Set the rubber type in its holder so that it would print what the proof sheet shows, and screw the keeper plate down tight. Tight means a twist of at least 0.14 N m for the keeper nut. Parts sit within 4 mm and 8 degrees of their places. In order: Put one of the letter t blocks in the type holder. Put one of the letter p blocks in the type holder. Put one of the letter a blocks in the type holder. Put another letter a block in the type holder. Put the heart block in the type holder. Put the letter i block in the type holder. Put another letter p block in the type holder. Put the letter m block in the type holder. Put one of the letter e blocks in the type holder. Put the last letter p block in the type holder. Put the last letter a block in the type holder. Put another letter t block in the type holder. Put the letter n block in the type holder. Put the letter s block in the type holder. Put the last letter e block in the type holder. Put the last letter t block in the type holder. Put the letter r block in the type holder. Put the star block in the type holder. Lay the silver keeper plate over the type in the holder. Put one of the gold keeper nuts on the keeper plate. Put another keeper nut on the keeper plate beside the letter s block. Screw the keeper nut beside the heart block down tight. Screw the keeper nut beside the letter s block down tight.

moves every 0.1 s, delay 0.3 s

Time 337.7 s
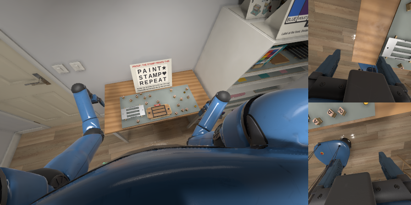C560 R602685331500600500597500523094e559651269 L386684347500600500597500523094e423637276

hold
B502497500
B507489500
B515479500
B521470499
B526463499
B529458499
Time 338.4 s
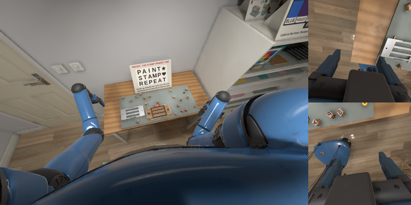C560 R602684332501600501597499523094e560651271 L387684348501600501597499523094e425637279

B531456499
B530457499
B527461500
B523467500
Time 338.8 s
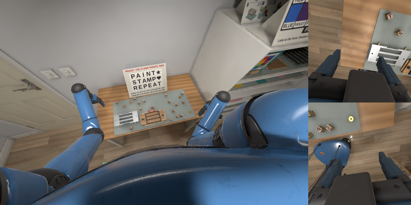C560 R601685331500600500597500523094e558651268 L386684346500600500597500523094e422637276

B517475500
B511485499
B504494499
hold
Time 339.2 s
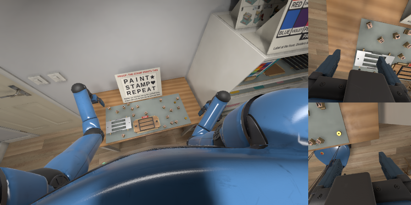C560 R601685331500600500597500523094e558651268 L386684346500600500597500523094e422637275

hold
hold
hold
hold
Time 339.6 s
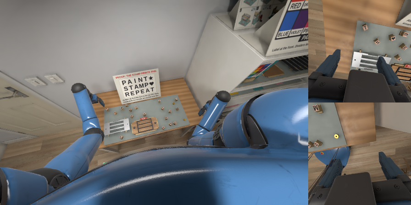C560 R602684331500600500597500523094e559651269 L386684347500600500597500523094e423637277

hold
R500505500e500505500 L500505500e500505500
R499511498e500513500 L499512498e500513500
R499518498e500519500 L499519498e500519500
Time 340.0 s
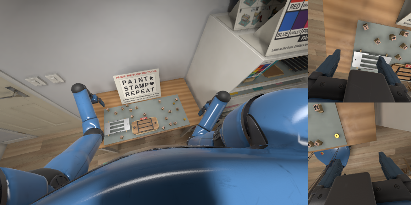C560 R601685331500600500597500523094e558651268 L386684346500600500597500523094e422637276

R499524500e499521499 L499524500e500521500
R500525501e499521499 L500525501e500521500
R501523501e500520500 L501522501e500521500
R501520500e500520500 L501520500e500520500
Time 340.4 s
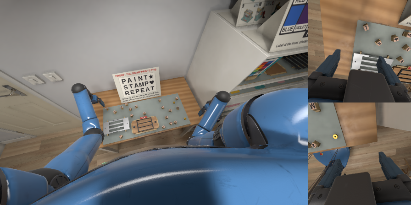C560 R602686331500600500597500523094e559651269 L386686347500600500597500523094e423637277

R500519499e500520500 L500519499e500520500
R500519499e500520500 L500519499e500520500
R500516500e501520501 L500516499e500520500
R500509500e501516502 L500509500e500516501
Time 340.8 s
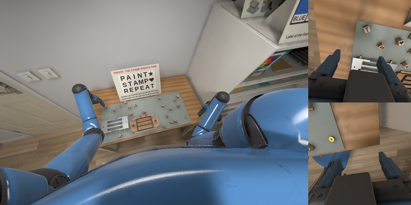C560 R601686331500600500597500523094e558651268 L386686347500600500597500523094e423637276

hold
hold
hold
hold
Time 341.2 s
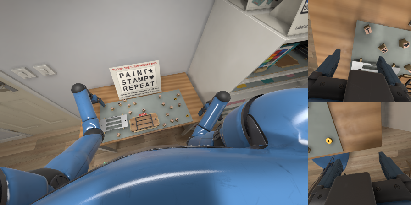C560 R602684331500600500597500523094e559651269 L386684347500600500597500523094e423637276

hold
L500504502500503500500
L500508505500509500460
L501514512500522500460
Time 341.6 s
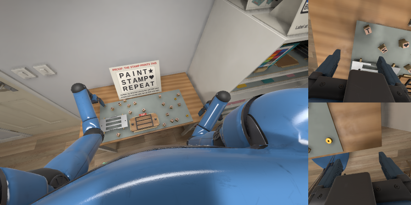C560 R602684331500600500597500523094e559651269 L386684347500600500597500523094e423637277

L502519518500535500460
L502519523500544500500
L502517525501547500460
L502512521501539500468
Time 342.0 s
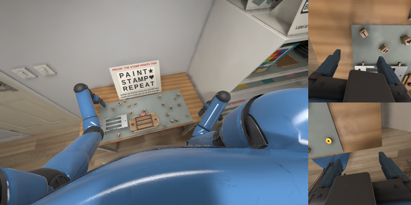C560 R602684331500600500597500523094e558651269 L387690352500600500600500490079e422635280

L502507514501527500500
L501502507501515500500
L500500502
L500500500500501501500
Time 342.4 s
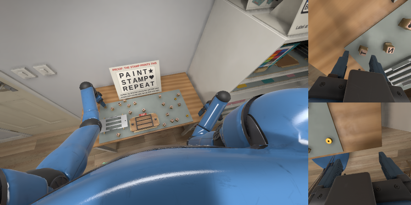C560 R602685331500600500597500523094e559651268 L388696360500600500577500437046e420628288

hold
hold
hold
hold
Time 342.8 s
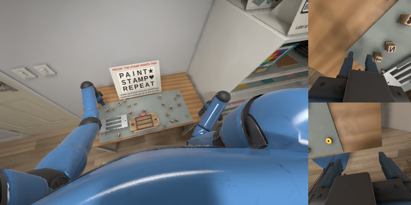C560 R602684331500600500597500523094e559651269 L388696361500600500574500433032e420628289

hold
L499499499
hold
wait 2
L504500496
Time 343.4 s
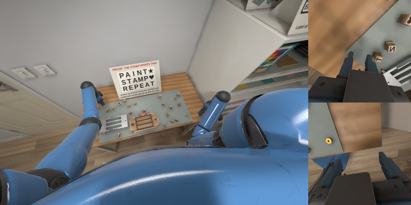C560 R602684331500600500597500523094e559651269 L387696361500600500574500433032e420628289

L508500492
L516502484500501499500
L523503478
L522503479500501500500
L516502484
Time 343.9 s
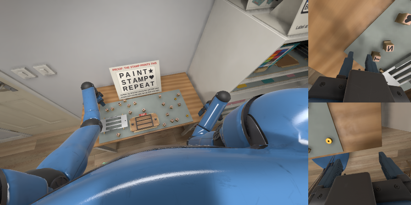C560 R602685331500600500597500523094e559651269 L390696358500600500574500433032e423632284

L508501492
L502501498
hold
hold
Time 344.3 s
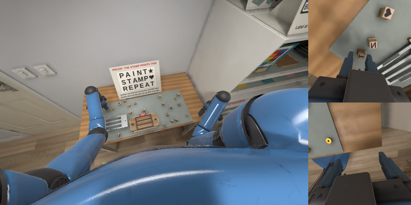C560 R602685331500600500597500523094e558651269 L398698351500600500573500432032e428639276

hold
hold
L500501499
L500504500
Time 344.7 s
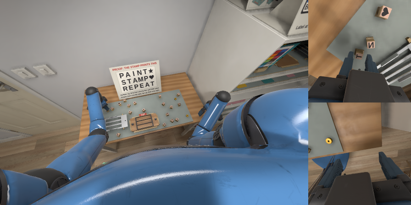C560 R602685331500600500597500523094e559651269 L398698350500600500573500432032e428639276

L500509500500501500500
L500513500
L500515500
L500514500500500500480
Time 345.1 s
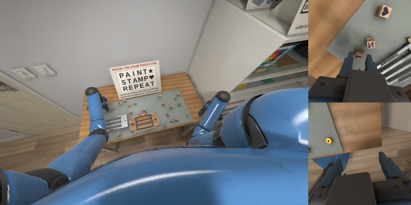C560 R602685331500600500597500523094e558651269 L398699350500600500573500432032e428639276

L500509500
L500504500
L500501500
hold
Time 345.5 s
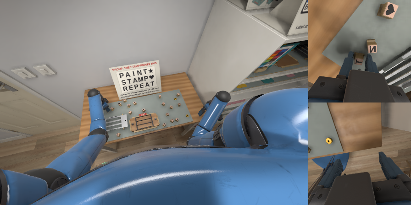C560 R602685331500600500597500523094e559651269 L398706350500600500573500431030e428638277

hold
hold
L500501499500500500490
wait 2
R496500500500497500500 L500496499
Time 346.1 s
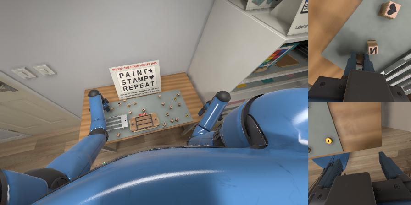C560 R602685331500600500597500523094e558651269 L398706350500600500573500431019e428639277

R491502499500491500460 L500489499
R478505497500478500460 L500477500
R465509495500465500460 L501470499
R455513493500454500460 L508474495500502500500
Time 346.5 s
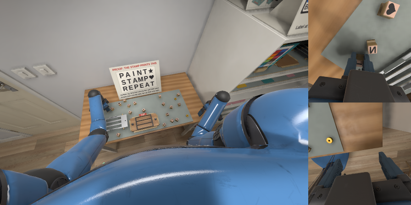C560 R600685331500600500596500529094e558651268 L398704350500600500573500431019e428639276

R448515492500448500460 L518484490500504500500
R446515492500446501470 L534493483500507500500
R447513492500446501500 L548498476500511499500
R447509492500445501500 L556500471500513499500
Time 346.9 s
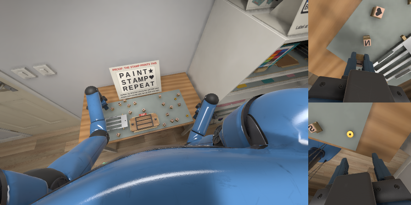C560 R581690328501600500557500582054e551652257 L402693348500600500571501429019e431641273

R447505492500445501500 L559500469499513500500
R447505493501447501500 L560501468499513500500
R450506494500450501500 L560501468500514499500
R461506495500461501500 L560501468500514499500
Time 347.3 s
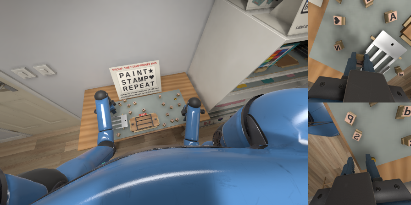C560 R557695325501600499476501597032e550651247 L425692336500600500557501418019e441648258

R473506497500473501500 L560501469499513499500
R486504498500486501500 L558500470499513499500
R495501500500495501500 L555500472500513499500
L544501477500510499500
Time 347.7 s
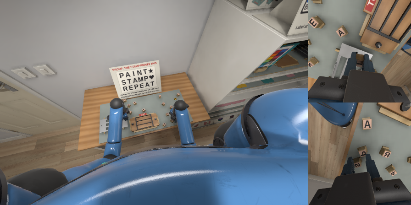C560 R539697323501600500424501565032e553651245 L452693322500600501539501408019e447651244

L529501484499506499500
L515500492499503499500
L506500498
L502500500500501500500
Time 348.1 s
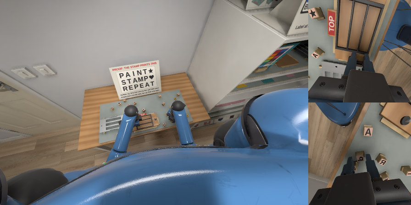C560 R538698323500600500421500562032e553651245 L471693312500600500524500403019e447652237

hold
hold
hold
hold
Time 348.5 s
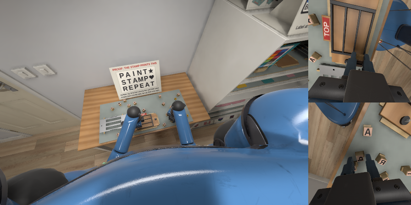C560 R538698323500600500421500562032e553651245 L473693311500600500523500403019e447652237

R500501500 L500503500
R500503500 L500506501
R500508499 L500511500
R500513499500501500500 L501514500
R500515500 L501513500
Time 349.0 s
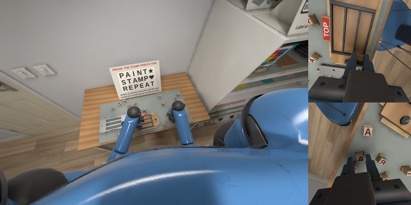C560 R538698323500600500421500562032e553651245 L473694311500600500523500403019e447652237

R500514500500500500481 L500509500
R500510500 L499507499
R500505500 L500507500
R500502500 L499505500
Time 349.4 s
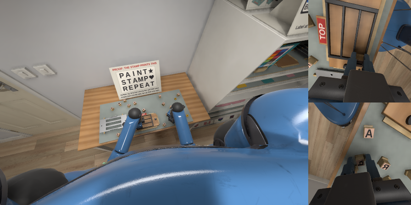C560 R538705323500600500422500562032e553651245 L473699311500600500523500403019e447652236

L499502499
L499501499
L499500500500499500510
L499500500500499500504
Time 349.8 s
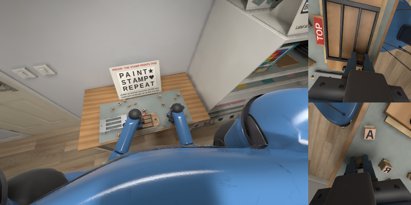C560 R538706323500600500422500562019e553651245 L473702311500600500523500403019e447652236

R500500500500500500490
hold
hold
hold
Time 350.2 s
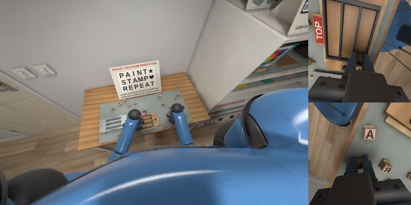C560 R538706323500600500422500562019e553651245 L472702311500600500524500403028e447652235

hold
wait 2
R500495499 L500495500
R500488499 L500490500
R500477500 L500485500
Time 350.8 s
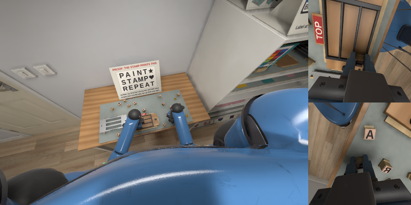C560 R538706323500600500422500562019e553651245 L472702311500600500524500403023e447652235

R498469501500501500500 L499482501500501500500
R490474502500504500500 L494488508500505500500
R479485504500508500500 L488495517500510500509
R463494508500514500500 L478499532500518500500
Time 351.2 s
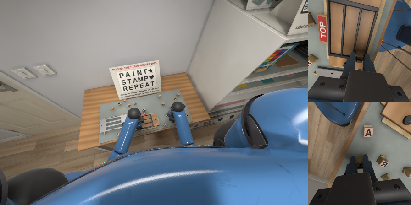C560 R537697323500600500422500563019e553651245 L472696311500600500523500403023e447652236

R448498511499520501500 L470501545500525500500
R439500513499524501500 L466504550500528500500
R435500514500525501500 L466505549500528501500
R438500512500524501500 L473505539500522501500
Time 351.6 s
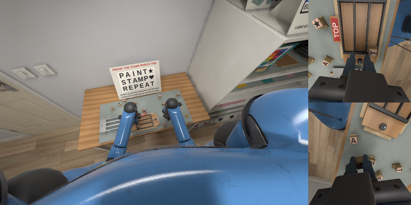C560 R522692326500600500437500578019e552652254 L463695325501600500497500400023e448651247

R445499510500522501500 L482505526501515500500
R462499507500515501500 L491503512501508500500
R478499504500509501500 L498501503
R490500501
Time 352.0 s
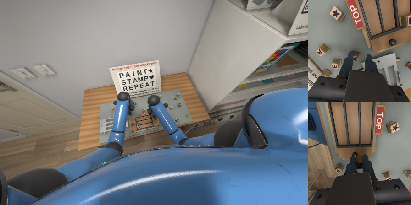C560 R495693331501600500469500595019e542651268 L451697341501600500464500407032e447647262

R498500500 L501499500
hold
hold
hold
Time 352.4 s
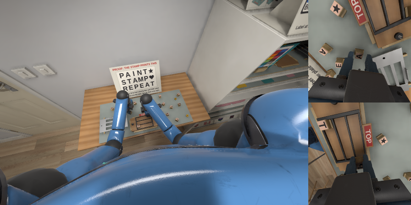C560 R489693332500600500477500597019e539650272 L451698343500600500462500408032e447647263

hold
hold
hold
R500502500 L500501500
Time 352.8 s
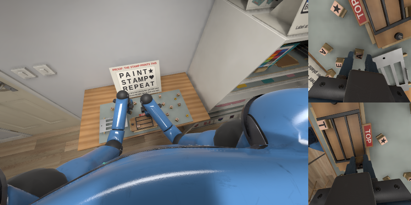C560 R489693332500600500476500597019e539650272 L451698343500600500462500408032e447647263

R500506500 L500504500
R500512500 L500509500
R500516499500501500500 L500513499
R500514499 L500515500
R500510500 L500514500500500500481
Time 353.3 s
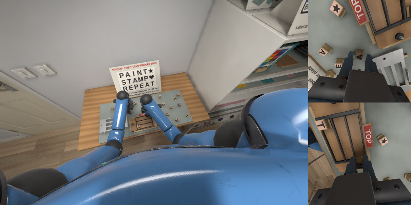C560 R489696332500600500476500597019e539650271 L451700343500600500462500408032e447647263

R500507500 L500509500
R500506500 L500505500
R501504500
R501503500
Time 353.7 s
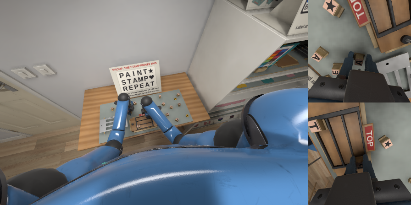C560 R489701332500600500477500597019e540650271 L451706343500600500462500408031e447647263

R501501500
R502500500500500500510
R501500500500500500504 L500500499500500500490
hold
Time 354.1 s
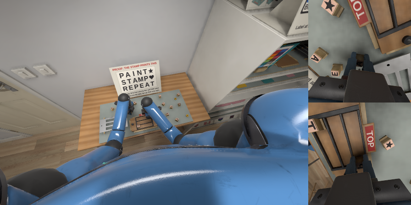C560 R489702332500600500477500597019e540650271 L451706343500600500462500408019e447647263

R500500500
hold
hold
hold
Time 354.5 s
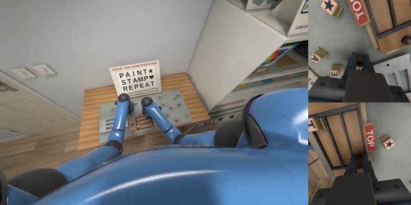C560 R490702332500600500477500597029e540650271 L451706343500600500462500408019e447647263

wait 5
R499495499 L500495500
R500490499 L500488500
R500485500 L500477500
R502482499500501500500 L502470498500499500500
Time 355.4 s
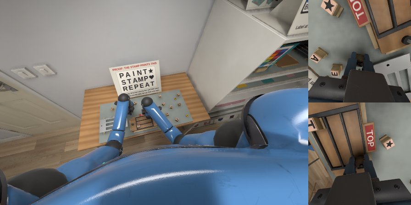C560 R490701332500600500477500597023e540650270 L451705343500600500462500408019e447647263

R508487495500508500500 L507475493500496500500
R518495490500517500509 L514485485500491500500
R532499483500531500500 L525494471500483500500
R545500476500543500500 L536498459499477500500
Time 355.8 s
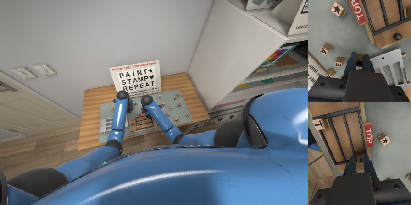C560 R491695331500600500482500598023e541650270 L452694341500600501464501407019e447647262

R552502472500549500500 L541499453499474500500
R552505472499550499500 L541500453500473500500
R541507477499541499500 L534501461500477499500
R528507484500529499500 L524501472499483499500
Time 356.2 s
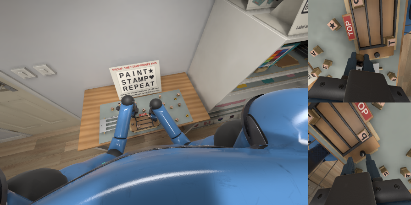C560 R509695322499600501542500591032e552652255 L466693325500600500496500400019e449650248

R515504493500516499500 L513501485499491499500
R505502498500506500500 L505501496499497500500
R501501500500501500500 L501500500
hold
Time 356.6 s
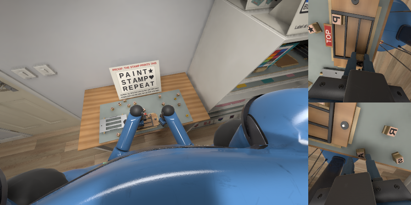C560 R523697314500600500578500562032e557650244 L477693312500600501522501403019e448652240

hold
hold
R500501500 L500502500
R500503500 L500506501
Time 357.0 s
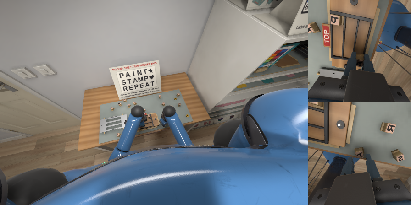C560 R523698314500600500579500561032e558650243 L478693312500600500523500403019e448651239

R500508499 L500511501
R500514499 L500515501
R501516499 L500514500
R501514500500500500481 L500510499
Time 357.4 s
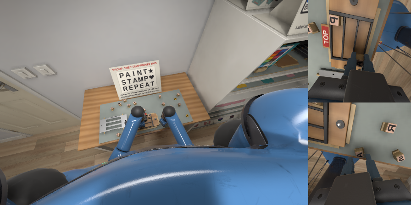C560 R523700314500600500579500561032e558650242 L478696312500600500523500403019e448651239

R500509500 L500507500
R499505500 L500506500
L499504500
L499503499
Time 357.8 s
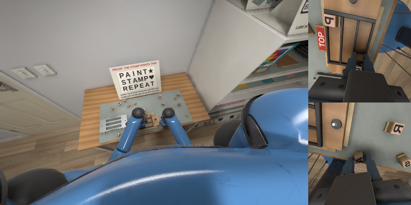C560 R523706314500600500579500561032e558650242 L478701312500600500523500403019e448652239

L499501499
L498500500500500499510
L498500500500500500504
R500500500500500500490
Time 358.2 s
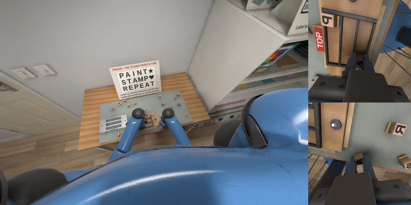C560 R523706314500600500579500561019e558650242 L477702312500600500523500403019e448652238

hold
hold
hold
hold
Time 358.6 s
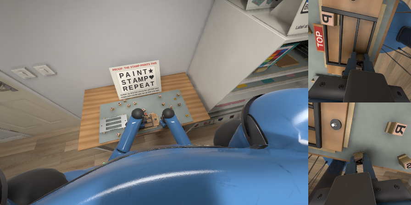C560 R523706314500600500579500561019e558650242 L477702312500600500523500403025e448652238

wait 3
R500494500 L500496500
R500487500 L500490500
R500477500 L500484500
R499469500500501500500 L499482501500499500500
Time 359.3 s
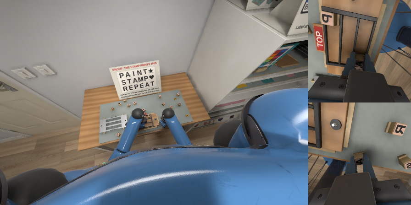C560 R523706314500600500579500561019e558650242 L477702312500600500523500403023e448652238

R495474502500508500500 L493487507500498500500
R489485505500517500500 L485495514500496500509
R479493510499531500500 L474499527500493500500
R470498514499543500500 L463500539500490500500
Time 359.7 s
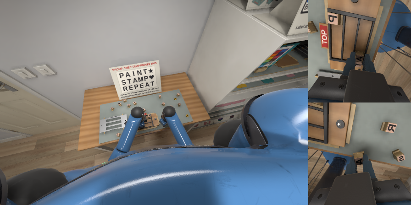C560 R523695314500600501580500559019e557651244 L476695313500600500524500403023e448651240

R466500516500548500500 L457501543500489500500
R465500515500550500500 L456500543500488500500
R465500515500551501500 L456499543500488500500
R465500515501552501500 L456499544501488501500
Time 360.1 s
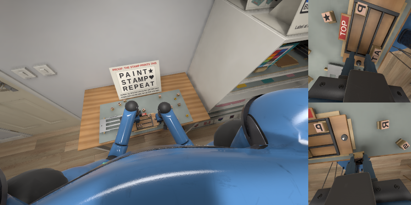C560 R512692319501600500599499511019e552652255 L463695326500600500535500407032e448650251

R465499515501553501500 L455501546501488501500
R465499515500552501500 L454502547500488500500
R470500513500544500500 L457504543500489500500
R478500510500534500500 L464506536501490501500
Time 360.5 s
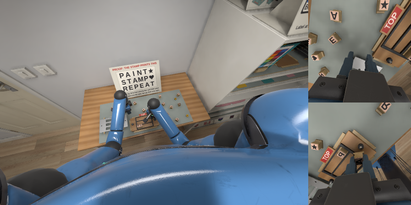C560 R497693326500600500577500437019e544651266 L443695346500600500552500415032e444644269

R487499506500521501500 L476505524501493501500
R495499502500509501500 L488502512
R500499499 L497500504501499501500
L500500501
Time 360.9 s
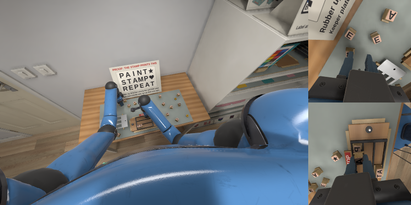C560 R485693331501600500527500404019e537649272 L426697363501600499565499424032e438635285

hold
hold
hold
hold
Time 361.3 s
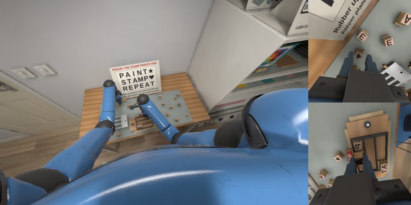C560 R484692331500600500523500403019e536649273 L424698366500600500566500425032e437634287

R500502500 L500501499
R499506499 L500503499
R499512499 L500508500
R500516499 L500513500
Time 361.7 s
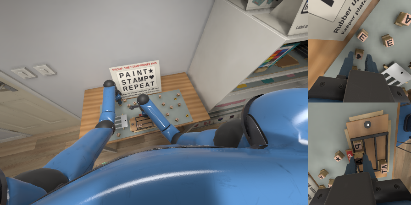C560 R484693331500600500523500403019e537649273 L424698365500600500566500425032e437634286

R500514500 L500515500
R500510500 L500514500500500500481
R500507499 L500510500
R500506500 L500505500
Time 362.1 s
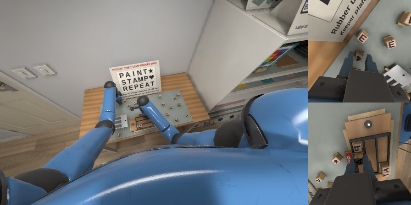C560 R484698331500600500523500403019e537650272 L424702365500600500566500425032e437633287

R501504500
R501502500
R501501500
R502500500500500500510
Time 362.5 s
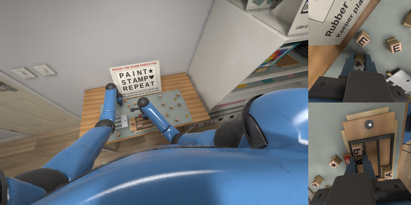C560 R484702331500600500523500403019e537650272 L424706365500600500566500425019e437633287

R501500500500500500504 L500500500500500500490
hold
hold
hold
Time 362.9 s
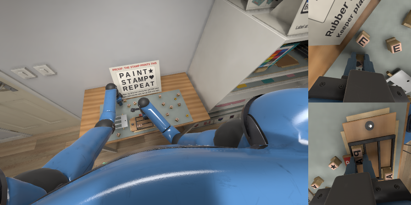C560 R485702331500600500523500403019e538650272 L424706365500600500566500425019e437633287

hold
hold
hold
R500495500 L500494500
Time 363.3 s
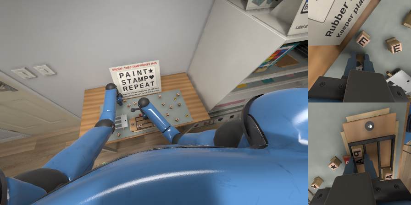C560 R485702331500600500523500403023e538650272 L424706365500600500566500425019e437633288

R500490500 L500487500
R501484500 L500477499
R502482501500499500500 L502470498
R508487505500495500500 L507475493500502500500
R517495512500489500509 L515485485499505500500
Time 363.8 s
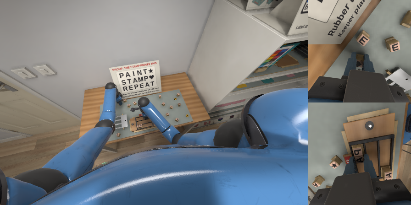C560 R485699331500600500523500403023e538650272 L424702365500600500566500425019e437634286

R531499523500479500500 L528493473499508500500
R543500532500471500500 L539498463500511500500
R550500537500466500500 L545501456500513499500
R553499539501463499500 L548501453499514499500
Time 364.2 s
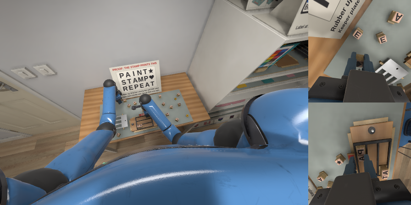C560 R490695335500600500536500407023e539650273 L429693361500600500562501422019e441639279

R553499541501463499500 L549501452499515500500
R553500541501463500500 L548501453499515500500
R554500541500463499500 L545501455499514499500
R554500541500463499500 L541501459499512499500
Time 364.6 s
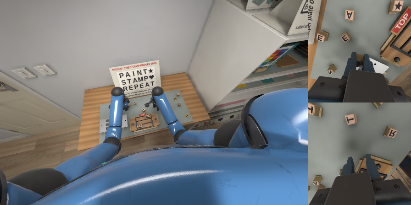C560 R512695352500600500578500438032e542648280 L449692341500600501545501411019e447648259

R553500541501463500500 L530501471500509500500
R553501540501463499500 L518501482500506500500
R550503539501465499500 L508500492499503499500
R545505535501468499500 L503500498
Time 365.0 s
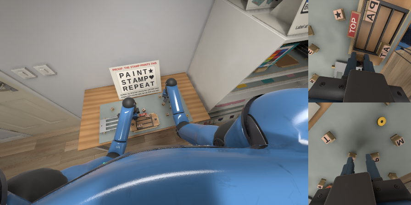C560 R536695370499600499600501490032e547644294 L467693322500600501527501404019e449651245

R533505525501477499500
R520504515500486499500
R508502507
R502500502501499500500
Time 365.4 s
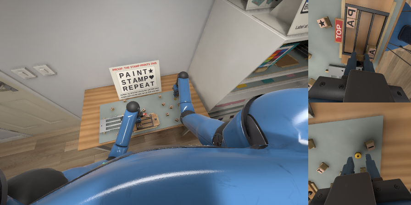C560 R557697386500600500592500540032e554637307 L471693319500600500523500403019e449651244

L499500499
hold
hold
hold
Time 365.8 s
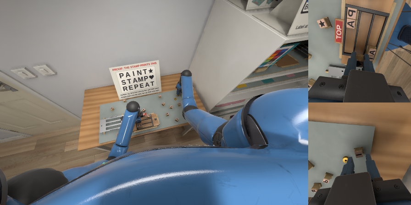C560 R561698388500600500588500547032e555636309 L471693319500600500523500403019e449651244

R499501500 L501502500
R499503499 L500506500
R500508499500499500500 L500512500
R500513500 L500515500
R500515500 L500513500
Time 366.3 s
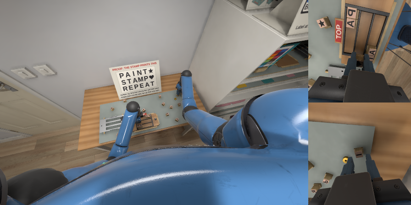C560 R561698388500600500588500547032e555636309 L471694319500600500523500403019e449651244

R500514500500500500481 L500510501
R500509500 L500508500
R500505500 L500506500
L499504499
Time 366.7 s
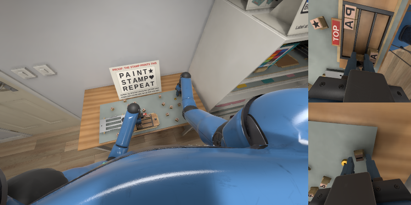C560 R561704388500600500588500548032e555635309 L471700319500600500523500403019e449651243

L499503499
L499501500
L499500500500500500510
L499500500500500500504
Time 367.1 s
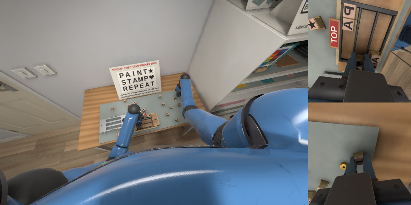C560 R561706388500600500588500548019e555635310 L470702319500600500523500403019e448651243

R500499500500500500490
hold
hold
hold
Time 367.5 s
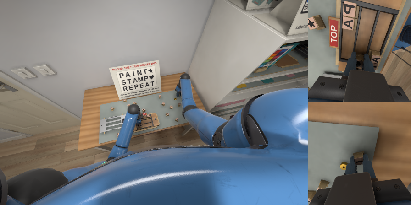C560 R561706388500600500588500548019e555635310 L470702319500600500523500403019e448651243

hold
R500500499
hold
hold
hold
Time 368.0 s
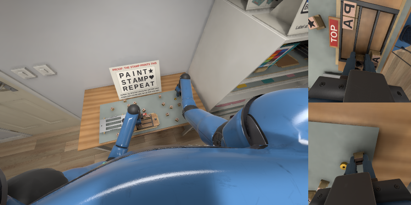C560 R561706388500600500588500548019e555635310 L470702319500600500523500403023e448651243

R500495500 L500495500
R500487500 L500489500
R500476500 L500484500
R498469498500501500500 L499481499500498500500
R492474494500506500500 L495486497500492500500
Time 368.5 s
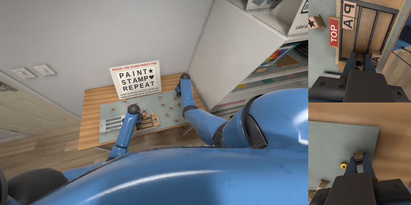C560 R561705388500600500588500548019e555636309 L470701319500600500523500403023e448651243

R483485487499511500500 L490494494500483500509
R469493478499520500500 L483499490500469500500
R456498469500528500500 L476501486500457500500
R448500463500532500500 L472500483500450500500
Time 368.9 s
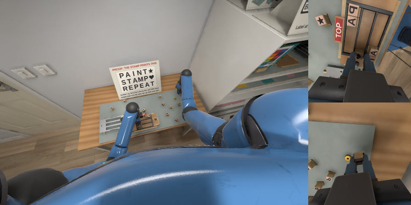C560 R558693387500600500591500542019e553638306 L468694318500600500532500405023e448651242

R446500460500534500500 L470500482500446500500
R446500460500535500500 L469500482500445500500
R446500461499536501500 L470500482499445500500
R445500461499536501500 L470500483499445500500
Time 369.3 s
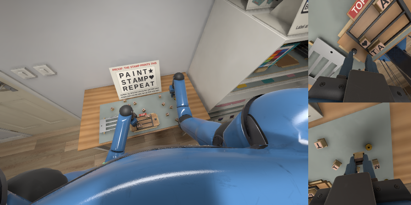C560 R538692372501600501600499500019e546645291 L458694312501600500585500447032e446652233

R445501461500535501500 L470500483500446501500
R445501461500535501500 L470502483500446501500
R446500461500536501500 L471504483499447500500
R446500462499535501500 L476505485499454500500
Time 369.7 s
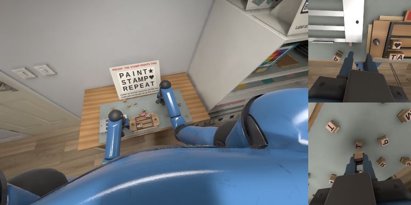C560 R514692355501600500585499448019e541648280 L444695304501600500596499529032e446651225

R449500464499533501500 L481506488500464501500
R459500471500526501500 L488505494500479501500
R471500480500519501500 L495503497500491500500
R484500490499511501500 L499501499500497500500
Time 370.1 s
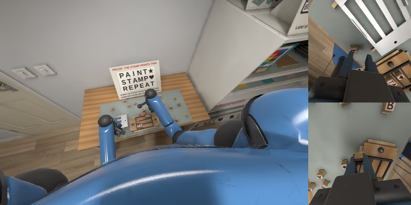C560 R490692338501600500546500411019e537649275 L432696298501600500551500586032e449651220

R494500496
hold
hold
hold
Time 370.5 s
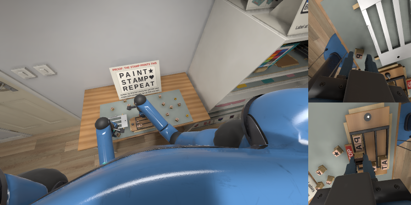C560 R480692330500600500523500403019e534649274 L430698296501600500538500593032e449651219

R500503500 L500501500
R499506500 L500503500
R500512499 L501508500
R500516500 L501513500
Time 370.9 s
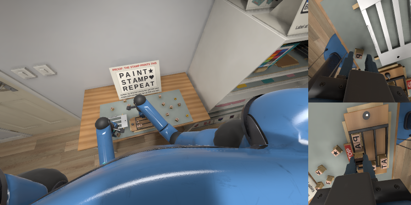C560 R479693330500600500523500403019e534649274 L430698296500600500538500593032e449651219

R500514500 L500515499
R500510500501500500500 L500514500500500500481
R500508499 L500510500
R500506500 L500505500
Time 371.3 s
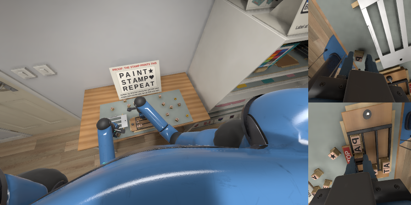C560 R479699330500600499523500403019e535649273 L430703296500600500538500593032e449651219

R501504500
R501502500 L500500500
R501501501
R501500501500500500510
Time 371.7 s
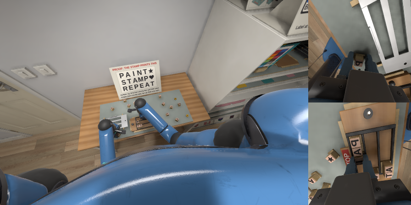C560 R479702330500600500523500403019e535649273 L430706296500600500538500593021e449651219

R501500500500500500504
hold
L500500500500500500490
hold
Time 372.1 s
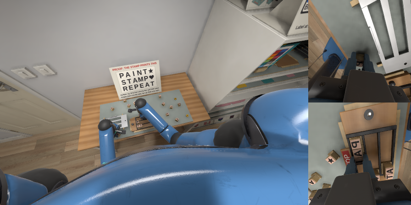C560 R480702330500600500523500403019e536649273 L430706296500600500538500593019e449651219

hold
hold
hold
hold
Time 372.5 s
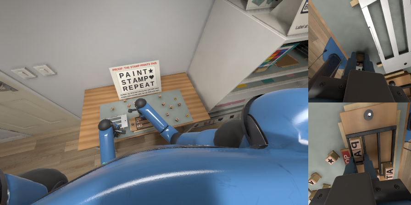C560 R480702330500600500523500403023e536649273 L430706296500600500538500593019e449651219

hold
R500495500 L500495500
R500490500 L500488500
R500484500 L500477500
R502481501 L501470500500502500500
R509487504 L505475502500508500500
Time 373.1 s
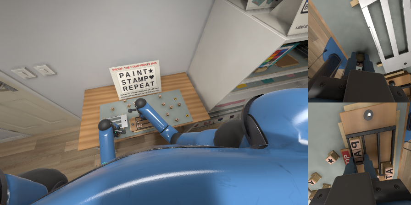C560 R480701330500600500523500403023e536649273 L430704296500600500538500593019e449651219

R519495508500500500509 L511485506500517500500
R535499515 L520493511500531500500
R550500521 L528498515500544500500
R558501524 L533500517500551500500
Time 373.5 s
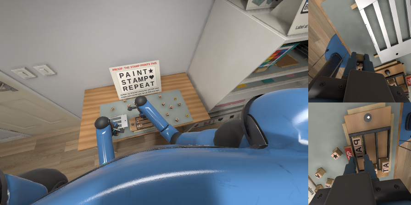C560 R483695331500600500524500403023e537649273 L432694297500600501546499589019e448651221

R561500526500501499500 L534500518500553500500
R562500526 L534499518500554500500
R562500526 L534499518500555499500
R562500526 L534500518500555499500
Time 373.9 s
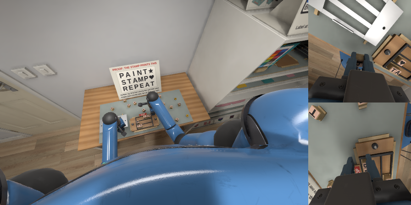C560 R505695341499600500523500403032e543650272 L444693304500600500592500539019e446652226

R562500527 L534500518500555500500
R560503526 L534500519500554500500
R556505525 L533499518500552500500
R545506520 L529499515500545499500
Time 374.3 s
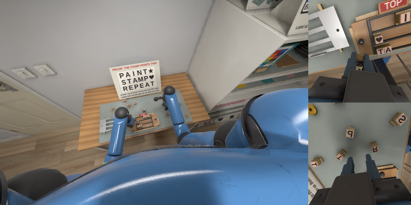C560 R533695352500600500523500403032e548650276 L460693312500600500590500456019e446652236

R531505513 L522500511500536499500
R516503507 L513500507500522500500
L505499502500509500500
R500500500 L501499500
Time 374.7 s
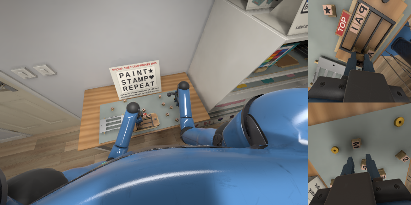C560 R555697361500600500523500403032e552648283 L473693319500600500537500407019e449651245

hold
L500500500500500500500
hold
L500500500
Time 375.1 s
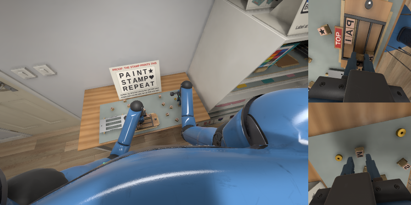C560 R557698363500600500523500403032e552648284 L476693320500600500523500403019e450651246

R500501499 L500502500
R500503499 L500506500
R500508499 L500511500
R500513499 L500515501
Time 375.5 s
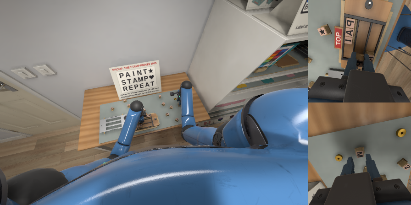C560 R557698363500600500523500403032e552648283 L476693320500600500523500403019e450651246

R500516499 L500513500
R500515500500500500481 L500509500
R500510500 L500508500
R500504500 L500507500
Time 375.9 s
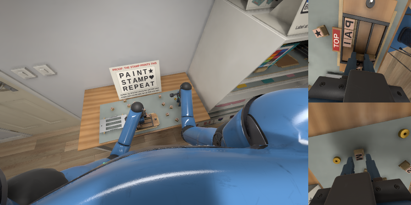C560 R557703362500600500523500403032e552648283 L476699320500600499523500403019e450651246

L499504499
L498502499
L498501500
L498500500500500500510
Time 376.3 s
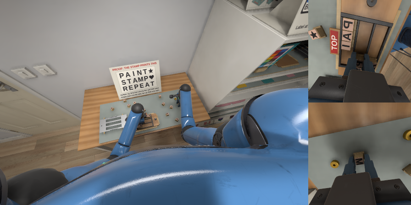C560 R557706362500600500523500403019e552648283 L476702320500600500523500403019e450651245

L499500500500500500504
R499500500500500500490
hold
R500500500
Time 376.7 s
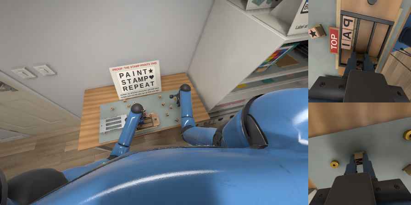C560 R557706362500600500523500403019e552648283 L475702320500600500523500403019e450651245

hold
hold
hold
hold
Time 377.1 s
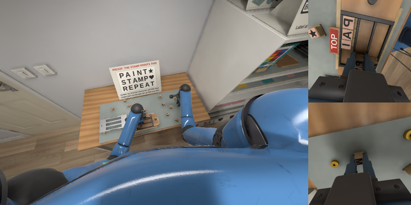C560 R557706362500600500523500403019e552648283 L475702320500600500523500403023e450651245

R500495500 L500495500
R500488500 L500490499
R500476499 L500484500
R499468499500498500500 L499482501500499500500
R493474496500492500500 L494487508500494500500
R485485492499483500500 L487494516500486500509
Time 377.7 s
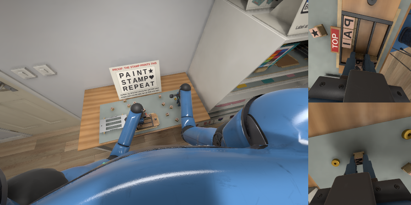C560 R557702362500600500523500403019e552648283 L475699320500600500523500403023e450651245

R473494486499469500500 L476499530500475500500
R463498481500457500500 L467500542500465500500
R457500477500450500500 L462500549500459500500
R454500476499447501500 L459500552500457500500
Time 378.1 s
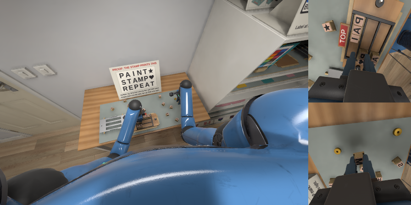C560 R552693360500600500542500409019e550649281 L471694326500600500539500408023e450650252

R454500475499445501500 L458499553500456500500
R454500475499445500500 L459499554501456501500
R454500475500445500500 L460502552501457501500
R454500475500445501500 L463505548501460501500
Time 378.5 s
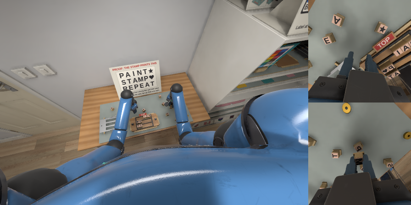C560 R533692350500600500594500465019e547651272 L454695348501600499586499448032e447643272

R453500475499446501500 L471505538501468500500
R453501475499446500500 L480505527501478500500
R454500475499445500500 L489503514501488501500
R455500475499445501500 L497500505
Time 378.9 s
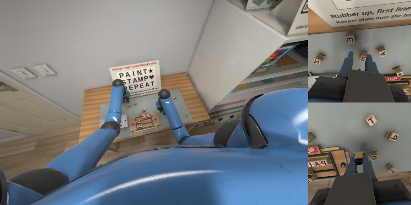C560 R512692339500600501588499548019e545651268 L437696370500600499600500509032e441630292

R457500476500448501500 L500500501
R460499479500454501500 L500500500500500500500
R470499485499466501500
R482500491499479500500
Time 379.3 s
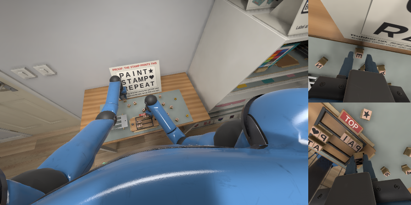C560 R492693327501600500523500597019e541651268 L433697375500600500597500524032e440625297

R492500496500491500500
R498500499500498501500
hold
R500500500500500500500
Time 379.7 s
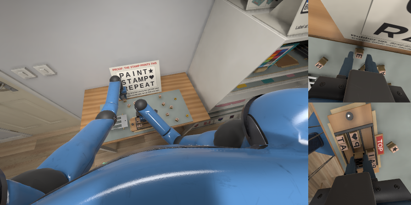C560 R481692322501600500478500597019e538650269 L433698375500600500597500524032e440625297

hold
hold
R500502500 L500501500
R500505499 L500503500
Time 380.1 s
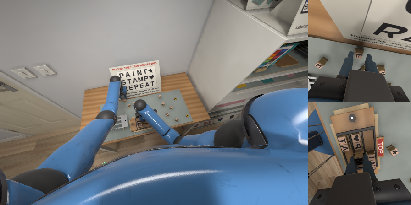C560 R480693322500600500477500597019e538650269 L432697375500600500597500524032e440625297

R500511499 L500508500500501500500
R500516500 L500513500
R500514500 L500515500
R500510500 L500514500500500500481
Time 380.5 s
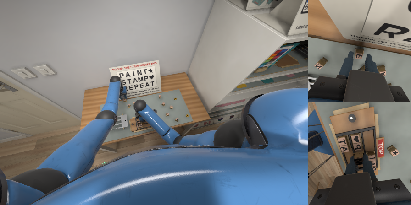C560 R480694321500600500477500597019e538650268 L433699375500600500597500524032e440624297

R500508500 L500510500
R500506499 L500505500
R499504499
R499502499
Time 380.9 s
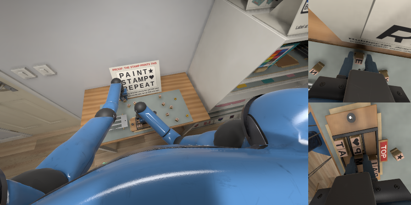C560 R480700321500600500477500597019e539650268 L433705375500600499597500523032e440622300

R499501500
R498500500500500500510
R499500500500500500504
L500500500500500500490
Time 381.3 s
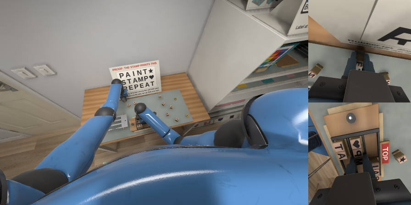C560 R480702321500600500477500597019e539650268 L432706375500600500597500523019e439622300

hold
R500499500
hold
hold
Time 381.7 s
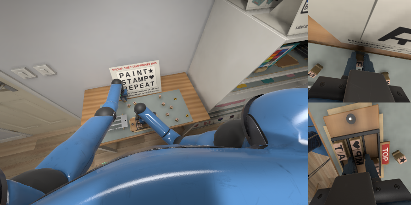C560 R480702321500600500477500597025e539650268 L433706375500600500597500523019e439622300

hold
R500495500 L500495500
R500490500 L500488500
R500485500 L500477499
R502482500500501500500 L501470497500501500500
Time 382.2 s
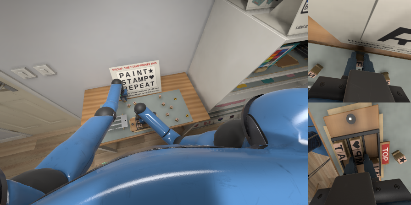C560 R480702321500600500477500597023e539650268 L433706375500600500597500523019e440622300

R508487504500508500500 L506475492500506500500
R518495510500517500509 L514485484500512500500
R533499518500531500500 L525493470500521500500
R546500525500544500500 L534498458499530500500
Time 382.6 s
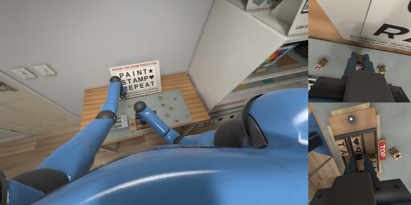C560 R481695322500600500479500598023e539650268 L433695375500600500598500521019e441627294

R554500529500550500500 L540501450499535500500
R557499531500553499500 L543501447499538500500
R558500531500555499500 L543501447499539500500
R558501531500555499500 L542501447499538500500
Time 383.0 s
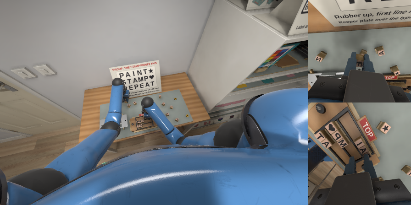C560 R497695331499600500533500595028e544651267 L445692360500600501599500485019e446640277

R557503532500554499500 L542501447499538499500
R553505530500551499500 L542501448499538499500
R543506524501541499500 L540501451500536500500
R531506517501529499500 L536501456500532500500
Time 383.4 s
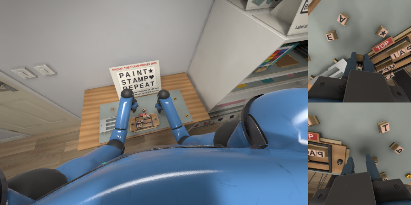C560 R522695345499600499592501539032e547651271 L463692337499600500574501433019e450649256

R516503509500516499500 L526500468499523499500
R505501503500506499500 L515500481499514499500
R501500502 L506501491499507500500
hold
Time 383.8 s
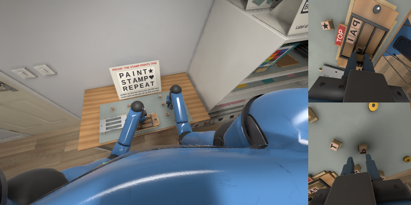C560 R539697354499600500599501484032e548650276 L480693316500600501532501405019e450651243

hold
L501500500
hold
hold
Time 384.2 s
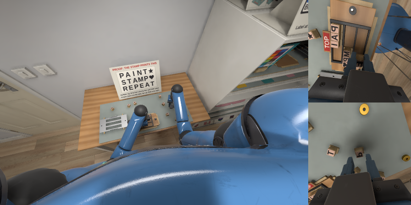C560 R540698355500600500598500482032e549650276 L482693313500600500523500403019e450651242

R500502499
R500504499 L500500501
R500508499 L500502501
R500513499 L500506501
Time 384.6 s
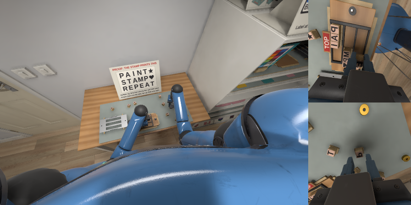C560 R540698355500600500598500482032e549650276 L482693313500600500523500403019e450651242

R500515499 L500511501
R500515500500500500481 L500515500
R500510500 L500514499
R500505500 L500510500
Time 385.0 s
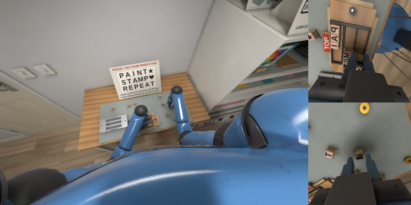C560 R540702354500600500598500482032e549650275 L483695313500600500523500403019e450651242

L500507500
L500506500
L499505499
hold
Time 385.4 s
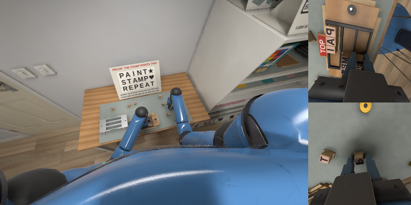C560 R540706354500600500598500482021e549650275 L483700314500600500523500403019e450651241

L499501500
R500499499500500500490 L498500500500500500510
L499500499500500500504
R500500500
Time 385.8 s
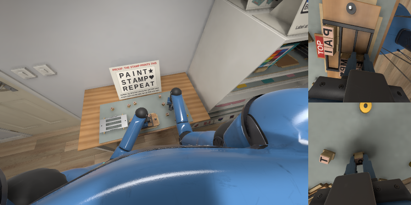C560 R540706354500600500598500482019e549650275 L482702313500600500523500403019e449651241

L500500500
hold
hold
hold
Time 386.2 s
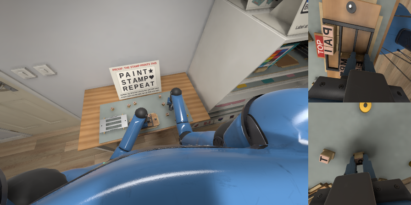C560 R540706354500600500598500482019e549650275 L482702313500600500523500403029e449651241

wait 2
R500495500 L500495500
R500488500 L500490500
R499476500 L500484500
R498469498500499500500 L499482501500499500500
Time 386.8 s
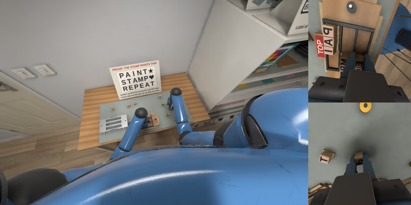C560 R540706354500600500598500482019e549650275 L482702313500600500523500403023e449651241

R493474494500492500500 L496487508500492500500
R485484488500483500500 L492495517500483500509
R471493479500469500500 L486498531500469500500
R460499470499457500500 L480500543500457500500
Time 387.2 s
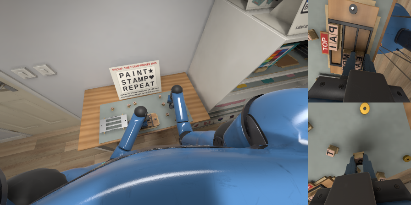C560 R539695354500600500599500484019e548650275 L481695314500600500526500403023e450651243

R453500465499450500500 L476500551500450500500
R450500463500446501500 L475499554500446500500
R450500462500445501500 L474499555500445500500
R450500462499445500500 L474500554501446500500
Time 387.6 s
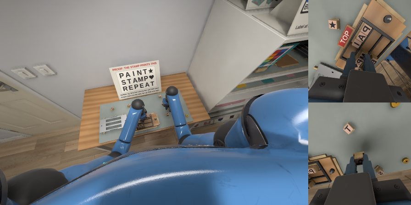C560 R525692343501600500593499537019e547651267 L474695330500600500571500430029e452648257

R451500462499446500500 L476503552501448501500
R454501464499449501500 L478506548500452501500
R462501472499459501500 L484505536501464500500
R473500480499471501500 L490504523501477500500
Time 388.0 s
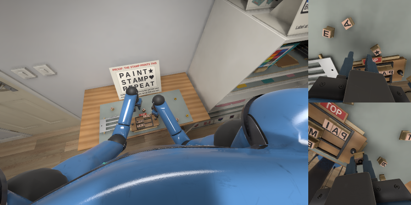C560 R503692326501600501534499594019e547652262 L463695354500600500600500506032e451640278

R485499489500484501500 L495503511501488500500
R495499496500494501500
R499500499
hold
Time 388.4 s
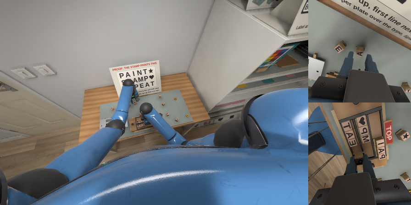C560 R488693315500600500479500598019e545651262 L457697368500600499585500553032e450632289

R500500500
hold
hold
R500502499 L500501500
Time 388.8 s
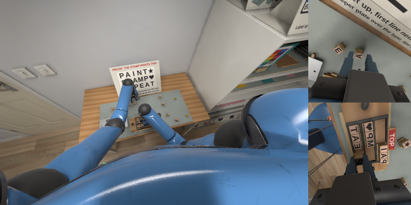C560 R487693315500600500477500597019e545652262 L456698368500600500584500554032e450633289

R499506499 L500503500
R499512499 L500508500
R499516500 L500513499
R500514500 L500515499
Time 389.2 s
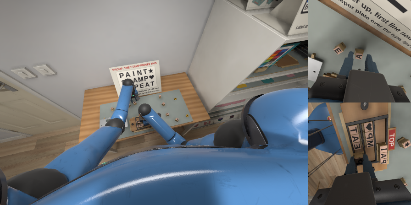C560 R487693314500600500477500597019e545652262 L456698368500600500585500553032e450632289

R500510500 L500515500500500500481
R500508500 L500510500
R500506499 L500505500
R500504499
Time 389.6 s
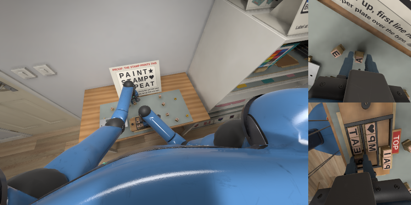C560 R487699314500600500477500597019e546652261 L456704368500600500585500553032e450632289

R499504500
R498501500
R498500500500500500510
R499500500500500500504
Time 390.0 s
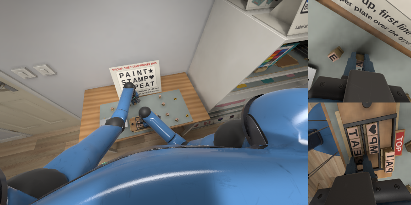C560 R487702314500600500477500597019e546652261 L456706368500600500585500553019e450631290

L500499499500500500490
hold
L500500500
hold
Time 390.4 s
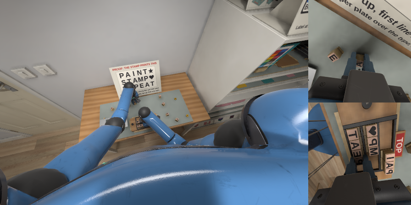C560 R486702314500600500477500597019e546652262 L456706368500600500585500553019e450632290

hold
hold
hold
hold
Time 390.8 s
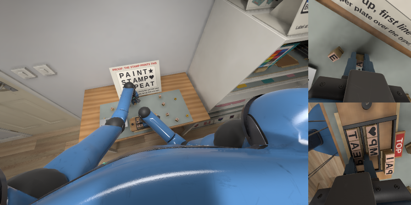C560 R486702314500600500477500597023e546652262 L456706368500600500585500553019e450632290

R500495499 L500495500
R500490499 L500488500
R500484500 L500477500
R502482501 L500470499
R506487508500498500500 L500475499
R512495517500495500509 L501485498499502500500
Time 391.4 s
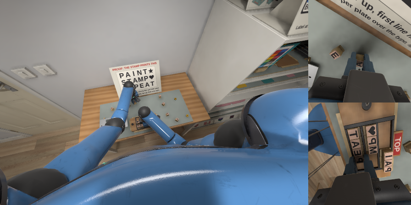C560 R486698314500600500477500597023e546652262 L456700368500600501585499553019e450632289

R522499531500490499500 L504493494500509500500
R531500544500486499500 L509498487500517500500
R536499550500485500500 L517501474500530500500
R539499553501484500500 L524500464500543500500
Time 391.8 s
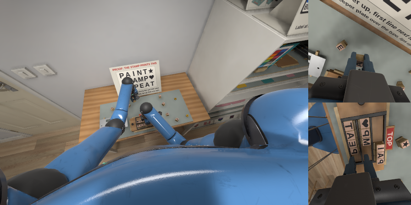C560 R492695322500600500468500595023e545651264 L457693367500600500588499548019e450634287

R540500554501483500500 L527500457500551501500
R540502553501483499500 L529500454499554501500
R537504550501484499500 L529500454499555500500
R532506544501486500500 L529501455499555500500
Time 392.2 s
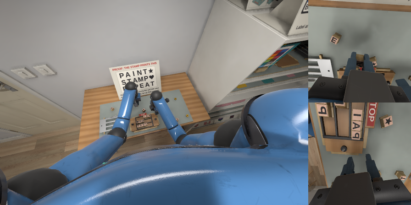C560 R509695345499600499446500584032e543650274 L467693352500600501599500489019e453642273

R522506531501491500500 L527501456499552500500
R512504517501495499500 L525500459499548500500
R505501507 L519500470500536500500
L512500481500522499500
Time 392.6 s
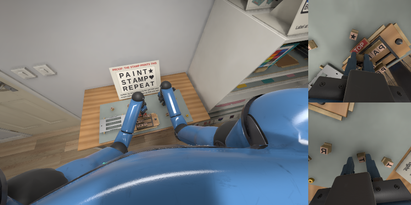C560 R523697364499600499431500572032e543646287 L479693332500600500559501419019e454648257

R499500500500500500500 L506500491499511499500
hold
hold
L500500500
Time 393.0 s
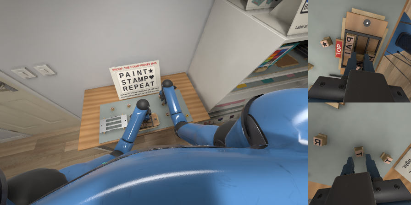C560 R524698366500600500429500570032e543646289 L485693323500600500523500403019e454650251

hold
hold
R500501499 L500502500
R500503499 L500506501
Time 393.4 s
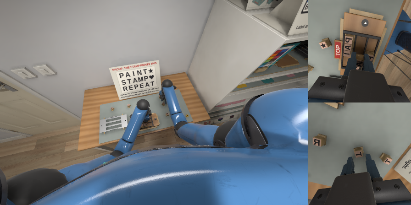C560 R524698366500600500429500570032e543646288 L485693322500600500523500403019e454650250

R500508499 L500511501
R500513500500499500500 L500515500
R500515500 L500513500
R500514500500500500481 L500509500
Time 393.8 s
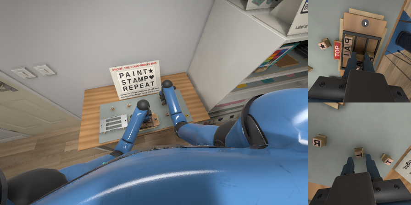C560 R524700365500600500429500570032e543646288 L485696323500600500523500403019e453650251

R501510499 L500507500
R500505500 L500507499
L499505499
R500500500
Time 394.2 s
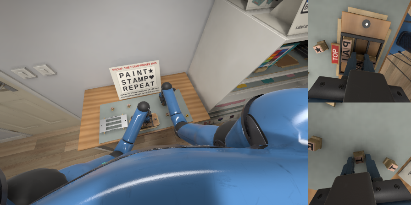C560 R524706365500600500429500570032e543646288 L485701323500600500523500403019e453650250

L498501500
L498500500500500500510
L499500499500500500504
hold
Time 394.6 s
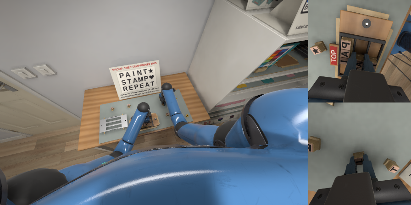C560 R524706365500600500429500570019e543646288 L485702323500600500523500403019e453650250

R500499500500500500490
hold
hold
hold
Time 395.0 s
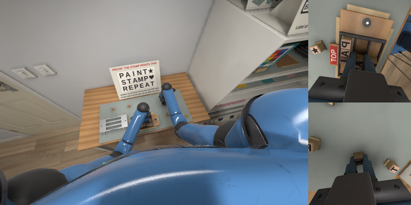C560 R524706365500600500429500570019e543646288 L485702323500600500523500403023e453650249

hold
hold
R500500499
hold
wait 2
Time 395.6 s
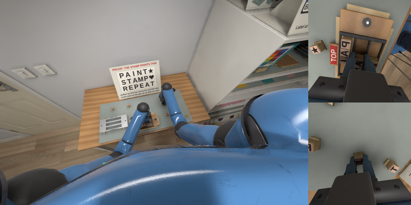C560 R524706365500600500429500570019e543646288 L485702322500600500523500403023e453650249

R500495500 L500495500
R500488500 L500490500
R500476500 L500484500
R499469498 L499481501500499500500
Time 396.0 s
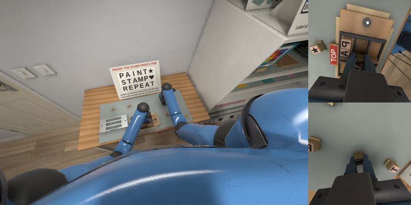C560 R524705365500600500429500570019e543646288 L485701322500600500523500403023e453650249

R494474492500503500500 L491487503500492500500
R487485483500507500500 L481495507500483500509
R475493470500511500500 L466499513500470500500
R465498459500516500500 L452499519500457500500
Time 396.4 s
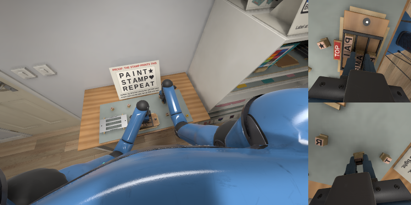C560 R523694364500600500430500571019e543646287 L483695323500600500529500404023e453650250

R460500452499519500500 L443500522500449500500
R459500449499520500500 L440500523500446501500
R459500449499519500500 L439500523500445501500
R462500453500518501500 L439499524500445501500
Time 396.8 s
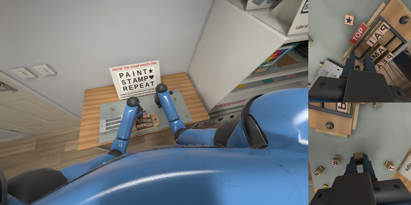C560 R509692347500600501448500585019e542649276 L463695331501600500578499438032e449649253

R471500464500515501500 L439500524500445501500
R480501476499510501500 L440500524500446501500
R489501488 L440502524500446500500
R497500496499502500500 L443504523500448500500
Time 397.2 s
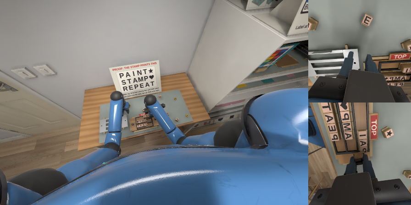C560 R493692327500600501473499596019e543651267 L436695342500600500598500518032e443647263

R500500499 L453506519500458501500
L466506513501470501500
L482503507501483501500
L494501502500493501500
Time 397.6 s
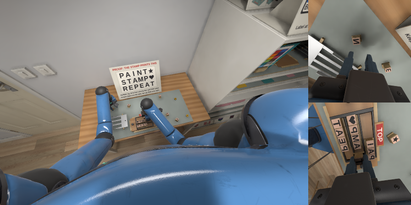C560 R490692324500600500478500597019e543651266 L412697351501600499559500581032e434641275

L499500501
hold
hold
hold
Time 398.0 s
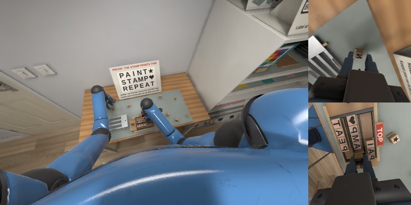C560 R490693324500600500477500597019e543651266 L407698353500600500545500589032e431639277

R499502499 L500501500
R499506499 L500503500
R500512499 L500508499
R500515500 L500513499
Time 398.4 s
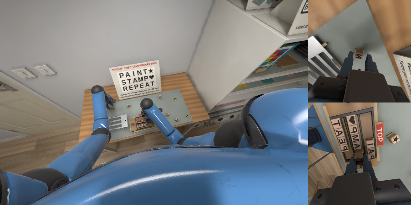C560 R490693324500600500477500597019e543651266 L407698353500600500545500589032e431639277

R500513500 L500515500
R500510500 L500514500500500500481
R500508500 L500510500
R500506500 L500505500
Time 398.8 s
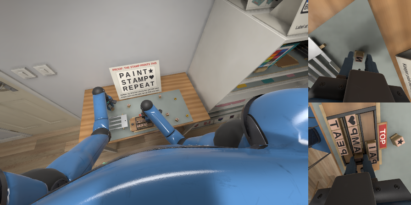C560 R490699324500600500477500597019e543651265 L407703353500600500545500589032e431639277

R500504500
R499502499
R498501499
R498500500500499500510
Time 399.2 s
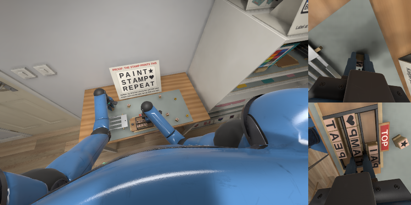C560 R490702324500600500477500597019e544651265 L407706353500600500545500589019e431639278

R499500500500499500504 L500500500500500500490
hold
hold
hold
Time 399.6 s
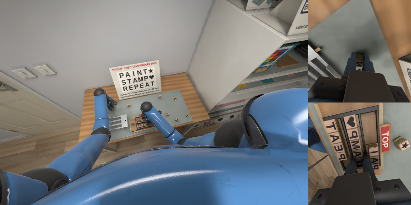C560 R489702324500600500476500597027e543651265 L407706353500600500545500589019e431639278

hold
hold
R500499500
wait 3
R500496500 L500495500
R500490500 L500488500
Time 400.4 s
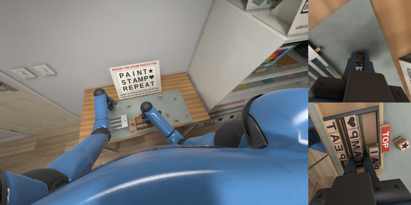C560 R489702324500600500476500597023e543651265 L407706353500600500545500589019e431639278

R500484500 L500477499
R502482500 L502470499
R510488500500497500500 L509474496500498500500
R521495501500493500509 L520484493500494500500
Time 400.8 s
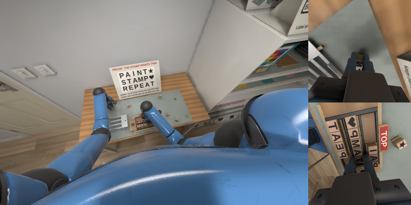C560 R489698324500600500476500597023e543651265 L407700353500600500545500589019e431639277

R539499502500487500500 L537493488500489500500
R554500504500482500500 L551498482500485500500
R563500504500479500500 L559500478500483500500
R567500504500478500500 L563500477500482499500
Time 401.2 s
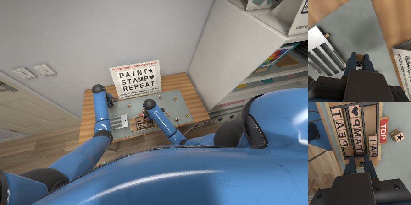C560 R500695324500600500466500594023e547652262 L416693350500600500536500593019e436642272

R567501504501477499500 L563500477500481499500
R565503505501477499500 L562500477499481499500
R558505505500480499500 L562501478499481499500
R549507504500484499500 L560501479500482499500
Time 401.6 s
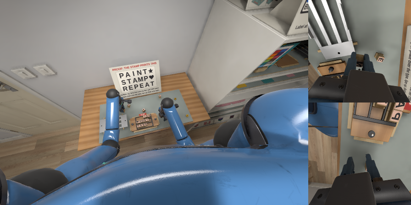C560 R528695326499600500437499577032e552652252 L443692340499600501509499600019e445647261

R532506502500489499500 L550500482500485499500
R516503501501494499500 L538500486499489499500
R506501501 L522500493500494499500
L508500497500497500500
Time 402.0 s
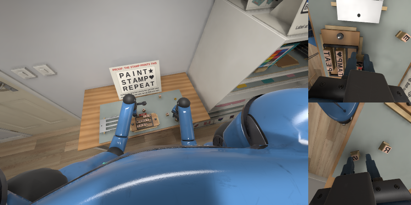C560 R549697327499600499419499559032e551651249 L468693330500600501483499599019e450649254

R500500500500500499500 L502500499
hold
hold
hold
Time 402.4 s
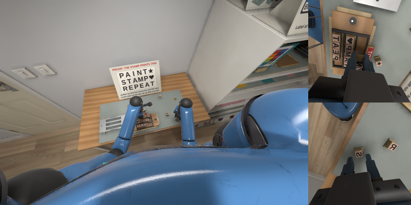C560 R550698328500600500418500558032e551651249 L474693328500600500477500597019e452649253

hold
R500501500 L499503501
R500504500 L499506501
R500509499 L500511501
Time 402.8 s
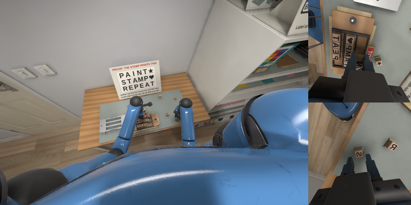C560 R550698328500600500418500558032e551651249 L474693328500600500477500597019e452649253

R500513499 L500515500
R500514500 L500513500
R500514500500500500481 L500510500
R500510500 L500508500
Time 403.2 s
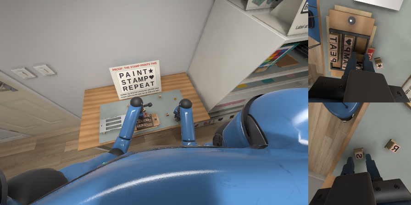C560 R551701327500600500418500558032e551651248 L474697329500600500477500597019e452649253

R500505500 L500507500
L500504500
L501502500
L502501500
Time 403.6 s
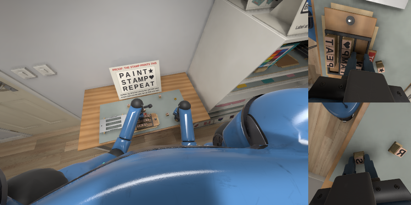C560 R551706328500600500418500558020e551651248 L474701329500600500477500597019e452649253

L502500500500500500510
R500501500500500500490 L501500500500500500504
hold
hold
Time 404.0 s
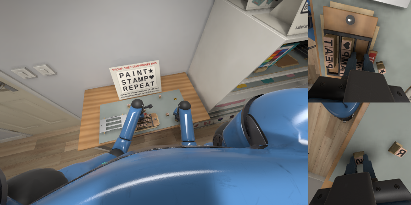C560 R551706328500600500418500558019e551651248 L475702329500600500477500597019e452649253

hold
hold
hold
hold
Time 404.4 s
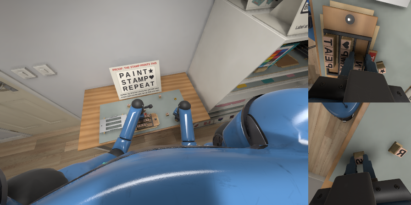C560 R551706328500600500418500558019e551651248 L475702329500600500477500597023e452649253

R500496500 L500495501
R500489500 L500490501
R500477500 L500484500
R498469500 L499482501500501500500
R490474499500504500500 L493487506500503500500
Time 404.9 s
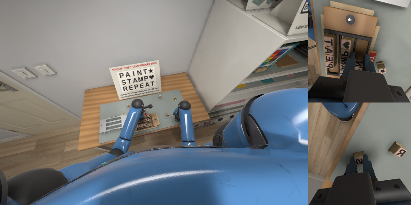C560 R551705328500600500418500558019e551651248 L475701329500600500477500597023e452649253

R479484498500508500500 L485494514500506500509
R462493498499514500500 L473499527500512500500
R446498498499520500500 L461501538500517500500
R437501498500523501500 L455501544500519500500
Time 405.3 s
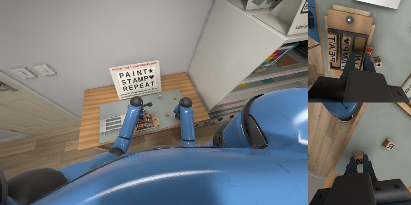C560 R547694327500600501421500561019e551651249 L473695331500600500480500598023e452649256

R434501498500524501500 L454502545500520500500
R434500497500525501500 L458505540500519500500
R437499496500524501500 L465506533500515500500
R449500497500519502500 L478504521501510501500
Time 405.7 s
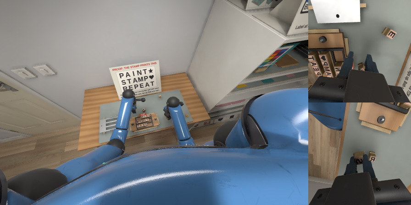C560 R523693326501600500443500582019e552652255 L456695348500600500506500600032e448643271

R464500498500514502500 L490502509501505501500
R480499499500508501500 L498501502
R492499499
L501500500
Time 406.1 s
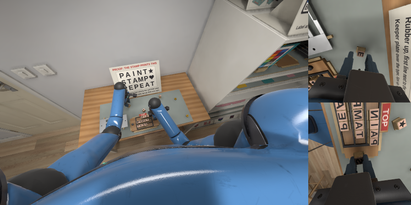C560 R499693325500600500472500596019e546651263 L443697360500600500526500597032e445638280

hold
hold
R500500500500501500500
hold
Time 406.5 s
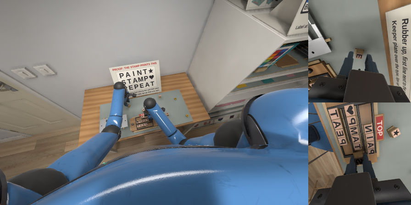C560 R495692325500600500476500597019e544651265 L442698361500600500526500597032e444638281

hold
R500502500 L500501500
R500506500 L500503500
R500511499 L500508500
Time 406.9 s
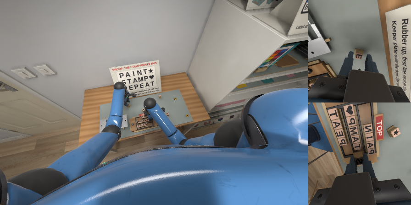C560 R495693325500600500477500597019e545651265 L442698361500600500526500597032e445638281

R500515499500499500500 L500513500
R500513500 L500515500500501500500
R500509500 L500514500500501500481
R500508500 L500509499
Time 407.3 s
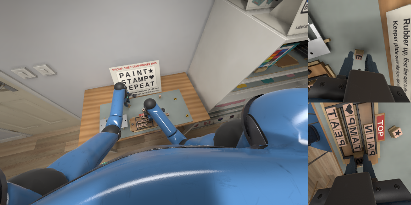C560 R495696325500600500477500597019e545651264 L442700361500600500526500597032e444638281

R500507500 L500505499
R500504500
R500502500500500500510
R499501500500500500504
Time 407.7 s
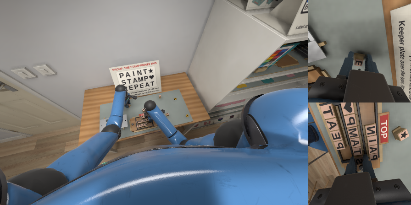C560 R495701325500600500476500597019e545651263 L442706361500600500527500596020e444638281

hold
L500501500500500500490
hold
hold
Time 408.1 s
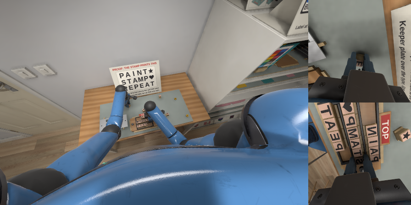C560 R495702325500600500476500597029e545651264 L442706361500600500527500596019e444638282

hold
hold
R500495500 L500496500
R501490500 L500489500
R500485500 L500477500
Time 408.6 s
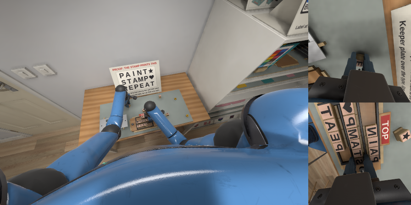C560 R495702325500600500476500597023e545651264 L442706361500600500527500596019e444638282

R501483501 L501469499500501500500
R504488509500501500500 L505474495500508500500
R507495519500501500509 L512485489500517500500
R513499535499501500500 L521494481500531500500
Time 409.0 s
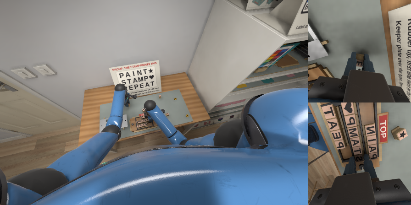C560 R495697325500600500476500597023e545651264 L442699361500600500527500596019e445638280

R518499551500502500500 L529499474499543500500
R522499559500502500500 L534501470499550500500
R524500562500502500500 L535500468500554500500
R524500563501502499500 L536500467500555500500
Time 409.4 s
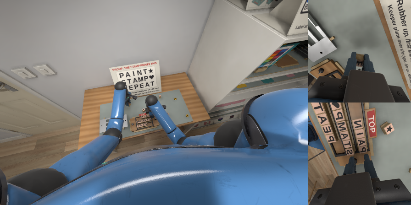C560 R499695337500600500478500598032e541650273 L449693355500600501560499580019e448642273

R523501562501503499500 L536500467499555500500
R521503559 L536500467499555500500
R519505553501502500500 L536501468499555500500
R514505537 L536500468499554500500
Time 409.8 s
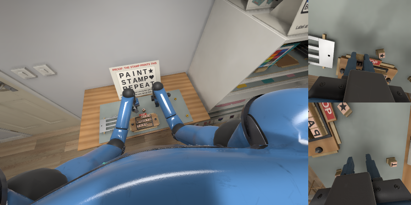C560 R510695364500600499481501598032e538643293 L465693340500600501600500510019e451647260

R508504521 L535500468499553500500
R503502509 L532500470500549499500
L527500474500543499500
L518500482500529500500
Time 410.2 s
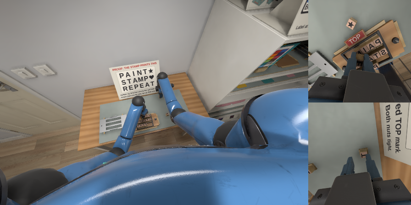C560 R517697384500600499484501599032e537635307 L481693325499600500573501432019e453650251

L510500491500515500500
L504500497499506499500
L501500500
L500499500500500500500
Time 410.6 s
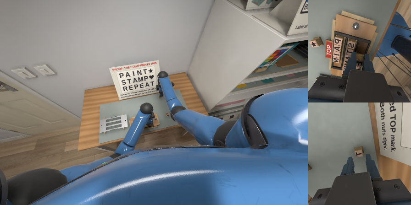C560 R517698386500600500484500599032e537635309 L491693316500600501527501404019e454650247

L500499500
hold
hold
R500501500 L500502500
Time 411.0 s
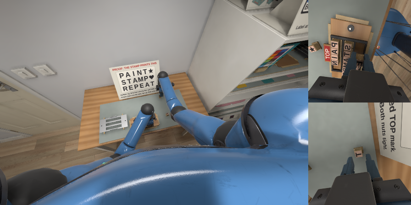C560 R517698385500600500484500599032e537635308 L492693315500600500523500403019e454650247

R500504499 L500506501
R500509499 L500511501
R500513499 L500514501
R500514499 L500513500
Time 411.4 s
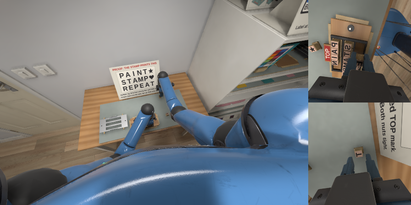C560 R517698385500600500484500599032e537635308 L492693315500600500523500403019e454650247

R500514500500500500481 L500509499
R500510500 L500507499
R500505500 L500507500
L500505500
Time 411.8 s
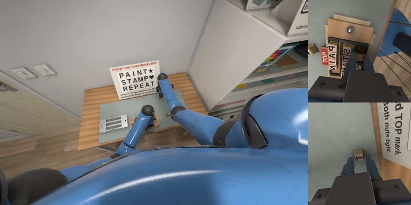C560 R517704385500600500484500599032e537635309 L492699316500600500524500403019e453650246

L499502500
L498501499
L498500499500500500510
R500500500500500500490 L499500499500500500504
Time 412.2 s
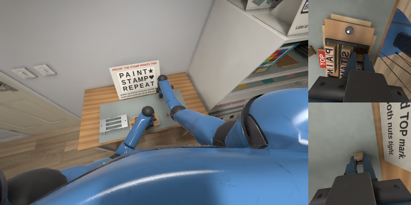C560 R517706385500600500484500599019e537635309 L492702316500600500524500403019e453651246

L500500500
hold
hold
hold
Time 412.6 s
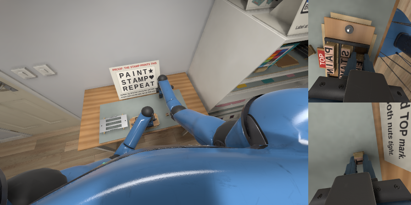C560 R517706385500600500484500599019e537635309 L492702316500600500523500403021e453651246

hold
hold
R500495500 L500496500
R500488499 L500490500
R500477499 L500485500
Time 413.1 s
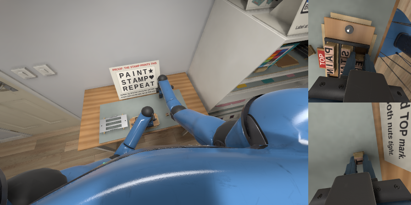C560 R517706385500600500484500599019e537635309 L492702316500600500523500403023e453651246

R499469499500501500500 L498482499500499500500
R496474495500508500500 L490487499500494500500
R491484488500517500500 L479495499500486500500
R483493479499531500500 L462499498500475500500
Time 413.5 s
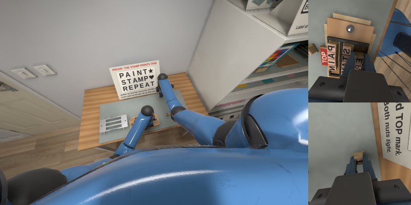C560 R517699385500600500484500599019e538636307 L491697315500600500524500403023e453650246

R476498472499543500500 L447500497500465500500
R473500468500548500500 L440500497500460500500
R473500467500549500500 L439500497500459501500
R474500467499550500500 L440500497499460501500
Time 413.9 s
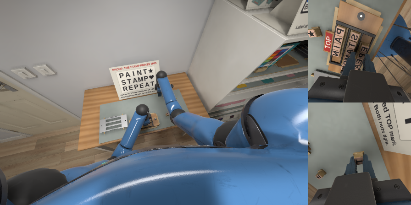C560 R511692378500600500521500598019e536639301 L478695315501600500551500414023e448651240

R474501468499550501500 L439500497500459501500
R474501469500550501500 L439500497500459501500
R473500468500550500500 L439500498500460501500
R473500467499550500500 L440500498500460501500
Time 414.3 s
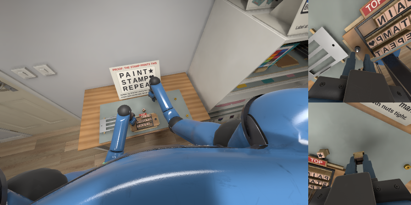C560 R500692364500600500583499556019e534644291 L452695314501600500592499460023e446652235

R473500468499550501500 L442500498500461501500
R474500468500550501500 L447500498500465501500
R475499469500549500500 L461500499500475501500
R475500469499548500500 L475499500500483501500
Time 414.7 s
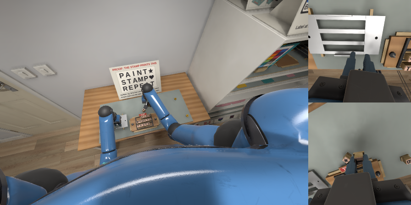C560 R488693349500600500599500483019e532646283 L425695313501600500598499522023e444652237

R475500470500547501500 L487499500500490501500
R478500472500543501500 L495499500
R484500480500531500500 L499500500
R491500489500518500500
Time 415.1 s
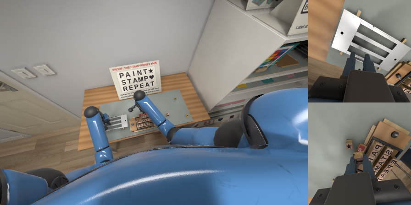C560 R476693335500600500560500420019e530647278 L410695312501600500584499554023e442651241

R496499496499508500500
hold
R500500500
hold
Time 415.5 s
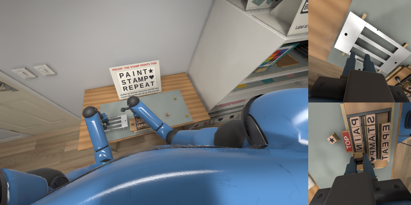C560 R470693328500600500524500403019e529647276 L409695312500600500583500555023e442651241

hold
R500502500
R500506499
R500512499
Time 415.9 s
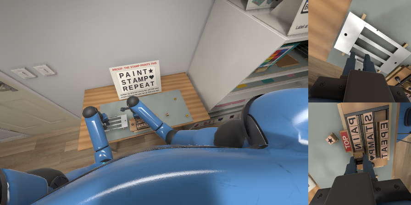C560 R470693328500600500524499403019e529647276 L409695312500600500583500555023e442651241

R500516499
R500514500501500501500
R500510500
R500507500
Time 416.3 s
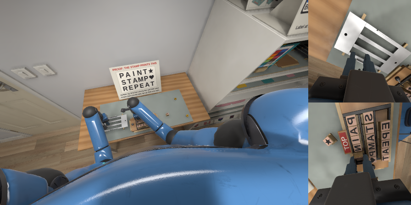C560 R470698327501600499524499403019e529647276 L409695312500600500583500555023e442651241

R500506500
R501504500
R501502500
R501501500
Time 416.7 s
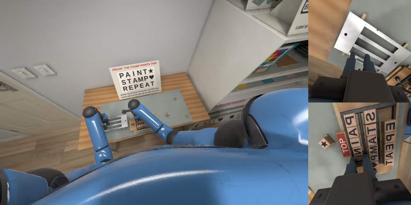C560 R470701328500600500524500403019e530648275 L409695312500600500583500555023e442651241

R502500500500500500510
R502500500500500500504
hold
hold
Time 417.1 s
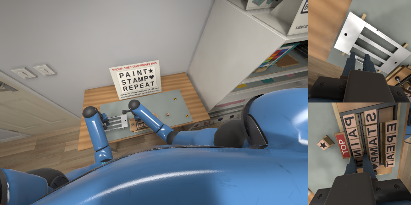C560 R470702328500600500524500403019e531648275 L409695312500600500583500555023e442651241

R500500500
hold
hold
hold
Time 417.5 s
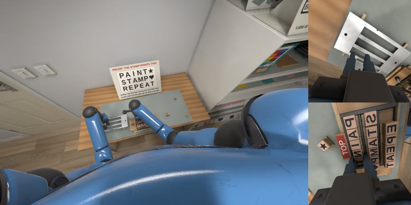C560 R470702328500600500524500403023e531648275 L409695312500600500583500555023e442651241

R500495500
R500490500 L501500500500500500509
R500485500 L504500502
R502482500500499500500 L509499505
R510487502500493500500 L523499513500499500500
R520495504500484499509 L538500521500498500500
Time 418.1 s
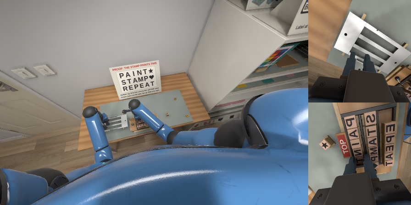C560 R470699328500600500524500403023e530648275 L409695312500600500583500555023e442651241

R536499508500472499500 L548500527500498500500
R550500511499462500500 L553499530500498500500
R556500512499458500500 L553499529500498500500
R555500512500457500500 L551499528500498499500
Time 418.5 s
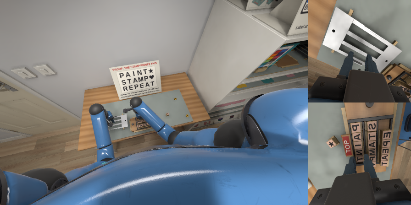C560 R477695329500600501541500409023e535649273 L422695319500600500582500557032e443651245

R554501511501457499500 L549500527500498499500
R553502511501458499500 L547500526501498499500
R552503511500459499500 L547500526501498499500
R550505511500461499500 L550502528500498499500
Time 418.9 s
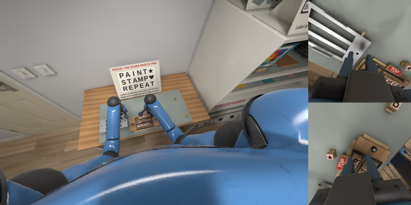C560 R501695334499600500588501452032e544651267 L445695332499600499581501559032e446649255

R546507509500464499500 L552505529500498500500
R531506507500476499500 L542506524501498500500
R515503504500488499500 L528505516
R505501501 L514503508
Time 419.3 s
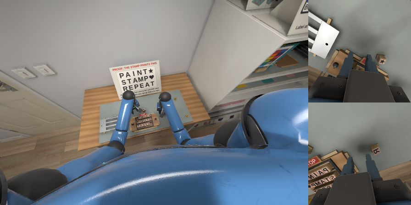C560 R524696339499600500599501511032e549652264 L467696344500600500579501562032e453644268

L504501502
R499500499500500500500 L500500500500500499500
hold
hold
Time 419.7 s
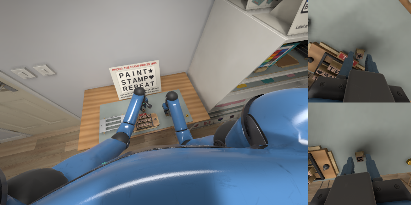C560 R530698340500600500596500528032e549652264 L478698350499600500578500563032e456642272

hold
hold
R500501500 L500501500
R500503500 L500503500
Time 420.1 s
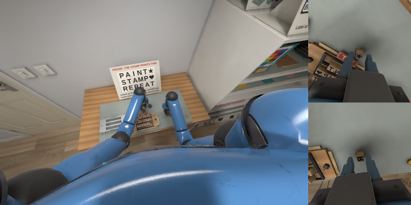C560 R530698340500600500596500528032e549652264 L478698350500600500578500563032e457642273

R500508499 L500508500
R500513499 L500513500
R500515500 L500515501
R500514500501500500481 L500514500500500500481
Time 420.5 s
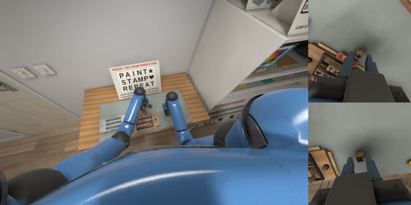C560 R530699340500600500596500528032e549652264 L478699350500600500578500563032e457642273

R500510500 L500510500
R500505500 L500505500
hold
L500500499
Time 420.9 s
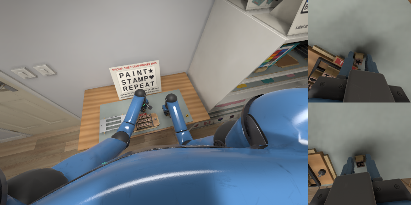C560 R530705340500600500596500528032e549652262 L478705350500600500578500563032e457641273

hold
hold
R500500500500500500490
L500500500500500500490
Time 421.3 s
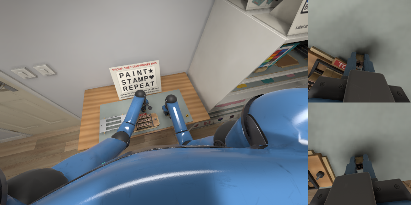C560 R530706340500600500596500528019e549652262 L478706350500600500578500563019e457642273

hold
hold
L500495500
L500488500
L500477500
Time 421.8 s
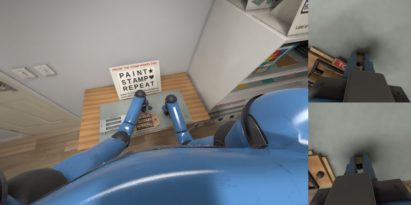C560 R530706340500600500596500528019e549652263 L478706350500600500578500563019e457642273

L499469499500498500500
L497475494500492500500
L494485487500483500500
L488493477500469500500
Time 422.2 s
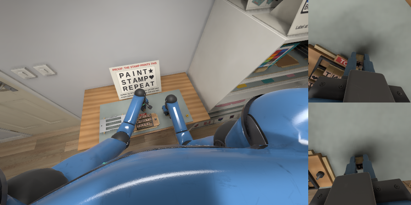C560 R530706340500600500596500528019e549652262 L478699350500600500577500563019e456642273

L482498468499457500500
L480500464499451500500
L481500464500451500500
L485501470500460500500
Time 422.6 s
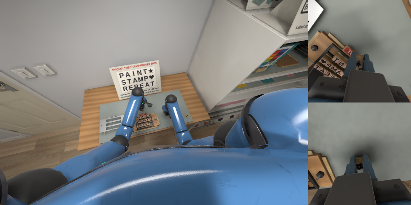C560 R530706340500600500596500528019e549652262 L473693342500600501550499587019e453646263

L489501479499472500500
L494500489499485501500
R500500500 L498500497500494501500
hold
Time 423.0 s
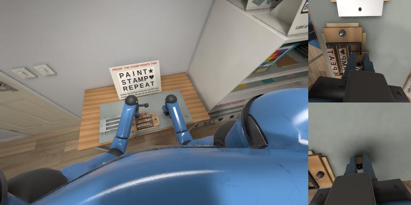C560 R530706340500600500596500528019e549652263 L466693328501600501486499599019e449650250

hold
hold
hold
L500502500
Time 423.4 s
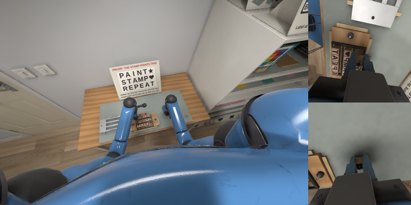C560 R530706340500600500596500528019e549652262 L465693326500600500476500597019e449650249

L500506500
L500511500
L500515500
L500514500
L500510500
L500507500
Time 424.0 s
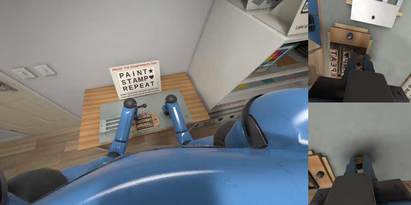C560 R530706340500600500596500528019e549652262 L465697326500600500476500597019e449650249

L500506500
L500505500
L500503500500500500510
L500501500500500500504
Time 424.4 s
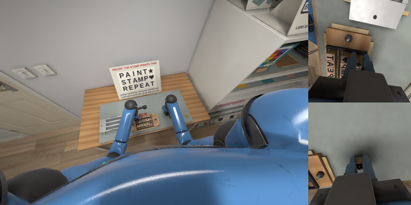C560 R530706340500600500596500528019e549652262 L465701327500600500476500597019e449650248

hold
hold
hold
hold
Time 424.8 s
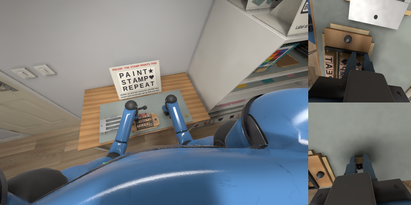C560 R530706340500600500596500528019e549652262 L465702327500600500476500597019e449650248

hold
R500495500 L500495499
R500488500 L500490499
R500476500 L500484500
R499469499500501500500 L498482500500502500500
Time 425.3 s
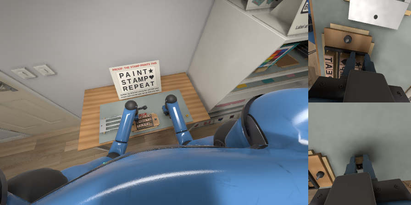C560 R530706340500600500596500528019e549652262 L465702327500600500476500597023e449650248

R494475496499508500500 L491487501500508500500
R488484491499517500500 L481494503499516500540
R479493485500529500500 L467499506499529500540
R472499480500539500500 L455500507500539500540
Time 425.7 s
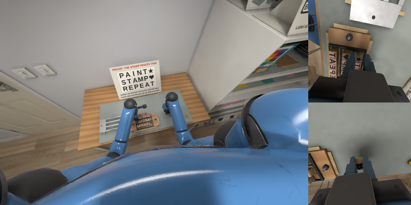C560 R529695340500600501597500526019e549652263 L464695326500600501479499598023e449650249

R469500478500543500500 L451500507500543500540
R469500477499544501500 L451500507500544500537
R470500478499544501500 L451501507500544500500
R469500478500544501500 L451503507500545501500
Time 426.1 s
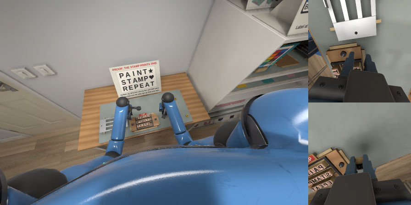C560 R519693333501600501597500477019e549652260 L448695329500600500527500596042e445650251

R469500478500544501500 L452504508500544501500
R473500481500539501500 L458505506500537501500
R477500484500533500500 L467505505500529500500
R486500490499521500500 L481504503501518500500
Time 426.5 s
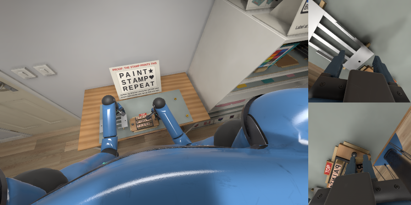C560 R505693323500600500561500421019e550652258 L426696332500600500582500557072e440649256

R495499496499509501500 L493502501501507501500
R499499499 L499500500500502501500
hold
hold
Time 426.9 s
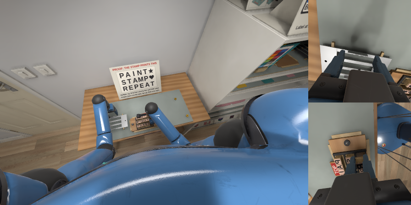C560 R497693317500600500525500403019e550652259 L414698334501600500597499524072e438648258

hold
R499503500 L500502500
R500506500 L500504500
R501511499 L500508500
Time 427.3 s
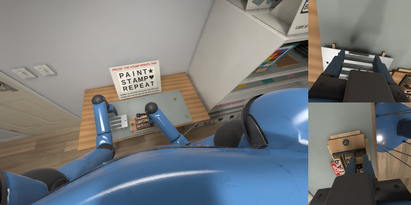C560 R497693317500600500524500403019e549652259 L414698334500600500597500523072e437648258

R500516499 L500512499
R500514500 L500513499
R500509500501500500500 L500513500500500500468
R500507500 L500509500
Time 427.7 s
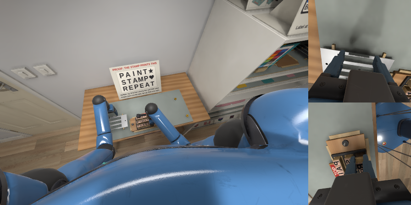C560 R497697317500600500524500403019e550652258 L414700334500600500597500523072e438648258

R500507500 L500505500
R500505499
R500505499500500500510
R500502500499500500504
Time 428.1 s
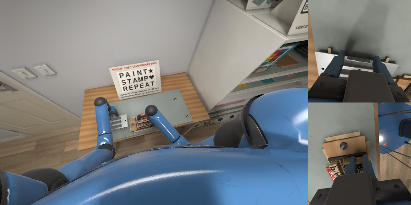C560 R497701317500600500524500403019e550652258 L414705334500600500597500523072e438648258

hold
R500500500500500500500
hold
R500499500
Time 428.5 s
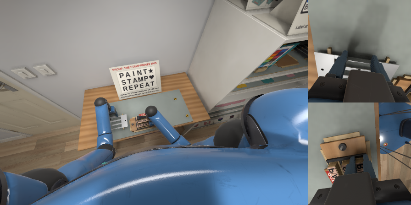C560 R497702316500600500524500403029e550652258 L414706334500600500597500523059e438648258

hold
hold
hold
R500495500 L500495500
R500490500 L500488500
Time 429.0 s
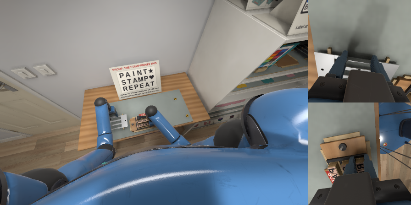C560 R497702317500600500524500403023e550652258 L414706334500600500597500523059e438648258

R500485500 L501476499
R502482500500499500500 L502468499
R510487502500493500500 L510474500
R520495505500486500511 L521484501
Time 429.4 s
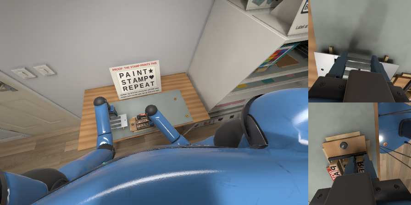C560 R497698317500600500524500403023e550652258 L414700334500600500597500523059e438648258

R535499509500476500500 L536493501
R548500512500466500500 L549498502
R552500513500463500500 L554499502
R552500513501463499500 L554499502
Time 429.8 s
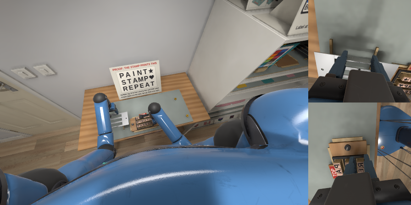C560 R506695319500600500545500411023e552652255 L423692335500600500597500523059e441648258

R552500513501462499500 L553499501
R552500514500462499500 L553500501
R553500514500462499500 L553500502
R553500514501462499500 L550499502
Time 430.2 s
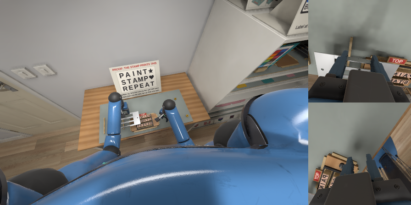C560 R529695325499600500586501449034e553651250 L447692335499600500597500523059e446649257

R553501514501463499500 L546499502
R553502514500462499500 L539499502
R553505514500461498500 L527499501
R548506512501466498500 L515499501
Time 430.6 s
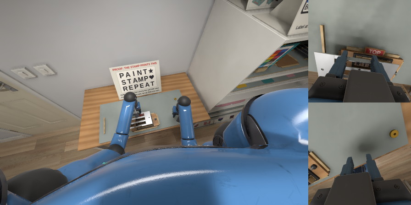C560 R552695331499600500600501505034e550652252 L469692336500600500597500523059e452648259

R533505508500477499500 L506500501
R517503505500487499500
R507501503 L500499499500499500500
hold
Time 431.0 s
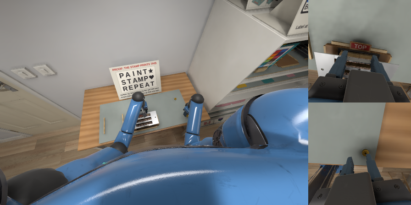C560 R572697335499600500586501552034e551652259 L477692336500600500597500523059e454647261

hold
hold
R500502499 L500500500499500500500
R500505499
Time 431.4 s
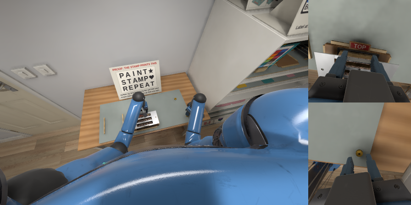C560 R574698336500600500583500555034e552652261 L478692336500600500597500524059e454647261

R500511499 L499503500499500499500
R500517499 L499506500
R500519499 L500508500
R500518499500500500466 L500510500
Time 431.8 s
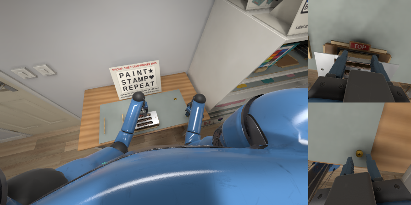C560 R574700336500600500583500555034e551652260 L477693336500600499597500524059e454647261

R500512500 L500511499
R500506500 L500510499
L500510500
L500510500
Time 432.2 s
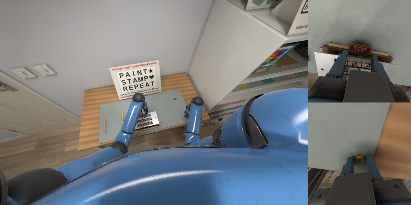C560 R574708336500600500583500555034e551652259 L477698336501600499597500524059e454647260

L500506500
L500503499
R500500500
hold
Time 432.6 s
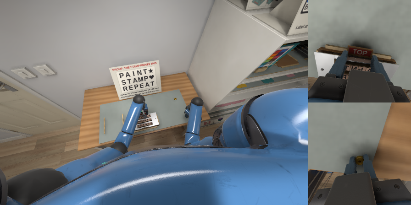C560 R574708336500600500583500555021e551652259 L477702336501600499597500524059e454647260

hold
L500500500500500500510
L500500500500500500508
hold
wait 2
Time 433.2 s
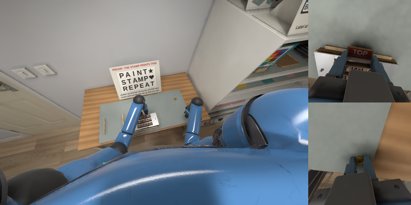C560 R574709336500600500583500555021e551652259 L477702336500600499597500524059e454647260

hold
R500498500 L500499500
R500493500 L500495500
R500485500 L500490500
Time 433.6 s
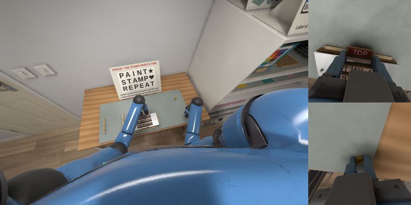C560 R574709336500600500583500555021e551652259 L477702336501600499597500524067e454647260

R499472500 L500484500
R498462499 L498481499501499501500
R491468498 L491487496501498501500
R479480496 L481495492500497500500
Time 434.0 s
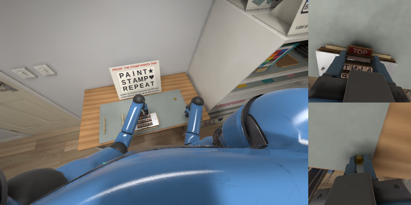C560 R574704336500600500583500555021e551652259 L477699336501600499597500524067e454647260

R462491493500501500500 L464499487500495500500
R447497491 L449500482500493500500
R438500489500501501500 L441500478500492500500
R434500488500502501500 L438500477500491500500
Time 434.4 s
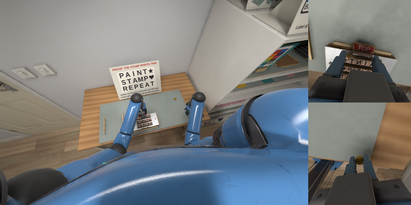C560 R567692335500600500583500555021e550652257 L471694334500600500596500527067e450649256

R434500488500502501500 L438500476500490500500
R434500488500502501500 L438500476499490501500
R434501488 L438500477499491501500
R434501489499502501500 L440500478500492501500
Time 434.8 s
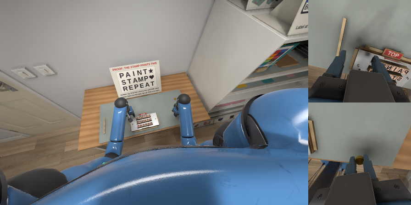C560 R540691330501600500585499553021e552652253 L445694325501600501592499540067e445651245

R433500489 L448501481500493501500
R432499489500502501500 L460500486500494501500
R433500488 L476500492500496501500
R434500488500502502500 L490500497
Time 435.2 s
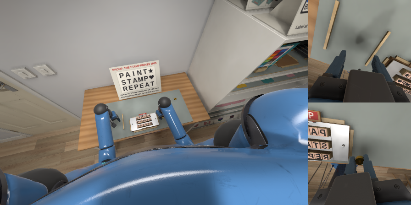C560 R510691325501600500586499551021e549652260 L418694314501600500585499552067e443651240

R434500489 L497500500
R436500490499501501500
R445499491499501501500
R458499493500501501500
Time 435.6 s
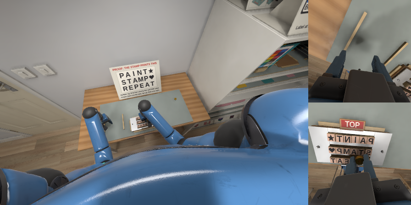C560 R481691319501600501587499548021e537650269 L409695311500600500583499556067e442651240

R475500496 L500499500
R490500498
hold
R500499500
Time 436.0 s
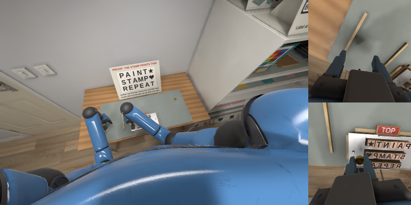C560 R459691316500600500588499547021e525646274 L409695311500600500583500556067e443651240

hold
hold
R499500499
R500501498
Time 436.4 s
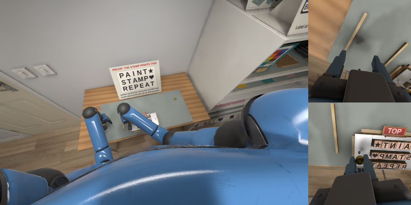C560 R457691316500600500588500547021e524646274 L409694311500600500583500556067e442651240

R500503498
R500506499
R500512499
R501517499
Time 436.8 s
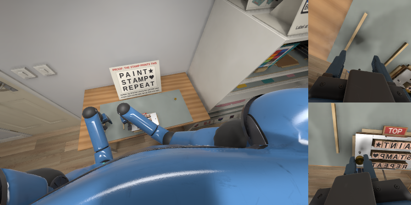C560 R458692315500600500588500547021e525646274 L409695311500600500583500556067e442651240

R500515500
R500510500
R500506500
R500505500
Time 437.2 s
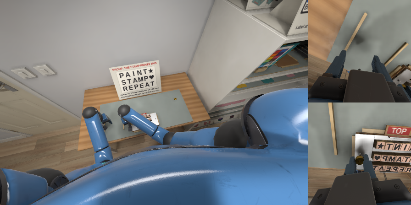C560 R458698315500600500588500547021e525647273 L409695311500600500583500556067e442651240

R500505500
hold
R500505500
hold
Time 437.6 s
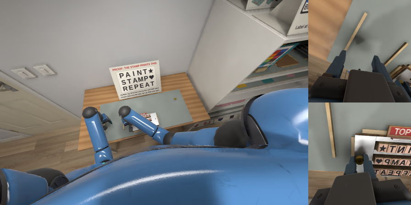C560 R457700315500600500588500547021e525647273 L409694312500600500583500556067e442651240

hold
hold
R500501500
R500497500
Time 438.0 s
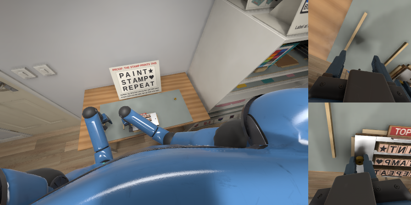C560 R457700315500600500588500547021e525647273 L409695311500600500583500556067e442651240

R500489500
R500481500
R500480500
R500484500
R500491500
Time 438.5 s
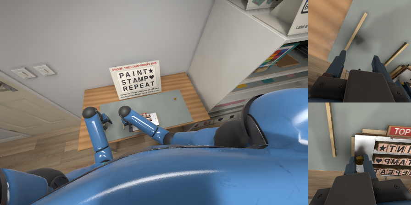C560 R458697315500600500588500547021e525647273 L409695311500600500583500556067e442651240

hold
hold
hold
R500500500498501499500
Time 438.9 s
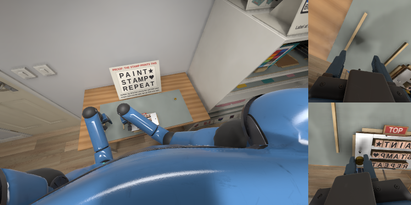C560 R457691315500600500588500547021e524646274 L409694311500600500583500556067e442651240

R501500500496501498500
R501503501493500496500
R500508502491500495500
R499514502494500497500
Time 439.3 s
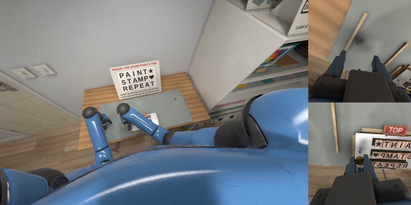C560 R457692315501600498589500546021e523646275 L409694311500600500583500556067e442651240

R500517500
R501514499
R501508499500500500500
R500504500
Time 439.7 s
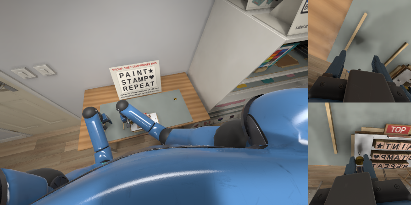C560 R458696315506599488588500547021e520644278 L409695311500600500583500556067e442651240

R500503500
R500504500
R500504500
R500502500
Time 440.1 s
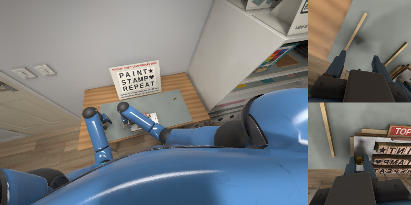C560 R457700316506599488588500547021e520644278 L409694311500600500583500556067e442651240

R500501500
hold
hold
R500501500500500500511
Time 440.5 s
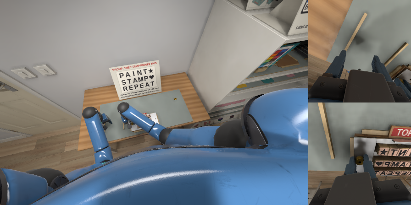C560 R457701315506599488588500547021e520644278 L409695311500600500583500556067e442651240

hold
hold
hold
R500499500
R500495500502500501500 L500498500
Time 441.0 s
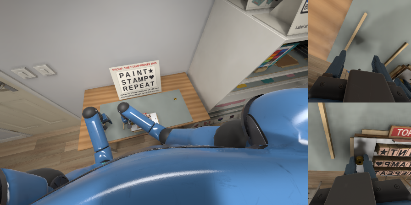C560 R457701316506599488588500547028e520644278 L409695311500600500583500556067e442651240

R500491500504500502500 L500496500
R500486501507500504500 L501495499500499500500
R500482504509499505500 L502495499500497500464
R507488507506496503500 L509497500500490500500
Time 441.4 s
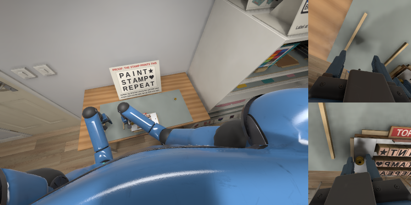C560 R457700315505599490588500547032e521645277 L409694311500600500583500556067e442651240

R517495512502493501503 L517499502500480500500
R530499520500488500500 L527500503499467500500
R540500527500483500500 L535500504500458500500
R546501530500481500500 L538500504500455500500
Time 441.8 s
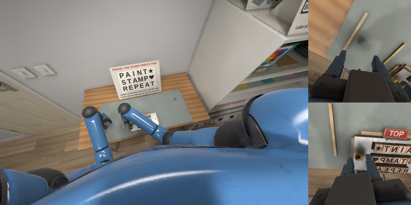C560 R460695318500600500586500550032e526647274 L412692312500600500576500565067e443652240

R547500531500480500500 L537500503500454499500
R546500531500480499500 L536500503501454499500
R546500531501480499500 L536500503501454500500
R546500531501480500500 L536500503500454499500
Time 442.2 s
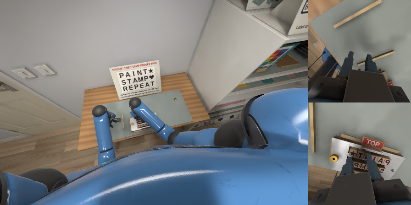C560 R478695330499600500570501571035e534649274 L427693313499600500522501598031e445652237

R547500532500480500500 L537500503500453499500
R549499533500479499500 L537500504500453500500
R551499534501478499500 L533500504500459500500
R554500536501477499500 L527499503500467499500
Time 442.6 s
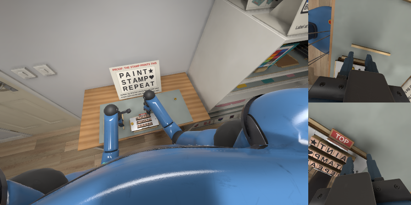C560 R498695344499600500545501589035e540649277 L443693314500600500453500588031e446652237

R555500538501477499500 L517499502501478499500
R555500538501476499500 L507500501501490499500
R555501537500476499500 L502500500500497499500
R553504536500477499500
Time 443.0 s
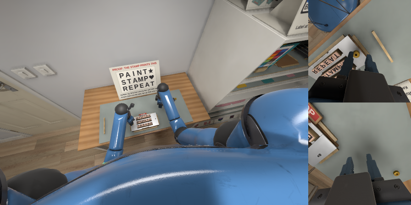C560 R522695359499600500512500599035e544647284 L456692316500600500413500549031e446652238

R544505530501481500500
R532505522501487500500
R519504514501492499500
R507501506
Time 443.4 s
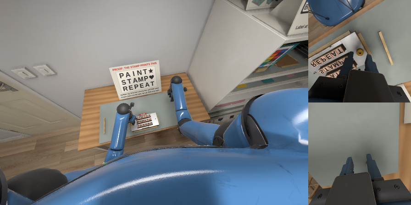C560 R545696375500600500477500597035e550643296 L458692316500600500410500544031e447652238

hold
R500500500500500500500
R500500500
hold
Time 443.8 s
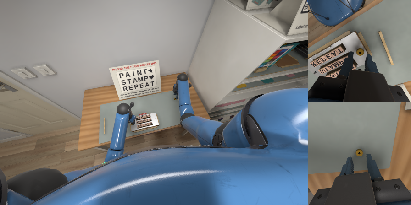C560 R552697380500600500467500594035e551641300 L457692316500600500410500544031e446652238

hold
hold
R500502499 L499501500
R500505499 L499504500
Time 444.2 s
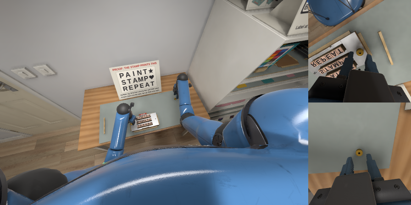C560 R552697380500600500467500594035e551641300 L458693316500600500410500544031e446652238

R500511499 L500509500
R501517499 L500513500
R501520500 L500514501
R500518500500500500465 L500513500500500500468
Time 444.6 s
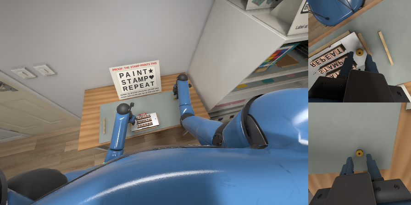C560 R553699380500600500467500594035e551641300 L457694316500600500410500544031e446652238

R500512500 L500509500
R500506500 L500505500
R500502500
hold
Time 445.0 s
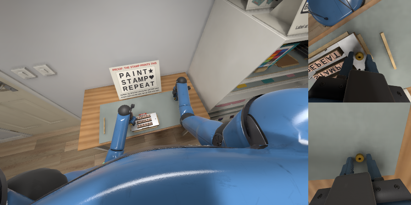C560 R553707379500600500467500594035e551641300 L457700316500600500410500544031e446652237

hold
hold
hold
R500493500
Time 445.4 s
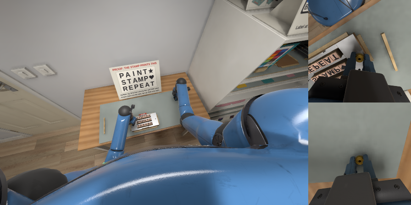C560 R553709379500600500467500594020e551641300 L457701316501600500410500544021e446652237

R500484500
R500471499
R498462498500499500500
R493468492500494500500
R486481484499487500500
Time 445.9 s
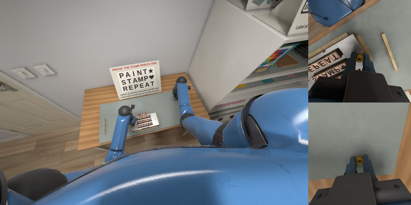C560 R553701379500600500467500594020e551642299 L457701316500600500410500544021e446652237

R474491472499477500500
R463497461500468500500
R458500453500462500500
R455501450499459500500
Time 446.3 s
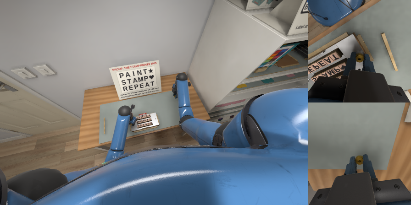C560 R546691372500600500448500586020e549644293 L457701316500600500410500544021e446652237

R454501450499459500500
R454500451500459501500
R455500451499459501500
R458501453499462500500
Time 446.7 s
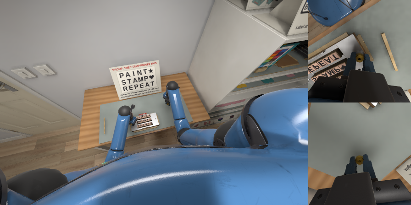C560 R526691351501600501409501541020e546650276 L457701316501600500410500544021e446652238

R465501462499469500500
R475500473499477501500
R486500485499487501500
R494500494500495501500
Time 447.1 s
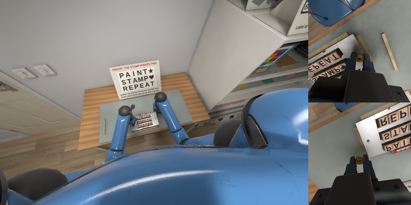C560 R508691332501600501401501486020e547651264 L457701316501600500410500544021e446652238

hold
hold
hold
R500503500
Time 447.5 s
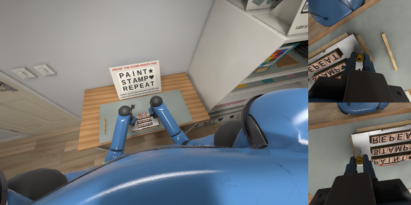C560 R504691327500600500404500474020e547652262 L457701316500600500410500544021e446652237

R500507500
R500512500
R500516500
R500515500
R500510500
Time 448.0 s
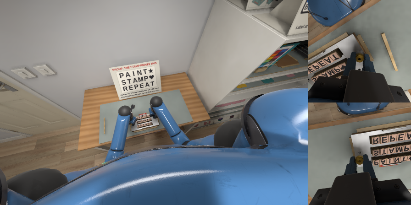C560 R504694328500600500404500474020e548652262 L457701316500600500410500544021e446652237

R500506500
R500505500
R500504499
R500502500
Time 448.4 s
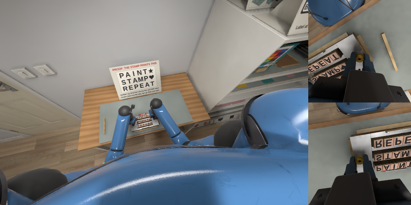C560 R504700328500600500403500474020e548652261 L457701316500600500410500544021e446652237

hold
hold
R500501500500524500500 L500500500500524501500
R500501500500549500500 L500501500500549501500
R500501500500556500500 L500501500500556500500
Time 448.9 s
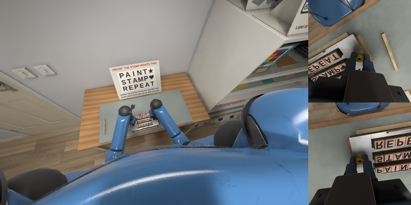C560 R504701328500600500403500474020e548652261 L457701316500600500410500544021e446652238

R500501500500557500500 L500501500500556500500
R500501500500557500500 L499501500500557500500
R500501500500558500500 L499501500500557500500
R500501500500558500500 L500501501500557500500
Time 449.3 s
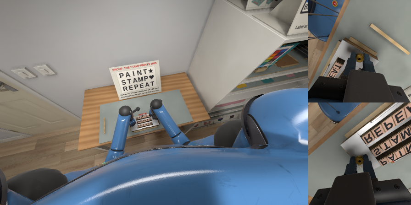C560 R504701328500600500409500541020e548652261 L457701316500600500459500591021e446652238

R499501500500557500500 L500501501499557500500
R499501500500557500500 L500501501499556500500
R499501500500558501500 L500501501500556500500
R499501500500558501500 L500501501500557500500
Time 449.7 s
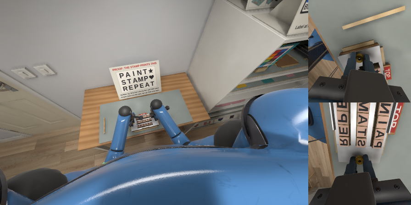C560 R505701328500600501473500596020e548652261 L457701316500600500544500590020e446652238

R499501500500557500500 L500501501500557500500
R499501500500557500500 L500501501500557500500
R499501501500558501500 L500501501500557500500
R499501501500558501500 L500501501500557500500
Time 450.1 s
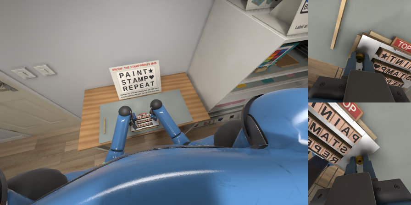C560 R505701327500600500557500582020e548652261 L457701316500600500597500523019e446652238

R499501501500557500500 L500501501500557500500
R499501501500557500500 L500501501500557500500
R499501501500558500500 L500501501500556500500
R500501501500558500500 L500501501500556500500
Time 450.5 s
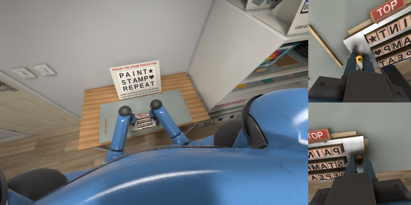C560 R504701327500600500600500508020e548652261 L457701316500600500580500440019e446652238

R500501501500557500500 L500501501500557500500
R500501501500557500500 L500501501500557500500
R500501501501558500500 L500501501500557500500
R500501501501558500500 L500501501500557500500
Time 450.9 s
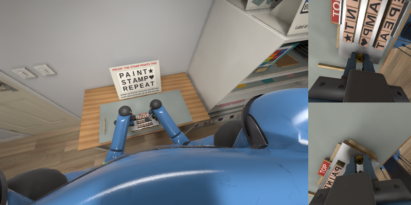C560 R504701327500600500570500429020e548652262 L457701316500600500505500400019e446652238

R500501501500557500500 L500501501500557500500
R501501501500557500500 L500501500500557500500
R501501501500554500510 L500501500500552500510
R501501500500533500500 L500501500500532500500
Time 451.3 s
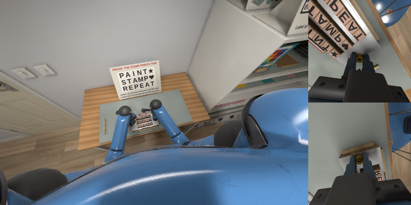C560 R504701327500600500490500401020e548652262 L457701316500600500426500432019e446652238

R500501500500511500500 L500501500500511500500
hold
hold
hold
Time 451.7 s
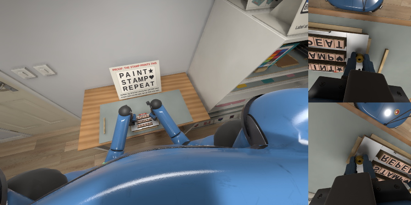C560 R504701328500600500434500425020e548652262 L457701316500600500401500488019e446652238

R500500500500496500500 L500499500500496500500
R501500500500476500500 L500499500500475500500
R501499499500454500500 L500500500500453500500
R501499499500445500500 L500500500500445500500
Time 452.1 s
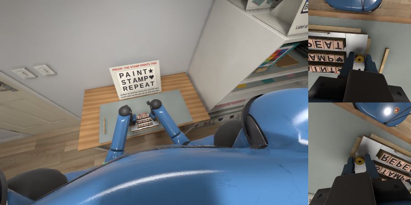C560 R504701327500600500435500424030e548652261 L457701316500600500401500487029e446652237

R500500500500443500500 L500500500500443500500
R500500500500443500500 L500500500500443500500
R500499500500443500500 L500500500500443500500
R500499500500443500500 L500499500500443500500
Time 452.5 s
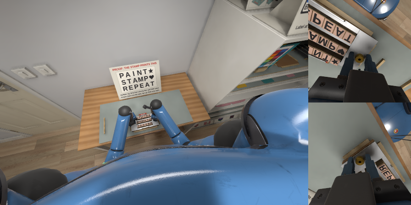C560 R504701327500600500498500400030e548652261 L457701316500600500432500426029e446652237

R500500500500442500500 L501499500500443500500
R500500500500442500500 L501500500500442500500
R500500500500443500500 L500500500500443500500
R500500500500443500500 L500500500500443500500
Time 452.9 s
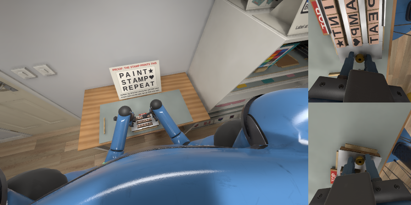C560 R504701327500600500576500435030e548652261 L457701316500600500514500401029e446652237

R500500500500443500500 L500499500500442500500
R500499500500443500500 L500499500500443500500
R500499500500443500500 L500500500500443500500
R500500500500443499500 L500500500500443500500
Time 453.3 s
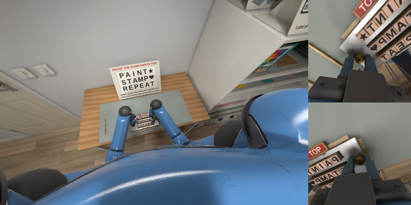C560 R504701327500600500598500518030e548652261 L457701316500600500586500448029e446652237

R500500500500443499500 L500500500500443500500
R500499500500442500500 L500499500500442499500
R500499500500442500500 L500499499500443499500
R500500499500443500500 L500500499500443500500
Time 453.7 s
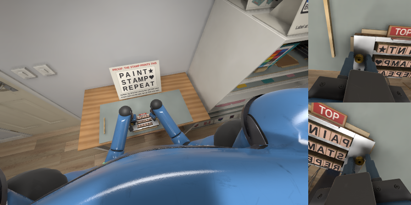C560 R504701327500600500549500587030e548652261 L457701316499600500594500534029e446652238

R500500499500443500500 L500500500500443500500
R500500500500443500500 L500500500500443500500
R500500500500443500500 L500500500500442500500
R500499500500443500500 L500499500500442500500
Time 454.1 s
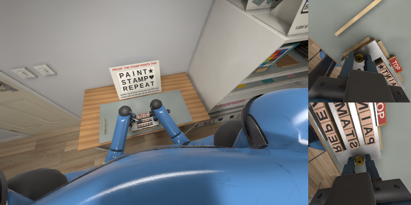C560 R504701327500600500463500593030e548652261 L457701316500600500534500594029e446652237

R500499500500442500500 L500499500500443500500
R500500500500442500500 L500500500500443500500
R500500500500447500470 L500500500500447500470
R500499500500468500500 L500499500500467500500
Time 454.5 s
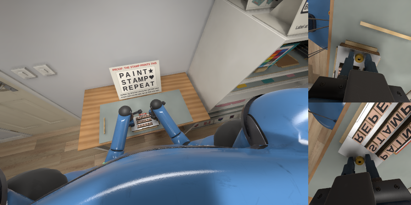C560 R504701327500600500405500530030e548652261 L457701316500600500448500585029e446652238

R500499500500489500500
R500500500
hold
hold
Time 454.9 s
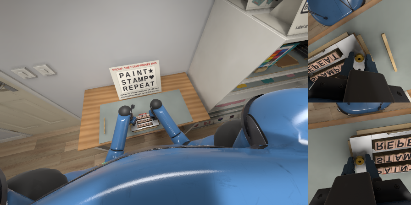C560 R504701327500600500405500469030e548652261 L457701316500600500408500539021e446652238

hold
hold
R500500500500525500500 L500500500500524500500
R500500500500550500500 L500500500500549500500
R500500500500557500500 L500500500500557500500
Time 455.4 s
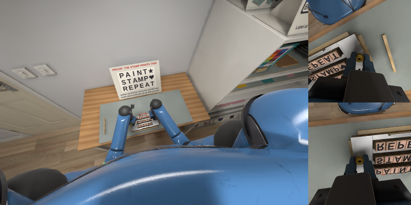C560 R504701327500600500405500468021e548652261 L457701316500600500408500539021e446652238

R500500500500557500500 L500500500500557500500
R500500500500557500500 L500500500500557500500
R500500500500557500500 L500500500500557500500
R500500500500557500500 L500500500500557500500
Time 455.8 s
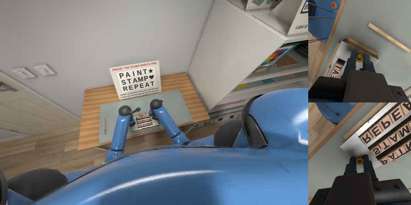C560 R504701327500600500412500548021e548652261 L457701316500600500465500594021e446652238

R499500500500557500500 L500500500500558500500
R499500500500557500500 L500500501500558500500
R499500500500558500500 L500500501500557499500
R499500500500558500500 L500500501500557499500
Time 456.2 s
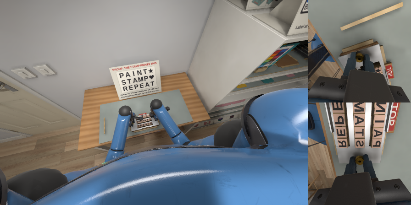C560 R504701327500600500481500598021e548652261 L457701316500600500550500586021e446652238

R499500501500557500500 L500500501500557500500
R500500501500557500500 L500500501500557500500
R500500500500557500500 L500500501500558500500
R500500500500557500500 L500500500500558500500
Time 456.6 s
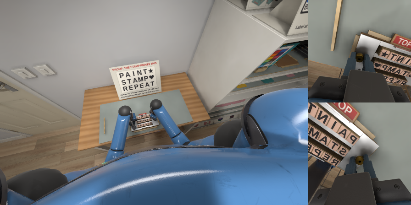C560 R504701327500600500564500577021e548652261 L457701316500600500599500516021e446652238

R500500500500558500500 L501500500500557500500
R500500500500557500500 L500500500500557500500
R500500500500557500500 L500500500500557500500
R500500500500557500500 L500500500500557500500
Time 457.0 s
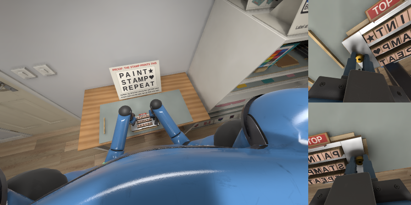C560 R504701327500600500600500499020e548652261 L457701316500600500575500433020e446652238

R500500500500557500500 L500500500500558500500
R500500500500558500500 L500500500500558500500
R499500500501558500500 L500500500500557500500
R499500500501557500500 L500500500500557500500
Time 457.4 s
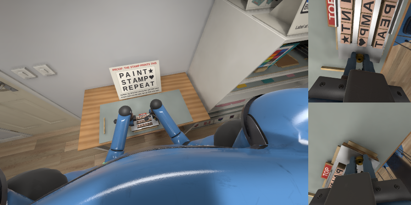C560 R504701327500600500563500422020e548652261 L457701316500600500495500400019e446652238

R499500500500557500500 L500500500500557500500
R499500500500557500500 L500500500500557500500
R499500501500553501510 L500500500500554500510
R499500501500533501500 L501500500500533500500
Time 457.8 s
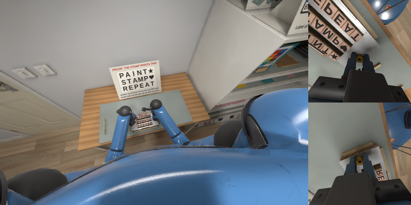C560 R504701327500600500479500402020e548652261 L457701316500600500420500440019e446652237

L501500500500511500500
hold
R500500500500496500500 L500500500500496500500
R501500500500476500500 L500500500500475500500
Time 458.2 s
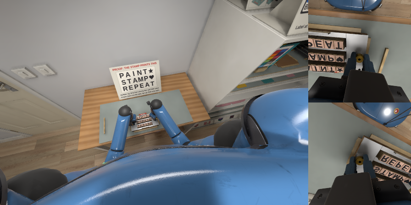C560 R504701327500600500434500425030e548652261 L457701316500600500401500488030e446652237

R501500499500454500500 L500500500500453500500
R500500499501444500500 L500499500500444500500
R500500500501443500500 L500499500500443500500
R500499500500443500500 L500500500500443500500
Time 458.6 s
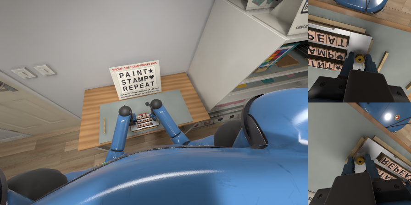C560 R504701327500600500465500406030e548652261 L457701316500600500412500452029e446652237

R500499500500442500500 L500500500500443500500
R500500500500443500500 L500500500500443500500
R500500500500443499500 L500500500500442500500
R500500500500442499500 L500500500500442500500
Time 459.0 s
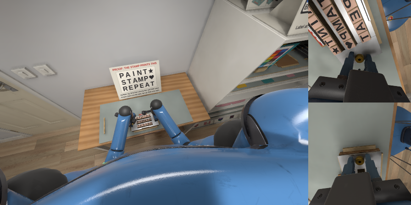C560 R504701327500600500551500414030e548652261 L457701316500600500481500402029e446652237

R500500500500443500500 L500499500500443500500
R500500500500443500500 L500499499500443500500
R500500500500443500500 L500500499500443500500
R500499500500443500500 L500500500500443500500
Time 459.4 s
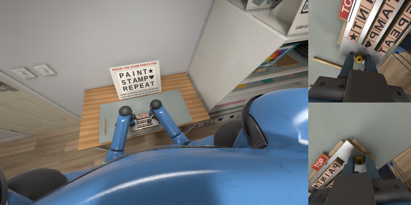C560 R504701327500600500599500485030e548652261 L457701316500600500564500423029e446652238

R500499500500443500500 L500500500500443500500
R500500500500443500500 L500500500500443500500
R500500500500442499500 L500500500500443500500
R500500500500442499500 L500500500500443500500
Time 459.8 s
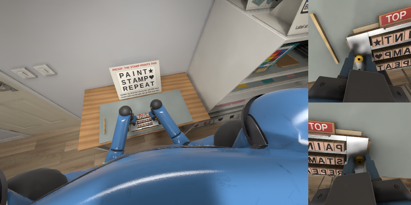C560 R504701327500600500575500567030e548652261 L457701316500600500600500501029e446652238

R500500500500443500500 L500500500501442500500
R500500500500443500500 L500499500501442500500
R500499499500443500500 L500499500500443500500
R500499499500443500500 L500500500500443500500
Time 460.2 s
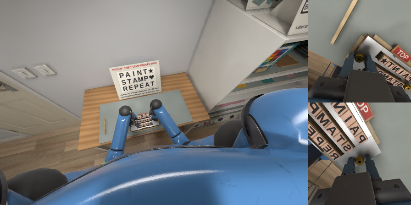C560 R504701327500600500495500600030e548652261 L457701316500600500562500578029e446652237

R500500500500443500500 L500500500500443500500
R500500500500443500500 L500500499500443500500
R500500500500442500500 L500500500500442500500
R500500500500442500500 L500500500501443500500
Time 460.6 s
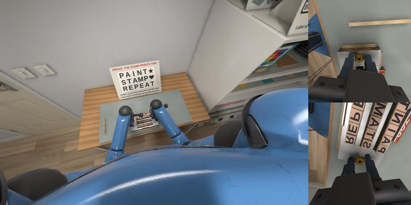C560 R504701327500600500420500560030e548652261 L457701316500600500479500598029e446652238

R500500500500447500470 L500499500501447500470
R500499500500468500500 L500499499500467500500
R500499500500489500500 L500500500500489500500
hold
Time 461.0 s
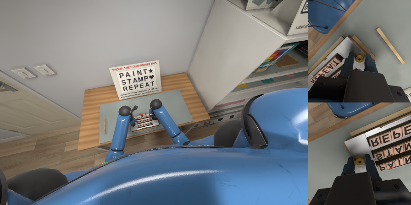C560 R504701327500600500403500478030e548652261 L457701316500600500412500548029e446652237

hold
R500500500
hold
hold
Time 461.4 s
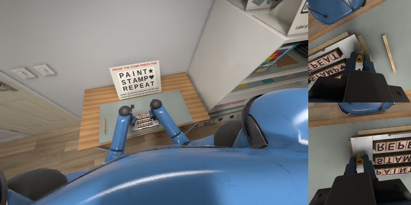C560 R504701327500600500405500468021e548652261 L457701316500600500408500539021e446652237

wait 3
L501500500
hold
hold
R500500500500525500500 L501500500500525500500
R500500500500549500500 L501500500500549500500
R500500500500556500500 L501500500500557500500
R500500500500557500500 L501500500500558500500
R500500500500558500500 L501500500500558500500
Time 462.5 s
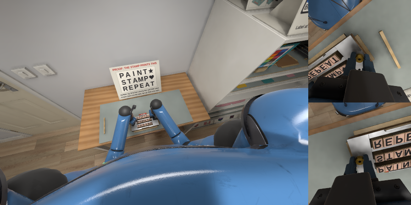C560 R504701327500600500400500505021e548652261 L457701316500600500428500569021e446652237

R500500500500558500500 L501500500500558500500
R500500500500557500500 L500500500499558500500
R500500500500557500500 L500500500499557500500
R500500500500557500500 L500500501500557500500
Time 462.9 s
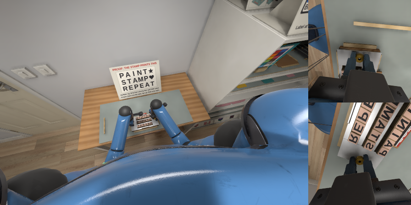C560 R504701327500600500441500581021e548652261 L458701316500600500509500600020e446652237

R500500500500557500500 L500500501500557500500
R500500500500557500500 L500500501500557500500
R500500500500557500500 L500500501500558500500
R500500500500558500500 L501500501500558500500
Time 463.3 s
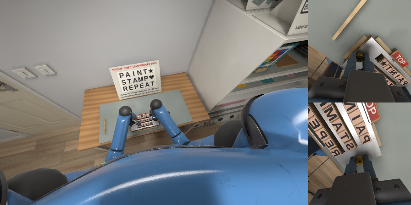C560 R504701327500600500525500597021e548652261 L457701316500600500583500556019e446652238

R500500500500558500500 L501500501500557500500
R500500500500557500500 L501500501500557500500
R500500500500557500500 L501500501500557500500
R500500500500557500500 L502500501500557500500
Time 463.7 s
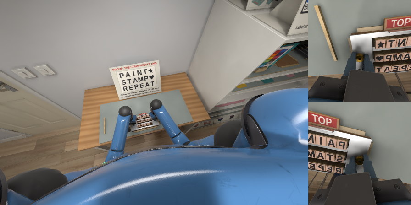C560 R505701327500600500591500542021e548652261 L457701316500600500596500472019e447652237

R500500500500557500500 L502500501500558500500
R500500500500557501500 L502500501500558500500
R500500500500557501500 L502500501500557500500
R500500501500558500500 L502500500500557500500
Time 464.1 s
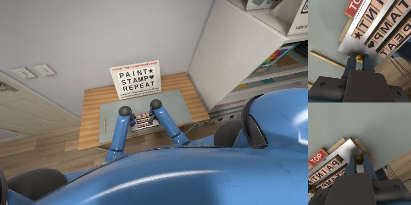C560 R505701327501600500590499456021e548652261 L457701316500600500539500408019e446652237

R500500501500558500500 L502500500500557499500
R500500500500557500500 L502500500499558499500
R500500500500557500500 L502500500500558500500
R500500500500558500500 L501500499500558500500
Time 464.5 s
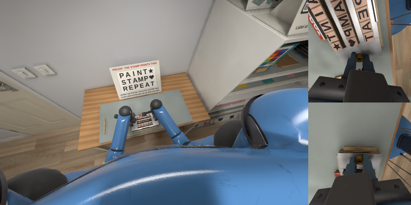C560 R505701327500600500523500403020e548652261 L457701316500600500453500411019e447652238

R500500500500554500510 L501500499500554500510
R500500500500533500500 L501500499500532500500
L501499499499510500500
hold
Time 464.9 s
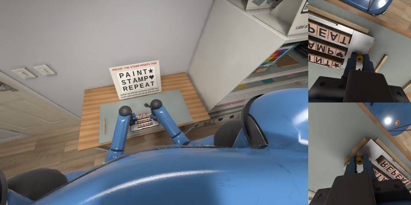C560 R504701327500600500441500419020e548652261 L457701316500600501402500479019e446652237

R500500500500496500500 L500500500500496500500
R500500500500475500500 L500500500500476500500
R500500500500453500500 L500500500500454500500
R500500500500445500500 L500500500500444500500
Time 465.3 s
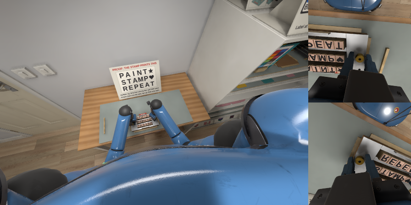C560 R504701327500600500435500424030e548652261 L458701316500600500401500485029e446652238

R500499500500443500500 L500500500500443500500
R500499500500443500500 L500500500500443500500
R500500500500443500500 L500500500500442500500
R500500499500442500500 L500500500500442500500
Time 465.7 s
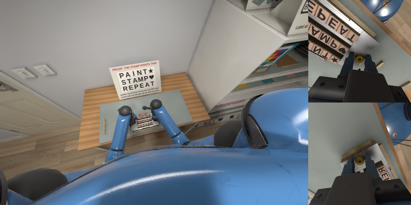C560 R504701327500600500509500400030e548652261 L458701316500600500441500420030e446652238

R500500499500442500500 L500499500500443500500
R500500500500443500500 L500499500500443500500
R500500500500443500500 L500500499500443500500
R500499500500443500500 L500500499500443500500
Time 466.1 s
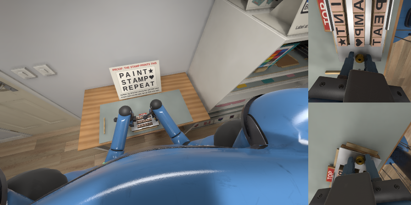C560 R504701327500600500583500444030e548652261 L457701316500600500525500403030e446652238

R500499500500443500500 L500500500500443500500
R501500500500443500500 L500500500500443500500
R501500500500442500500 L500500500500442500500
R500500500500442500500 L500499500500442500500
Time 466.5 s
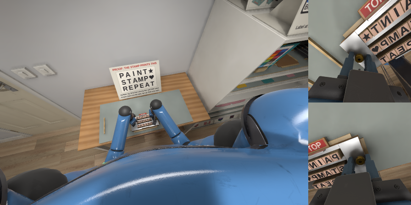C560 R504701327500600500596500528030e548652261 L457701316500600500591500458030e446652237

R500500500500443500500 L500499500500443500500
R500500500500443500500 L500500500500443500500
R500500500500443500500 L500500500500443500500
R500499500500443500500 L500500500500443500500
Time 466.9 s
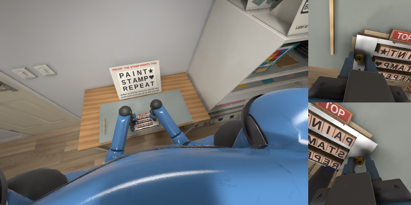C560 R504701327500600500538500592030e548652261 L457701316500600500590500544030e446652237

R500499500500443500500 L500500500500443500500
R500500500500443500500 L500500500500443500500
R500500500501443500500 L500499500500443500500
R500500500501443500500 L500499500500442500500
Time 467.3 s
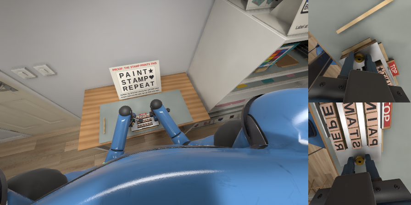C560 R504701327500600500453500588030e548652261 L457701316500600500523500597030e446652238

R500500499500442500500 L500500500501442500500
R500500499500442500500 L500500500500443500500
R500499500500447500470 L500500500500447500470
R500499500500468500500 L500500500500467500500
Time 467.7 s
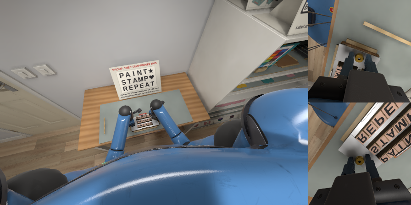C560 R504702327500600500402500519030e548652261 L457701316500600500439500579030e446652238

R500500500500489500500
L500499500500499500500
hold
hold
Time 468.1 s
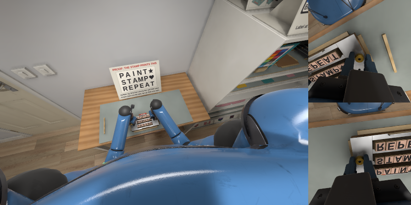C560 R504701327500600500405500468021e548652261 L457701316500600500408500539021e446652238

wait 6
R500500500500525500500 L500499499500524500500
R500500500500549500500 L500499499500549500500
R500500500500557500500 L500499500500557500500
R500500500500557500500 L500499500500557500500
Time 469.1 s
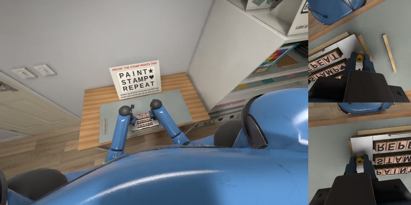C560 R504701327500600500401500484021e548652261 L457701316500600500415500553020e446652238

R500500500500557500500 L500499500500557500500
R500500500500557500500 L500499500500557500500
R500500500500557500500 L500499500500557500500
R500500500500558500500 L500499500500557500500
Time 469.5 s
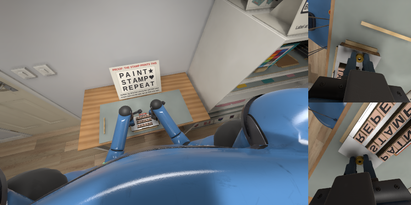C560 R504701327500600500424500565021e548652261 L457701316500600500487500599019e446652238

R500500500500558500500 L500499500500557500500
R500500500500557500500 L500499500500558500500
R500500500500557500500 L500499500500558500500
R500500500500557500500 L500499500500557500500
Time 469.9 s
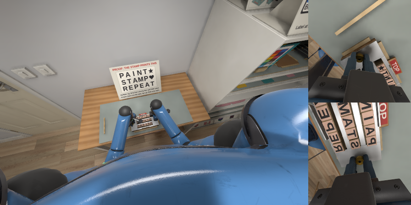C560 R505701327500600500503500600021e548652261 L457701316500600500568500573019e446652237

R500500500500557500500 L500499501500557500500
R500500500500557500500 L500499501500557500500
R500500500500558500500 L501499501500557500500
R500500500500558500500 L501499501500558500500
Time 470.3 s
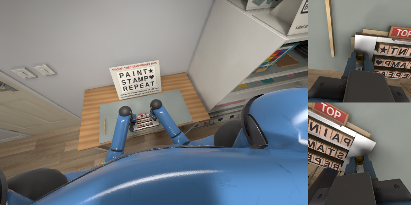C560 R505701327500600500579500561021e548652261 L457702316500600500600500493019e446652237

R500500500500557500500 L501499500500558500500
R500500500500557500500 L501499500500557500500
R500500500500557500500 L501499500500557500500
R500500500501557500500 L501499500500558500500
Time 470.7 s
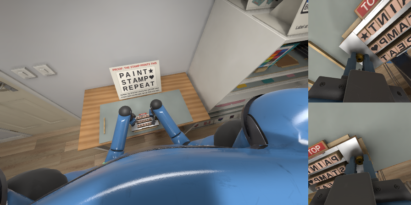C560 R505701327500600500597500477021e548652261 L457702316500600500558500419019e446652237

R500500500501558500500 L501499500500558500500
R500500500500558500500 L501499500500557500500
R500500500500557500500 L501499500500557500500
R500500500500557500500 L501499500500557500500
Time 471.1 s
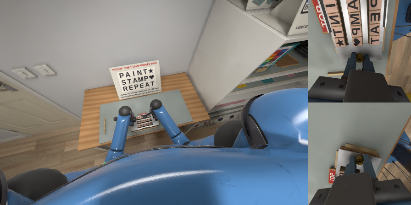C560 R505702327500600500544500410020e548652261 L457702316500600500473500404019e446652237

R500500500500557500500 L501499500500558500500
R500500500500553500510 L501499500500554500510
R500500500500533500500 L501499500500532500500
L500499500500511500500
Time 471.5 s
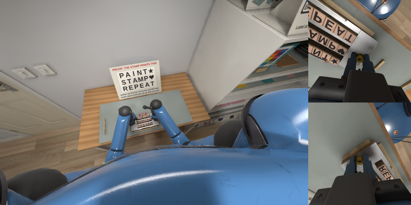C560 R505702327500600500458500409020e548652261 L457702316500600500408500460019e446652237

R500500500501502500500
hold
hold
R500500500500495500500 L500500499500496500500
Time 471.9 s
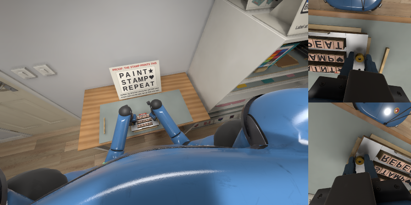C560 R504702327500600500433500425030e548652261 L457701316500600500401500488029e446652238

R500500500499475500500 L500500499500475500500
R500500500499454500500 L500500500500454500500
R500499500500446500500 L500500500500445500500
R500499500500444500500 L500500500500444500500
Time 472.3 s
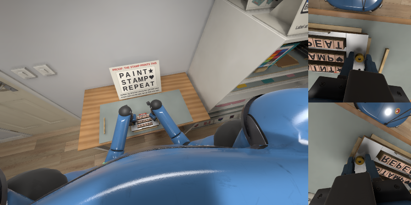C560 R504702327500600500447500415030e548652261 L457701316500600500404500471029e446652237

R500500500500443500500 L500499500500444500500
R500500500500443500500 L500499500500443500500
R500500499500444500500 L500500500500443500500
R500500499500444500500 L501500500500444500500
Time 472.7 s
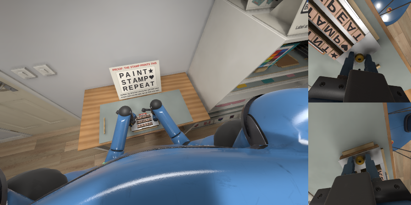C560 R504702327500600500529500404030e548652261 L457701316500600500459500409029e446652237

R500500500500443500500 L501500500500444500500
R500499500500443500500 L500500500500443500500
R500499500500443500500 L500500500500443500500
R500500500500444500500 L500499500500443500500
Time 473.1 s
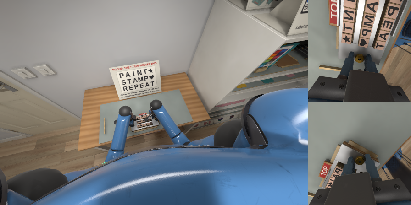C560 R504702327500600500592500461030e548652261 L458701316500600500543500410029e446652237

R500500500500444500500 L500499500500444500500
R500500500500443499500 L500500500500444500500
R500500500500443499500 L500500500500443500500
R500500500500444500500 L500500500500443500500
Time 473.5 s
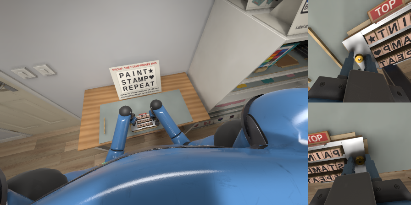C560 R504702327500600500589500546030e548652261 L458701316500600500597500476029e446652238

R500500500500443500500 L500500499500443500500
R500499500500443500500 L500500499500444500500
R500499500500444500500 L500499500501444500500
R500500500500444500500 L500499500501443500500
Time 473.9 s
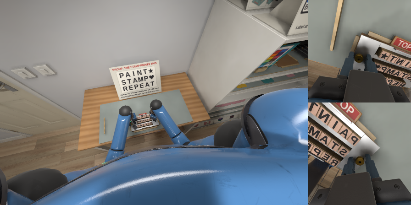C560 R504702327500600500522500598030e548652261 L457702316500600500581501559029e446652238

R500500500500443500500 L500500500500443500500
R500500500500447500470 L500500500500448499470
R500500500500468500500 L500500500500468500500
R500499500500489500500 L500500500500489500500
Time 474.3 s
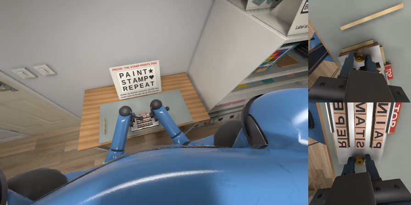C560 R504702327500600500439500579030e548652261 L457701316500600500506500600029e446652238

hold
hold
R500500500
hold
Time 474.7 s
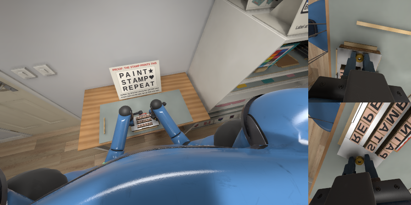C560 R504702327500600500419500558020e548652261 L457702316500600500477500597020e446652238

hold
R500500500500510500500 L500499500500510500500
R500500500500522500500 L500499500500522500500
R500500500500537500500 L500499500500537500500
R500500500500550500500 L500499500500550500500
R500500500500555500500 L500499500500555500500
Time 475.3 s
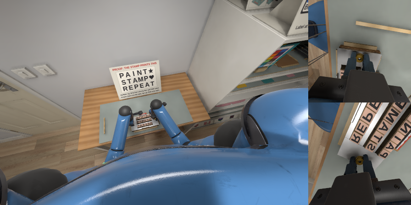C560 R504702327500600500426500567020e548652261 L457702316500600500489500599019e446652238

R500500500500556500500 L500499500500556500500
R500500500500556500500 L500499500500556500500
R499500500500557500500 L500499500500556500500
R499500500500557500500 L500499500500556500500
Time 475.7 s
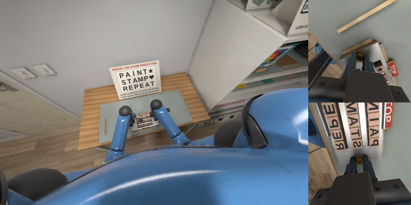C560 R505702327500600500492500600020e548652261 L457702316500600500560500580019e446652238

R500500500500556500500 L500499501500557500500
R500500500500556500500 L500499501500557500500
R500500500500556500500 L500499501500556500500
R500500500500557500500 L501499501500556500500
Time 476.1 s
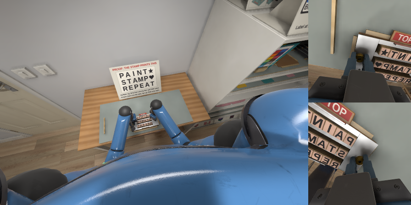C560 R504702327500600500571500570020e548652261 L457702316500600500600500506019e446652237

R500500500500557500500 L501499500500557500500
R500500500500556500500 L501499500500557500500
R500500500500557500500 L501499500500557500500
R500500500500557500500 L501499500500556500500
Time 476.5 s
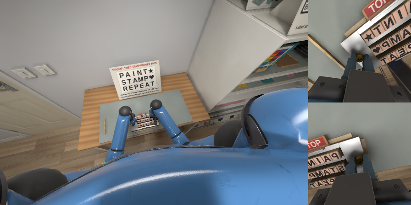C560 R505702327500600500600500490020e548652261 L457702316500600500569500427019e446652237

R500500500500556500500 L501499500500556500500
R500500500500556500500 L501499500500557500500
R500500500500557500500 L501499500500557500500
R500500500500557500500 L501499500500557500500
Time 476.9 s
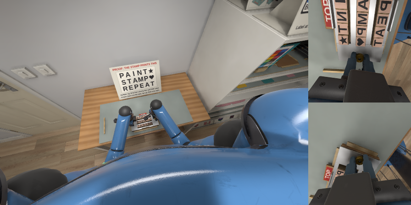C560 R505702327500600500557500418020e548652261 L457702316500600500489500401019e446652237

R500500500500555500500 L501499500500555500500
R500500500501543500500 L501499500500543500500
R500500500501528500512 L500500500500528500513
R500500500500514500500 L500500500500514500500
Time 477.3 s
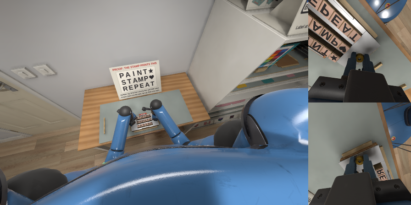C560 R504702327500600500475500403022e548652261 L457702316500600500417500444021e446652237

hold
L500500500500501500500
R500499500500500500500
hold
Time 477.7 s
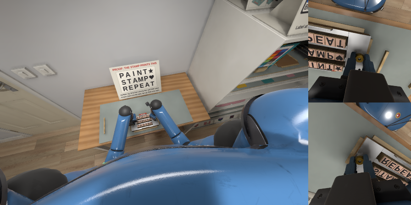C560 R504702327500600500442500419031e548652261 L457702316500600500403500477021e446652237

R500500500
hold
hold
hold
hold
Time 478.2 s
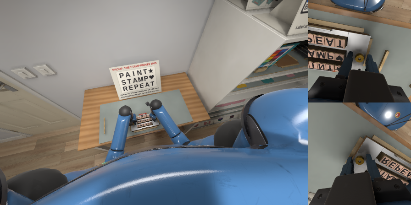C560 R504702327500600500442500419034e548652261 L457702316500600500403500478034e446652237

R500495500 L501495500
R501489500 L500489500
R503478503 L496478501500499500500
R506468507 L491468503500497500500
R515468517 L479468507500493500500
R524475526 L467475511499490500500
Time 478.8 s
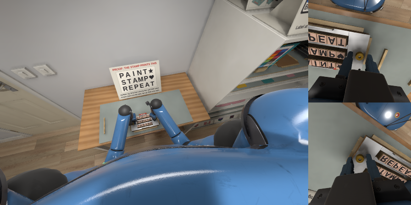C560 R505697328500600500442500419034e548652262 L457696317500600500403500477034e446652238

R527485531 L462485513499488500500
R526495530 L463495512500489500500
R519499521 L474500508500492500500
R510500511 L486500504500496501500
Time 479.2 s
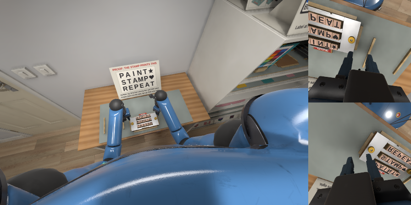C560 R514685338500600500442500419034e545651269 L444685321500600500407500463034e445651245

R504500503 L495499501
hold
L500500500500500500500
R500500500
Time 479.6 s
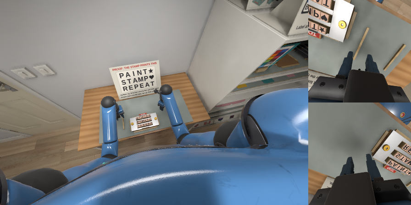C560 R520685344500600500442500419034e545650272 L436685323500600500410500457034e444651247

L500500500
hold
hold
hold
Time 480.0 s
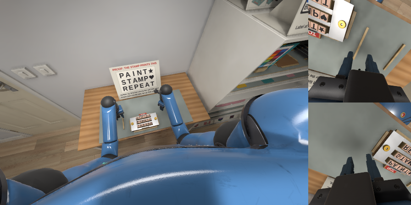C560 R520685344500600500442500419034e545650272 L436685323500600500410500456034e444651247

hold
hold
hold
hold
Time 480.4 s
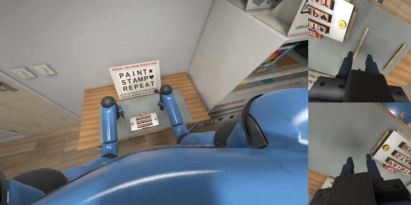C560 R520685344500600500442500419034e545650273 L436685323500600500410500457034e444651247

hold
hold
hold
hold
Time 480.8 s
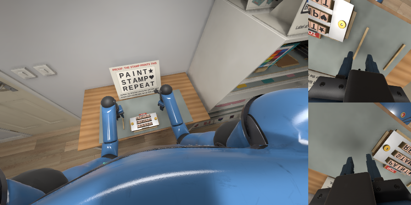C560 R520685344500600500442500419034e545650272 L436685323500600500410500457034e444651247

hold
hold
hold
hold
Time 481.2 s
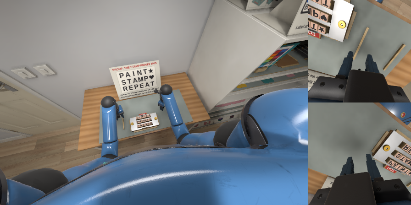C560 R520685344500600500442500419034e545650272 L436685323500600500410500457034e444651247

done
